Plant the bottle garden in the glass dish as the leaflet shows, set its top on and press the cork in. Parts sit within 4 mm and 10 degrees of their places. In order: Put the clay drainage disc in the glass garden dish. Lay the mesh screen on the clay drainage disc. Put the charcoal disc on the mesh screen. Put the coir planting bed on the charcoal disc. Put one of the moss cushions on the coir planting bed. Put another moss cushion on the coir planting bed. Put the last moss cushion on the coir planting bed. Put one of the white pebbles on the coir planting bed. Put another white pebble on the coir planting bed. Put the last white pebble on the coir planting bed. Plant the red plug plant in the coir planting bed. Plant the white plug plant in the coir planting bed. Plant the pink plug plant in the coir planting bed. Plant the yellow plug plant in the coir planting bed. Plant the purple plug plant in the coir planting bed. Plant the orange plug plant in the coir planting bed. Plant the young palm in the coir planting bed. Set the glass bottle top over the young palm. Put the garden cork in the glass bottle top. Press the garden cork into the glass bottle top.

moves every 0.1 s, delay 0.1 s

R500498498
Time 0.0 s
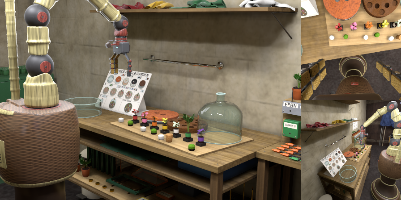C512 R464586794500600499560500420132e396459738

B503496500
B511487500
B521475500
B529466500
R504501498 B531464500
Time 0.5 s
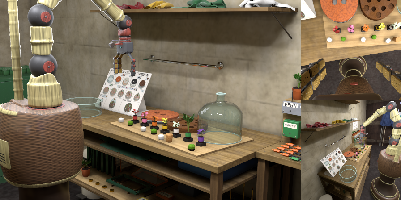C512 R474585792500600499560499420132e407460736

R500499499 B527469500
B518479500
hold
hold
hold
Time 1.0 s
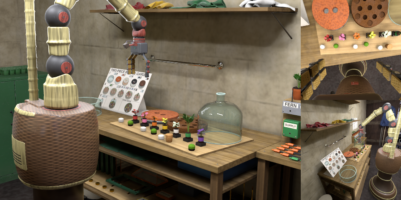C512 R486585789500600500560500420132e417459733

hold
hold
hold
hold
hold
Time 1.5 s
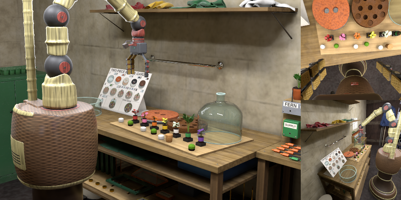C512 R486586789500600499560500420132e418459733

hold
hold
R503504504501500499500
R507510511501501498500
R512519521502502497500
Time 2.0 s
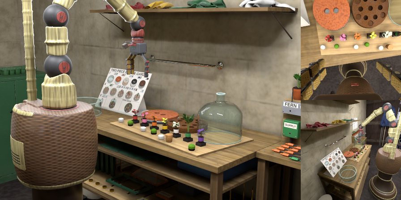C512 R487588791501600500560499420132e420460735

R516526530503503496460
R519531535504503495460
R520532536505503495460
R519532536505502494500
R519532537505502494500
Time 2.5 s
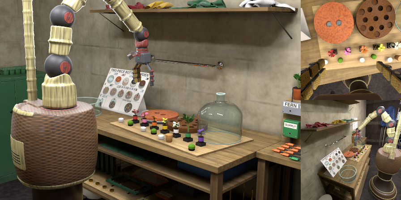C512 R497603809508600505556499417128e432468749

R519532537505503493460
R520532537505503493460
R520532537505503494460
R520532537505503494460
R520532537505503494460
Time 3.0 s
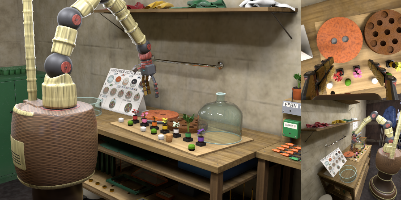C512 R507621828518598510551499414089e442481764

R520532536505502493460
R520531536505502493460
R518529534504502494466
R514522526503502495500
R509514517503501496500
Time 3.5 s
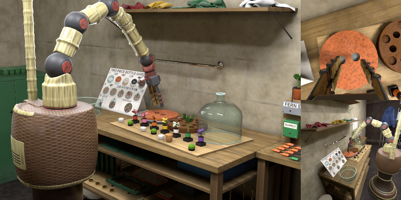C512 R517637846528595514547499412047e449497778

R504504507
hold
hold
hold
hold
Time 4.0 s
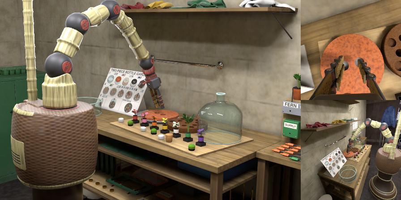C512 R518638848530594516547500412040e450499779

hold
hold
R500497498
hold
R500497498
hold
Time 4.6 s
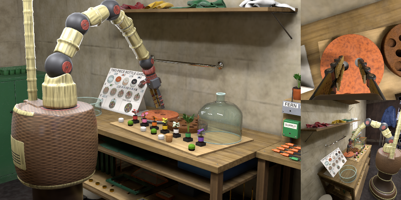C512 R518638848530594516547500412040e450498779

hold
R500506499500499500500
R501514499500498500500
R500519498
R500516498500499500500
R499513498
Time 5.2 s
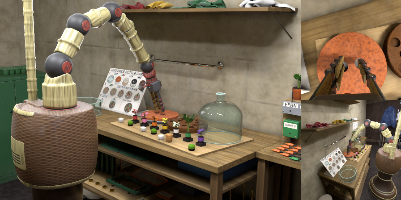C512 R518645848529594516549500413040e452503781

R500511499
hold
R500502499
R499499498
R499499498500500500460
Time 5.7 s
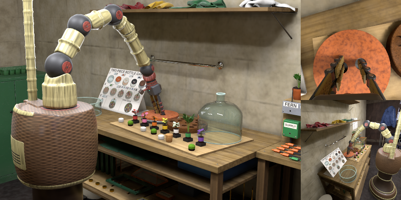C512 R518648848529594516549500413040e453505782

hold
hold
hold
hold
hold
hold
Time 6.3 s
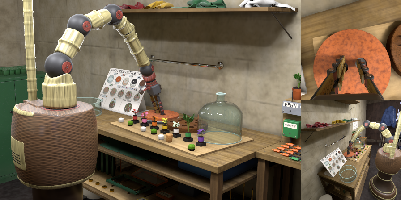C512 R518648848529594516549500413025e453505782

hold
hold
hold
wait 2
R500490499
R500479499500499500500
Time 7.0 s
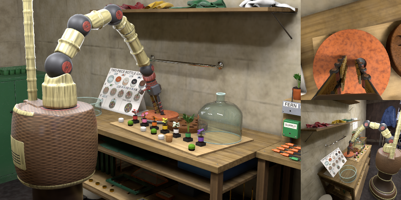C512 R518648848529594516549500413023e452504782

R499460500
R497447500500499500500
R494439501501498500500
R492439503500496500500
R488441504500495500500
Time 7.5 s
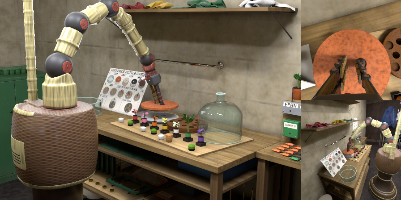C512 R516627848529594518551500414023e445490774

R485442507500493500500
R478445509500491500500
R473447512500488500500
R466453515500485501500
R461460517500483501500
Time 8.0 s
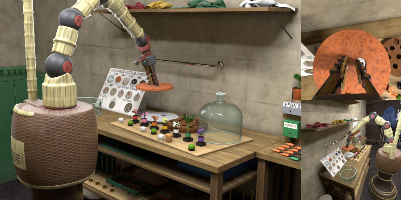C512 R506600853526594522564500423023e434477766

R457470519500481500500
R455479520500480500500
R455486520500480500500
R455492520500480501500
R455497520501480501500
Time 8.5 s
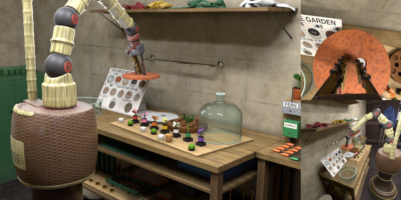C512 R485590863518594528586499449023e425472765

R455501519501480501500
R454505519501480500500
R454508519500480500500
R454510519500480500500
R455512520500480501500
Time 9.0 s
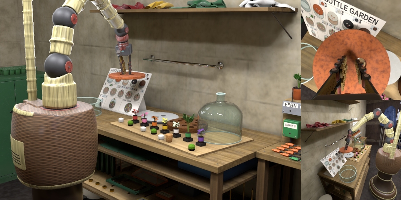C512 R462593874507594532598499481023e420473769

R455513520501480501500
R454514519501480501500
R454515518501480500500
R454516519500480500500
R454519519500479500500
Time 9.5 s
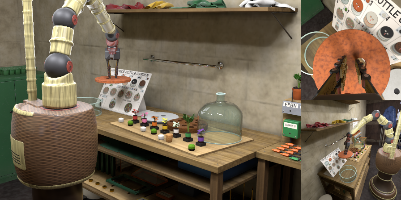C512 R439601885495594533599500516023e415479778

R455522519501479501500
R456526518501480501500
R457530518501482500500
R461536515501484500500
R469540512501486500500
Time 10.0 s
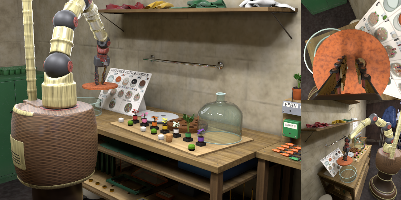C512 R417615895485594529588500548023e411490791

R481534507501491501500
R491524503
R497510499501499500500
hold
hold
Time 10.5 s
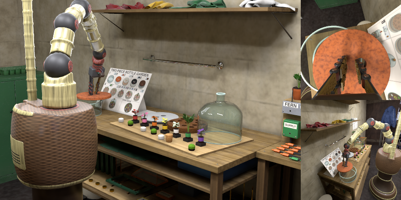C512 R410629898481594528582500557023e410497797

hold
R492500498
R482501495
R467503491
R457504489500499499500
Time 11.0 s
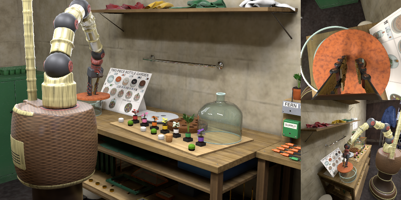C512 R406630897481594528582499557023e407496797

R461507490
R474508493
R489512496
R497516498
R500524499
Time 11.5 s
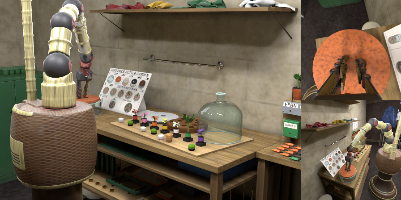C512 R392636894482594527581499558023e401499798

R500530498
R500533498
R500529498
R500522497500500500500
R500512498
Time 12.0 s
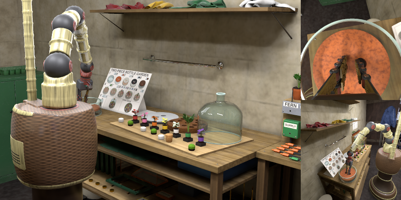C512 R392652894482595527581499558023e401509804

R500503499
hold
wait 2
R500500498500500500515
hold
hold
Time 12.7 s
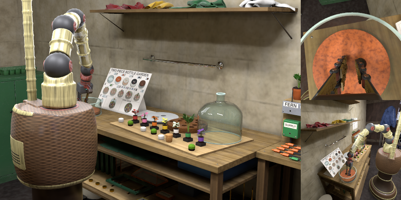C512 R392654894481594527581499558023e401510805

hold
hold
hold
hold
hold
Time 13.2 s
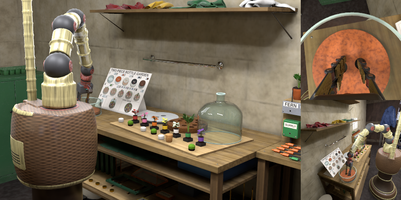C512 R392654894481594527581499558037e401510805

R500490497
R502480497
R511464495499499499500
R522456491497499498500
R536458487495499497500
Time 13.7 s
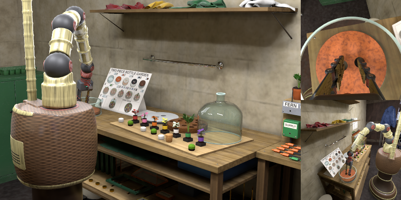C512 R394645893482595526581499559038e403502800

R546468483494498496500
R553479480493497495500
R556486480492497495503
R557490479492498494500
R557493479493498494500
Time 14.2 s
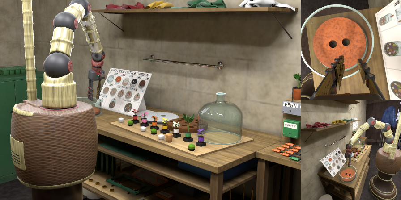C512 R419633884487598515578500562038e413495795

R557496478493498494500
R558498479492497494500
R558499479492497494500
R557501479493498494500
R557502478493498493500
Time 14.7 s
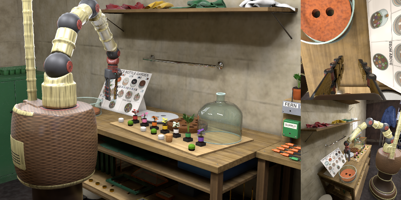C512 R448632874496600502576501565041e425497794

R557503478493498493500
R558503479493498493500
R558503479493498494500
R558504479493497494500
R557504479493497493500
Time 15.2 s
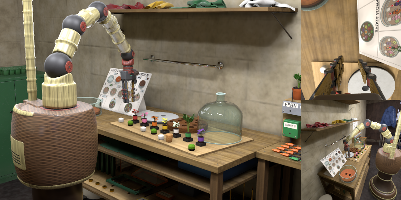C512 R476634864506599491573502568041e437503794

R557505479494498493500
R556506479494498493500
R556510479494498493500
R552512480494498493500
R539514485495498495500
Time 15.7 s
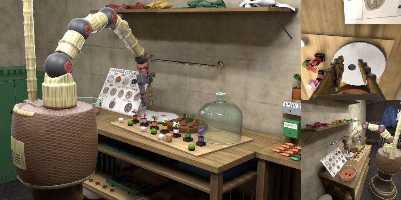C512 R505638854516597480571503571041e448512794

R525512490497499496500
R511507495
hold
hold
R500499498
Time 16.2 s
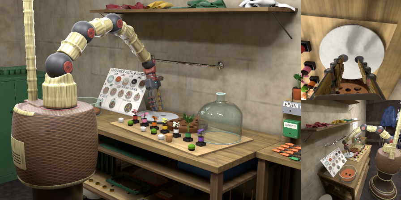C512 R514643851520595477570503571041e451516795

hold
hold
hold
hold
R499498498
hold
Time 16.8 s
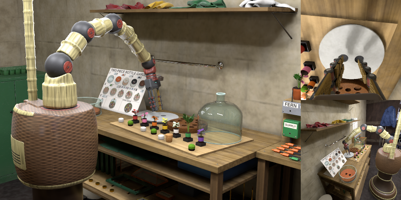C512 R514643851520595477570502571041e451516795

hold
hold
R503502496500499500500
R506506493
R509510490500498500500
R510512490
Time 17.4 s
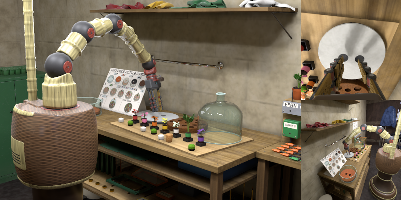C512 R516645849521595477569503572041e453517795

R507512492
R503511495
R501509498
R499509498
hold
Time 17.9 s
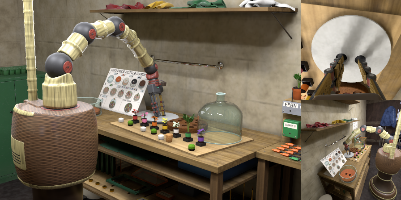C512 R518652847521595477568503573041e455521795

hold
R500501498501500500460
hold
hold
hold
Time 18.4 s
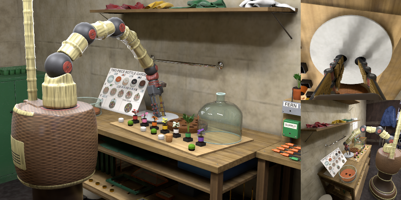C512 R518652847521595477568503573040e455521795

hold
hold
hold
R499500498500500500500
hold
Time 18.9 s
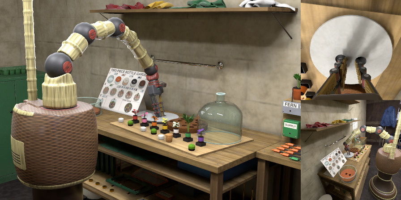C512 R518652847521595477568502573023e455521795

R499500498
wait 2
R499491498
R498480498
R498461499
R496448499
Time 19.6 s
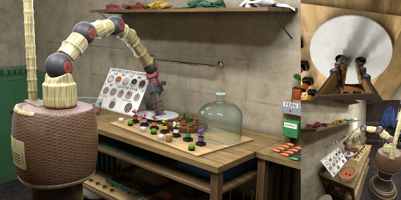C512 R518646847521595477568502573023e453516793

R495439501
R492439502
R488440504
R484442506499499500500
R478444508
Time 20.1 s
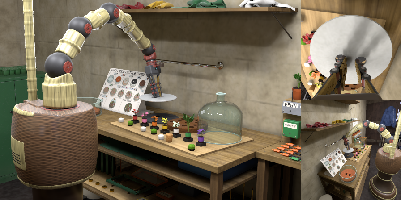C512 R513617849522595478568502573023e446499787

R472447510
R465454513500500501500
R459461516500499501500
R453470518
R449478519
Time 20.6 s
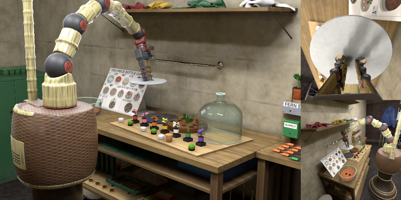C512 R495595856522595478567502575023e434489785

R446488520500499501500
R446496521
R446503520500498501500
R446508520
R446512519500499500500
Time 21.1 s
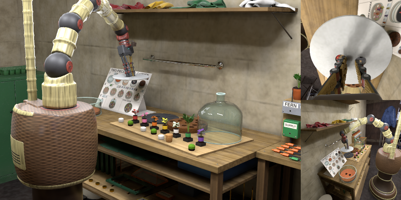C512 R468595868522595478565502576023e421488790

R447514519500499500500
R448515519
R449516520501499501500
R449518520501499501500
R449519519501498501500
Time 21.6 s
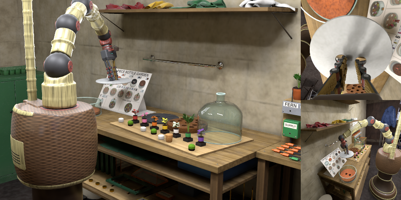C512 R441603879523595478564502577023e410494798

R449521518
R450522518
R452525518500499500500
R454528517
R458533515501499501500
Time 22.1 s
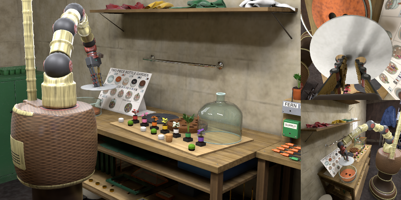C512 R416617889524595478562503578023e398506808

R465536512501499501500
R478532507
R489524503
R497511500
hold
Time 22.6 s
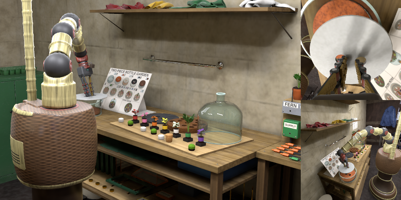C512 R405631893523595479561503579023e393516814

hold
hold
hold
hold
R492499499
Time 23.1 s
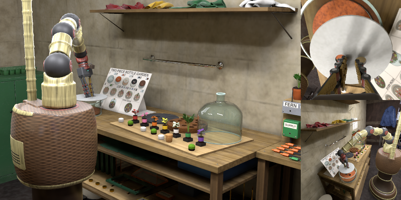C512 R406631893523595479561503579023e393516813

R483501499500499500500
R474504499
R470507499501499500500
R478510499501499500500
R488513499
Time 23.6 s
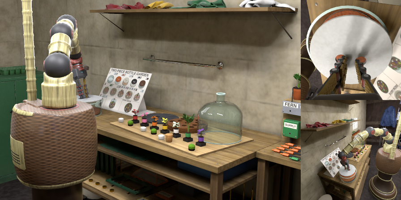C512 R394635893524595480560502580023e387518814

R497519499
R500524499
R500528498
R500528498
R499521499
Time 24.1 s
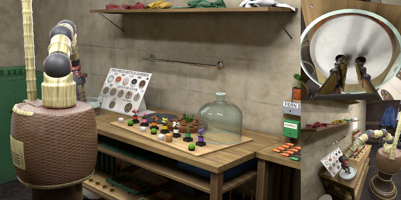C512 R394648894523595479560503580023e386527817

R500513498
R500504499
R500501498
R500499498
hold
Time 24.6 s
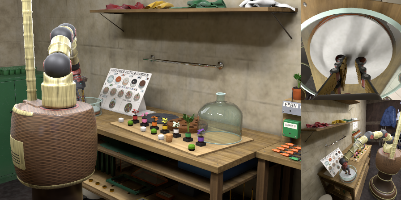C512 R393652894524595480560502580023e386529818

R500499498500500500515
hold
hold
hold
hold
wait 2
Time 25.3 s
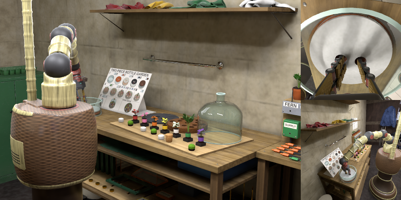C512 R394652894523595480560502580037e386529818

hold
R500490498
R502480497500501500500
R511465495502505501500
R522459491503510503500
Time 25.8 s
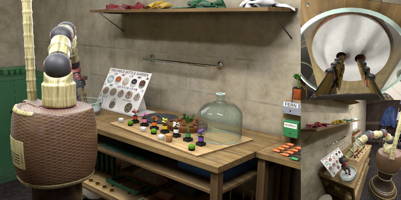C512 R395646893523595480562502579038e388524816

R533462487503515504500
R538474484503518504500
R540484484504519504500
R539488485505519504503
R539491484505519504500
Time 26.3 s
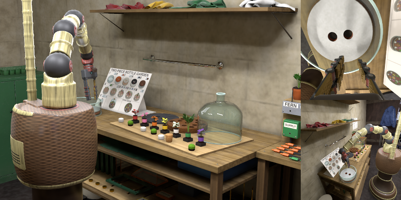C512 R414634886510598482582502557038e402509809

R539493484505519503500
R540494484505519502500
R540496484505519502500
R540497484506519502500
R540499484506518501500
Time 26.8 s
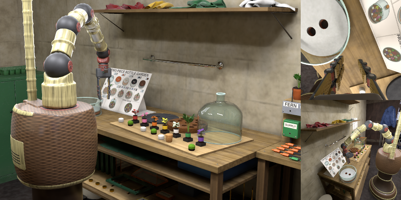C512 R434632879500600490596502526041e415502801

R540499484506518501500
R540499484506519501500
R540500484506519500500
R540501484506519499500
R540501485506519499500
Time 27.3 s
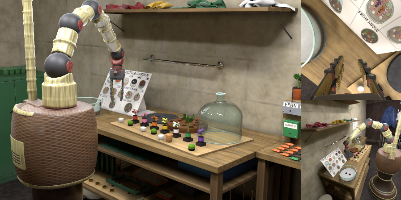C512 R455633871498600501600502493041e426498793

R540501484506518499500
R541501484506518498500
R540502484506519498500
R540502484506519498500
R540502484505519497500
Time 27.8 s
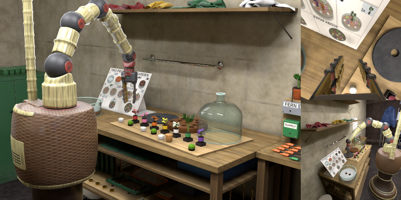C512 R475635863502599512592503461041e436496786

R541502484505518496500
R540503484505518496500
R540503484505519496500
R541503484505519496500
R541504484504519495500
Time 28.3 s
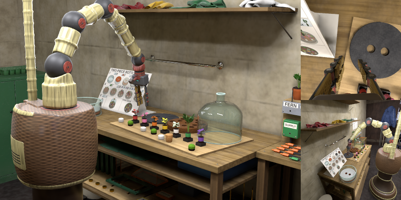C512 R496637856513597518575503433041e443497781

R541505484504519495500
R540508484504519494500
R539510485504518494500
R529512487502514495500
R520511492501509497500
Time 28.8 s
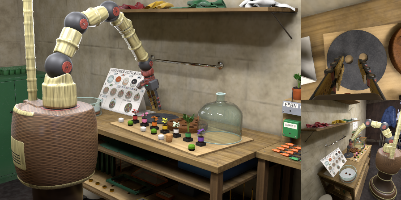C512 R516643849526595518551502414041e450502779

R509507496
R502502498500501499500
hold
hold
hold
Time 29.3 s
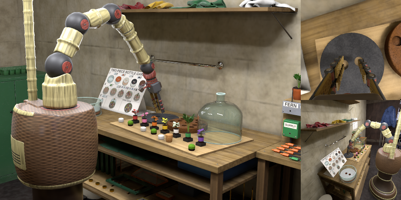C512 R518645848528594517548502412041e451504779

hold
R502506500500499500500
R503513500500498500500
R503517500500498500500
R502515500
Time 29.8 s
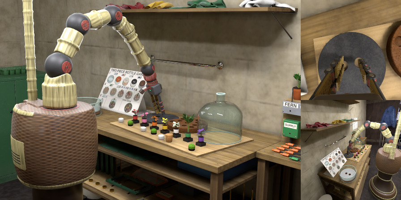C512 R519650848528594518549502413041e453507781

R500513499
R499510499
R499505499
hold
R500500498
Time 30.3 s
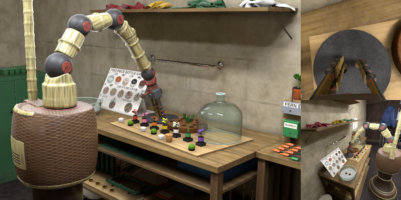C512 R519654849528594518550502413041e454511782

R500500498500500500460
hold
hold
hold
hold
hold
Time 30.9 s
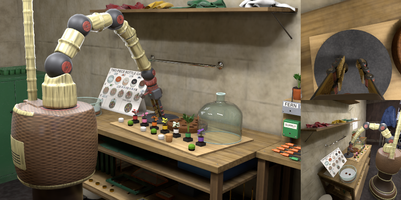C512 R519654848528594518550502413027e454511782

hold
hold
hold
hold
R499491499
R499480499
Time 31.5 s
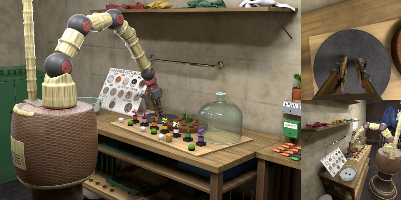C512 R519654848528594518549502413023e454510782

R499460500501499500500
R497445500
R495437501500498500500
R492438501499496500500
R490440504500495500500
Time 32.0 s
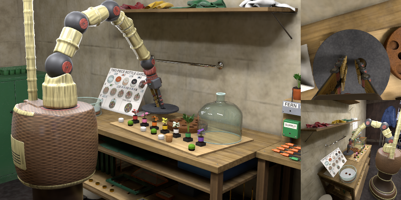C512 R517632849528594519552502414023e447494775

R487441506500494500500
R482442507500492500500
R476443509499490501500
R469448512500487501500
R464453516500484500500
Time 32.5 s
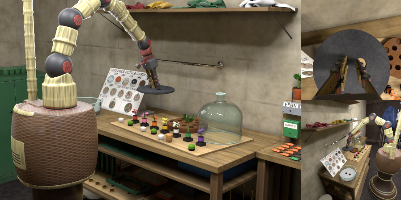C512 R508604853525594522563502422023e436480767

R459464517500481500500
R456471519500480500500
R454482519500480501500
R454489519500480501500
R453496520500479501500
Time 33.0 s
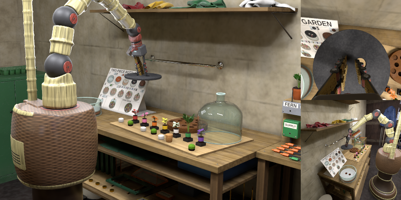C512 R487590863517594529585501447023e426474764

R453500520500479500500
R453505519500479500500
R454507519500479501500
R454510519500479501500
R454512519501479501500
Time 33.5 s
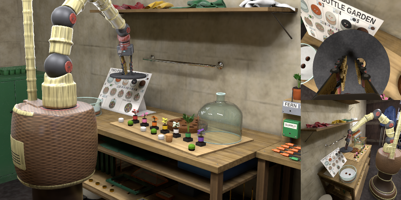C512 R464593873506594533598501480023e421475768

R453514518501480500500
R453515518501480500500
R453516519500479501500
R453518519500479501500
R454520519501480501500
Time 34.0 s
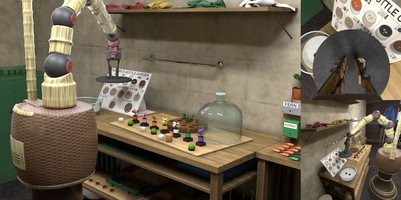C512 R441601884494594532599501516022e416481777

R454523518501480500500
R454527518501480500500
R456531518501480500500
R461537515500483501500
R468540512500486501500
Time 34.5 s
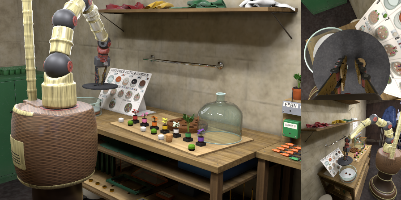C512 R418616894483594528587501549022e411492790

R480535507501491501500
R491526502
R498511499501499500500
hold
R500497499
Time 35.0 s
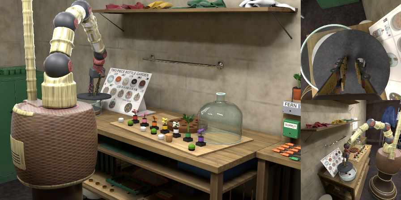C512 R411630897479594526581502558022e411499796

hold
hold
hold
hold
R499497499
R499497499
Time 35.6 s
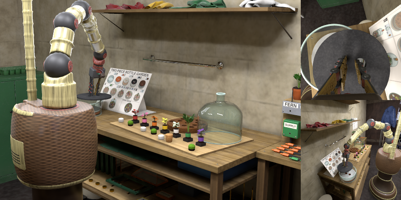C512 R411630897479594526581502558022e411499796

hold
R500497498
hold
R495498497
R487499496501499499500
R474501494
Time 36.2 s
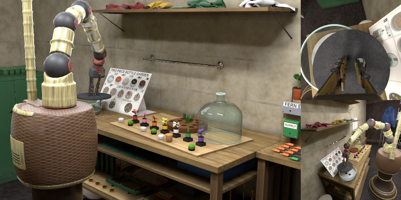C512 R409630897479594526581502558022e409499796

R461503491502500498500
R459507489
R469508492501500499500
R484511495
R495517498
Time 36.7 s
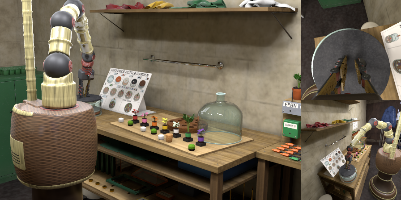C512 R393633894482594528581498558022e401498796

R500523498
R500528499
R499526498
R499519498
R500509499
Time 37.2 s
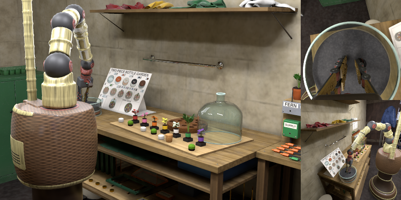C512 R392647894481594528581499559022e401506800

hold
hold
Re499498508
hold
hold
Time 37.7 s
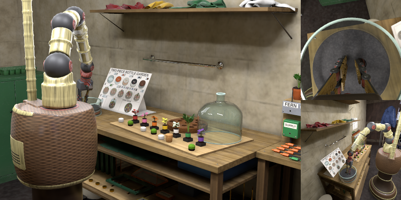C512 R392648894482594528581499559022e401506802

R500498498
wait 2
R500498498
R500498498
hold
R500497498
hold
R500498498500500500516
hold
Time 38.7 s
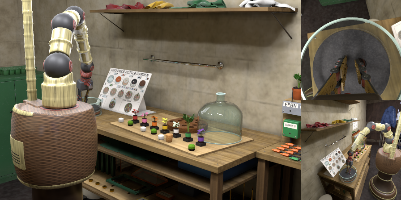C512 R392649893482594528581499559022e401506801

hold
hold
hold
hold
hold
hold
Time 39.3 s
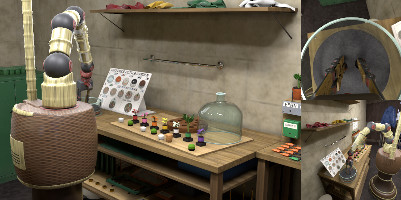C512 R392649893482594528581499559039e401506801

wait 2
R500488498
R503478497
R516468490499501499500
R531466481497502498500
R544470475495502497500
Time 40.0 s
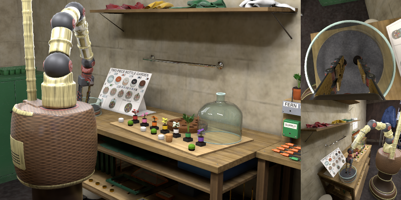C512 R398638890483595527582498557039e404498796

R550479472494502497540
R553487470494503497540
R553491470494503497540
R553493469493503496540
R554495469493503496540
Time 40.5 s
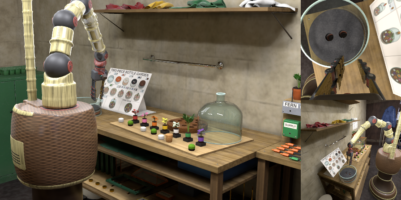C512 R424632876489598518584500554041e414491788

R554497469493504496540
R554498469493504497540
R554498469493503497540
R554499469493503497540
R554499469494503496533
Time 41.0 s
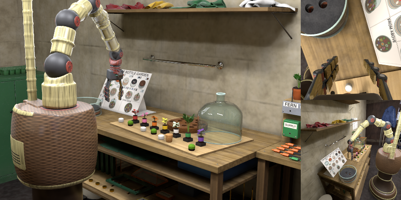C512 R452631860494600507587502549082e426490784

R554500469494504496500
R554499469493504497500
R554500469493504497500
R554499469493503497500
R554500469493503497500
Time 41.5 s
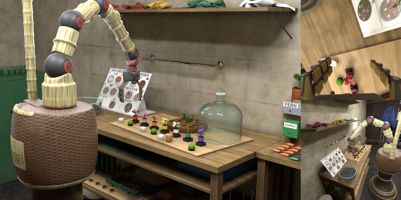C512 R479631845498600497590503543106e438492780

R554499469493504497500
R554499469493504497500
R554499469493503497500
R554500469493503497500
R554501469493504497500
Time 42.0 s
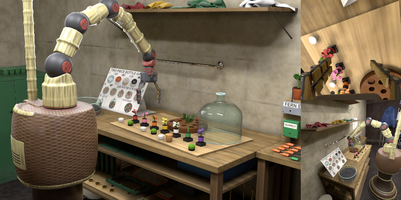C512 R506632830501599485593505537106e451497777

R554501469493504497500
R554502469494503498500
R553504469494503498500
R553506469493504498500
R553507470493504497500
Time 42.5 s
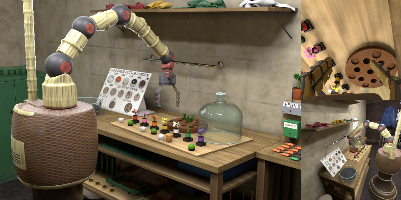C512 R533634815502597474595507531106e466508775

R552512470493503497500
R547516472494503498500
R533519480496502498500
R519518488498501498500
R507510495499500498500
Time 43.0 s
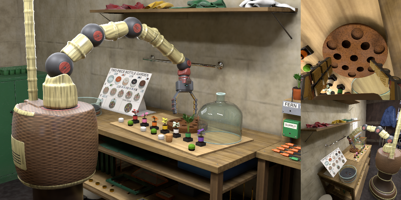C512 R553642804502594466596507526106e478523774

hold
hold
hold
hold
hold
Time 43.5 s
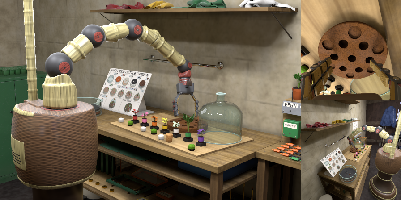C512 R554643804503594466596506526106e478523774

R500499499
R499499499
R499499499
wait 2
R502505493500501500500
R504511487
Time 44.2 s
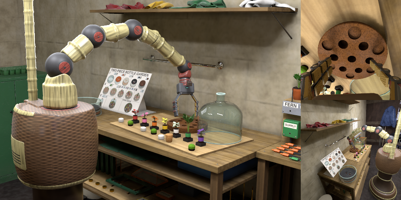C512 R554644803503594466597506525106e478524774

R504516486500501500500
R503515490500501500500
R501514495
R499512497
R499506499
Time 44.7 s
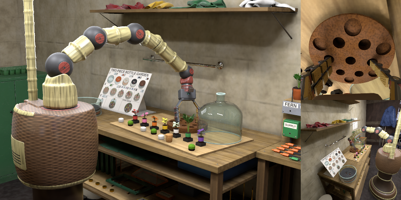C512 R556652799502594465597507524106e481529773

R499501499
hold
R499499499500500500460
R499499499500500500460
R499499499500500500460
hold
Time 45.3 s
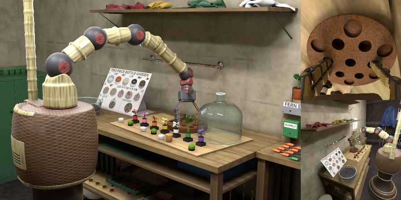C512 R555653799502594465597507524106e481530773

R500499499501500499460
R500500499501500499460
R500501498501500499490
R500501498500500499490
R500501498500500499490
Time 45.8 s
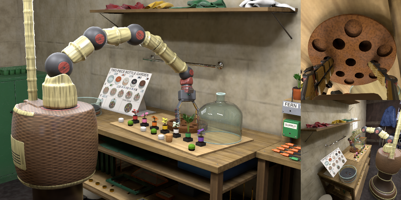C512 R555652799502594465597507524097e481530773

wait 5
R500492498
R498481499
R495461502
R488446506500501500500
R479442512500502500500
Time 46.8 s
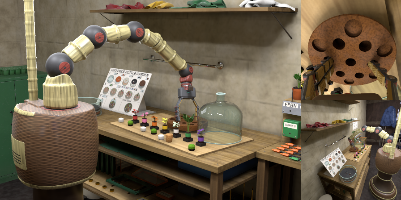C512 R554643800503594465597506524097e477520772

R471448517500503500500
R465456523500503501500
R460463526500503501500
R456470528500504501500
R453474529500504501500
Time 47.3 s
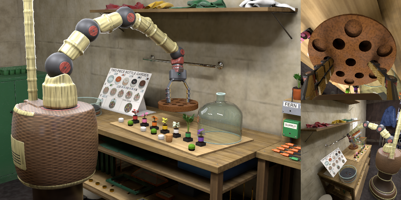C512 R538621810501594466598506519097e465504774

R451479530500504501500
R450483531500504501500
R450486531500504501500
R449489531500504501500
R449491531500504501500
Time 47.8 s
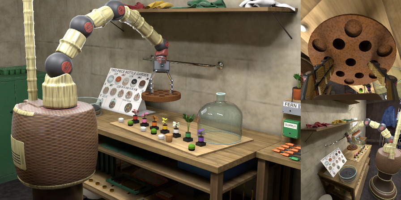C512 R514613826499594465599506512097e452498780

R449493531500505501500
R449493531500505501500
R449493531501504501500
R449493531501504501500
R449494531500504501500
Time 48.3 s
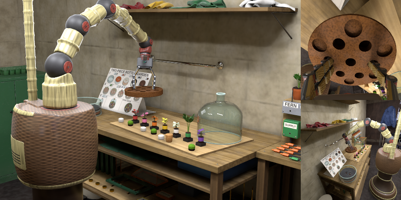C512 R488611843496594466600506505097e440496787

R449494532500504501500
R449494532500504501500
R449493531501504500500
R449494530501504500500
R449495531501504501500
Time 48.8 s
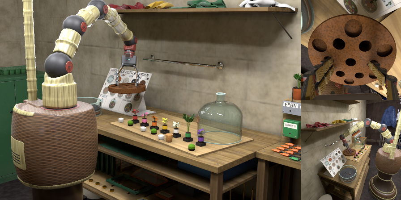C512 R463609859494594466600506497097e429498795

R450496531501504501500
R450498531500504501500
R450499531500504501500
R449502531500504501500
R450506530501505500500
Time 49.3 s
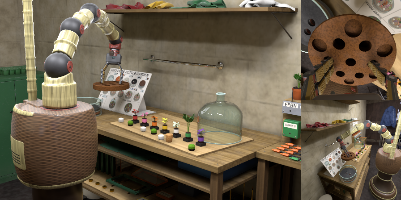C512 R437609876491594466599506490097e418505805

R451511529501504500500
R454516528501504501500
R459526524501503501500
R467533520501503500500
R479533511
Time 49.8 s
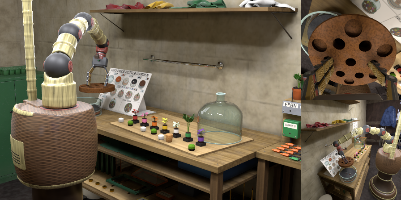C512 R414618891489594467598506484097e409520815

R491524504
R499511500
hold
hold
hold
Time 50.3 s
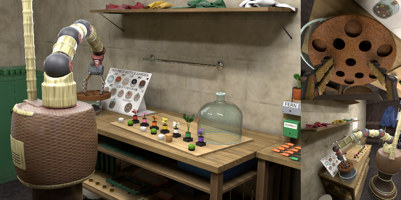C512 R410628894488594467598506483097e408524817

R490499498
R479501497
R465503496501500500500
R458505496
R465507497
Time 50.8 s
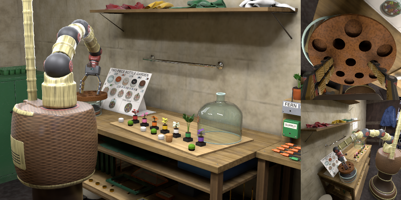C512 R400630893488594468598506482097e401523817

R480510498
R493515498
R499518498
R500519498
R500517498
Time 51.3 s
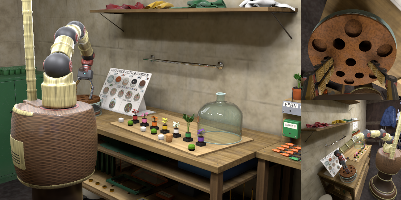C512 R393638893488594468598506482097e399528819

R500509498
R500501498
hold
hold
hold
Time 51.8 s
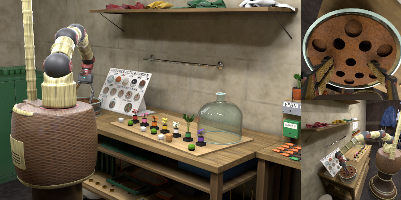C512 R393642893488594468598506483097e399530819

hold
hold
R500496498
hold
hold
hold
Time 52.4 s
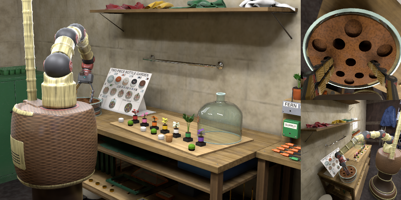C512 R393642893488594468598506483097e399529819

R500499498
R501501498500500501500
R501502498
R501501498
R500499498
hold
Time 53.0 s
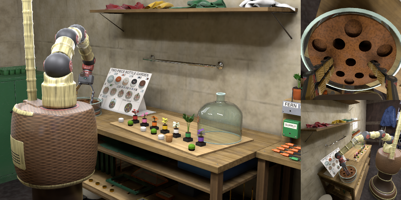C512 R393644893488594468598507483097e399531820

hold
hold
R500498499501500500510
R500498499501500500509
hold
hold
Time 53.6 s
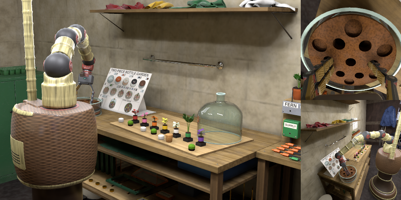C512 R393644893488594468598507483099e399531820

hold
hold
hold
hold
R500490497
R503481494
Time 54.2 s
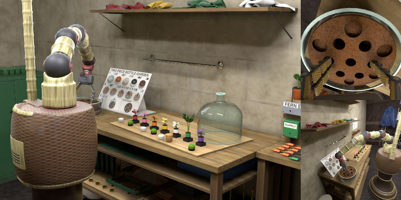C512 R393643893488594468598507483106e399530819

R515475483502500499500
R528476470503500499500
R537480461504500499500
R540484459504500498460
R541489459504500498460
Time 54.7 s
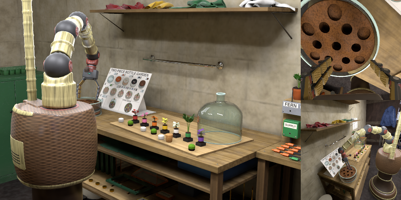C512 R407633879489596474598506483106e406509808

R540490459504499498460
R540491458504499498500
R541491458504499497500
R541492458504500497500
R541493458504500498460
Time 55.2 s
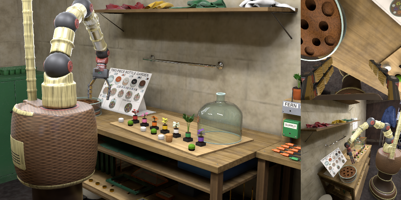C512 R428630858493598482599505484093e414493792

R541494458504500498460
R541494459504500498462
R541496458504500497500
R541497458504499497500
R541500458504499497500
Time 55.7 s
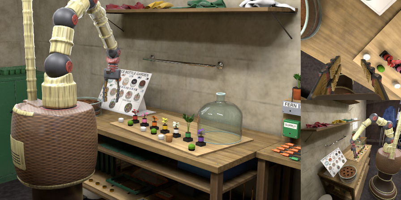C512 R449628837496599490599503485048e423484776

R541502459504500498500
R540506459504500498500
R539511460504500497500
R535521463504500497500
R530527469503500498500
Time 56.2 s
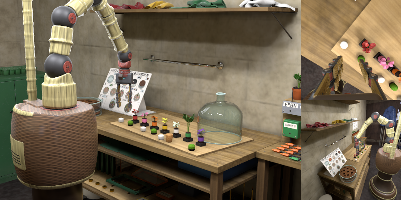C512 R468634817499600499599501485046e432482765

R520528480502500499500
R510522490
R502512497
hold
hold
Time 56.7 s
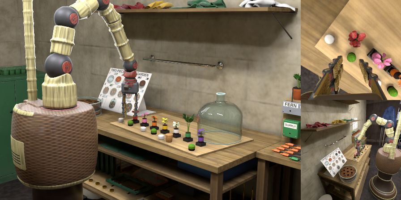C512 R474643812499600500599501485046e437487766

R500498498500500499500
hold
R500499499
hold
hold
hold
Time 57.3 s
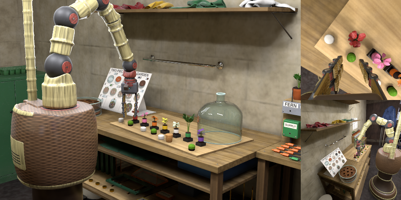C512 R474643812500600500599500485046e437487766

R499498500
hold
R500499499
hold
hold
R500503499
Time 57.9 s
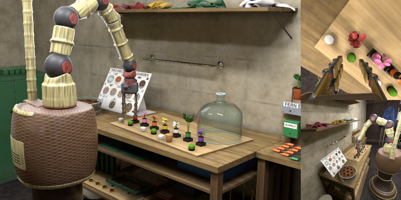C512 R474644812500600500599500485046e437487766

R500508499
R501517499
R501522499
R501521499
R501513500
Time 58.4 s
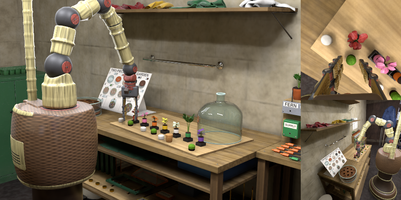C512 R474651812500600500599500485046e441493770

R501505499
hold
hold
R499498499500500500482
hold
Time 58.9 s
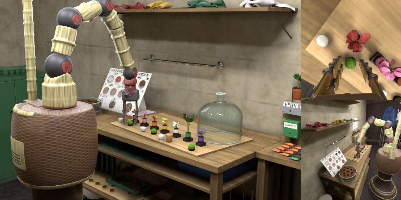C512 R475654812500600500599500485046e442494771

hold
hold
hold
hold
hold
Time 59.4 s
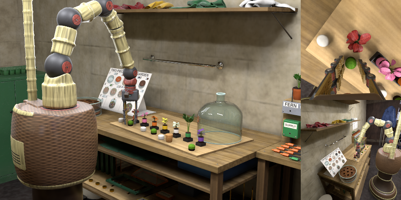C512 R474654812500600500599500485031e441494771

hold
R500498498501500500496
hold
hold
R500499499
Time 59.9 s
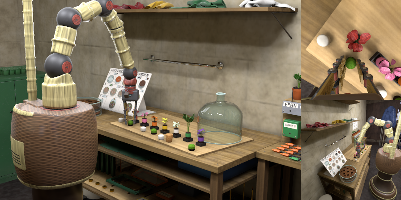C512 R474654812500600501599500485030e442494770

hold
hold
R500499499500500500496
R500498499500500500509
hold
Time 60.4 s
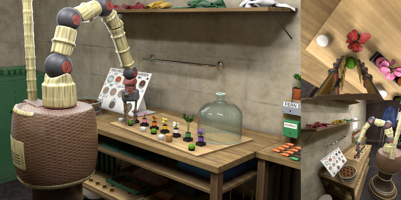C512 R475654812500600500599500485028e442494771

R500499499500500500490
R499497499
R499489499
R499478500
R497461504500500500509
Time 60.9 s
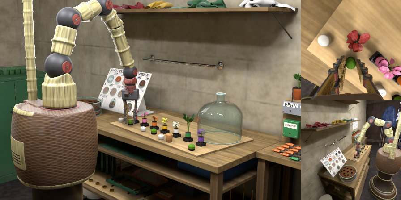C512 R474650812500600500599500485028e440491769

R492449509500499500490
R485447519
R478454528500499500505
R471467538
R466479544499499501500
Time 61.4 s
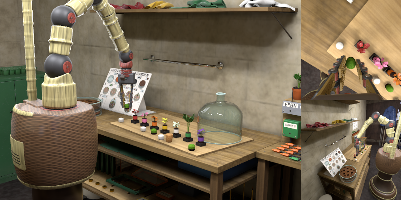C512 R466628824501600501599499486027e428480765

R464490547
R464497548500499501490
R463502547501499501497
R463503547501498501500
R463503547
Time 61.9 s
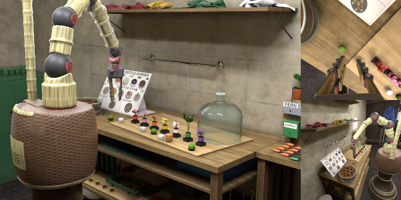C512 R448627848501600499599499488031e420484778

R463503548
R463503548501499501500
R463503547
R463502547501498500500
R463502547
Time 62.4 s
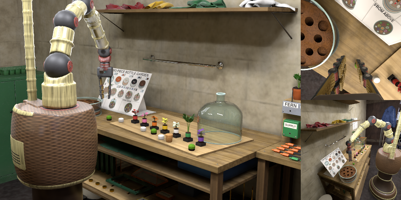C512 R430629873500600499600500490028e413494793

R463503548
R464503547502499501500
R464503547
R464502547501498501500
R463502546
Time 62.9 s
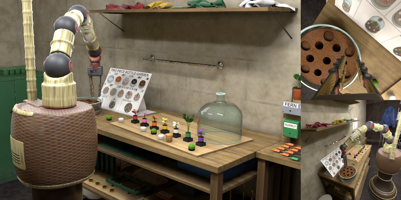C512 R411631898500600499600500493028e404508807

R465502544
R473502534
R482501522502499500500
R492499510
hold
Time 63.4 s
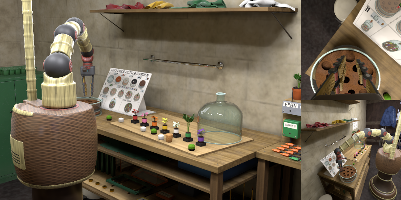C512 R399633915500600500600500494028e398522816

hold
hold
R505498491
R511498481
R520497467
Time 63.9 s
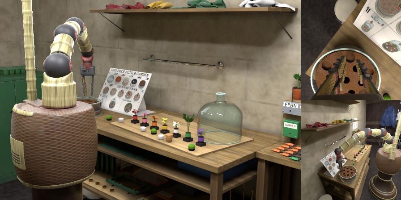C512 R401633912500600500600500494028e399519814

R526497457500500500518
R531498450
R531498449
R532498450
R531498450
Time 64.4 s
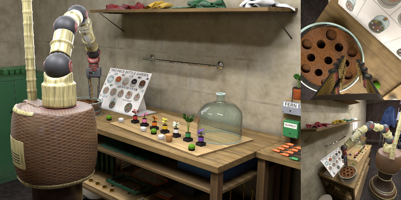C512 R416633888500600501600500494033e406502801

R531500449
R531501449
R532504449
R531508451
R529516454
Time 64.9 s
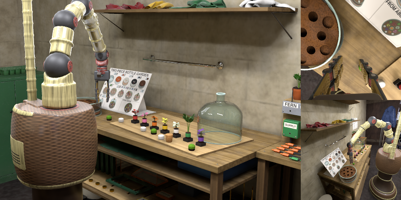C512 R432635863500600501600500494046e414492788

R525523459
R516524472
R508520485
R502511495
hold
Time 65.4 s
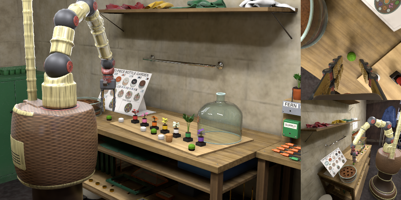C512 R439646851500600500600500494046e419495787

hold
hold
hold
hold
R500503500
R500509501
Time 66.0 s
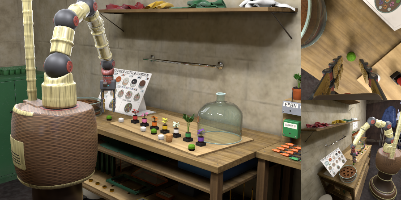C512 R439646851500600500600500494046e419495788

R501518502
R501522503
R501520501
R500513500
R500505498
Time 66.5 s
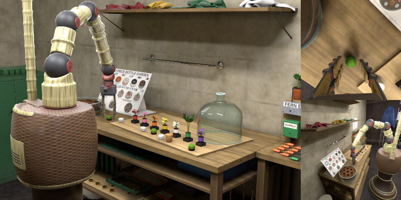C512 R440655853500600500600500494046e421502793

R499501498
hold
R500498499500500500479
hold
hold
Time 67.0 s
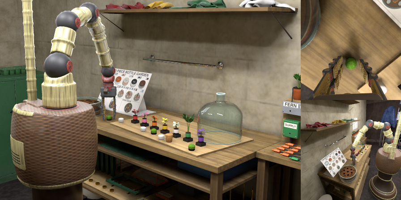C512 R440657852500600500600500494046e421502793

hold
hold
hold
hold
hold
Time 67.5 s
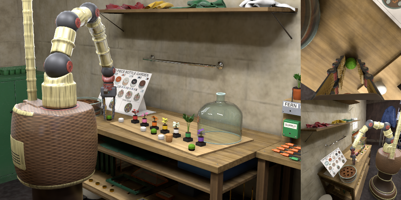C512 R440657852500600500600500494030e421502793

hold
hold
R499490499500500500495
R499479499
R497462504
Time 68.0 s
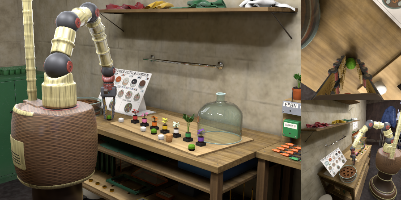C512 R440655853500600500600500494028e421500791

R493452509
R486451520
R479459530
R473470540
R470480545
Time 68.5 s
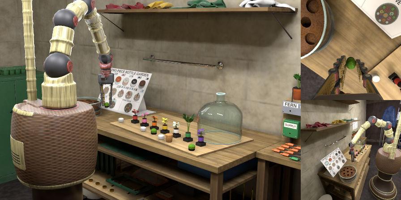C512 R433634862500600500600500494027e414492789

R468489546
R468494546
R468498546
R468500547
R468501547
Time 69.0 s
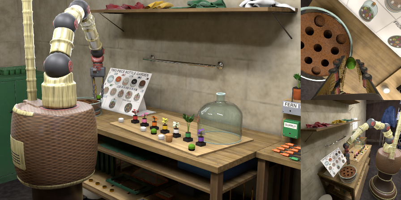C512 R418631887500600499600500494027e406503802

R468502547
R469502546
R470502543
R477501533
R484500521
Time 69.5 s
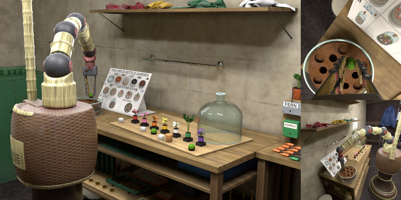C512 R402632911500600499600500494027e399520815

R493498509
R498497502
hold
hold
R499504499
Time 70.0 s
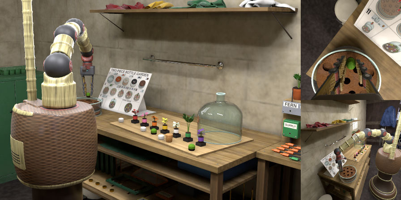C512 R399633915500600500600500494027e398523817

R499509499
R499512498
R500511498
R500509498
R500507498501500500500
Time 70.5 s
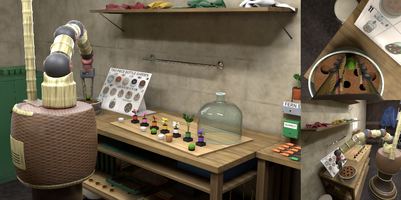C512 R399638915500600500600500494027e398526818

R500503499
R500500498
hold
hold
hold
hold
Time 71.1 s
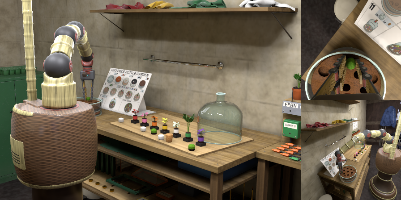C512 R399640915500600500600500494027e398526818

R500497498
hold
hold
hold
R499498498500500500512
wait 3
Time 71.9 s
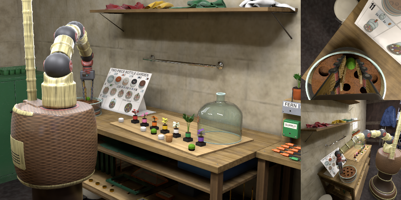C512 R399640915500600500600500494031e398526818

hold
hold
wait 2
R501489498
R502479496
R508466488500498500500
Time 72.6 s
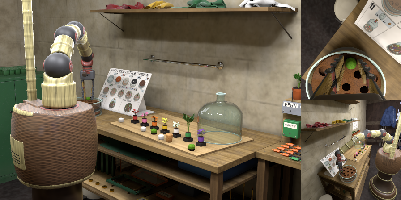C512 R399638915500600500600500494039e398524817

R515463477500495500507
R525473466500492500500
R531489456500490500500
R535500452499489500500
R535500453499489500500
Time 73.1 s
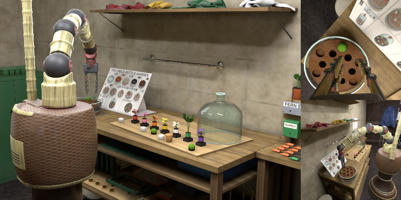C512 R410627900500600501600500506046e404505805

R535500453499489500500
R534500452500489500500
R535499451500489499500
R535500451499489499500
R535500452499489499500
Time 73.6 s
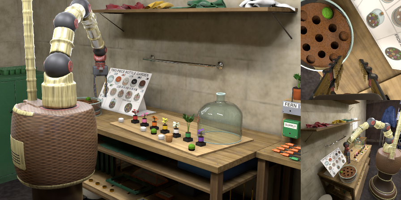C512 R428628876500600501597500526046e413493791

R534500453499489500500
R534500453499488499500
R535500453499488499500
R535500452499489499500
R535500452499489500500
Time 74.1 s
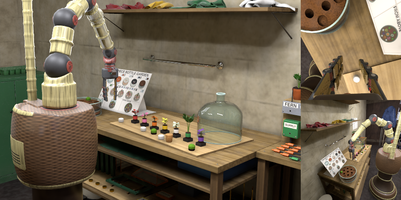C512 R445629852500600501589500545046e421486779

R534500452499489500500
R535500452500489499500
R535500453500489499500
R535501452499489499500
R535500453499489499500
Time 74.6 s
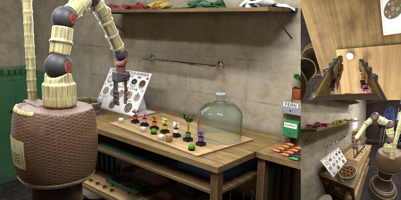C512 R463630828499600501579500562046e429481767

R535500453499489499500
R535500452499489499500
R535500452499489499500
R535500452499489499500
R535500453500489499500
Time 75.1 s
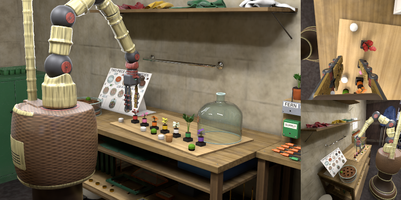C512 R481631804499600501565500576046e437479755

R535500453500489499500
R535501452499489499500
R536501452499489499500
R535503453499489499500
R531513459499491499500
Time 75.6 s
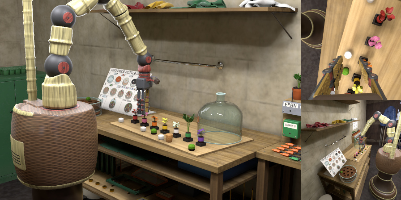C512 R498632780499600501548499588046e445480744

R524523467499493499500
R514527480499495500500
R507522492
R501512499
R499503500
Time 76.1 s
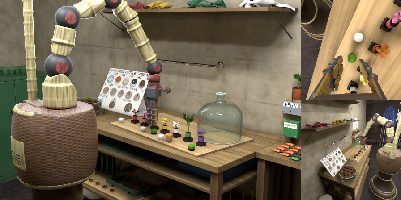C512 R507643769499600501539500592046e455487743

hold
hold
hold
hold
R500500500
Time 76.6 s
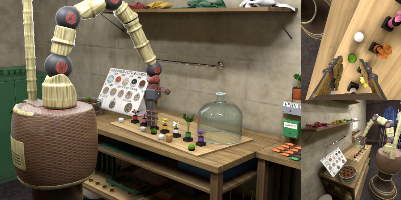C512 R507643769499600500540500592046e455487743

R500500501
hold
hold
hold
R499503499
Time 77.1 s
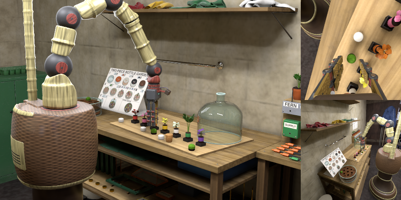C512 R507644769499600500540500592046e455487743

R499509500
R500517500
R500521501
R499519500500500499500
R500512500
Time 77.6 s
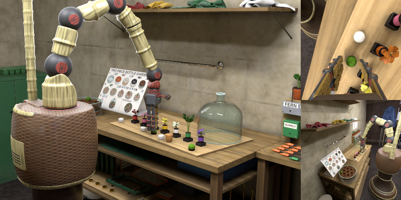C512 R507652770499600500540500592046e460493746

R499505499
hold
hold
R499498500500500500478
hold
hold
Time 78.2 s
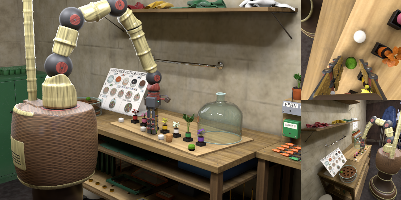C512 R507654770500600500540500592046e460494746

hold
hold
hold
hold
hold
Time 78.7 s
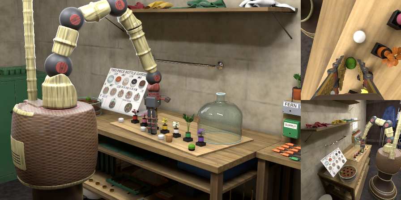C512 R507654770500600500540500592029e460494746

hold
hold
R500498499500500500495
hold
R499494499
R498485500
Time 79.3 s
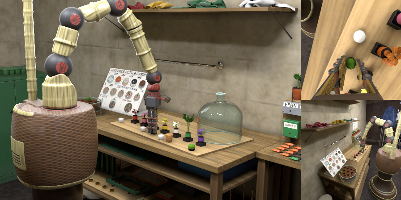C512 R507654770500600500540500592027e460493746

R495471504
R489457511
R481453520500501500500
R473457529
R466468535500502501500
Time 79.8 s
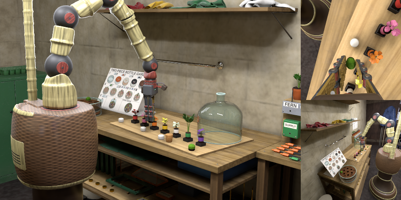C512 R500635777501600500541499591026e446481745

R462476540
R460483542
R459487543501501501500
R458491542501502502500
R458495542501502502500
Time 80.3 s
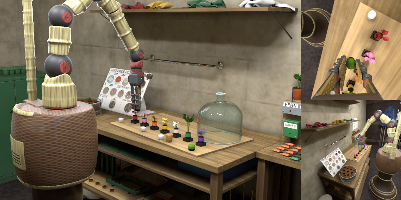C512 R481627799501600500543500590026e433476752

R459497543501502501500
R459499544
R458500544501501501500
R458502543501502501500
R459502543
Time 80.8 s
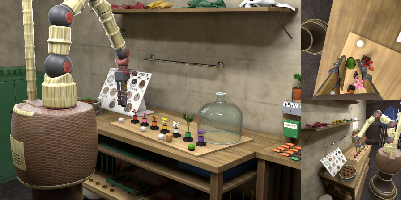C512 R460627821501600500546500589026e424478762

R458502542501502501500
R458501543
R458502543501501501500
R458502543501501501500
R458502543501502501500
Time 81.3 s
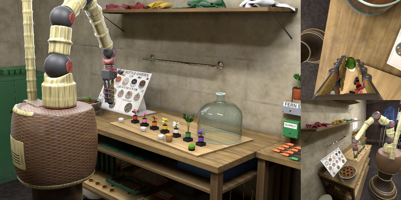C512 R439628843501600500548500588026e416482775

R459502543501502501500
R459502543501502501500
R459501543
R458501543501501501500
R458501543501502501500
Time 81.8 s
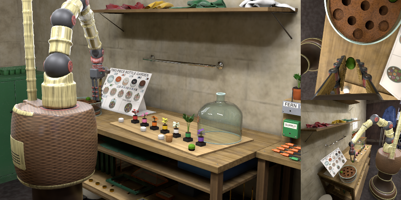C512 R418629866501600500550500586026e407490788

R458502543
R459502543
R459502542501501500500
R459501542501502500500
R459501542501502501500
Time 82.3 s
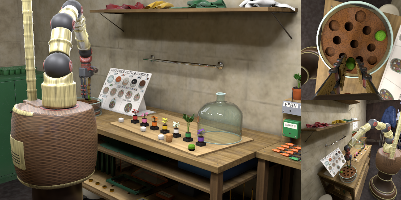C512 R398631888501600499553500585026e397502802

R459501542501502501500
R460501542
R465501536
R474500526501501501500
R485499513
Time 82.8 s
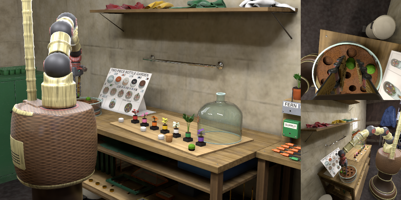C512 R379633908500600499555501584026e388517813

R494498504
hold
R501498498501500500500
hold
hold
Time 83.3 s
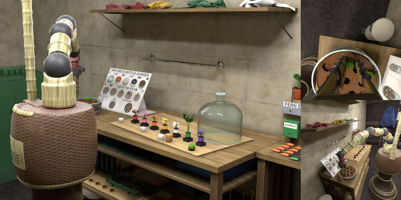C512 R378633910500600500555500583026e387518814

R499503499
R499508498
R500511497
R500511498
R500510498
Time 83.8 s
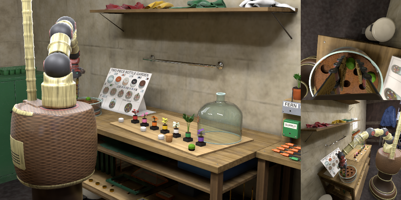C512 R378637910500600500555500584026e387521815

R500508498
R500503498
hold
R500498498
hold
hold
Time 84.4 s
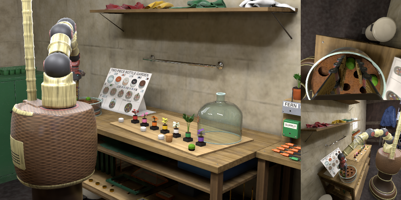C512 R378640909500600500555500583026e387522815

hold
R500497498
hold
hold
R499497498
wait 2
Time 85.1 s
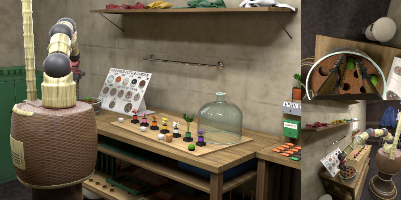C512 R378640909500600500555500583026e387522815

R500498498500500500513
hold
hold
hold
hold
hold
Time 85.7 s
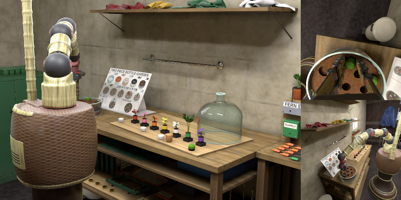C512 R378640909500600500555500583039e387522815

hold
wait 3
R501489498
R502478496500501500500
R508463489500503500500
R516457478500506500507
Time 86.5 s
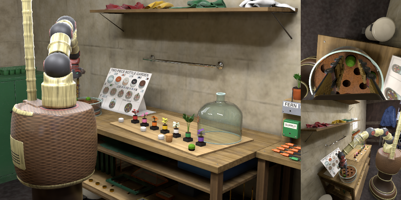C512 R379633908500600500556500583039e388516812

R527466467500510500500
R534482457500513500500
R538497453499514500500
R538501454499515500500
R539503453499515499500
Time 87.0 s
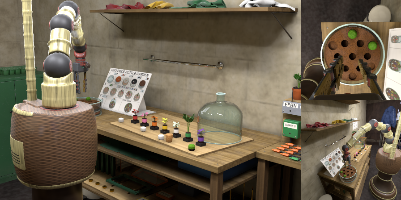C512 R396625888499600501573500568046e396497799

R539503453499515499500
R538502452499514500500
R539503452499514500500
R539502453499514500500
R539503453499515499500
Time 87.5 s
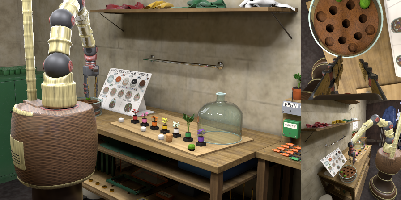C512 R415627864499600501588500548046e406487785

R539503453499515499500
R539503453500515499500
R539502453500514500500
R539502453499514500500
R539503453499514500500
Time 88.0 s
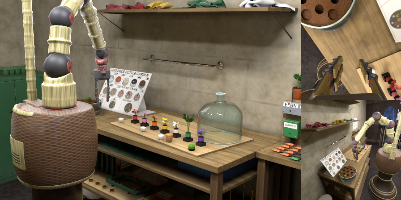C512 R435629841499600501597500523046e415481773

R538503453499515499500
R538503452499515499500
R539503453499515499500
R539503453499514499500
R539503453499514499500
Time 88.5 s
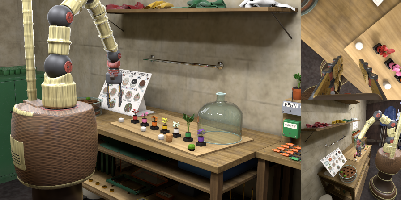C512 R455632817499600501600501497046e424478762

R539503453499514499500
R539503453500515499500
R539503453500515499500
R539503453499515499500
R540503453499514499500
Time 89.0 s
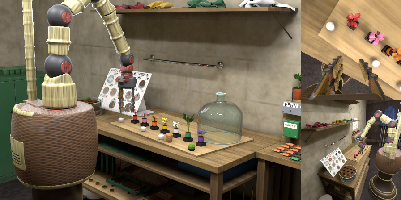C512 R474634793499600501596501472046e433477751

R540503453499514499500
R540503453499515499500
R539504453499515499500
R540503453499514499500
R540503453499514499500
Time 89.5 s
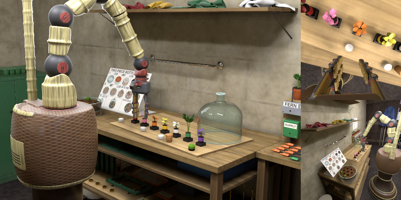C512 R494636770500600501586501448046e444479741

R540503453499515499500
R539504453499515500500
R540503453499514500500
R540503454499514499500
R540503454499515499500
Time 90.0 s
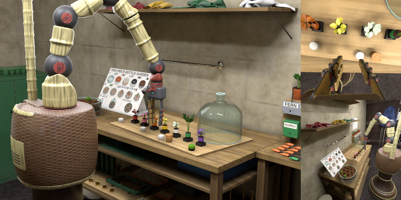C512 R514639746499600502570502428046e456484730

R539503454499515499500
R540503453499515499500
R539503454499514499500
R539503454499514499500
R539503454498514499500
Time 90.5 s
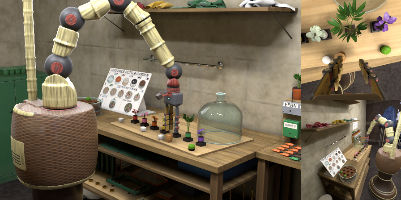C512 R534641722499600502549502413046e467491718

R539503455499515499500
R537502457499514499500
R529501466499511499500
R519500477499507499500
R509499489
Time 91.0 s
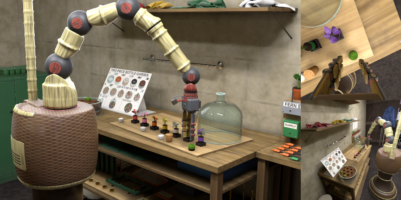C512 R550643703499600501529501404046e476499708

R502498497499501499500
hold
hold
hold
hold
R499499501
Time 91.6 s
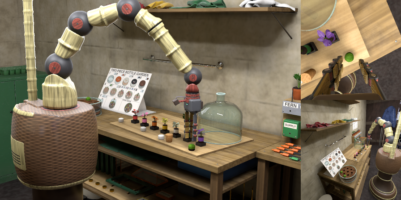C512 R551643702500600500529500404046e477499708

hold
hold
hold
R499503501
R499508502
R499517504
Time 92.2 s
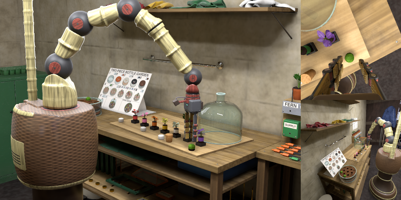C512 R551645703500600500528500404046e478500708

R499522504
R499521503
R500513502
hold
R498500501
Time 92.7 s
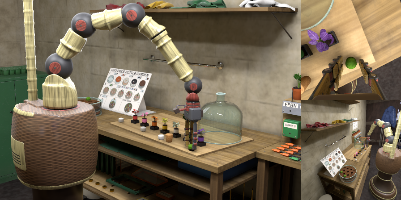C512 R551654704500600500529500404046e481506708

hold
R499498500500500500478
hold
R499498500
hold
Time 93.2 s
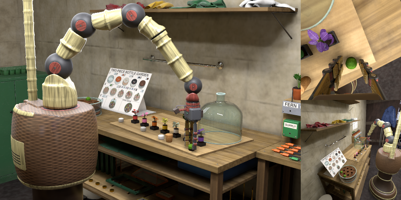C512 R551654704500600500529500404043e481506708

hold
hold
hold
hold
hold
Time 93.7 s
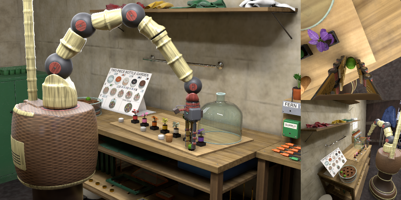C512 R551654704500600500529500404028e481506708

hold
R499498500500500500495
hold
hold
hold
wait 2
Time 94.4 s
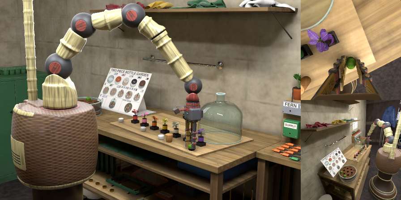C512 R551654704500600500529500404027e481506708

R497490502
R493480505
R483471516
R471470528500501500500
R463475537500502500500
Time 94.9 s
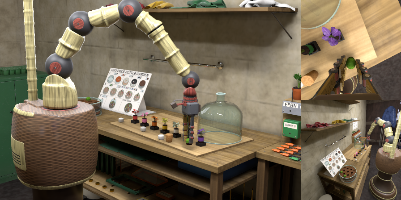C512 R545645710501600500528500404026e474497712

R460481541500502501500
R458487542501502501500
R458488542501502501500
R457491542
R457492543501502501500
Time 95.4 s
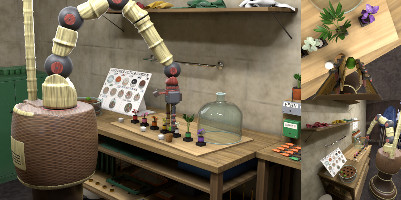C512 R525638731501600500525500403026e461486723

R457493543
R457494543501502501500
R457495543
R457495543501502501500
R457495543501502501500
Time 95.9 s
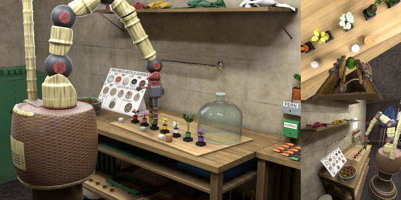C512 R504636753501600500522500402026e448479733

R457496543501502501500
R457496543501502501500
R458496543
R458495543501502501500
R458495543
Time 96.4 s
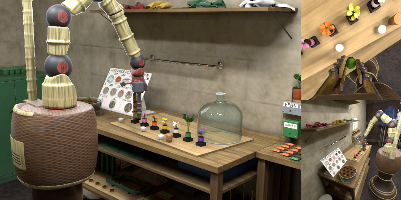C512 R483634775501600499519499402026e436476743

R457495543501502501500
R458496543
R458495543502502501500
R458495542
R458495542501502501500
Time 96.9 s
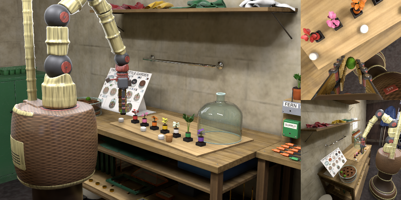C512 R461632797501600500516499401026e425475752

R458496543501502501500
R458496543501502502500
R458495543501502502500
R458495542
R458495542501502501500
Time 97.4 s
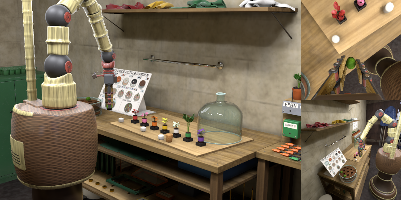C512 R440631819501600499513499401026e416476762

R458496543
R457495543501502501500
R457495543501502501500
R458495543
R458496542501502501500
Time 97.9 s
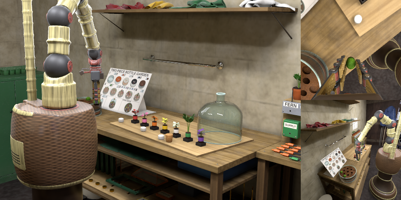C512 R419629841501600499510499400026e406480773

R458496542
R458495542501502501500
R458496542
R457497543501502501500
R457498542501502501500
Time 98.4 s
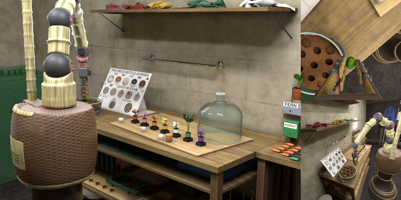C512 R398628863501600499507499400026e397487786

R458498542501502501500
R458500541
R459502541501502501500
R461505538
R471509529
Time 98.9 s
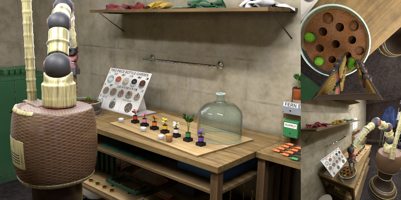C512 R377629884500600499503499400026e387499799

R482510517
R493506506
R498500501502501500500
R500498498501501500500
hold
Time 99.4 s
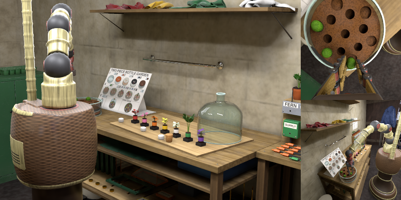C512 R372632889500600500503500400026e384503802

R500499499
R499504498
R499509496
R499512495
R500512496
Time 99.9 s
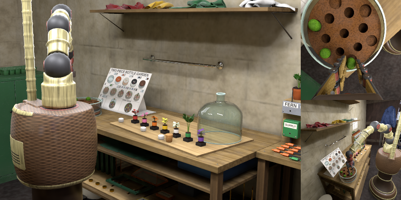C512 R372636888500600500502500400026e384505803

R500511497
R500509498
hold
hold
hold
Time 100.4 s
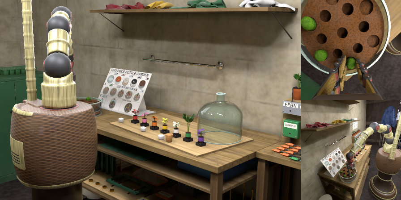C512 R372640888500600500502500400026e384507804

hold
R500499499
hold
R500498499500500500513
hold
hold
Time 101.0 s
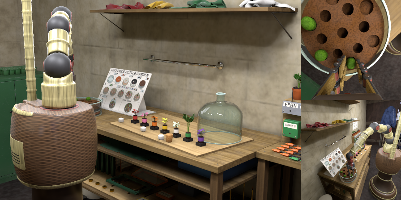C512 R372640888500600500502500400026e384507804

hold
hold
hold
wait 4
R500498497
hold
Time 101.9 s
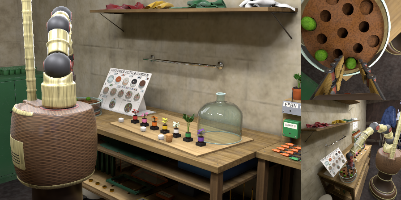C512 R372640888500600500502500400039e384507804

hold
hold
R500489498
R502479497
R510464492500499500500
R521460485500498500507
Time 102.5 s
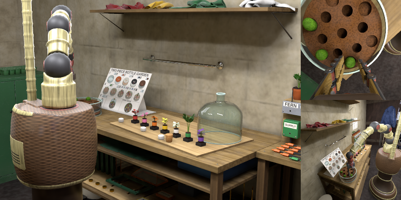C512 R373635887500600500503500400039e385502801

R534470477500498500500
R544489470500498500500
R548504468499498500500
R549508469499497500500
R548509468499497499500
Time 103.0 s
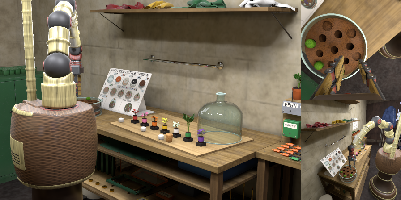C512 R392627875499600501506501400045e396491791

R548509467500497499500
R548509467500497499500
R548509467500497499500
R548509468500497499500
R548509468
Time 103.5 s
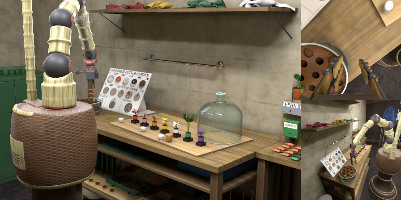C512 R417633859499600501512501401046e408488785

R549510468499498499500
R549509468499497499500
R548510467500497499500
R548509468500497499500
R548509468500497499500
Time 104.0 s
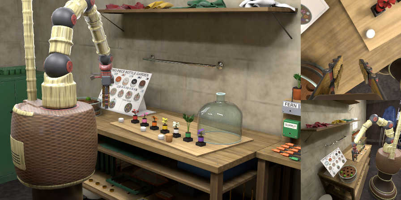C512 R441639843499600501516501401046e421488779

R545509470
R535507476500498499500
R523504483
R511500492
R504499497499500499500
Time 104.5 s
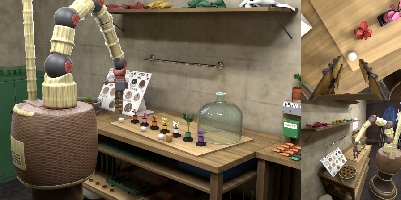C512 R459643831499600501520501402046e430489775

hold
hold
R500503498
R499509498
R499518499
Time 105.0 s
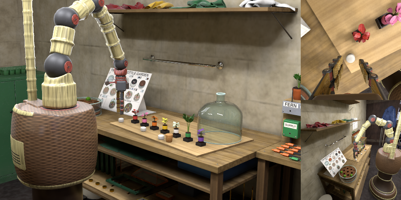C512 R460644831500600500520500402046e430490777

R499523501
R499521500
R500513499
R500505498
hold
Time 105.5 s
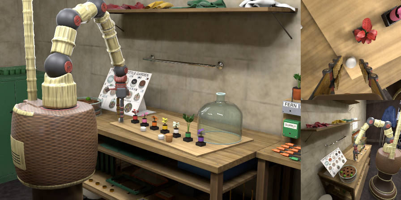C512 R460654831500600500520500402046e432496781

hold
R500498499500500500460
R500498499500500500460
R500498499500500500460
hold
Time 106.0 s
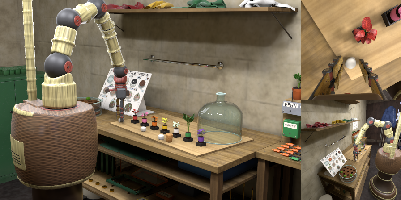C512 R460654831500600500520500402046e432496781

hold
hold
hold
hold
R500499499501500500460
hold
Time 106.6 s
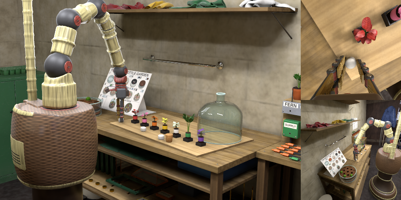C512 R460654831500600500520500402031e432496781

hold
hold
hold
hold
R498490500500499500500
R493481503500498500500
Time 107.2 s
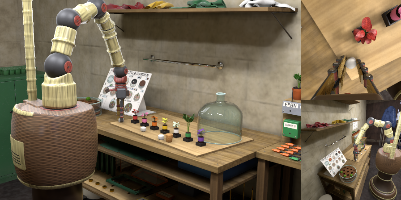C512 R459653831500600500520500402030e432496781

R480472510500493500500
R466470517500488500500
R456471523500485500500
R452476525500484500500
R451479526500484501500
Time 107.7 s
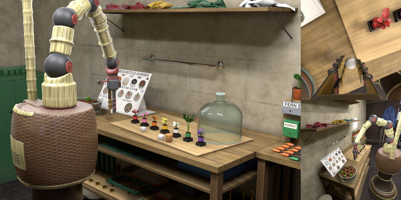C512 R443640840501600500539500408030e420488779

R451481527500483501500
R451483526500483501500
R450484527500482501500
R449485527500482501500
R449487527500483501500
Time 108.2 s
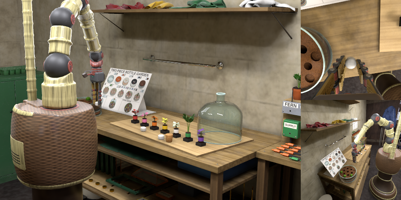C512 R418632855501600500565499424030e406487783

R449488527501483501500
R449490527501483501500
R450495526500482501500
R453500525500483501500
R466507518500488501500
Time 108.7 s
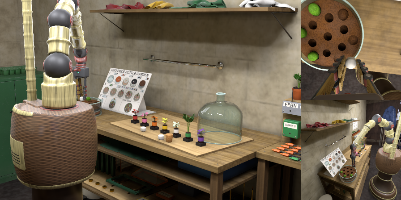C512 R392630869501600499585499447030e394491790

R480510510501494501500
R493508503
R498502499501499500500
hold
hold
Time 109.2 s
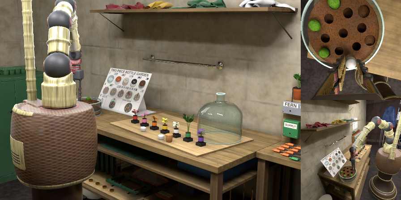C512 R387633872500600500588500453030e392493793

R500503500
R500508500
R500511500
R500510499
R500509498
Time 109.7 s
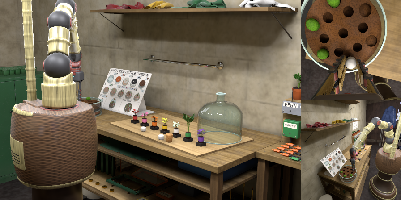C512 R387637873500600500588500453030e392496795

R500508498
R500504499
hold
hold
hold
R500498498500500500510
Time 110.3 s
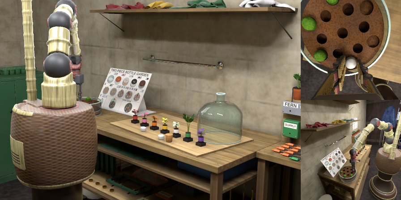C512 R387640872500600500588500453030e392498796

R500498498500500500509
hold
hold
hold
hold
hold
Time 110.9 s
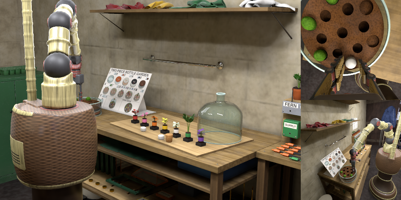C512 R387640872500600500588500453039e392498796

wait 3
R500490498
R502481496
R511472489
R523472479500500500507
R534482471500499500500
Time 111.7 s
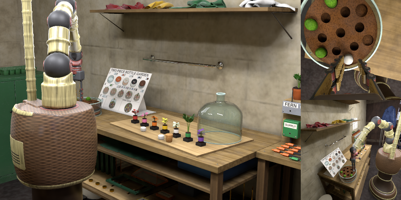C512 R392631869500600500588500453039e394491790

R541496465500499500500
R543505463
R543504463500499500500
R542504463
R543504463499499499500
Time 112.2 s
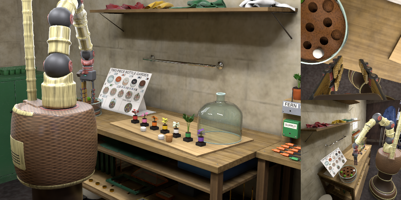C512 R413632851499600501589501454046e405484780

R543504462499499499500
R543504463
R543504462500499499500
R543504462
R544504463500499499500
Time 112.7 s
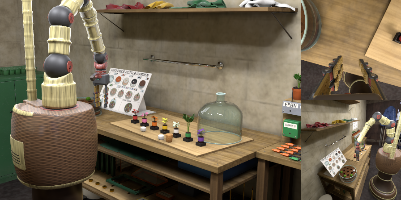C512 R435635832499600501590501456046e415481772

R544504463499499499500
R543505463499498499500
R543504463
R543504463
R544504463
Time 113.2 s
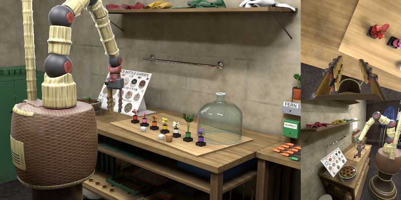C512 R457638813499600501591501458046e427481764

R544505463499499499500
R544505462
R544504463499499499500
R544504463500499498500
R543504464500499498500
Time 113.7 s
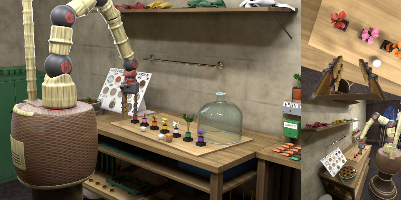C512 R479641795499600501591501459046e439483756

R540504465
R532502473499499499500
R522501482
R511499491
hold
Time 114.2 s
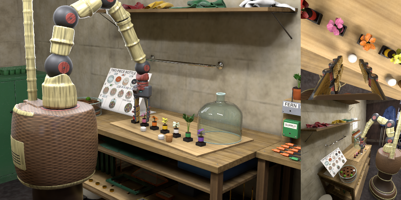C512 R493643783499600501592501460046e447485750

R500499499
R500499500
hold
hold
hold
R499499500
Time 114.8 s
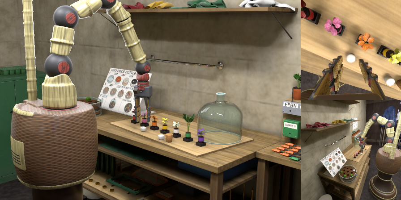C512 R493643783500600500592500460046e447485750

hold
hold
hold
R500503499
R500509498
R500518498
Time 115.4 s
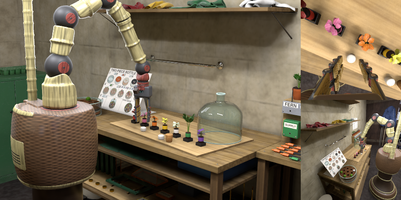C512 R493644783500600500592500460046e448486751

R500523498
R500521499
R500514499
R500505499
hold
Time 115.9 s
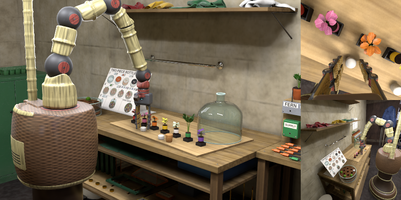C512 R493654783500600500592500460046e453492754

hold
R500499499500500500460
R500499499500500500460
R500499499500500500460
hold
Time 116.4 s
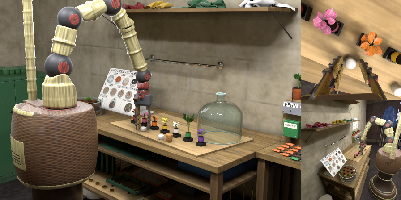C512 R493654783500600500592500460046e453492754

hold
R499498499500500500461
hold
hold
hold
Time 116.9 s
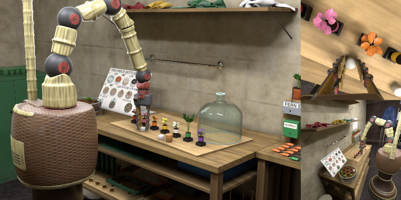C512 R493654783500600500592500460030e453492755

hold
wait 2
R497490502501499500500
R493481506501498500500
R482475519500494500500
R470475531500490500500
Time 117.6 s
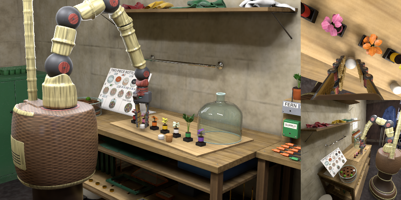C512 R490648786500600501593500464030e448488754

R462478540500488500500
R460482543500488501500
R460485544500487501500
R461486544501487501500
R460487543501487501500
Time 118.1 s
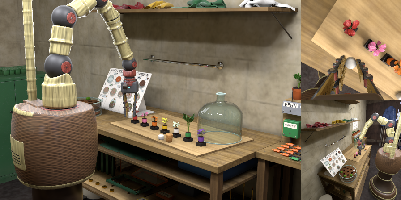C512 R471640808501600499599499485030e434483763

R459488543501487501500
R459488544501487501500
R459489544501487501500
R460490544501487501500
R459491543500486501500
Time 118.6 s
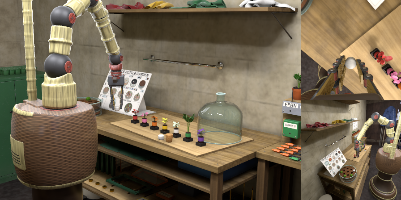C512 R450635831501600500600499508030e422483772

R460490544501486501500
R459491544501487501500
R459492544501487501500
R459492544501487501500
R460493544501487501500
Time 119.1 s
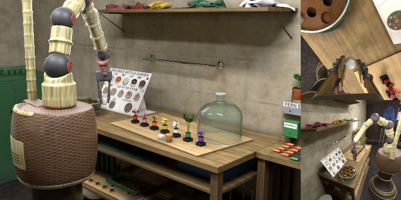C512 R430631854501600500595499531030e412486782

R460494544501487501500
R460498543500487501500
R461500541501487501500
R470505531501490500500
R482507519501494500500
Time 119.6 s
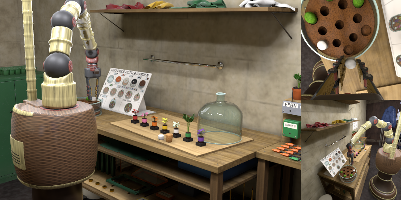C512 R410631876501600499586500551030e403495794

R493506507
hold
hold
hold
R499503499
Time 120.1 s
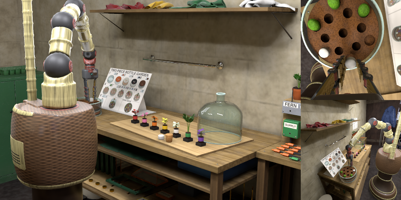C512 R409633878500600500585500552030e403496796

R498509499
R499512499
R499511499
R500509499
R500508498
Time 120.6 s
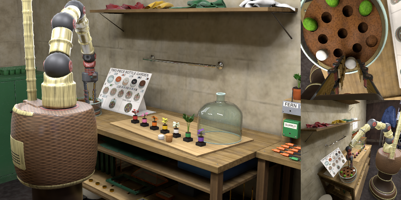C512 R408639878500600500585500552030e402500798

R500504498
hold
hold
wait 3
R500497498
hold
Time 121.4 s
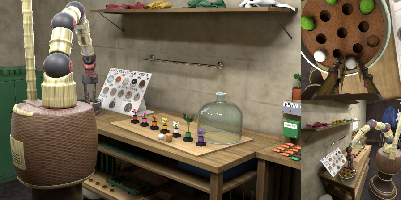C512 R408640878500600500585500552030e403501799

hold
hold
R500499499501500500510
R500499499501500500509
R500498498
hold
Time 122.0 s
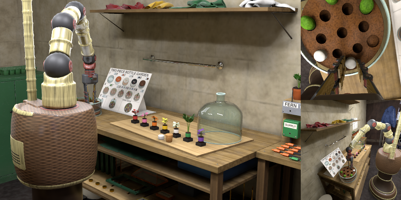C512 R408640878500600501585499552030e403500799

hold
hold
hold
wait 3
R500489498
R502480495500500500507
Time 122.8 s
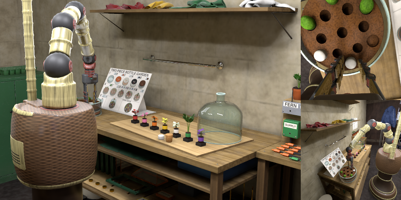C512 R408640878500600501585499552039e403500798

R512475483
R524478469
R533488459
R537496456
R537503453
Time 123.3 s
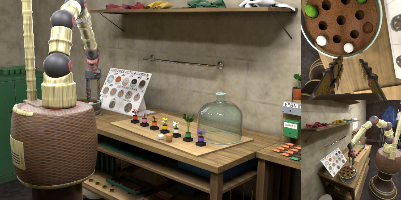C512 R419632865500600501585499552046e408489787

R537503454
R537503453
R538503454
R538503453
R538502454
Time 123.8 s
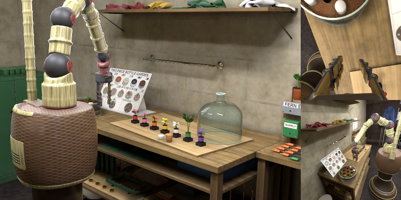C512 R437634842500600501585500552046e418484775

R537502454
R537503454
R538503453
R538503453
R538503453
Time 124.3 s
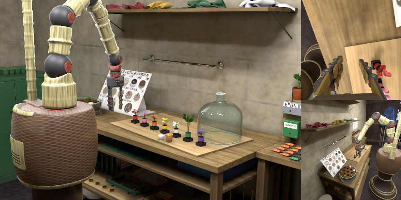C512 R456636819499600501585500552046e427481764

R538503454
R538503454
R537503454
R537503453
R538502453
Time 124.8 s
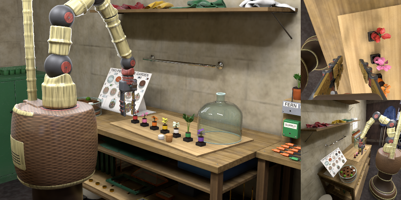C512 R475639795499600501585500552046e437481754

R539502453
R539503454
R538503454
R538503454
R538503453
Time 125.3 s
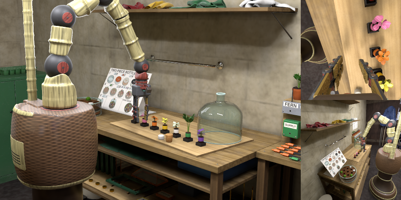C512 R494641772499600502585500552046e448483742

R539503453
R538502454
R536502457
R528502466
R519501477
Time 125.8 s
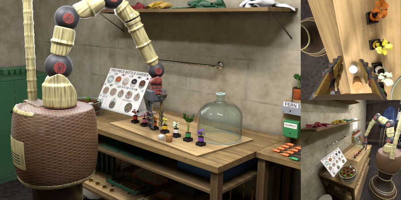C512 R513643750499600502585500552046e458486732

R509500489
R503498496
hold
hold
hold
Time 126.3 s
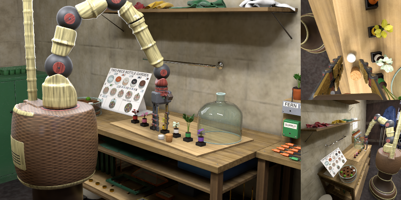C512 R516643745500600501585500552046e460487730

hold
R499499501
R499499502
hold
hold
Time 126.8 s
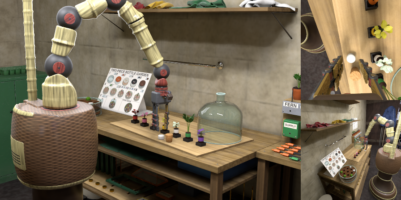C512 R516643746500600501585500552046e460487731

hold
R499503499
R499509500
R499517500
R499522500
R499520500
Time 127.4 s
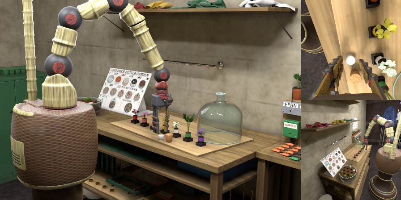C512 R516650746499600501585500552046e464491732

R500513500
R499505500
hold
hold
R499499500499500500460
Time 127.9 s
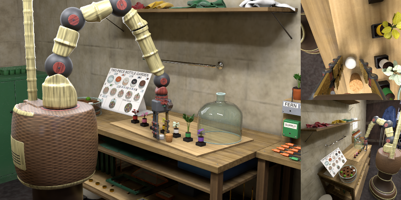C512 R516654746500600501585500552046e466494732

R499499500499500500460
R499499500500499500460
hold
R499498499500500499460
R499498500500500499461
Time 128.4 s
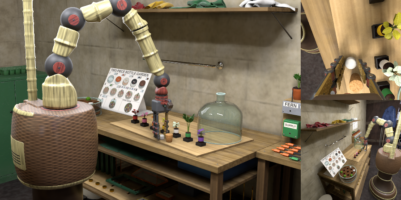C512 R517654746500600500585500553031e466494732

R498498500500500500500
hold
hold
hold
R498489502
R495480506500499500500
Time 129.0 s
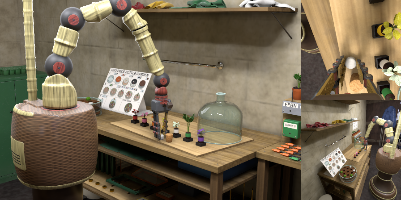C512 R516654746500600500585500553030e465493732

R487471519500496500500
R477470533500493500500
R470473544500492500500
R467478548500491500500
R466484548500490501500
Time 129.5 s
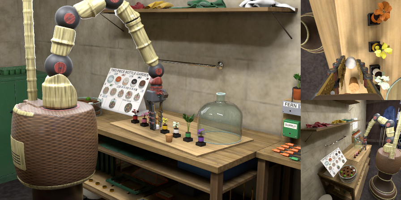C512 R507641760501600500580500560030e452484739

R466486548501490501500
R466489549501490501500
R466489549501490501500
R465491549501490501500
R465492550501491501500
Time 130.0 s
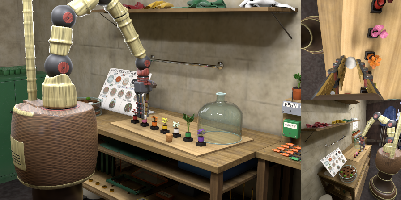C512 R490635785501600499568500573030e441480750

R465493550501490501500
R466492550501490501500
R466493549502490501500
R466493549502490501500
R466493549501490501500
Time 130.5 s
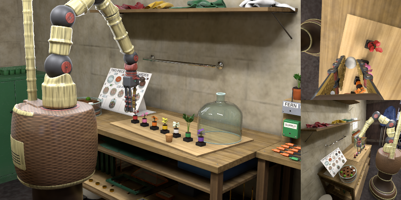C512 R473632811501600500554500584030e431480761

R466492549501490501500
R466493549501490501500
R466493549501490501500
R466493549501490501500
R466492549501490501500
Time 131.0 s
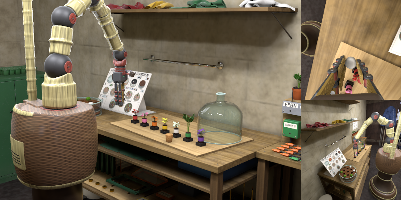C512 R456629836501600499539500592030e423483773

R466493549501490501500
R466493549501490501500
R466494549501490500500
R466494549501490500500
R466496549501490501500
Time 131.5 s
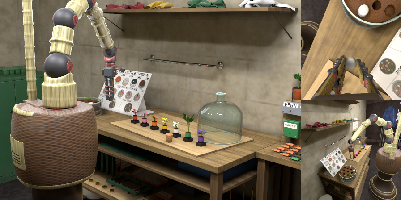C512 R439627862501600500522500597030e416489786

R466497549501490501500
R466498548501491501500
R466500548501491500500
R467505547501490500500
R469510543501491500500
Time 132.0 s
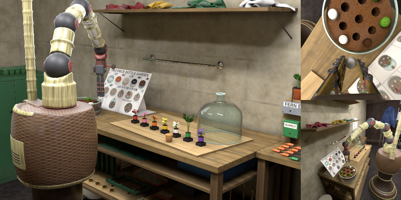C512 R422627887500600499505501600030e408501801

R478514531501494501500
R488514517502496501500
R496509505
hold
hold
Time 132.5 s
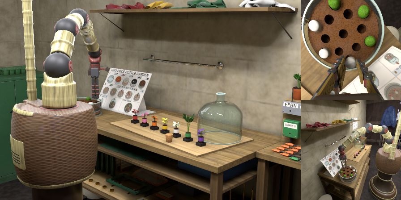C512 R414633899500600500497500600030e406509808

hold
hold
hold
R501498498
R501498497
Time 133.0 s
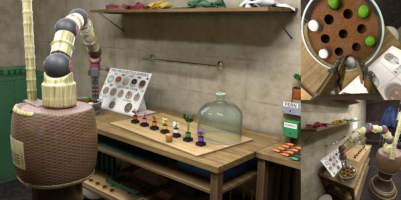C512 R414633899500600500497500600030e406510808

hold
hold
hold
R500503499
R500508499
R500511499
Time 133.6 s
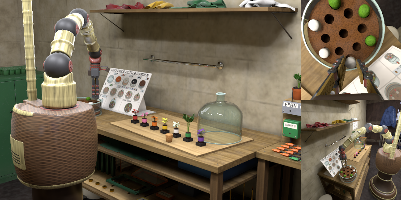C512 R414634899500600500497500600030e406511808

R500510499
R500509498
R500508497
R500504498
hold
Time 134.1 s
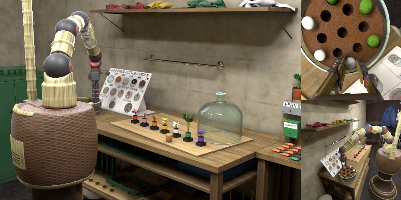C512 R415640899500600500497500600030e406514810

hold
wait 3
R499497498
hold
hold
hold
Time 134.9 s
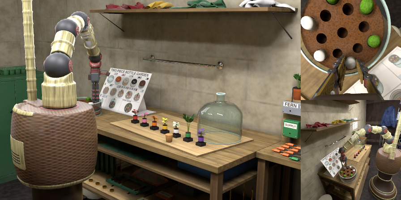C512 R414640899500600500497500600030e406513810

R500498499500500499510
R500497499500500499509
R500497498500500500500
hold
R500498498
hold
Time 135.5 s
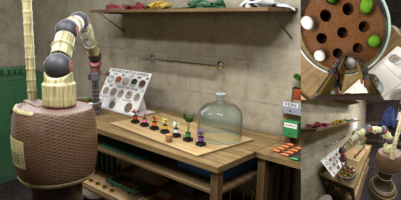C512 R415640899500600500497500600034e406513810

hold
hold
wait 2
R501489498
R502480496500501500500
R508467489500503500500
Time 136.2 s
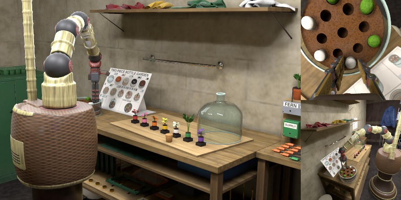C512 R415638899500600500497500600039e406511808

R516463479500506500519
R526470469500510500500
R533485460500513500500
R537498456499514500500
R538502457499514500500
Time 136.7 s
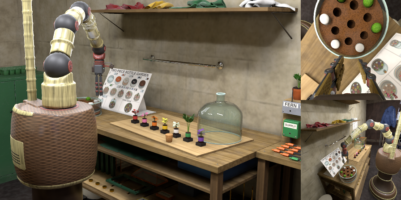C512 R426626885500600501513499599046e412497797

R538504457499514500500
R537504456499515500500
R537503455499515500500
R537503456500514499500
R537504456500514499500
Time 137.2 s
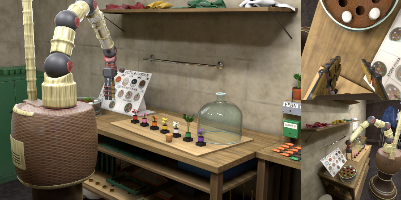C512 R445629863499600501537500593058e421490785

R537504456499514500500
R537503457499514500500
R535503460499513499500
R527502467499510499500
R518501478500507499500
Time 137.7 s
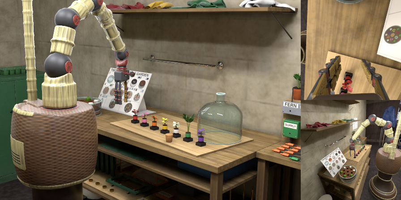C512 R464632842500600500558500581058e430487776

R508499489
Re504501506
hold
hold
R505498494500496500500
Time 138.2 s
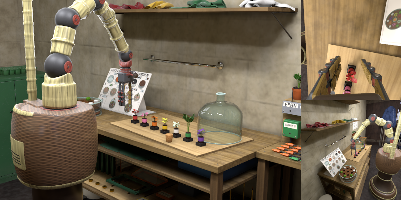C512 R467632839500600500562499579058e431486775

R510497490500491500500
R516496486500485500500
R519496484500482500500
R520498483500481500500
R520503483500481500500
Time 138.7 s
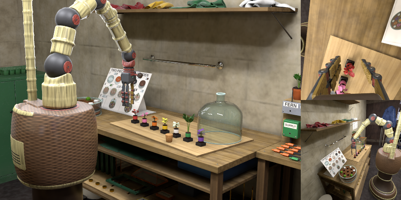C512 R474631833500600500543500590058e434486772

R518514485500482500500
R515525488500485499500
R509527491499491499500
R504521496
R500510498
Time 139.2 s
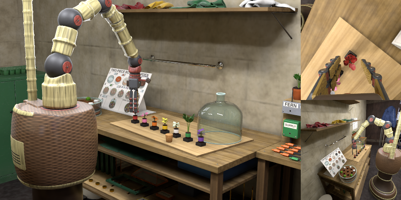C512 R481641828500600500520500598058e441492774

hold
hold
R500498498501500500470
R500499499
hold
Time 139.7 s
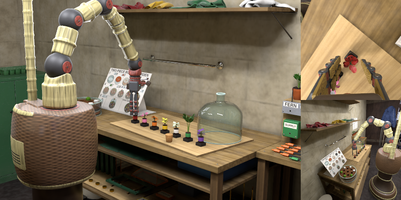C512 R481643827500600500520500598058e441492774

hold
hold
hold
hold
hold
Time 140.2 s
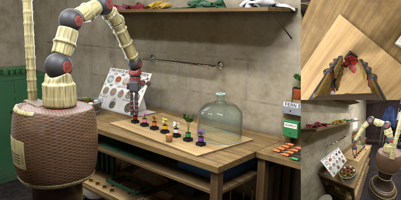C512 R481643828500600500520500598042e441492774

hold
hold
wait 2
R500490499
R498479499
R492465504500501500500
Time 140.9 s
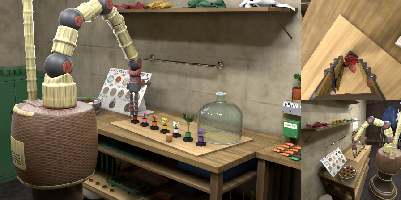C512 R481641828500600500520500598041e440490773

R483458509500502500500
R472460519500503500500
R462469525499505501500
R456479529499506501500
R454484531500506501500
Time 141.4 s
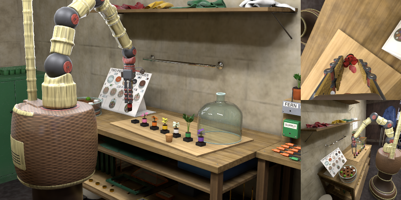C512 R468624836501600500526500597041e428482771

R453488530501506501500
R453491530501506501500
R453493531501506501500
R452495531500506501500
R452497531500506501500
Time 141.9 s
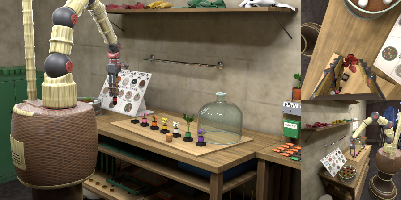C512 R445620852501600500536500593041e417482778

R452498531501506501500
R452498531501506501500
R452498530501506500500
R453498531501506500500
R453499531501507501500
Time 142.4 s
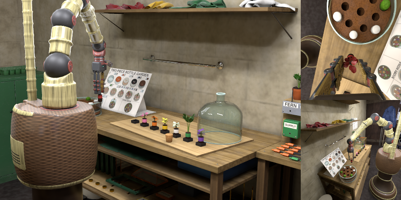C512 R420620869501600500546500589041e406487787

R453499531500507501500
R453499531501506501500
R452499530501506501500
R452498530501506501500
R453498530501506500500
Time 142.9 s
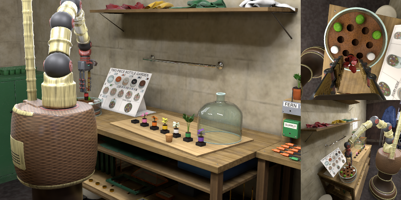C512 R396620886500600499556500583041e395495797

R456499528501505500500
R466499521501504501500
R478498514501503501500
R490497505
R497497500
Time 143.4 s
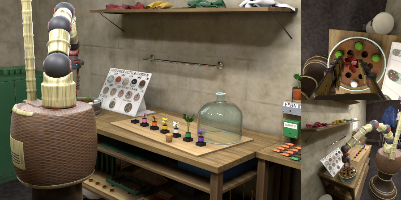C512 R379620898500600500562500579041e388502804

hold
hold
hold
hold
R500505499
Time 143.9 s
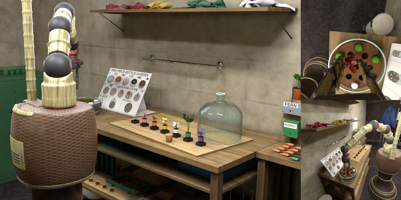C512 R379620898500600500562500579041e388502804

R501512498
R501517498
R501516498501500500500
R500515498
R500514497
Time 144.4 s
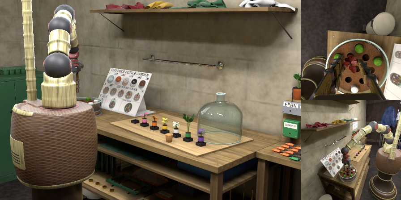C512 R379627898500600500562500579041e388506806

R500511498
R500510499
R500505499
hold
hold
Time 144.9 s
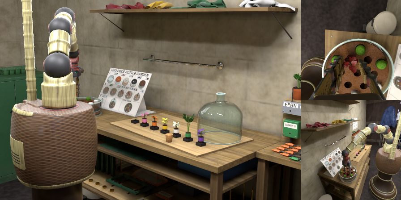C512 R379633898500600501562499579041e388508807

R500499498500500499512
hold
hold
hold
hold
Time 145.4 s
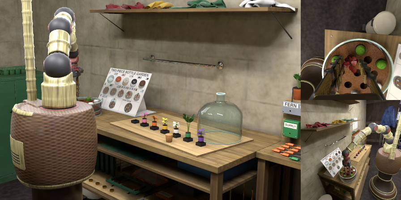C512 R379633898501600501562499579042e387508807

hold
hold
hold
hold
hold
R500488498
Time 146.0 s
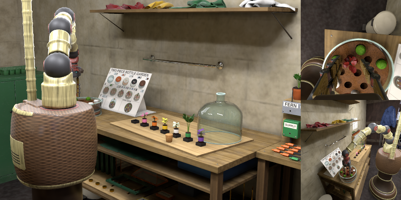C512 R379633898501600501562499579054e387508807

R502477497
R508461492
R516455484500500500505
R528463473
R537479464
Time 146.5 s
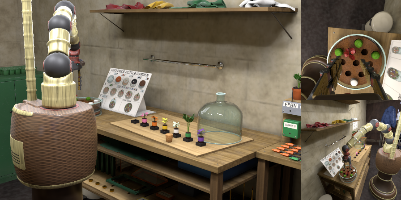C512 R385617892501600502562498579054e391496798

R543495459
R544501460
R545505459
R544504459
R544504458
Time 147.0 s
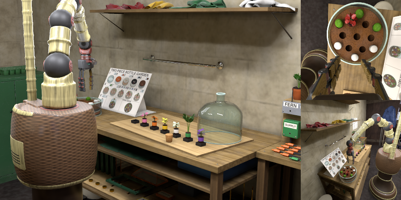C512 R408618872500600501562499579059e401485786

R544504459
R545504459
R545504459
R545504459
R544504459
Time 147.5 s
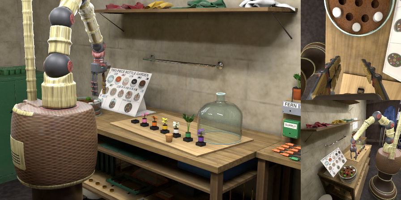C512 R430621851500600501562499579059e411480775

R544504459
R544504459
R545504459
R545504458
R545503459
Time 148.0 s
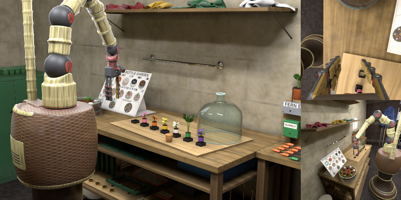C512 R453624831500600501562499579059e421477765

R545504459
R545504459
R545504459
R545504459
R545504459
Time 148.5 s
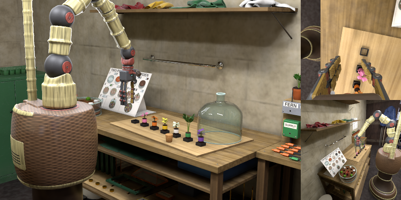C512 R476626810500600501562499579059e432477757

R545504459
R545504459499501499500
R545504459
R546504459499500499500
R546504459
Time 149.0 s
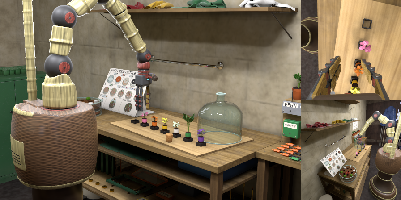C512 R498629789499600501562500578059e444480749

R545504459
R544504460
R543504462
R534503470
R523502479
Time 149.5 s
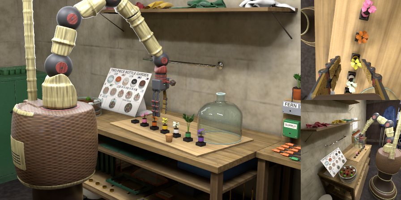C512 R519632770499600501562500578059e456484741

R511500490
hold
hold
hold
hold
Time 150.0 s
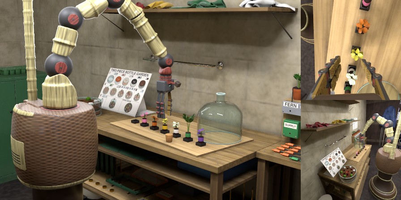C512 R522632768500600500562500578059e457485740

hold
hold
R499499501
hold
R499499500
hold
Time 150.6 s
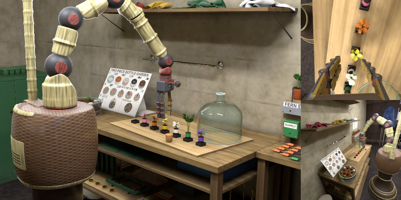C512 R522633768500600500562500578059e458485740

hold
R505497495500497500500
R513496489500493500500
R523496481500488500500
R529499476500485500500
R528512478500485500500
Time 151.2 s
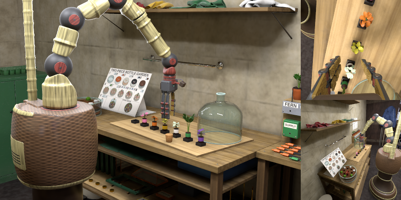C512 R531632762500600501550500587059e462487737

R520525483499489500500
R510528490499494499500
R503521497500497499500
R498510500
hold
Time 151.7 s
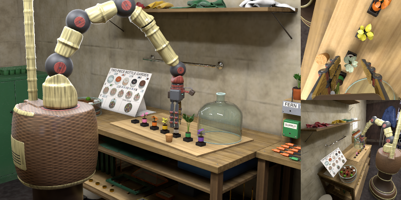C512 R537643757499600500539500592059e470495737

hold
R499498500500500499470
hold
hold
hold
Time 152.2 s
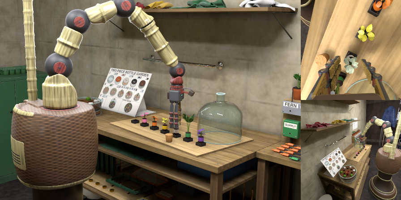C512 R537643757500600500539500592059e470495737

hold
hold
hold
hold
hold
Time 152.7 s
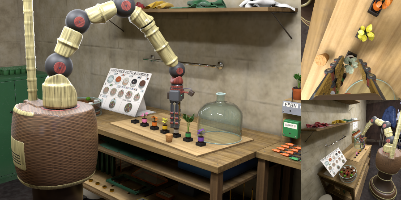C512 R537643757500600500539500592039e470495737

hold
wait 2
R499489500
R498478500
R496460503
R491450507500499501500
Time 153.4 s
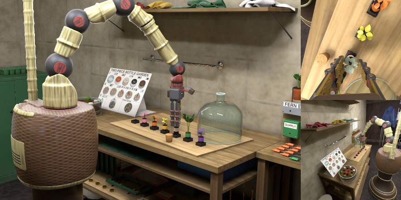C512 R537638757501600500539499592039e466490736

R484446516500497501500
R475453524499495501500
R466465533499494500500
R460476539500493501500
R457487543500492501500
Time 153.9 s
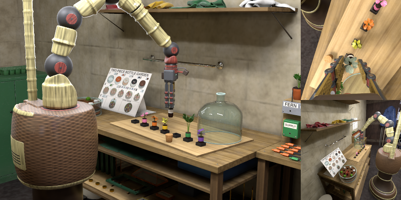C512 R526616768501600500533500594039e450477738

R457495543500492501500
R456500543501492501500
R457500543501492501500
R456501542501492501500
R457501542501492501500
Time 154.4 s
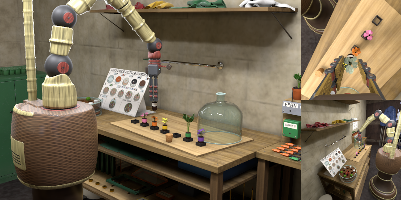C512 R504614791501600499520501598039e439474747

R456501542501492501500
R457500543501492501500
R457501543501492501500
R457501542501492501500
R457501542501492501500
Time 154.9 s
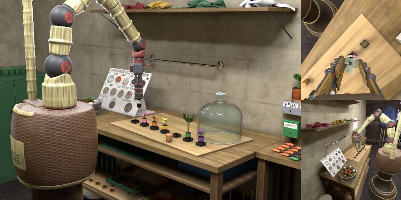C512 R483615813501600499506501600039e431475756

R457500542501492501500
R457500542501492501500
R457501542501492501500
R457501542501492501500
R457501542501492501500
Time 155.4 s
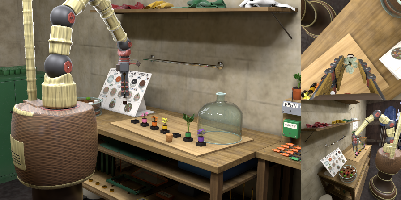C512 R461616835501600499492501600039e423477767

R457500542501492501500
R457501542501492501500
R457501542501492500500
R457501543501492500500
R457500542501492501500
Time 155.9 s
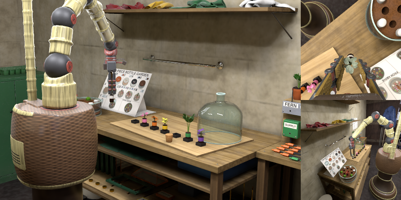C512 R440617857501600500478501598039e415483780

R458500542501492501500
R458500542501492501500
R457501542501492501500
R457501541501492501500
R458500541501492500500
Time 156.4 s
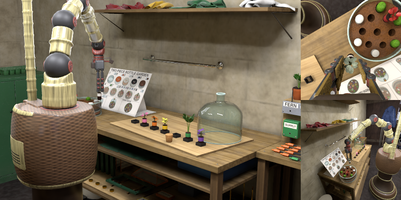C512 R419618879500600499465501594039e406492793

R458500541501492500500
R458500542501492501500
R458500541501492501500
R460500539501492501500
R468500530501494500500
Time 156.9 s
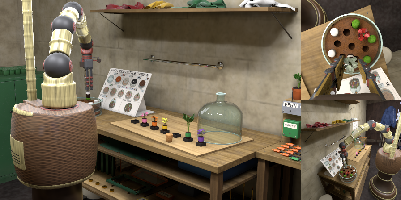C512 R397619901500600499452501588039e396506807

R479500519501496500500
R490498508
hold
hold
hold
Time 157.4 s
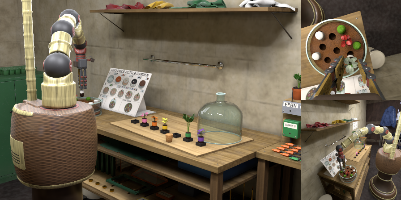C512 R390619909500600500448500585039e393510810

hold
hold
hold
hold
hold
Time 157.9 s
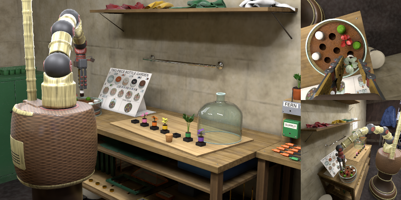C512 R390620909500600500448500585039e393510810

R500505497
R500512497
R499517497
R499515498501500500500
R500514498
R500513498
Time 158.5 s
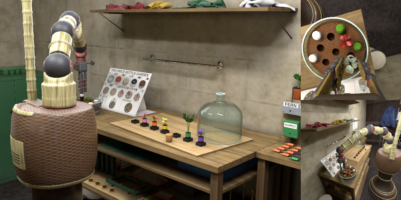C512 R390627908500600500448500585039e393513812

R500512498
R500510498
R500505499
hold
hold
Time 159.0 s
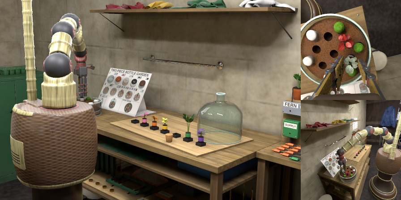C512 R390632908500600500448500585039e393516813

hold
hold
R500498498
hold
R500497497
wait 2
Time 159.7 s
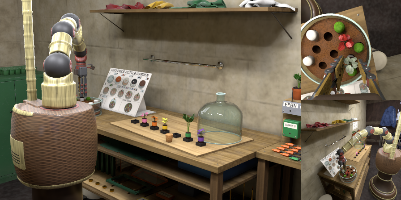C512 R390632908500600500448500585039e393515812

hold
R500499498500500500514
hold
hold
hold
hold
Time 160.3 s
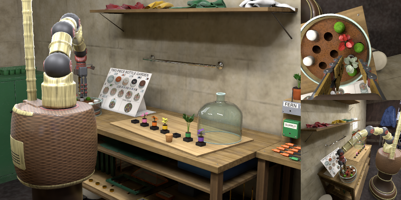C512 R390632908500600500448500585050e393515813

hold
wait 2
R500488498
R501477497
R504460495500501500500
R510454488500503500505
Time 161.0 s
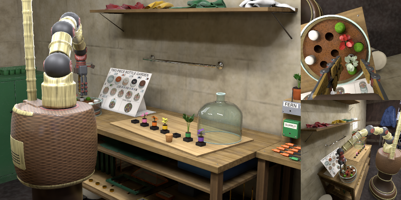C512 R390627908500600500448500585053e394511810

R522462478500507500500
R533482465500511500500
R540499458499513500500
R541505458499514500500
R541507458499514500500
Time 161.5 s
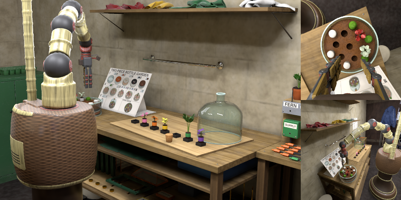C512 R405616893500600501462499593058e401496798

R541507458500514500500
R541507457500514500500
R541507456499514499500
R542507457499514499500
R542507458499514499500
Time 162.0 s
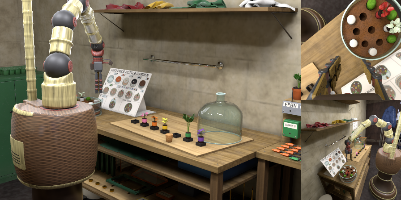C512 R425621872500600501487499599058e411488787

R541507457499514500500
R541507457499514500500
R542507457500514499500
R542507457500513499500
R541507457499513499500
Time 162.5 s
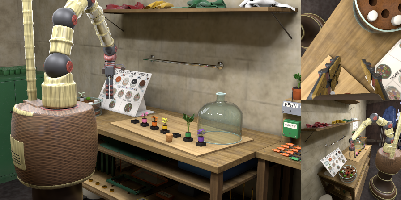C512 R447626851500600501511499599058e421484777

R541507458499514500500
R541507458499514500500
R542507457500514499500
R541506458500514499500
R539506459499513499500
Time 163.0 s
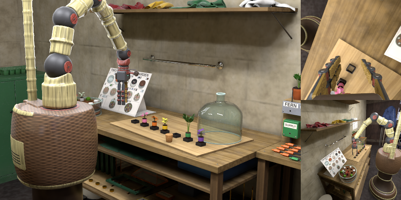C512 R468630829500600501535499594058e431483768

R531505468499510499500
R521503479499507499500
R510501490
hold
hold
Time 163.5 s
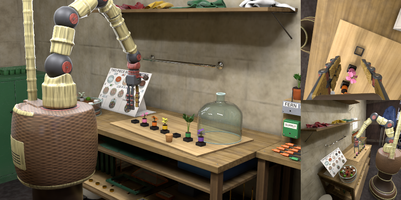C512 R479633818500600500547500588058e436483764

hold
R504497496500504500500
R508496494500509500500
R513496492501513500500
R516496491501515500500
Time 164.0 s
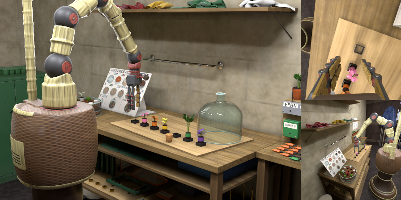C512 R481632817500600500554500584058e438483763

R518496490500517500500
R518496490500517500500
R517500490500517500500
R517506490500517500500
R514517491500515500500
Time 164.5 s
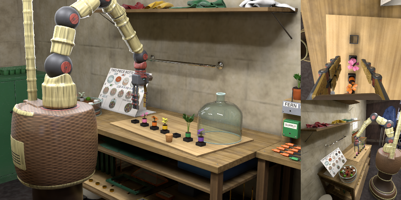C512 R490632812500600501577500564058e442484761

R512525492500512500500
R507525495500507499500
R503518497500503499500
R500508499
hold
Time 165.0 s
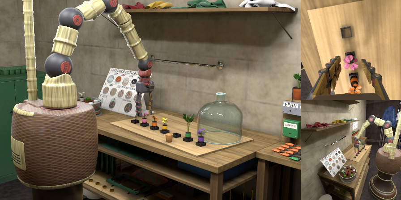C512 R495643810500600500585500552058e448491765

hold
R499498498500500500470
hold
hold
hold
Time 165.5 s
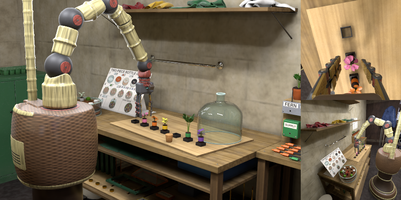C512 R495643810500600500585500552058e448491765

hold
hold
hold
hold
hold
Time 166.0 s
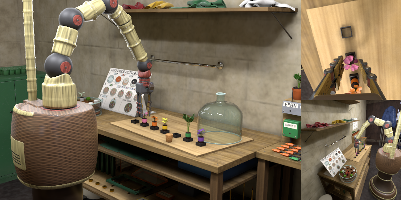C512 R495643810500600500585500552042e448491764

hold
hold
hold
R500489499
R499478500
R493462506500499500500
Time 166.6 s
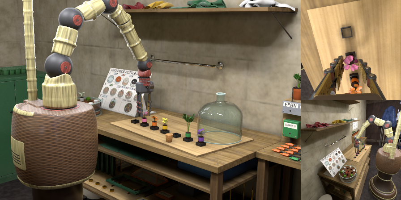C512 R495639810500600500585500552041e446488763

R485455512500498500500
R476456524500496500500
R467467532500494501500
R461477539500493501500
R459484541500493501500
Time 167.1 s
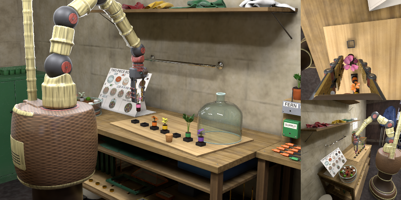C512 R482621823501600500581499559041e434480763

R458488542500493501500
R458491542501493501500
R458493542501493501500
R458495541501493501500
R457497542501493501500
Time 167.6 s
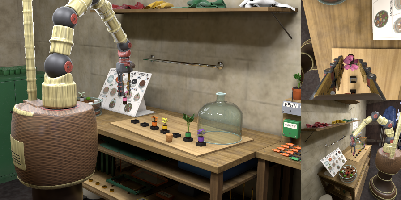C512 R461617845500600499573500568041e425481772

R457499542501493500500
R457500542501493500500
R458500542501493501500
R458499542501493501500
R458499542501493501500
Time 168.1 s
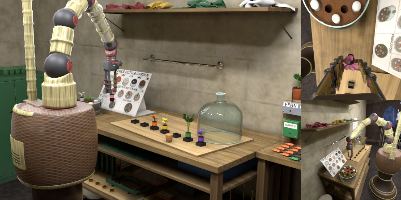C512 R439618867500600500564500576041e416487785

R458499541501493500500
R458499541501493500500
R458500541501493501500
R458500542501493501500
R458499541501493501500
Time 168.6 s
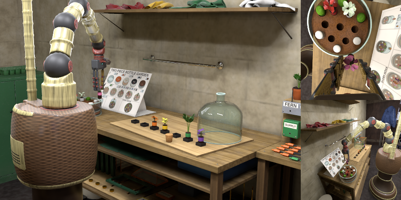C512 R418618890500600499554500584041e407497798

R460499539501493500500
R469499530501495500500
R479499519501497500500
R490497508
R497497501501499501500
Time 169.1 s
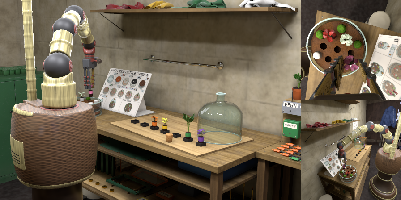C512 R404619904501600500548500588041e400506807

hold
hold
hold
hold
R499498499
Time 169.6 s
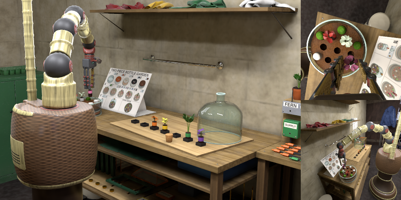C512 R404619904500600500547500588041e400506807

R499498499
hold
R500498499
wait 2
R500505498
R500512498
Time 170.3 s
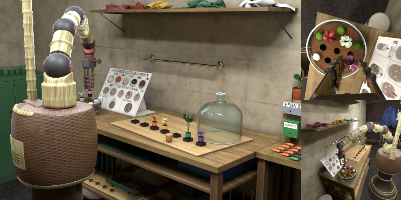C512 R404619904500600500547500588041e400506807

R501518498
R501517499
R500516498
R500514498
R500512498
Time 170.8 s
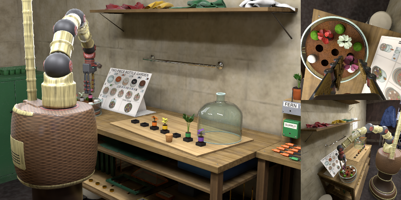C512 R404628904500600500547500588041e401511810

R500509498
R500505498
hold
hold
hold
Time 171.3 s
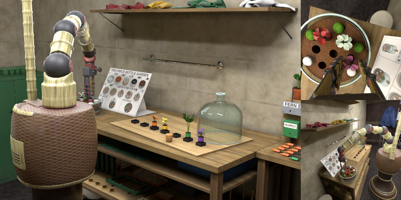C512 R404632904500600500547500588041e401512810

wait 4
R500497498500500500512
hold
hold
R500498499
hold
hold
hold
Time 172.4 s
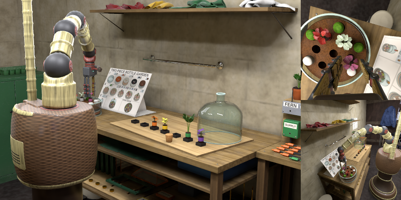C512 R405632904500600500547500588053e401513810

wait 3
R500488497
R502478496
R509463489500501500500
R518459479500502500505
R529468467500504500500
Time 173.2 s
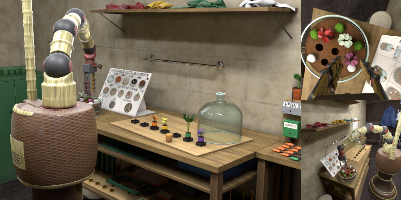C512 R407623901500600500548500588053e402504805

R537485459500505500500
R540499455499505500500
R541504456499505500500
R540506455499505500500
R540505454499505500500
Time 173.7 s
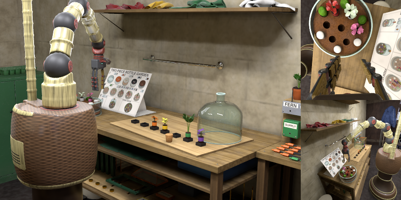C512 R426619881499600500555500583058e411491792

R541503454500504499500
R541504455500504499500
R541505455499505499500
R541505455499505500500
R541505455499505500500
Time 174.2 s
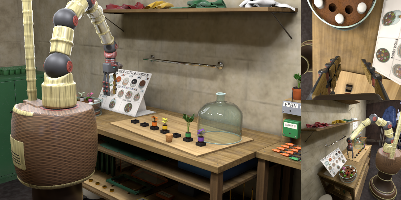C512 R446622858499600501562500579058e421485780

R541505455500505499500
R540505455499505499500
R540504455499505499500
R541504455499505499500
R541505455500505499500
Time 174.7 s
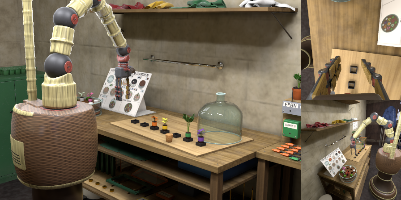C512 R467625836499600501568500573058e430482769

R540506455500504499500
R541505455499504499500
R541504455499505499500
R541505455499505499500
R541505455500505499500
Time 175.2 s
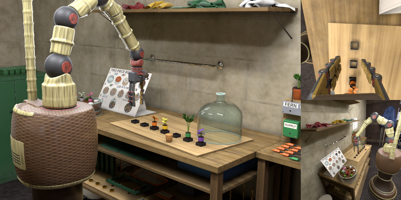C512 R488629813499600501574500567058e440482760

R541505455500505499500
R540505456499505499500
R538504458499504499500
R531503467499503499500
R521502477499503499500
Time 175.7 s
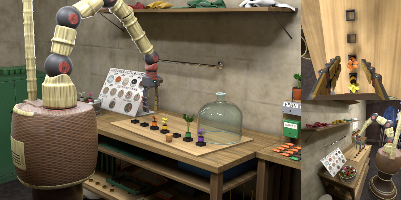C512 R508632792500600501579500561058e451484751

R510500488
hold
hold
R499499500500500500500
hold
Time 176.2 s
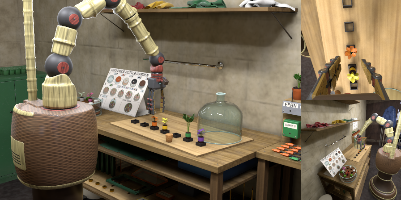C512 R511632787500600500580500559058e452485750

hold
hold
hold
R499498500
hold
hold
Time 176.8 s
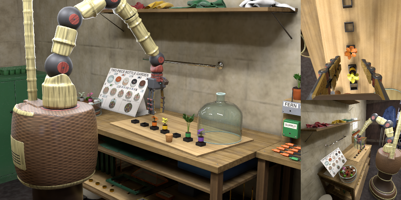C512 R511632788500600500580500559058e452485750

hold
R504499494
R509499488500501500500
R518499477500503500500
R525502470500504500500
R523513472
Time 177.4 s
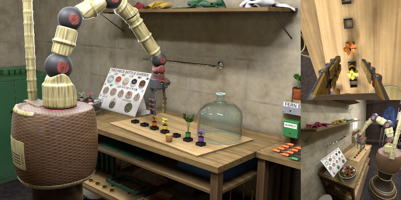C512 R517633782500600500582500557058e456486746

R516524480500502500500
R507525490
R502519496
R499508499
R499501499
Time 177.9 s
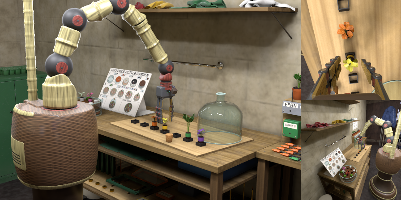C512 R523643775499600500583501555058e463492746

hold
R499498500500500499470
hold
R499499500500500500500
hold
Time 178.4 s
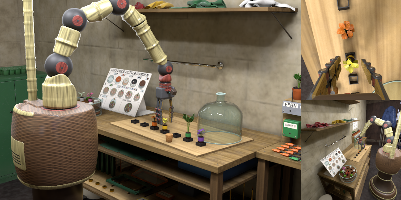C512 R523643775500600500583500555058e462492746

hold
R500498499
hold
hold
hold
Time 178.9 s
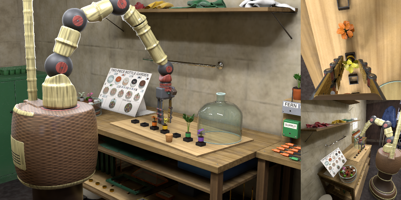C512 R523643775500600500583500555041e463492746

hold
hold
hold
R499489500
R499479500
R497462502
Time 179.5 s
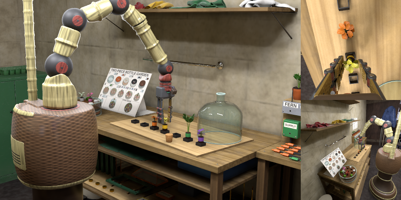C512 R523640775500600500583499555041e461490745

R491453504
R484448511500502500500
R474453518500503501500
R465464526500504501500
R459476530500504501500
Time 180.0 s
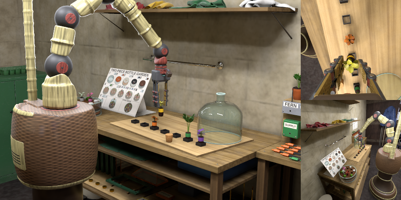C512 R513617782501600500585499552041e446477743

R455487533500505501500
R453493535500505501500
R452498535500505501500
R453500535501505501500
R453502534501505502500
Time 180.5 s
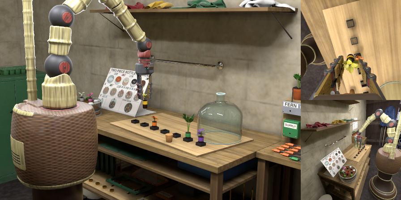C512 R491614800501600500590499544041e433473748

R453502534501505501500
R453502534501506501500
R453501534501506501500
R453501534501505501500
R453501534501505501500
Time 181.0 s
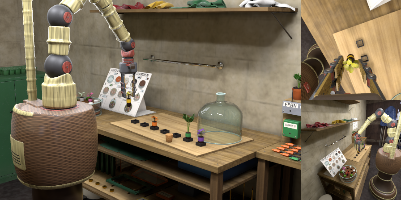C512 R468615818501600500593499536041e424473756

R452501534501505501500
R453501534501505501500
R453501534500505501500
R453501534500505502500
R453501534501505502500
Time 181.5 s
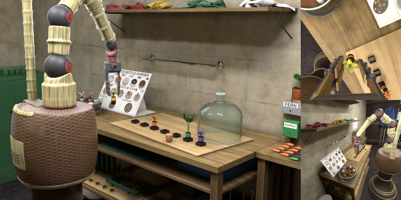C512 R444616836501600499596499527041e416475765

R453502534501505501500
R453502533501505501500
R452501534501505501500
R453501534501506501500
R453501534501506501500
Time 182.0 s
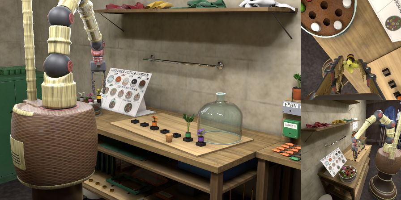C512 R421617854501600500598499518041e407479775

R453501534501505501500
R453501534501505501500
R453501534500505501500
R454501533500505501500
R454501533501505501500
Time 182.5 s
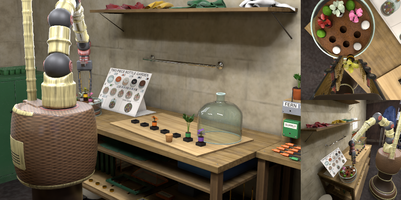C512 R398619872501600499600500509041e397486787

R456500531501505500500
R466500524501504500500
R477499516501503501500
R490499506
R497498501
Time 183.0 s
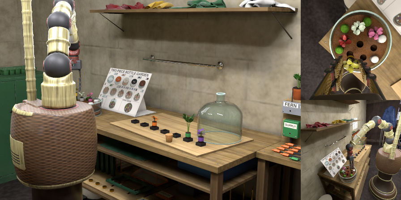C512 R383620883500600500600500503041e390493794

hold
hold
R499505499
R499512498500500499500
R499518497
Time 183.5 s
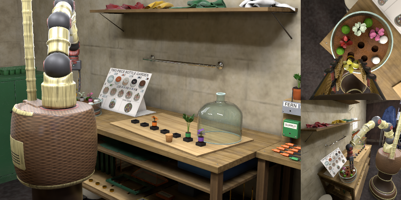C512 R382622883500600500600500503041e390494795

R500518497
R500516498
R500514498
R500512498
R500510498
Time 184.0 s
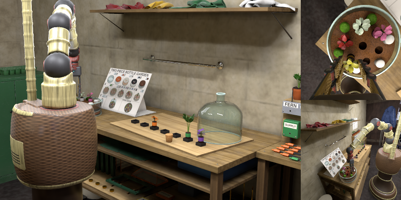C512 R382631883501600500600499503041e389498798

R500505499
hold
hold
hold
R500499499500500500512
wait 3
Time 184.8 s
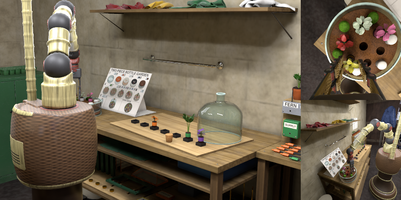C512 R382633883501600500600499503042e389499799

hold
hold
hold
hold
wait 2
R500489498
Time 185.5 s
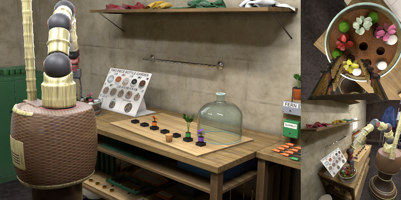C512 R383633883501600500600499503053e389499799

R500477498
R503459496
R508451492500500500505
R519454483
R531467474
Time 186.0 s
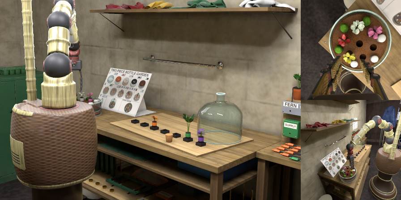C512 R386615880501600501600499503054e391489791

R541482467
R546492464500501500500
R547497462
R547496462
R547496462499501499500
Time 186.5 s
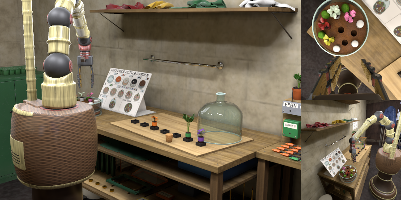C512 R408611862500600501600500502058e401479777

R547496462
R547496462
R547496462
R547496462499501499500
R547496462
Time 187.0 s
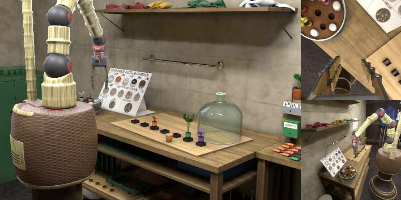C512 R432609844500600501600500501058e410473765

R547496462500501499500
R547496462
R547496462
R547496462499501499500
R548496462
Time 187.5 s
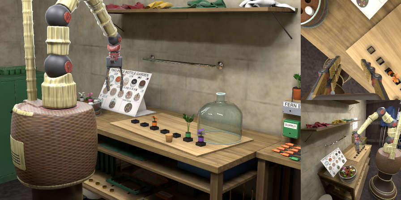C512 R456608825500600501600500499058e418470754

R548497462
R548496462
R547496462499501499500
R547496462
R548496462
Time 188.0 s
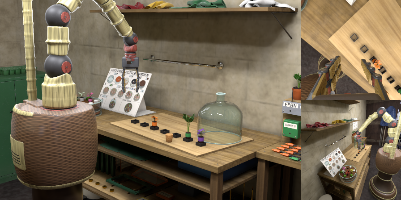C512 R480607806499600501600501498058e426469747

R548496462
R548496463499501499500
R547497462
R548496462
R548497462500501499500
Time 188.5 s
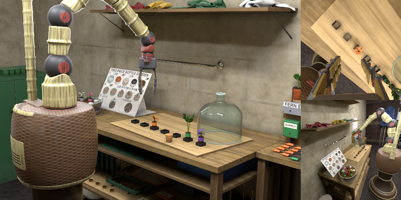C512 R504606787499600501600501497058e436471741

R548496462
R548497462
R548496462
R547497462499501499500
R547496463
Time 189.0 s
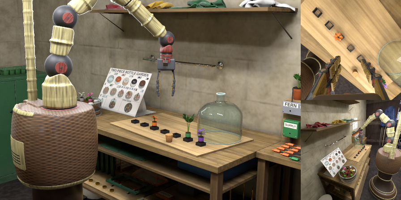C512 R528605768499600501600501496058e448475735

R548496463
R548496463
R547497462499501499500
R546497463
R545499463
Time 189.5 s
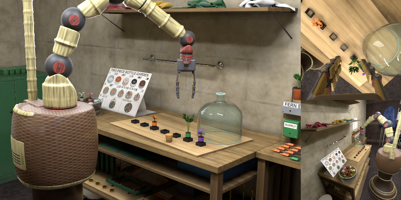C512 R552604749499600501600501495058e463482729

R543501466
R529507476
R516512488
R504509497
R499503500
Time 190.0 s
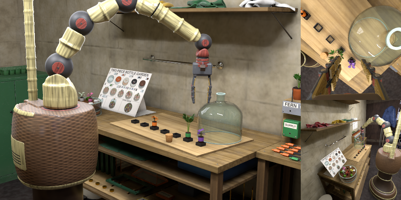C512 R565608738499600501600501495058e473490725

R498498501500501499500
R498498500500501499500
hold
hold
hold
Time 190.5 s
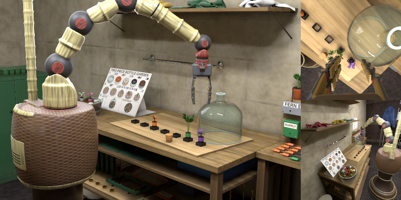C512 R565608738500600500600500494058e473489725

hold
R498498501
R497498501
hold
R498498501
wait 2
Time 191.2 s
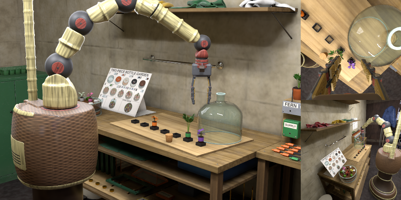C512 R565608739500600500600500494058e472489725

R498496492500502500500
R498495482500505500500
R498498468500508500500
R497507461500510500500
R497525468500508500500
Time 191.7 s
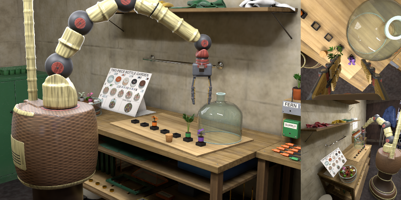C512 R565608730500600500599500486058e472489720

R498543481500505500500
R499554492499503500500
R499554497
R499546499
R498538499
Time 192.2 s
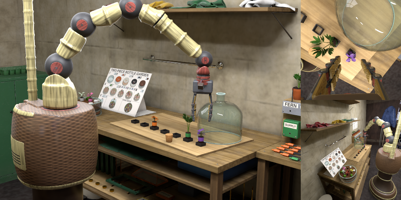C512 R565631722499600500598501479058e481500718

R498528499
R498520500
R498510500
R499502501
hold
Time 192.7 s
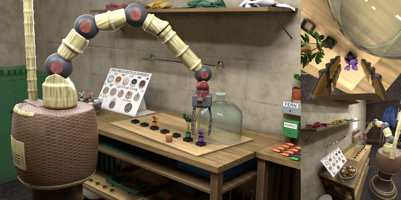C512 R564643722500600500598500479058e484506718

R499497500500500500470
R499498500
hold
hold
hold
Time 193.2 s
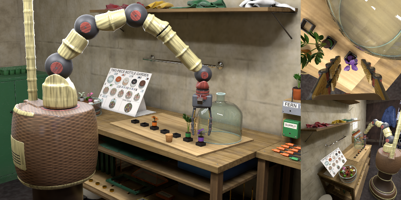C512 R565643722500600500598500479057e484506718

hold
hold
hold
hold
hold
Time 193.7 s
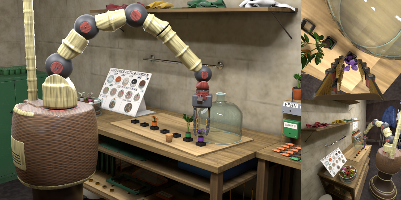C512 R565643722500600500598500479037e484506718

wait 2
R498489500
R498477500
R498458500
R497446501
R496438503
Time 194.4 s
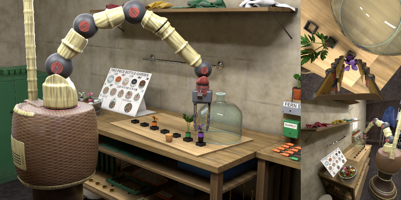C512 R564632722500600500598500479037e479497718

R494437505500499500500
R491439508500498500500
R486442512500497501500
R476452521500495501500
R467466530500493501500
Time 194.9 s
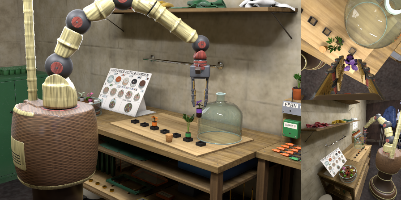C512 R560603726501600500598499482037e465482720

R459483537500491501500
R456497541500491501500
R454505542500490501500
R455505542501490500500
R454504541501490500500
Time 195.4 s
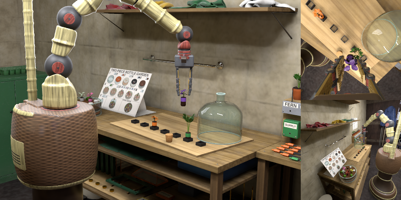C512 R540599745501600499600499498037e450474727

R454504541501490501500
R454504541500490501500
R455505542501490501500
R455505542501491501500
R454505541501491501500
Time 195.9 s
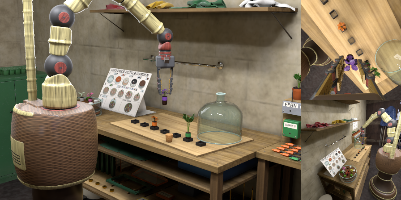C512 R517602766501600500599499515037e438470734

R455505541501490500500
R455505541501490500500
R455505541501490501500
R455505540501490501500
R456505541501490501500
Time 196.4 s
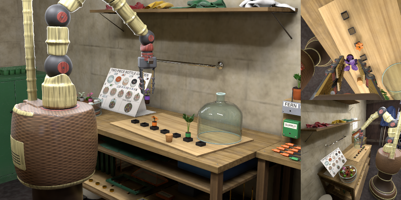C512 R494605788501600500595499531037e428468740

R455505540501490501500
R455505541501490501500
R455505540501490501500
R456505541501490501500
R456505540501490501500
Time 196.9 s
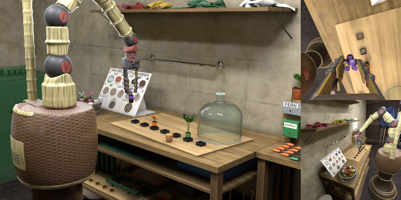C512 R472608809501600499588499547037e422469749

R456505541501490501500
R455505540501490501500
R455505540501490501500
R456505541501490501500
R456505541501490501500
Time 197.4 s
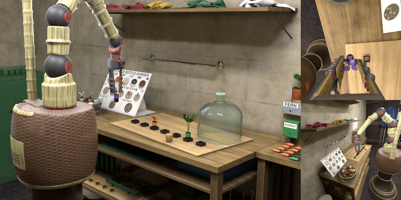C512 R449612830501600499578500562037e416472761

R456504541501490501500
R456504541501490501500
R455505541501490501500
R455505540501491501500
R455505540501491501500
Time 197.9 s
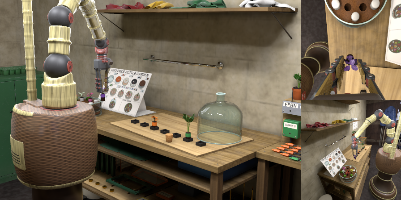C512 R427615851501600499567500575037e408478774

R456504541501490501500
R456505541501490500500
R456505541502490500500
R458505538501491501500
R467502530501492501500
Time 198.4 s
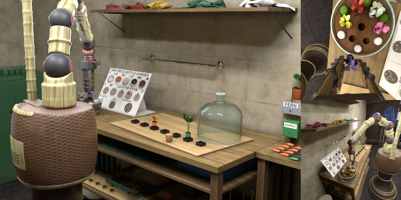C512 R405618872501600499553500585037e399488789

R477501519501495501500
R489499509
hold
hold
hold
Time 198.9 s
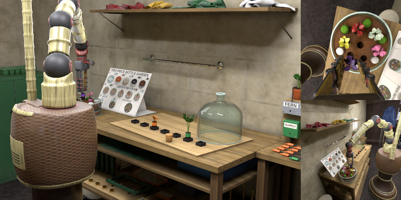C512 R397619880500600500548500588037e397490792

hold
hold
hold
R501498498
hold
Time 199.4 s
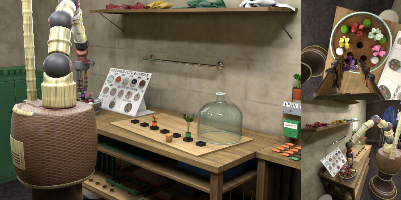C512 R397619880500600500548500588037e397490792

hold
R500498498
hold
R500502498501499500500
R500508497
R500514497502500500500
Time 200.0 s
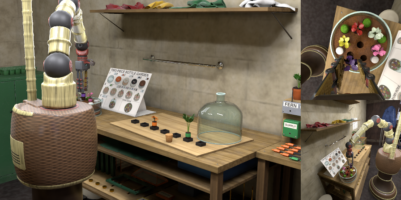C512 R397620879500600501547499588037e397491792

R500516497
R500516498502500500500
R499515498
R499513498
R500511498
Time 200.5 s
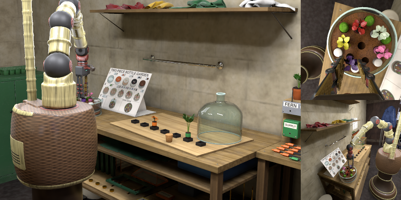C512 R397629879500600503547498588037e397494794

R500508498
hold
R500499499
hold
hold
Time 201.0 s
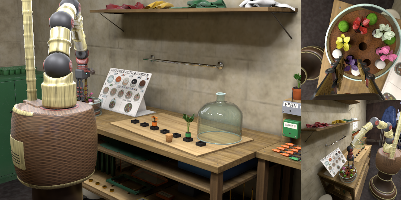C512 R397632879500600503547498588037e397496795

R500498498500500500517
hold
hold
hold
hold
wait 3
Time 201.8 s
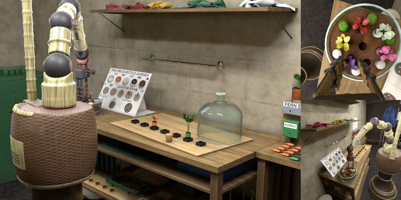C512 R397632879500600503547498588048e397496795

hold
hold
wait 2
R500490499
R501479498
R507464493
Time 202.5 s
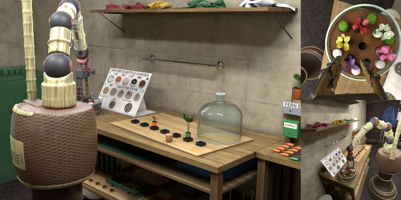C512 R397629879500600503547498588054e397494794

R515457486500501500504
R527464478500502500500
R537480470499502500500
R544496465499502500500
R546503466499502499500
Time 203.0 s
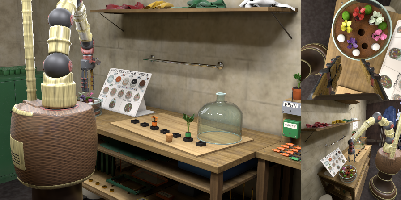C512 R412616868500600503550498587058e403483782

R545507464499502499500
R545507464499502499500
R545507464499503500500
R545507464
R545507464499502499500
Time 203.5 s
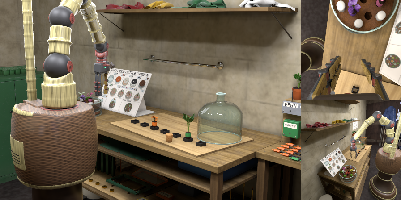C512 R435621850499600502553499585058e413480774

R545507464499502499500
R545508464499503499500
R545507464500503499500
R545507465500502499500
R545507464499502499500
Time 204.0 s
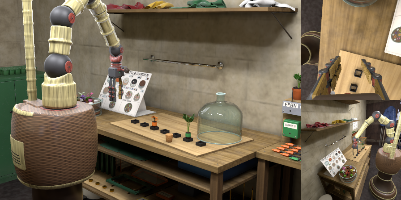C512 R458625832499600502556499583058e424479767

R545508465499502499500
R545508464499503499500
R545507464499503499500
R545507464
R545507465499502499500
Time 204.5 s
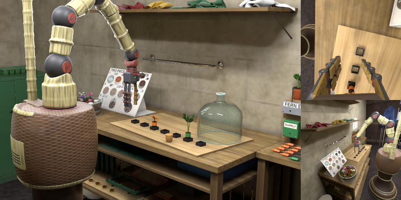C512 R480630814499600501560500580058e436481761

R542507467499502499500
R534504474500502499500
R522503482
R511501491
hold
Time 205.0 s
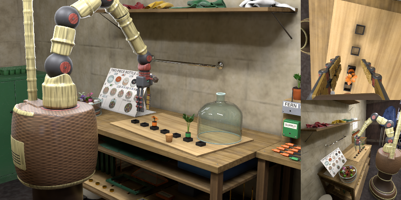C512 R495633803499600501562500579058e444483757

hold
hold
R504497495500496500500
R510496490500492500500
R516495486500487500500
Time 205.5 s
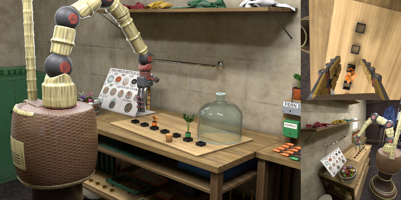C512 R497632802500600500557500582058e445483756

R518495484500483499500
R520497483500482499500
R519502484500482499500
R517515486499485500500
R513526489499488500500
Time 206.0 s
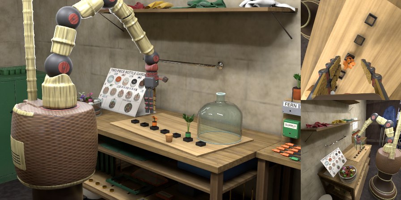C512 R506634794500600500531500595058e450485753

R507527493500493500500
R502520496
R499509498
hold
R500498499
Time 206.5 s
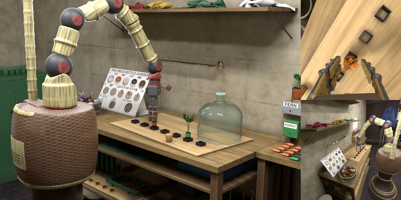C512 R508643793500600500525500597058e455491755

R500499499500500499470
hold
R499498499500500500500
R499498499
hold
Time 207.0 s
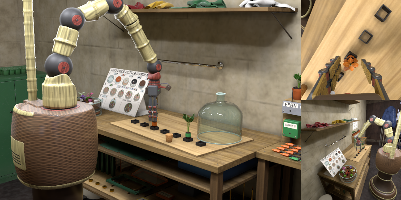C512 R508643792500600500525500597056e455491755

hold
hold
hold
hold
hold
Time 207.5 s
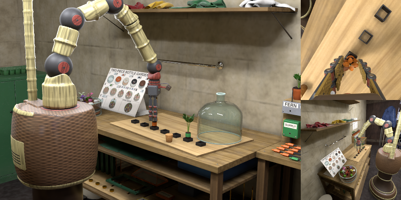C512 R508643792500600500525500597040e455491755

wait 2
R500489499
R499479500
R493464505500503500500
R484456511500506500500
R475456522500511500500
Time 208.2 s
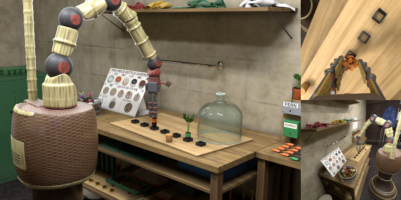C512 R507633794501600500527500596040e448483753

R467466531500514501500
R461477537500517501500
R459483540500518501500
R457488540500519501500
R456491539501519501500
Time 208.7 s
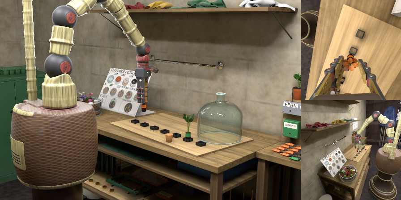C512 R489620811501600499552500585040e435477757

R456494539501519501500
R456495539501519501500
R456497540501519501500
R457498540501519501500
R457499540501519501500
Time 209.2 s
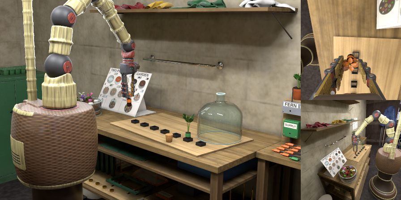C512 R467618832501600499577499563040e425478766

R456500540501519501500
R456500540501519501500
R456500539501519501500
R457500540501519501500
R456500540501519501500
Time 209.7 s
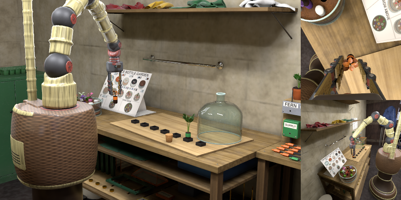C512 R446618853501600499594499534040e417482777

R456500540501519501500
R456500540501519501500
R457500539501518501500
R457499540501518500500
R457499539501519500500
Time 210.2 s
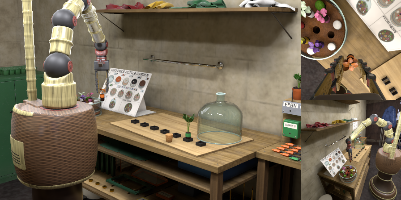C512 R424619874501600499600499502040e408490790

R459499537501518501500
R468500528501514501500
R479499518501509501500
R490498508
R497497501501502500500
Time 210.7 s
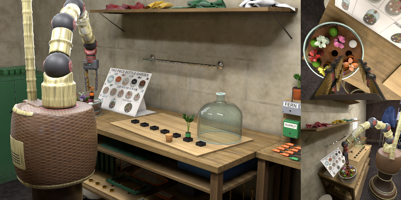C512 R408619889500600499597499477040e402496798

hold
hold
R500503499500503500500
R500507499500506501500
R500511499500506501500
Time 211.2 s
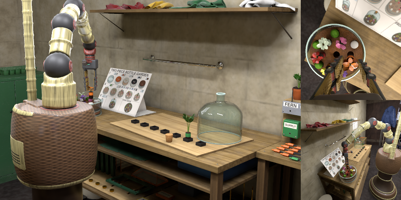C512 R408620889500600500597500474040e402497799

R500511499501505500500
R499512498
R499512497
R500512498
R500512499
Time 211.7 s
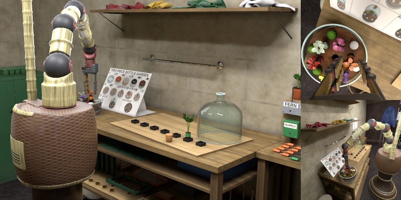C512 R408627889500600500595500468040e402500801

R500510499
R500509498
R500504499
hold
hold
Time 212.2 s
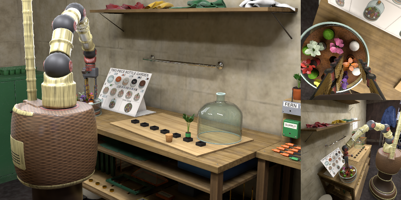C512 R408632889500600500595500468040e402502802

R500498498
hold
hold
hold
R500497498
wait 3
R500498498500500500513
hold
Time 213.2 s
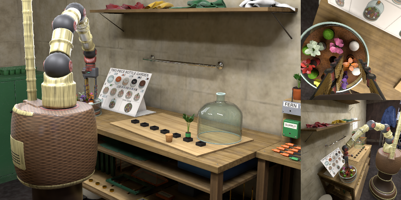C512 R408632889500600500595500468040e402502802

hold
hold
hold
hold
hold
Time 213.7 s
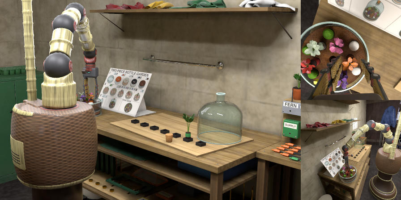C512 R408632889500600500595500468053e402502802

hold
R500489498
R500477498
R503459496
R508451491500500500527
R519455482500501500500
R531469471
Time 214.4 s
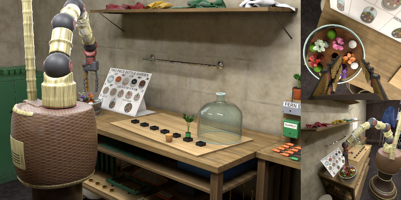C512 R410616887500600501595500468053e403492794

R540484463499501500500
R544493460499502500500
R545498459
R545498459
R545497459500501499500
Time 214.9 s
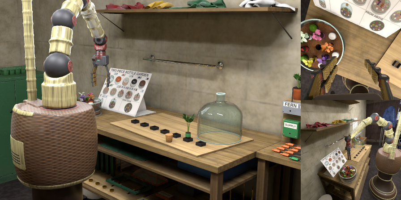C512 R431611869500600501594501466080e413482781

R545497458500502499500
R545498458
R546498459499502500500
R546498460
R545498459499502499500
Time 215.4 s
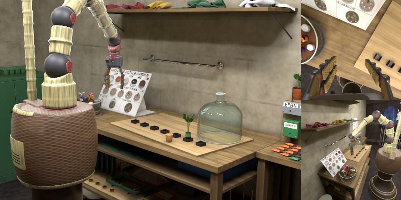C512 R454610848499600501593501463080e421477769

R545497459
R545497458499501499500
R546497459499501499500
R545498459499502499500
R546498460500502499500
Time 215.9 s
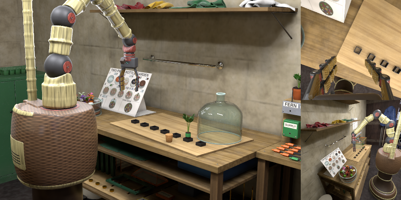C512 R477610827499600500592501461080e430475759

R546497460500502499500
R546498459
R545498459499501499500
R545498459499502499500
R546497459
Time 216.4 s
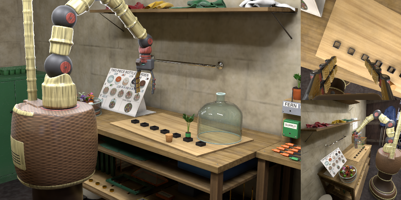C512 R500610807499600501591501459080e439475751

R546497459
R546498459499501499500
R546498459499502499500
R546498459
R545498459500502499500
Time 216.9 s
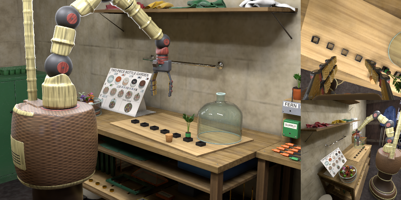C512 R523609787499600501590501456080e450478744

R545497459
R545497459499502499500
R545498460
R545499461499502499500
R543498463
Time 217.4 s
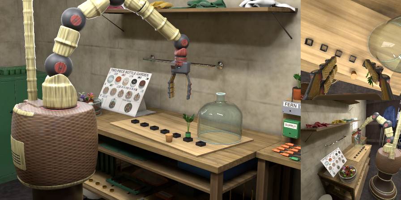C512 R546609766499600501589501454080e463484736

R533498470
R521497479500501499500
R509497491
R502498498
hold
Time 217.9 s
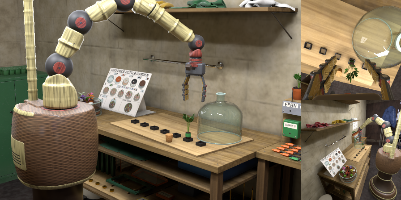C512 R559609755499600501588501452080e469488732

hold
hold
hold
R498498501
R497498502
hold
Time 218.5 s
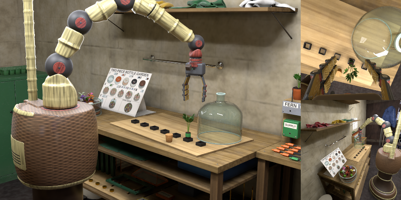C512 R559609755500600501588500452080e469488732

hold
hold
R494499492500504500500
R490499484500509500500
R484500475500514499500
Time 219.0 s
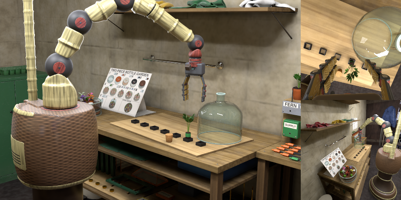C512 R558609753500600500586500449080e468487731

R482503470500517500500
R483518471500516500500
R487535477500513500500
R491546486499508500500
R495543494499504500500
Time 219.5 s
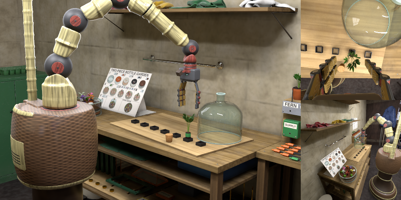C512 R551619740500600501571500429080e468488726

R497533498
R497521499
R498509499
hold
hold
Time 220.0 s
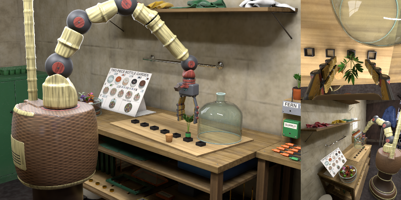C512 R550633739500600500569500428080e472493727

R499498500500500500462
hold
hold
hold
hold
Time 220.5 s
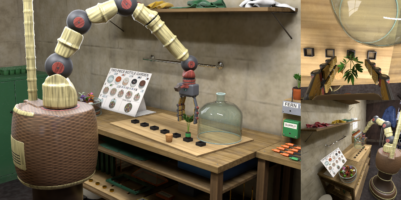C512 R550633739500600500569500428073e472493727

hold
hold
hold
hold
hold
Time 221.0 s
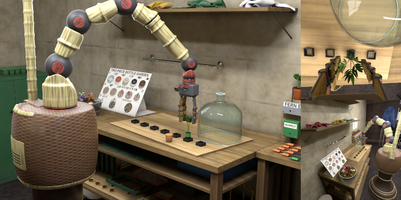C512 R550633739500600500569500428058e472493727

hold
hold
R498489501
R496479502
R487469512
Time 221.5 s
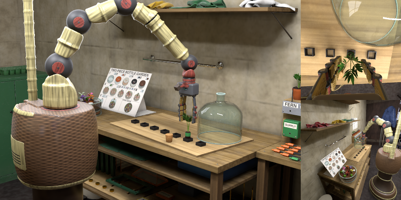C512 R550629740500600500569500428058e470491726

R475466523
R465469533
R460476538
R458482540500501501500
R458485540
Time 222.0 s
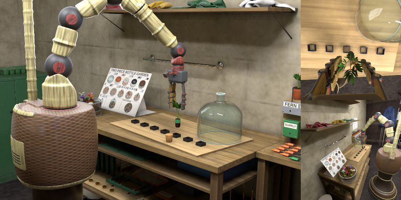C512 R533616756501600499569499428058e455479732

R457486540
R456487541
R457487541501500501500
R457489541
R457489541
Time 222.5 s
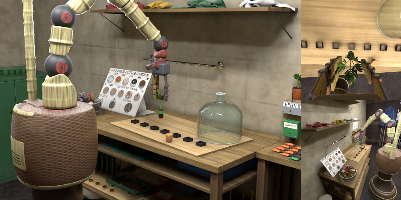C512 R512610776501600500569499427058e441473739

R457489541
R457489541
R457490540
R457490540501501501500
R457489541
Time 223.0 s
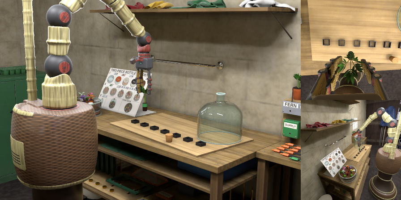C512 R491605797501600499568499427058e429469744

R457489541
R457490540
R457490540
R458490540
R458490540
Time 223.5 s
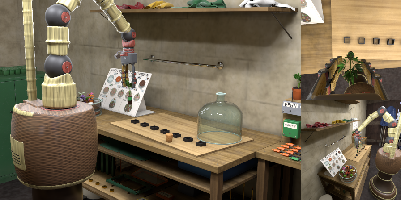C512 R469601819501600499568499427058e420468750

R458489540
R457489540
R457489540
R457490541
R458490541501501501500
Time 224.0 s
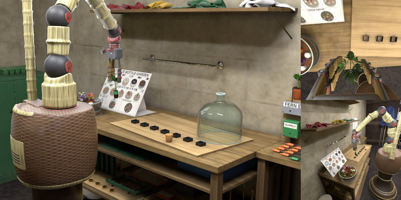C512 R448596840501600500568499426058e414469758

R457490541
R457490540
R457490540
R458491540
R457494540
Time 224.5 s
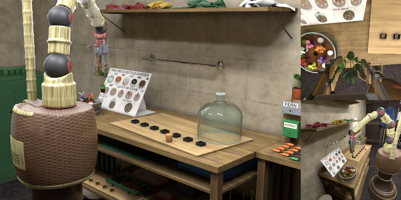C512 R426592861501600500567499426058e407473770

R457496541
R457499540
R457502540501501501500
R458508539
R460515537
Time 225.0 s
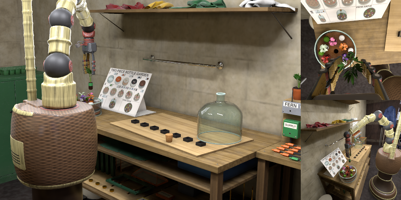C512 R404593882501600499566499425058e399482785

R466527532
R473535526
R483534515
R493524506
R499512499
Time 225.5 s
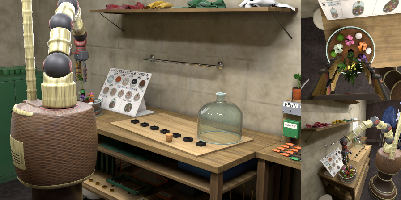C512 R393608894501600500566499425058e394494798

hold
hold
hold
hold
hold
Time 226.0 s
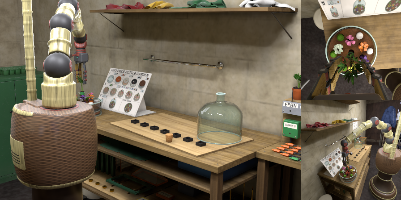C512 R393609894500600500566500425058e395494798

hold
R501498497
hold
hold
hold
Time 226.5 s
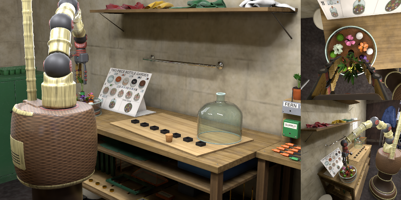C512 R393609894500600500566500425058e395494798

R499505498
R499512497
R500517497
R500516498500500500500
R500514498
R500513498
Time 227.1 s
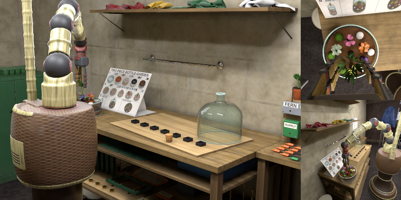C512 R393617893500600500566499425058e395498800

R500512498
R500511498
hold
R500500498
hold
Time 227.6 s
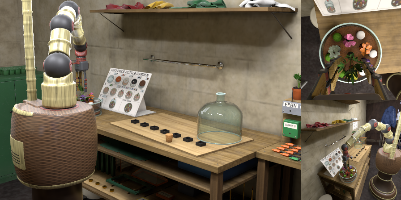C512 R393622893500600500566500425058e395500801

hold
R500499499499500500515
hold
hold
R499499498
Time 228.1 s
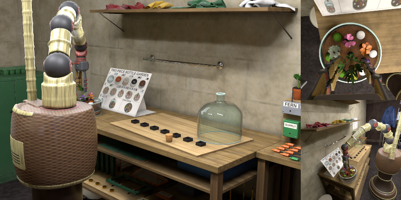C512 R393622893500600499566499425058e395500802

hold
hold
R500497498
hold
hold
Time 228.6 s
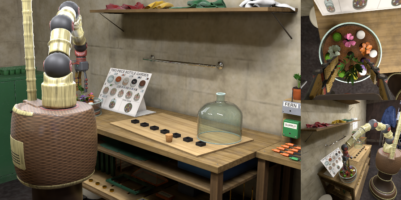C512 R393622893500600499566499425074e395500802

hold
hold
R500489499
R500477499
R501460498
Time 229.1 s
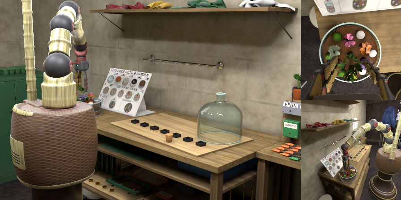C512 R393619893500600499566499425074e395498800

R501448496
R503440496
R506440494500500500496
R515447488
R525456482
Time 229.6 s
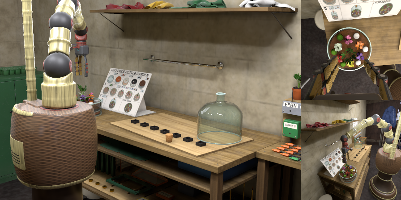C512 R396592891500600500567500425074e396486791

R537474474
R544490468
R548500465
R548501465500500499500
R548500465
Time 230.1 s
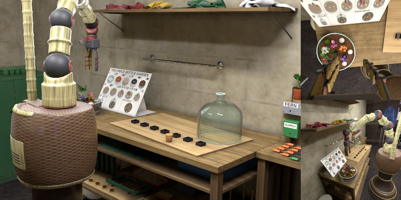C512 R418586876500600500567500425070e405477778

R548500464
R549500464
R549501465
R549501465
R548500465
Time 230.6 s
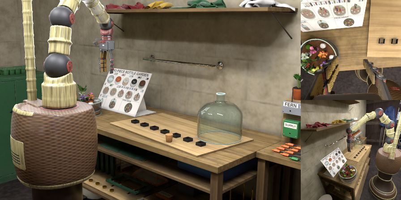C512 R442587858500600500567500425070e413472767

R548500465
R548500465
R549500464
R549500465
R549500465
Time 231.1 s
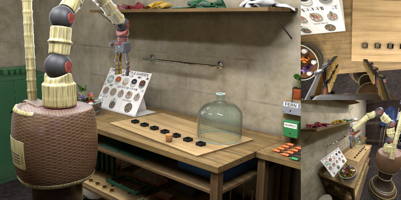C512 R467588841500600500567500425070e421470759

R548501465
R548500465
R548500465
R549500465
R549501465
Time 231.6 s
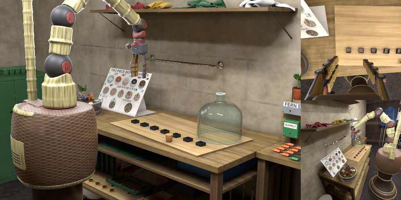C512 R492589823500600500567500425070e430471753

R549501465
R549500465
R549499465
R548500465
R548501465
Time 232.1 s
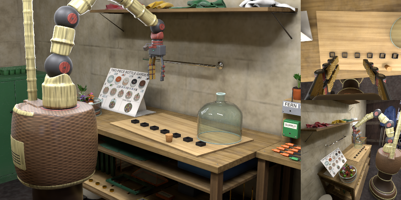C512 R517590806500600500567500425070e442473749

R548501465
R549501465
R549500465
R548501465
R548501465
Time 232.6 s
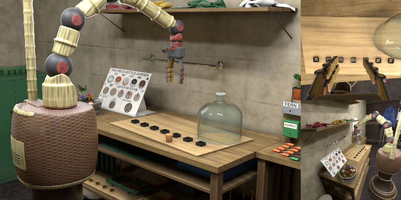C512 R542591788499600500567501425070e456479745

R548501465
R548500465
R547501465
R547501466
R547501466
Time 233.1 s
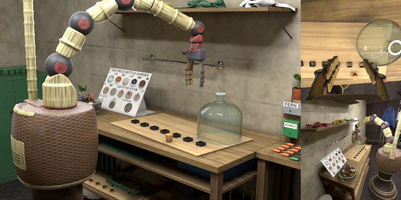C512 R567593771499600500567501425070e472490739

R548500467
R547500467
R544501468
R534500475
R522500484
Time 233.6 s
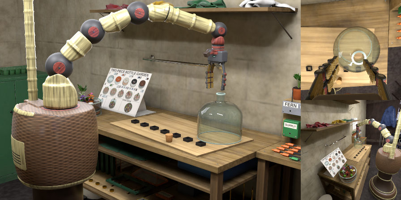C512 R590594754499600500566501425070e488506733

R509498493
hold
hold
hold
hold
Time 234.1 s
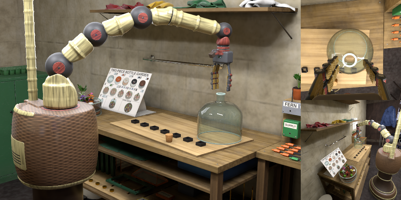C512 R593594752500600500567500425070e490508732

hold
R498498501
R497497502
hold
hold
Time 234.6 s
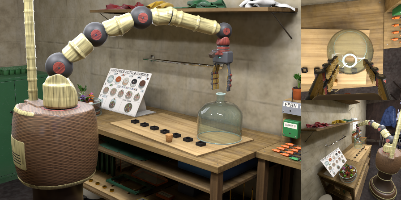C512 R593594753500600500566500425070e490508733

hold
R498504500
R497510501
R497516501
R497518502
R497517501
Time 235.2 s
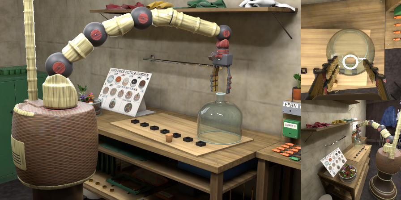C512 R592599753500600500566500425070e490510733

R497513501
R498505500
hold
hold
R498498500500500500460
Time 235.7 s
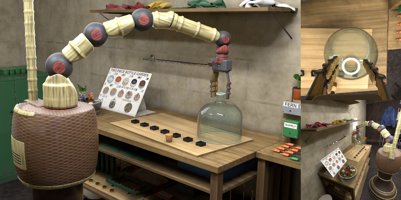C512 R592604753500600500566500425070e491511733

R498498500500500500460
R499498500500500500460
R498498500
R498498500500500500460
R498498500500500500460
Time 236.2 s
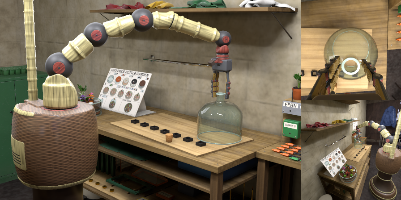C512 R592604753500600500566500425052e491511733

R498498500500500500460
R498498500500500500490
R498498500500500500490
R498498500500500500490
hold
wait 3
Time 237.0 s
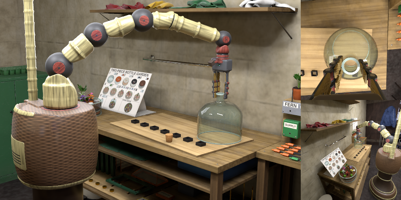C512 R592604753500600500567500425043e491511733

hold
hold
R497498500
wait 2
R494489501
R488481503
R474470508
R459464514
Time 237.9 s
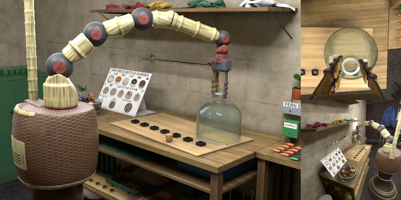C512 R590602754499600500566500425043e486504733

R448462518
R445468521
R447474522
R448480523
R449480525
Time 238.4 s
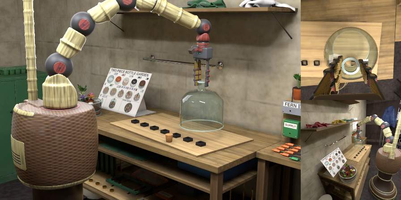C512 R564589764501600500566499425043e465483736

R448479526
R447479527
R447480528
R448481530
R450481532
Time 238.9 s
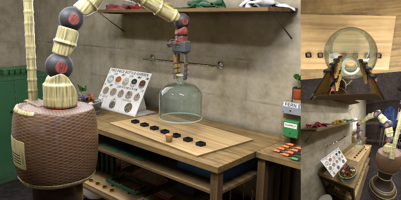C512 R537581777501600500566499425043e446471738

R451482532
R451482533
R452482533
R452481534
R453481535
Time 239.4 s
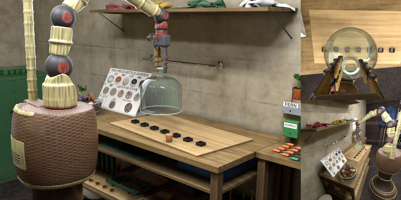C512 R513575794501600499566499425043e430465739

R454481536
R454482536
R455482536
R455482536
R456481537
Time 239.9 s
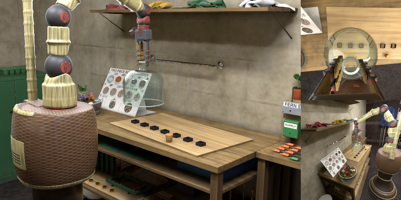C512 R489568812501600499566499425043e420462741

R456481537
R456481538
R456481538
R456481539
R456482539
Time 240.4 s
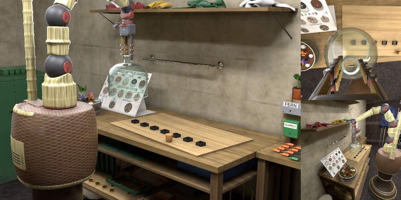C512 R466561832501600499566499425043e413462746

R456482538
R456482538
R457481538
R456482539
R456482538
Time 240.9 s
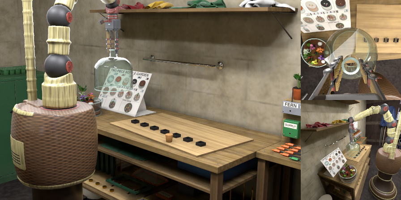C512 R444555852501600499566499425043e409464756

R455482538
R456483537
R455484537
R455485536
R454486535
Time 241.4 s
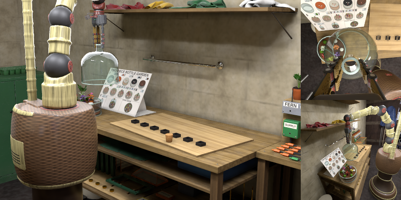C512 R421549872501600499566498425043e404469770

R453488535
R453492534
R454498533
R462511526
R472526518
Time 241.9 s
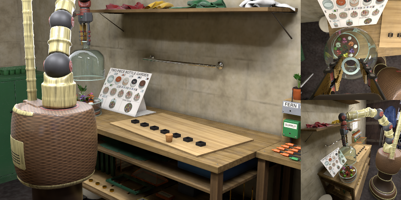C512 R398547890501600499566499425043e396478785

R487537507
R496539500
R501533497
R501522497
R501509498
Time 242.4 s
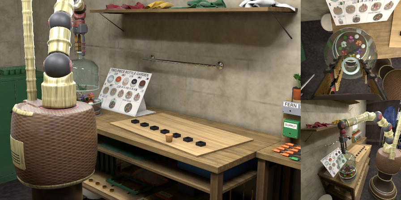C512 R393567894500600500566500425043e395482789

hold
hold
hold
R500495497
R500496497
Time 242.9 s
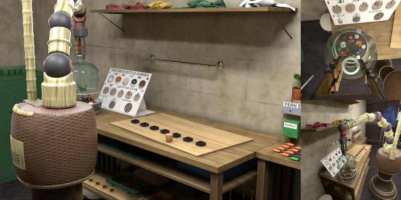C512 R393569894500600500566500425043e395482789

R500501497
R500507497501500500500
R501514496501500499500
R501517496501500499500
R501518496
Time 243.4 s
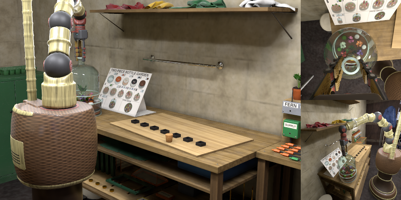C512 R393575893501600501566500425043e395483789

R500516497
R500511498
R500508498
R500502498
hold
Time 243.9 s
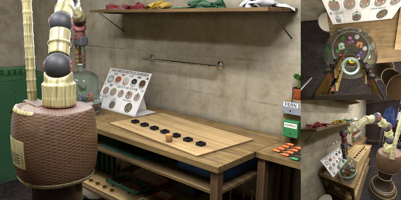C512 R393584893501600501567500425043e395485790

hold
hold
hold
R501495497
hold
R501494497
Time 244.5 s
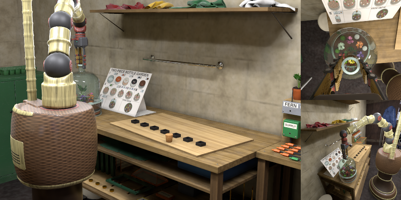C512 R394584893501600501567500425043e395485790

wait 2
R500495498
hold
R499495499
R498494500
hold
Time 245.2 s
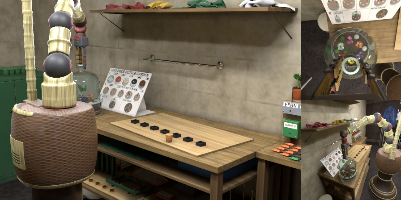C512 R394584893501600501566500425043e395485790

hold
R500495498
hold
R500496499
R500498499
R500500498
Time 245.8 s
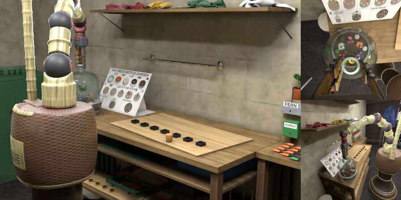C512 R393584893501600501567500425043e395485790

R500502498
R500502498
R500501498
R500500498
hold
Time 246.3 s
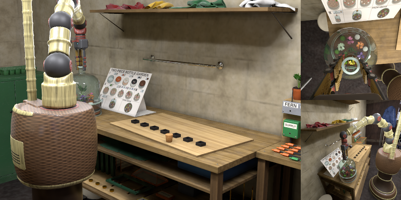C512 R393588893501600501567500425043e395486791

hold
R500499498501500500519
hold
hold
hold
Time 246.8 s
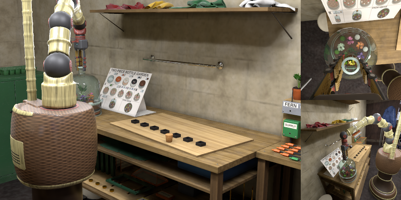C512 R393588894502600501566500425043e395486791

hold
hold
hold
hold
hold
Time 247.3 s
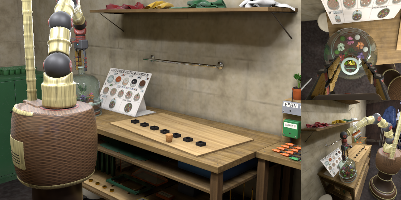C512 R393588893501600502566500425063e395486791

hold
R500489498
R501478496
R506463491
R513458482500500500490
R524475470
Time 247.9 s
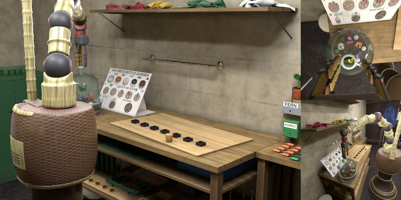C512 R396576891501600502566501425063e396481786

R532500460
R537516455
R537517456
R536517456
R536518455
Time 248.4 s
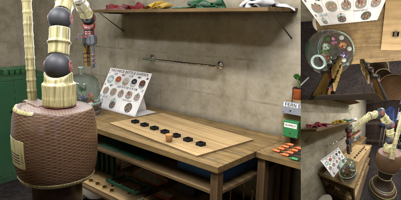C512 R414582870501600502567501425053e402472771

R536517455
R537517455
R537517456
R537517456
R536517456
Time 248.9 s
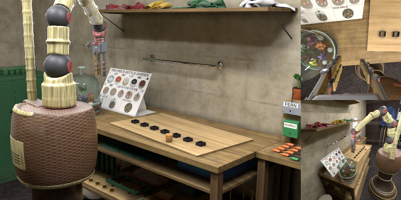C512 R432591848501600502567501425053e408468759

R536517455
R536517455499500499500
R537517455
R537517456
R537518456
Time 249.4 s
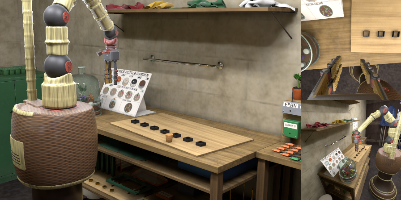C512 R451601825500600502567501425053e413467750

R536517456
R537517456
R537517455499500499500
R537517455
R537518456
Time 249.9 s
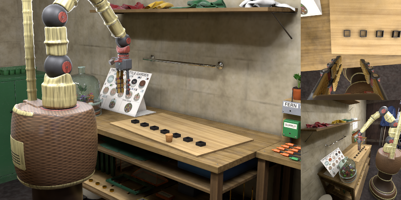C512 R469611803500600502567501425053e421468744

R537518456
R537517456499500499500
R537517456
R537518455
R538518456
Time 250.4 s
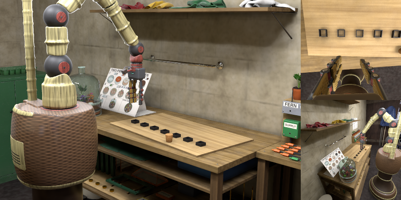C512 R488621781500600502567501425053e432472740

R538517456
R537518456
R537518456499500499500
R537518455
R537517456
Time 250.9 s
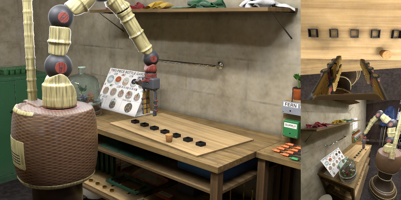C512 R507631759499600502567502425053e447478734

R537517456
R537517457
R536517459
R528513468
R519508478
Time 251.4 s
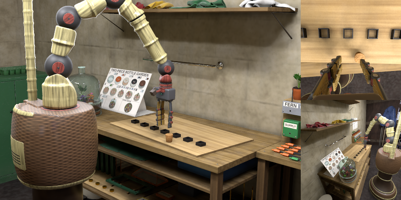C512 R524640738499600502567502425053e461487726

R509502490
hold
hold
hold
hold
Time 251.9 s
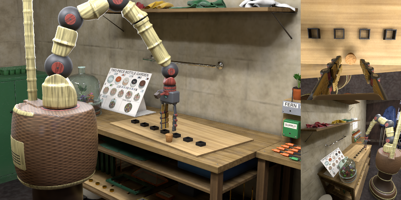C512 R526641736500600501567500425053e463488725

hold
R499499501
hold
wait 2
R498507500
R498516500
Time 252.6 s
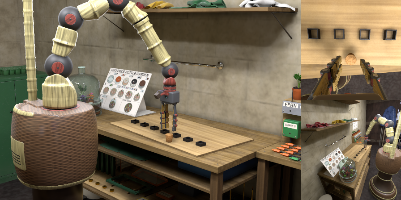C512 R527641736500600501567500425053e463489725

R498522500
R499519501499500500500
R498511500
R497504500
hold
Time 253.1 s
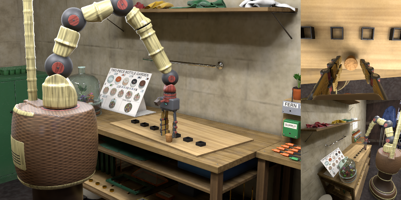C512 R526650736500600500567500425053e468494726

R499498500500500500460
R499498500500500500460
R499498500500500500460
hold
R499498500500500499460
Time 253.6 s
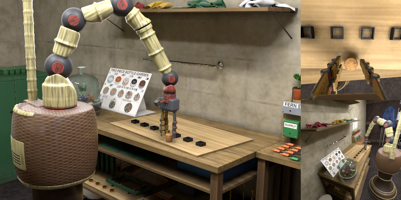C512 R526650736500600500567500425047e468494726

R499498500500500500460
R499498500500500500463
hold
hold
hold
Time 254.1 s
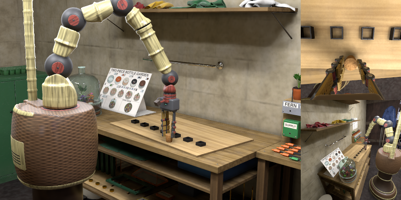C512 R526650736500600500567500425036e468494726

hold
R497490503
R493481507
R484471517
R474468528
R468467537
R466470540
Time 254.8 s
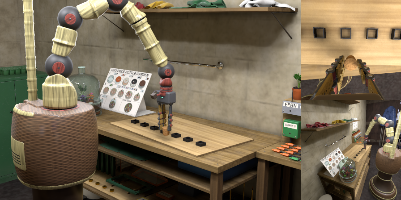C512 R519639744501600500567499425036e456484730

R465473541501500501500
R464475541
R464475541
R464476542
R464477542
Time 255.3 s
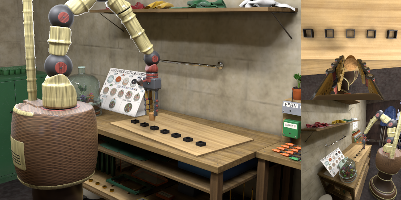C512 R502626765501600500566499425036e440475737

R463478542
R464478542
R464478542
R464478542
R463478542
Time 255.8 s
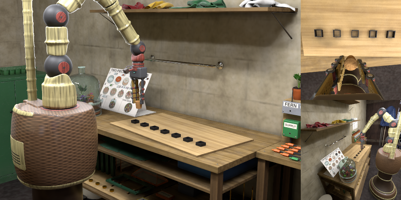C512 R484615787501600499566499425036e426469741

R464478542
R464478542
R464478542
R464478542
R464478541
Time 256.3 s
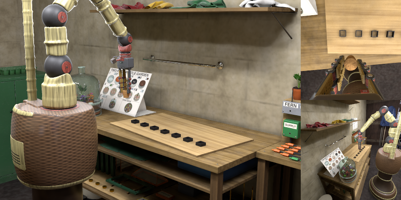C512 R465605808501600499566499425036e417467745

R464478541
R464478542
R464478542
R464478542
R464477542
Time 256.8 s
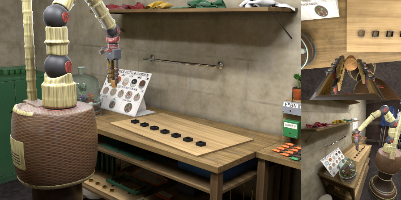C512 R447595830501600499566499425036e411466751

R464478542
R464478542
R464479541
R464478541501500501500
R464479541
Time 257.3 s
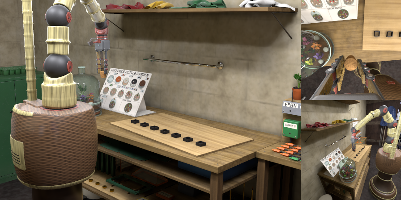C512 R429584852501600499566499425036e406468761

R464478542
R464480541
R463480541
R463481541
R463482541
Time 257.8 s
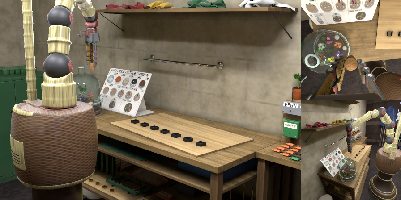C512 R411574874501600500566499425036e401474775

R464485541
R466488539
R473496530
R483502518
R493503507
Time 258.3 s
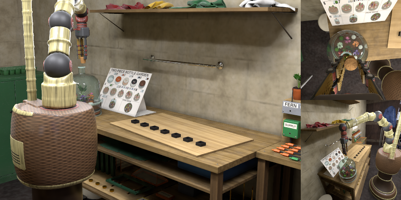C512 R394570893501600499566499425036e395483789

hold
hold
hold
hold
hold
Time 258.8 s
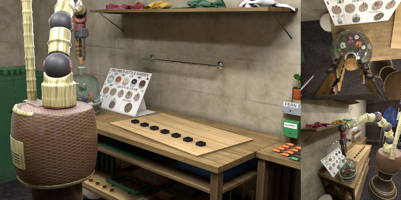C512 R394570894500600500566500425036e395483790

hold
R500498497
hold
hold
hold
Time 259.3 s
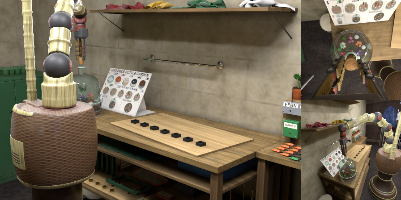C512 R394571894500600500566500425036e395483789

R499504498
R499510497
R499513496
R500512497
R500512498
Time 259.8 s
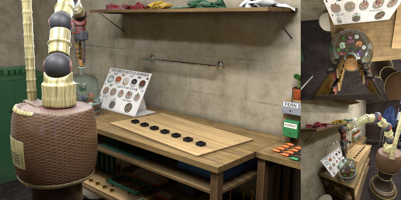C512 R393576894500600500566500425036e395484790

R500512498
R500511498
R500508498
R500504498
hold
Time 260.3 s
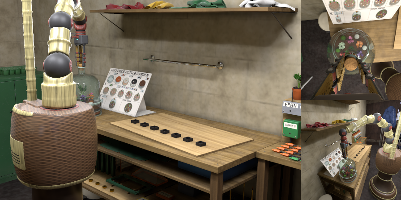C512 R393581894500600500566500425036e395485791

hold
R500501499500500500512
hold
hold
hold
hold
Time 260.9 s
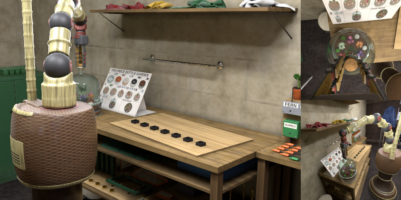C512 R393582894500600500566500425047e395486791

hold
R500493497
R500489497
R500485498
R499484498
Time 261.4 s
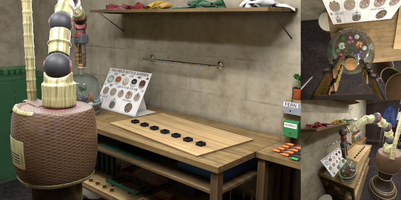C512 R394579894500600500566500425048e395484790

R499487499
hold
R500497498
hold
R500498498500500500464
hold
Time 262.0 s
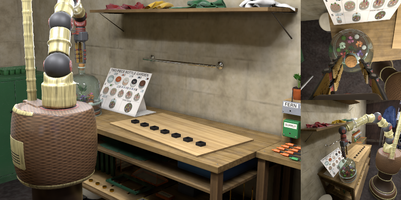C512 R393576894500600500566500425048e395484790

R500498498
hold
hold
hold
hold
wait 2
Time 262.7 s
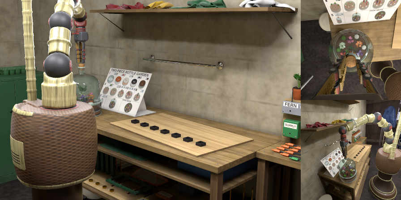C512 R393576894500600500566500425019e395484790

hold
R500500498
R500504498
R500508498
R499510498
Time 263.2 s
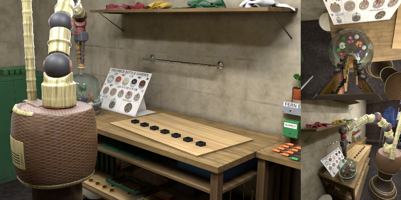C512 R393577894500600500566500425012e395484790

R499510498
R499514498
R500516499
R500516499
hold
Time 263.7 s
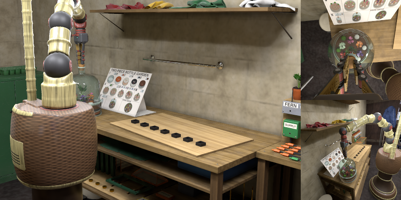C512 R393578894500600501566500425012e395485791

hold
R499510499
R499504498
R500498498
R500493498501500500538
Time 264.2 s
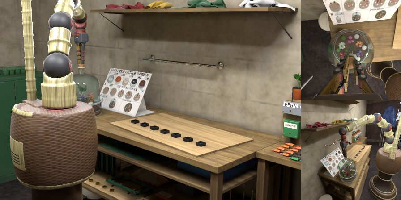C512 R393578894500600500566499425012e395485792

R500492498
hold
hold
hold
hold
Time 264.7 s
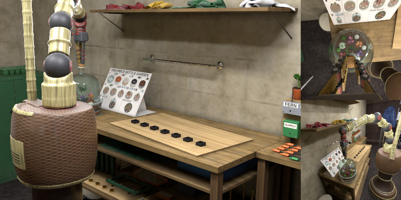C512 R394576894500600500566500425028e395484790

hold
hold
R499499498
R499503498
R500507498
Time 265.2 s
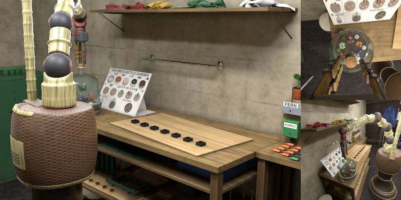C512 R393577894500600500566500425050e395484790

R500510498
R500510498
R500506498
hold
hold
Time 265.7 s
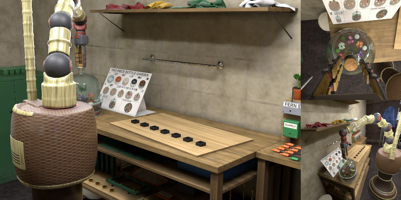C512 R393582894500600500566500425050e395485791

R499497498500500500460
R499498498500500500460
R500498499500500500460
hold
R500498498
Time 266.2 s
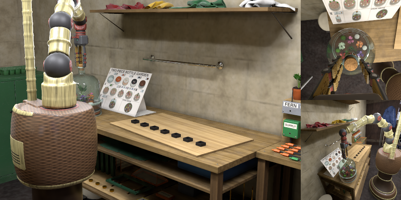C512 R393581894500600500566500425049e395485791

R499498498500500500460
R499498498500500500460
hold
hold
hold
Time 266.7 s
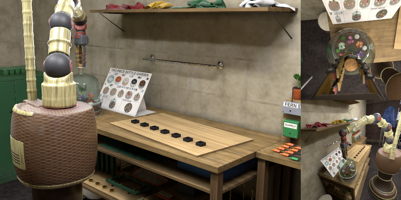C512 R393581894500600500566500425036e395485791

hold
R500497498
R500495498
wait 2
R499497498
R499498498500500500520
hold
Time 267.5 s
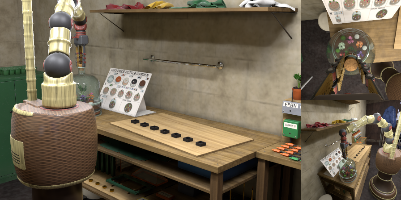C512 R393581894500600500566500425036e395485791

hold
hold
hold
hold
R501498498
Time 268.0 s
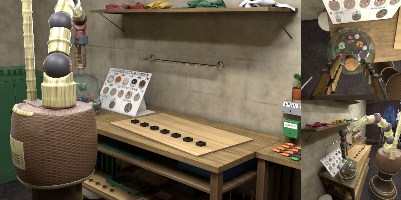C512 R393581894500600500566500425056e395485791

R500491498
R500482496
R500472485
R500468471
R500474457
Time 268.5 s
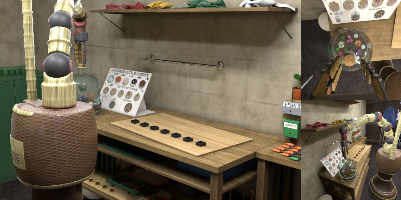C512 R393573889500600500566500425056e395480785

R500484448
R501494445
R501497449
R500499460
R500499473
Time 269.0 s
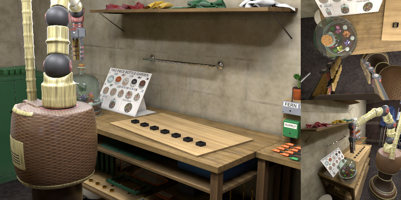C512 R394569864500600501566500425056e395467763

R500499486
hold
hold
R500498499500500500500
R500498498
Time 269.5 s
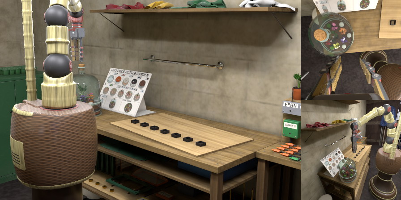C512 R394569861500600500566500425056e395466761

hold
hold
hold
hold
hold
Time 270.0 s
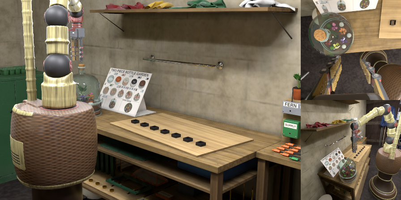C512 R394569861500600500566500425056e395466761

hold
hold
hold
hold
hold
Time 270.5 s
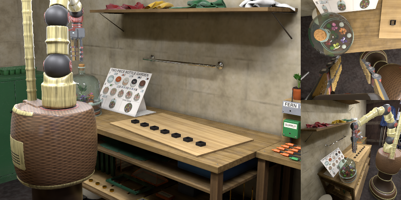C512 R394569861500600500566500425056e395466761

done
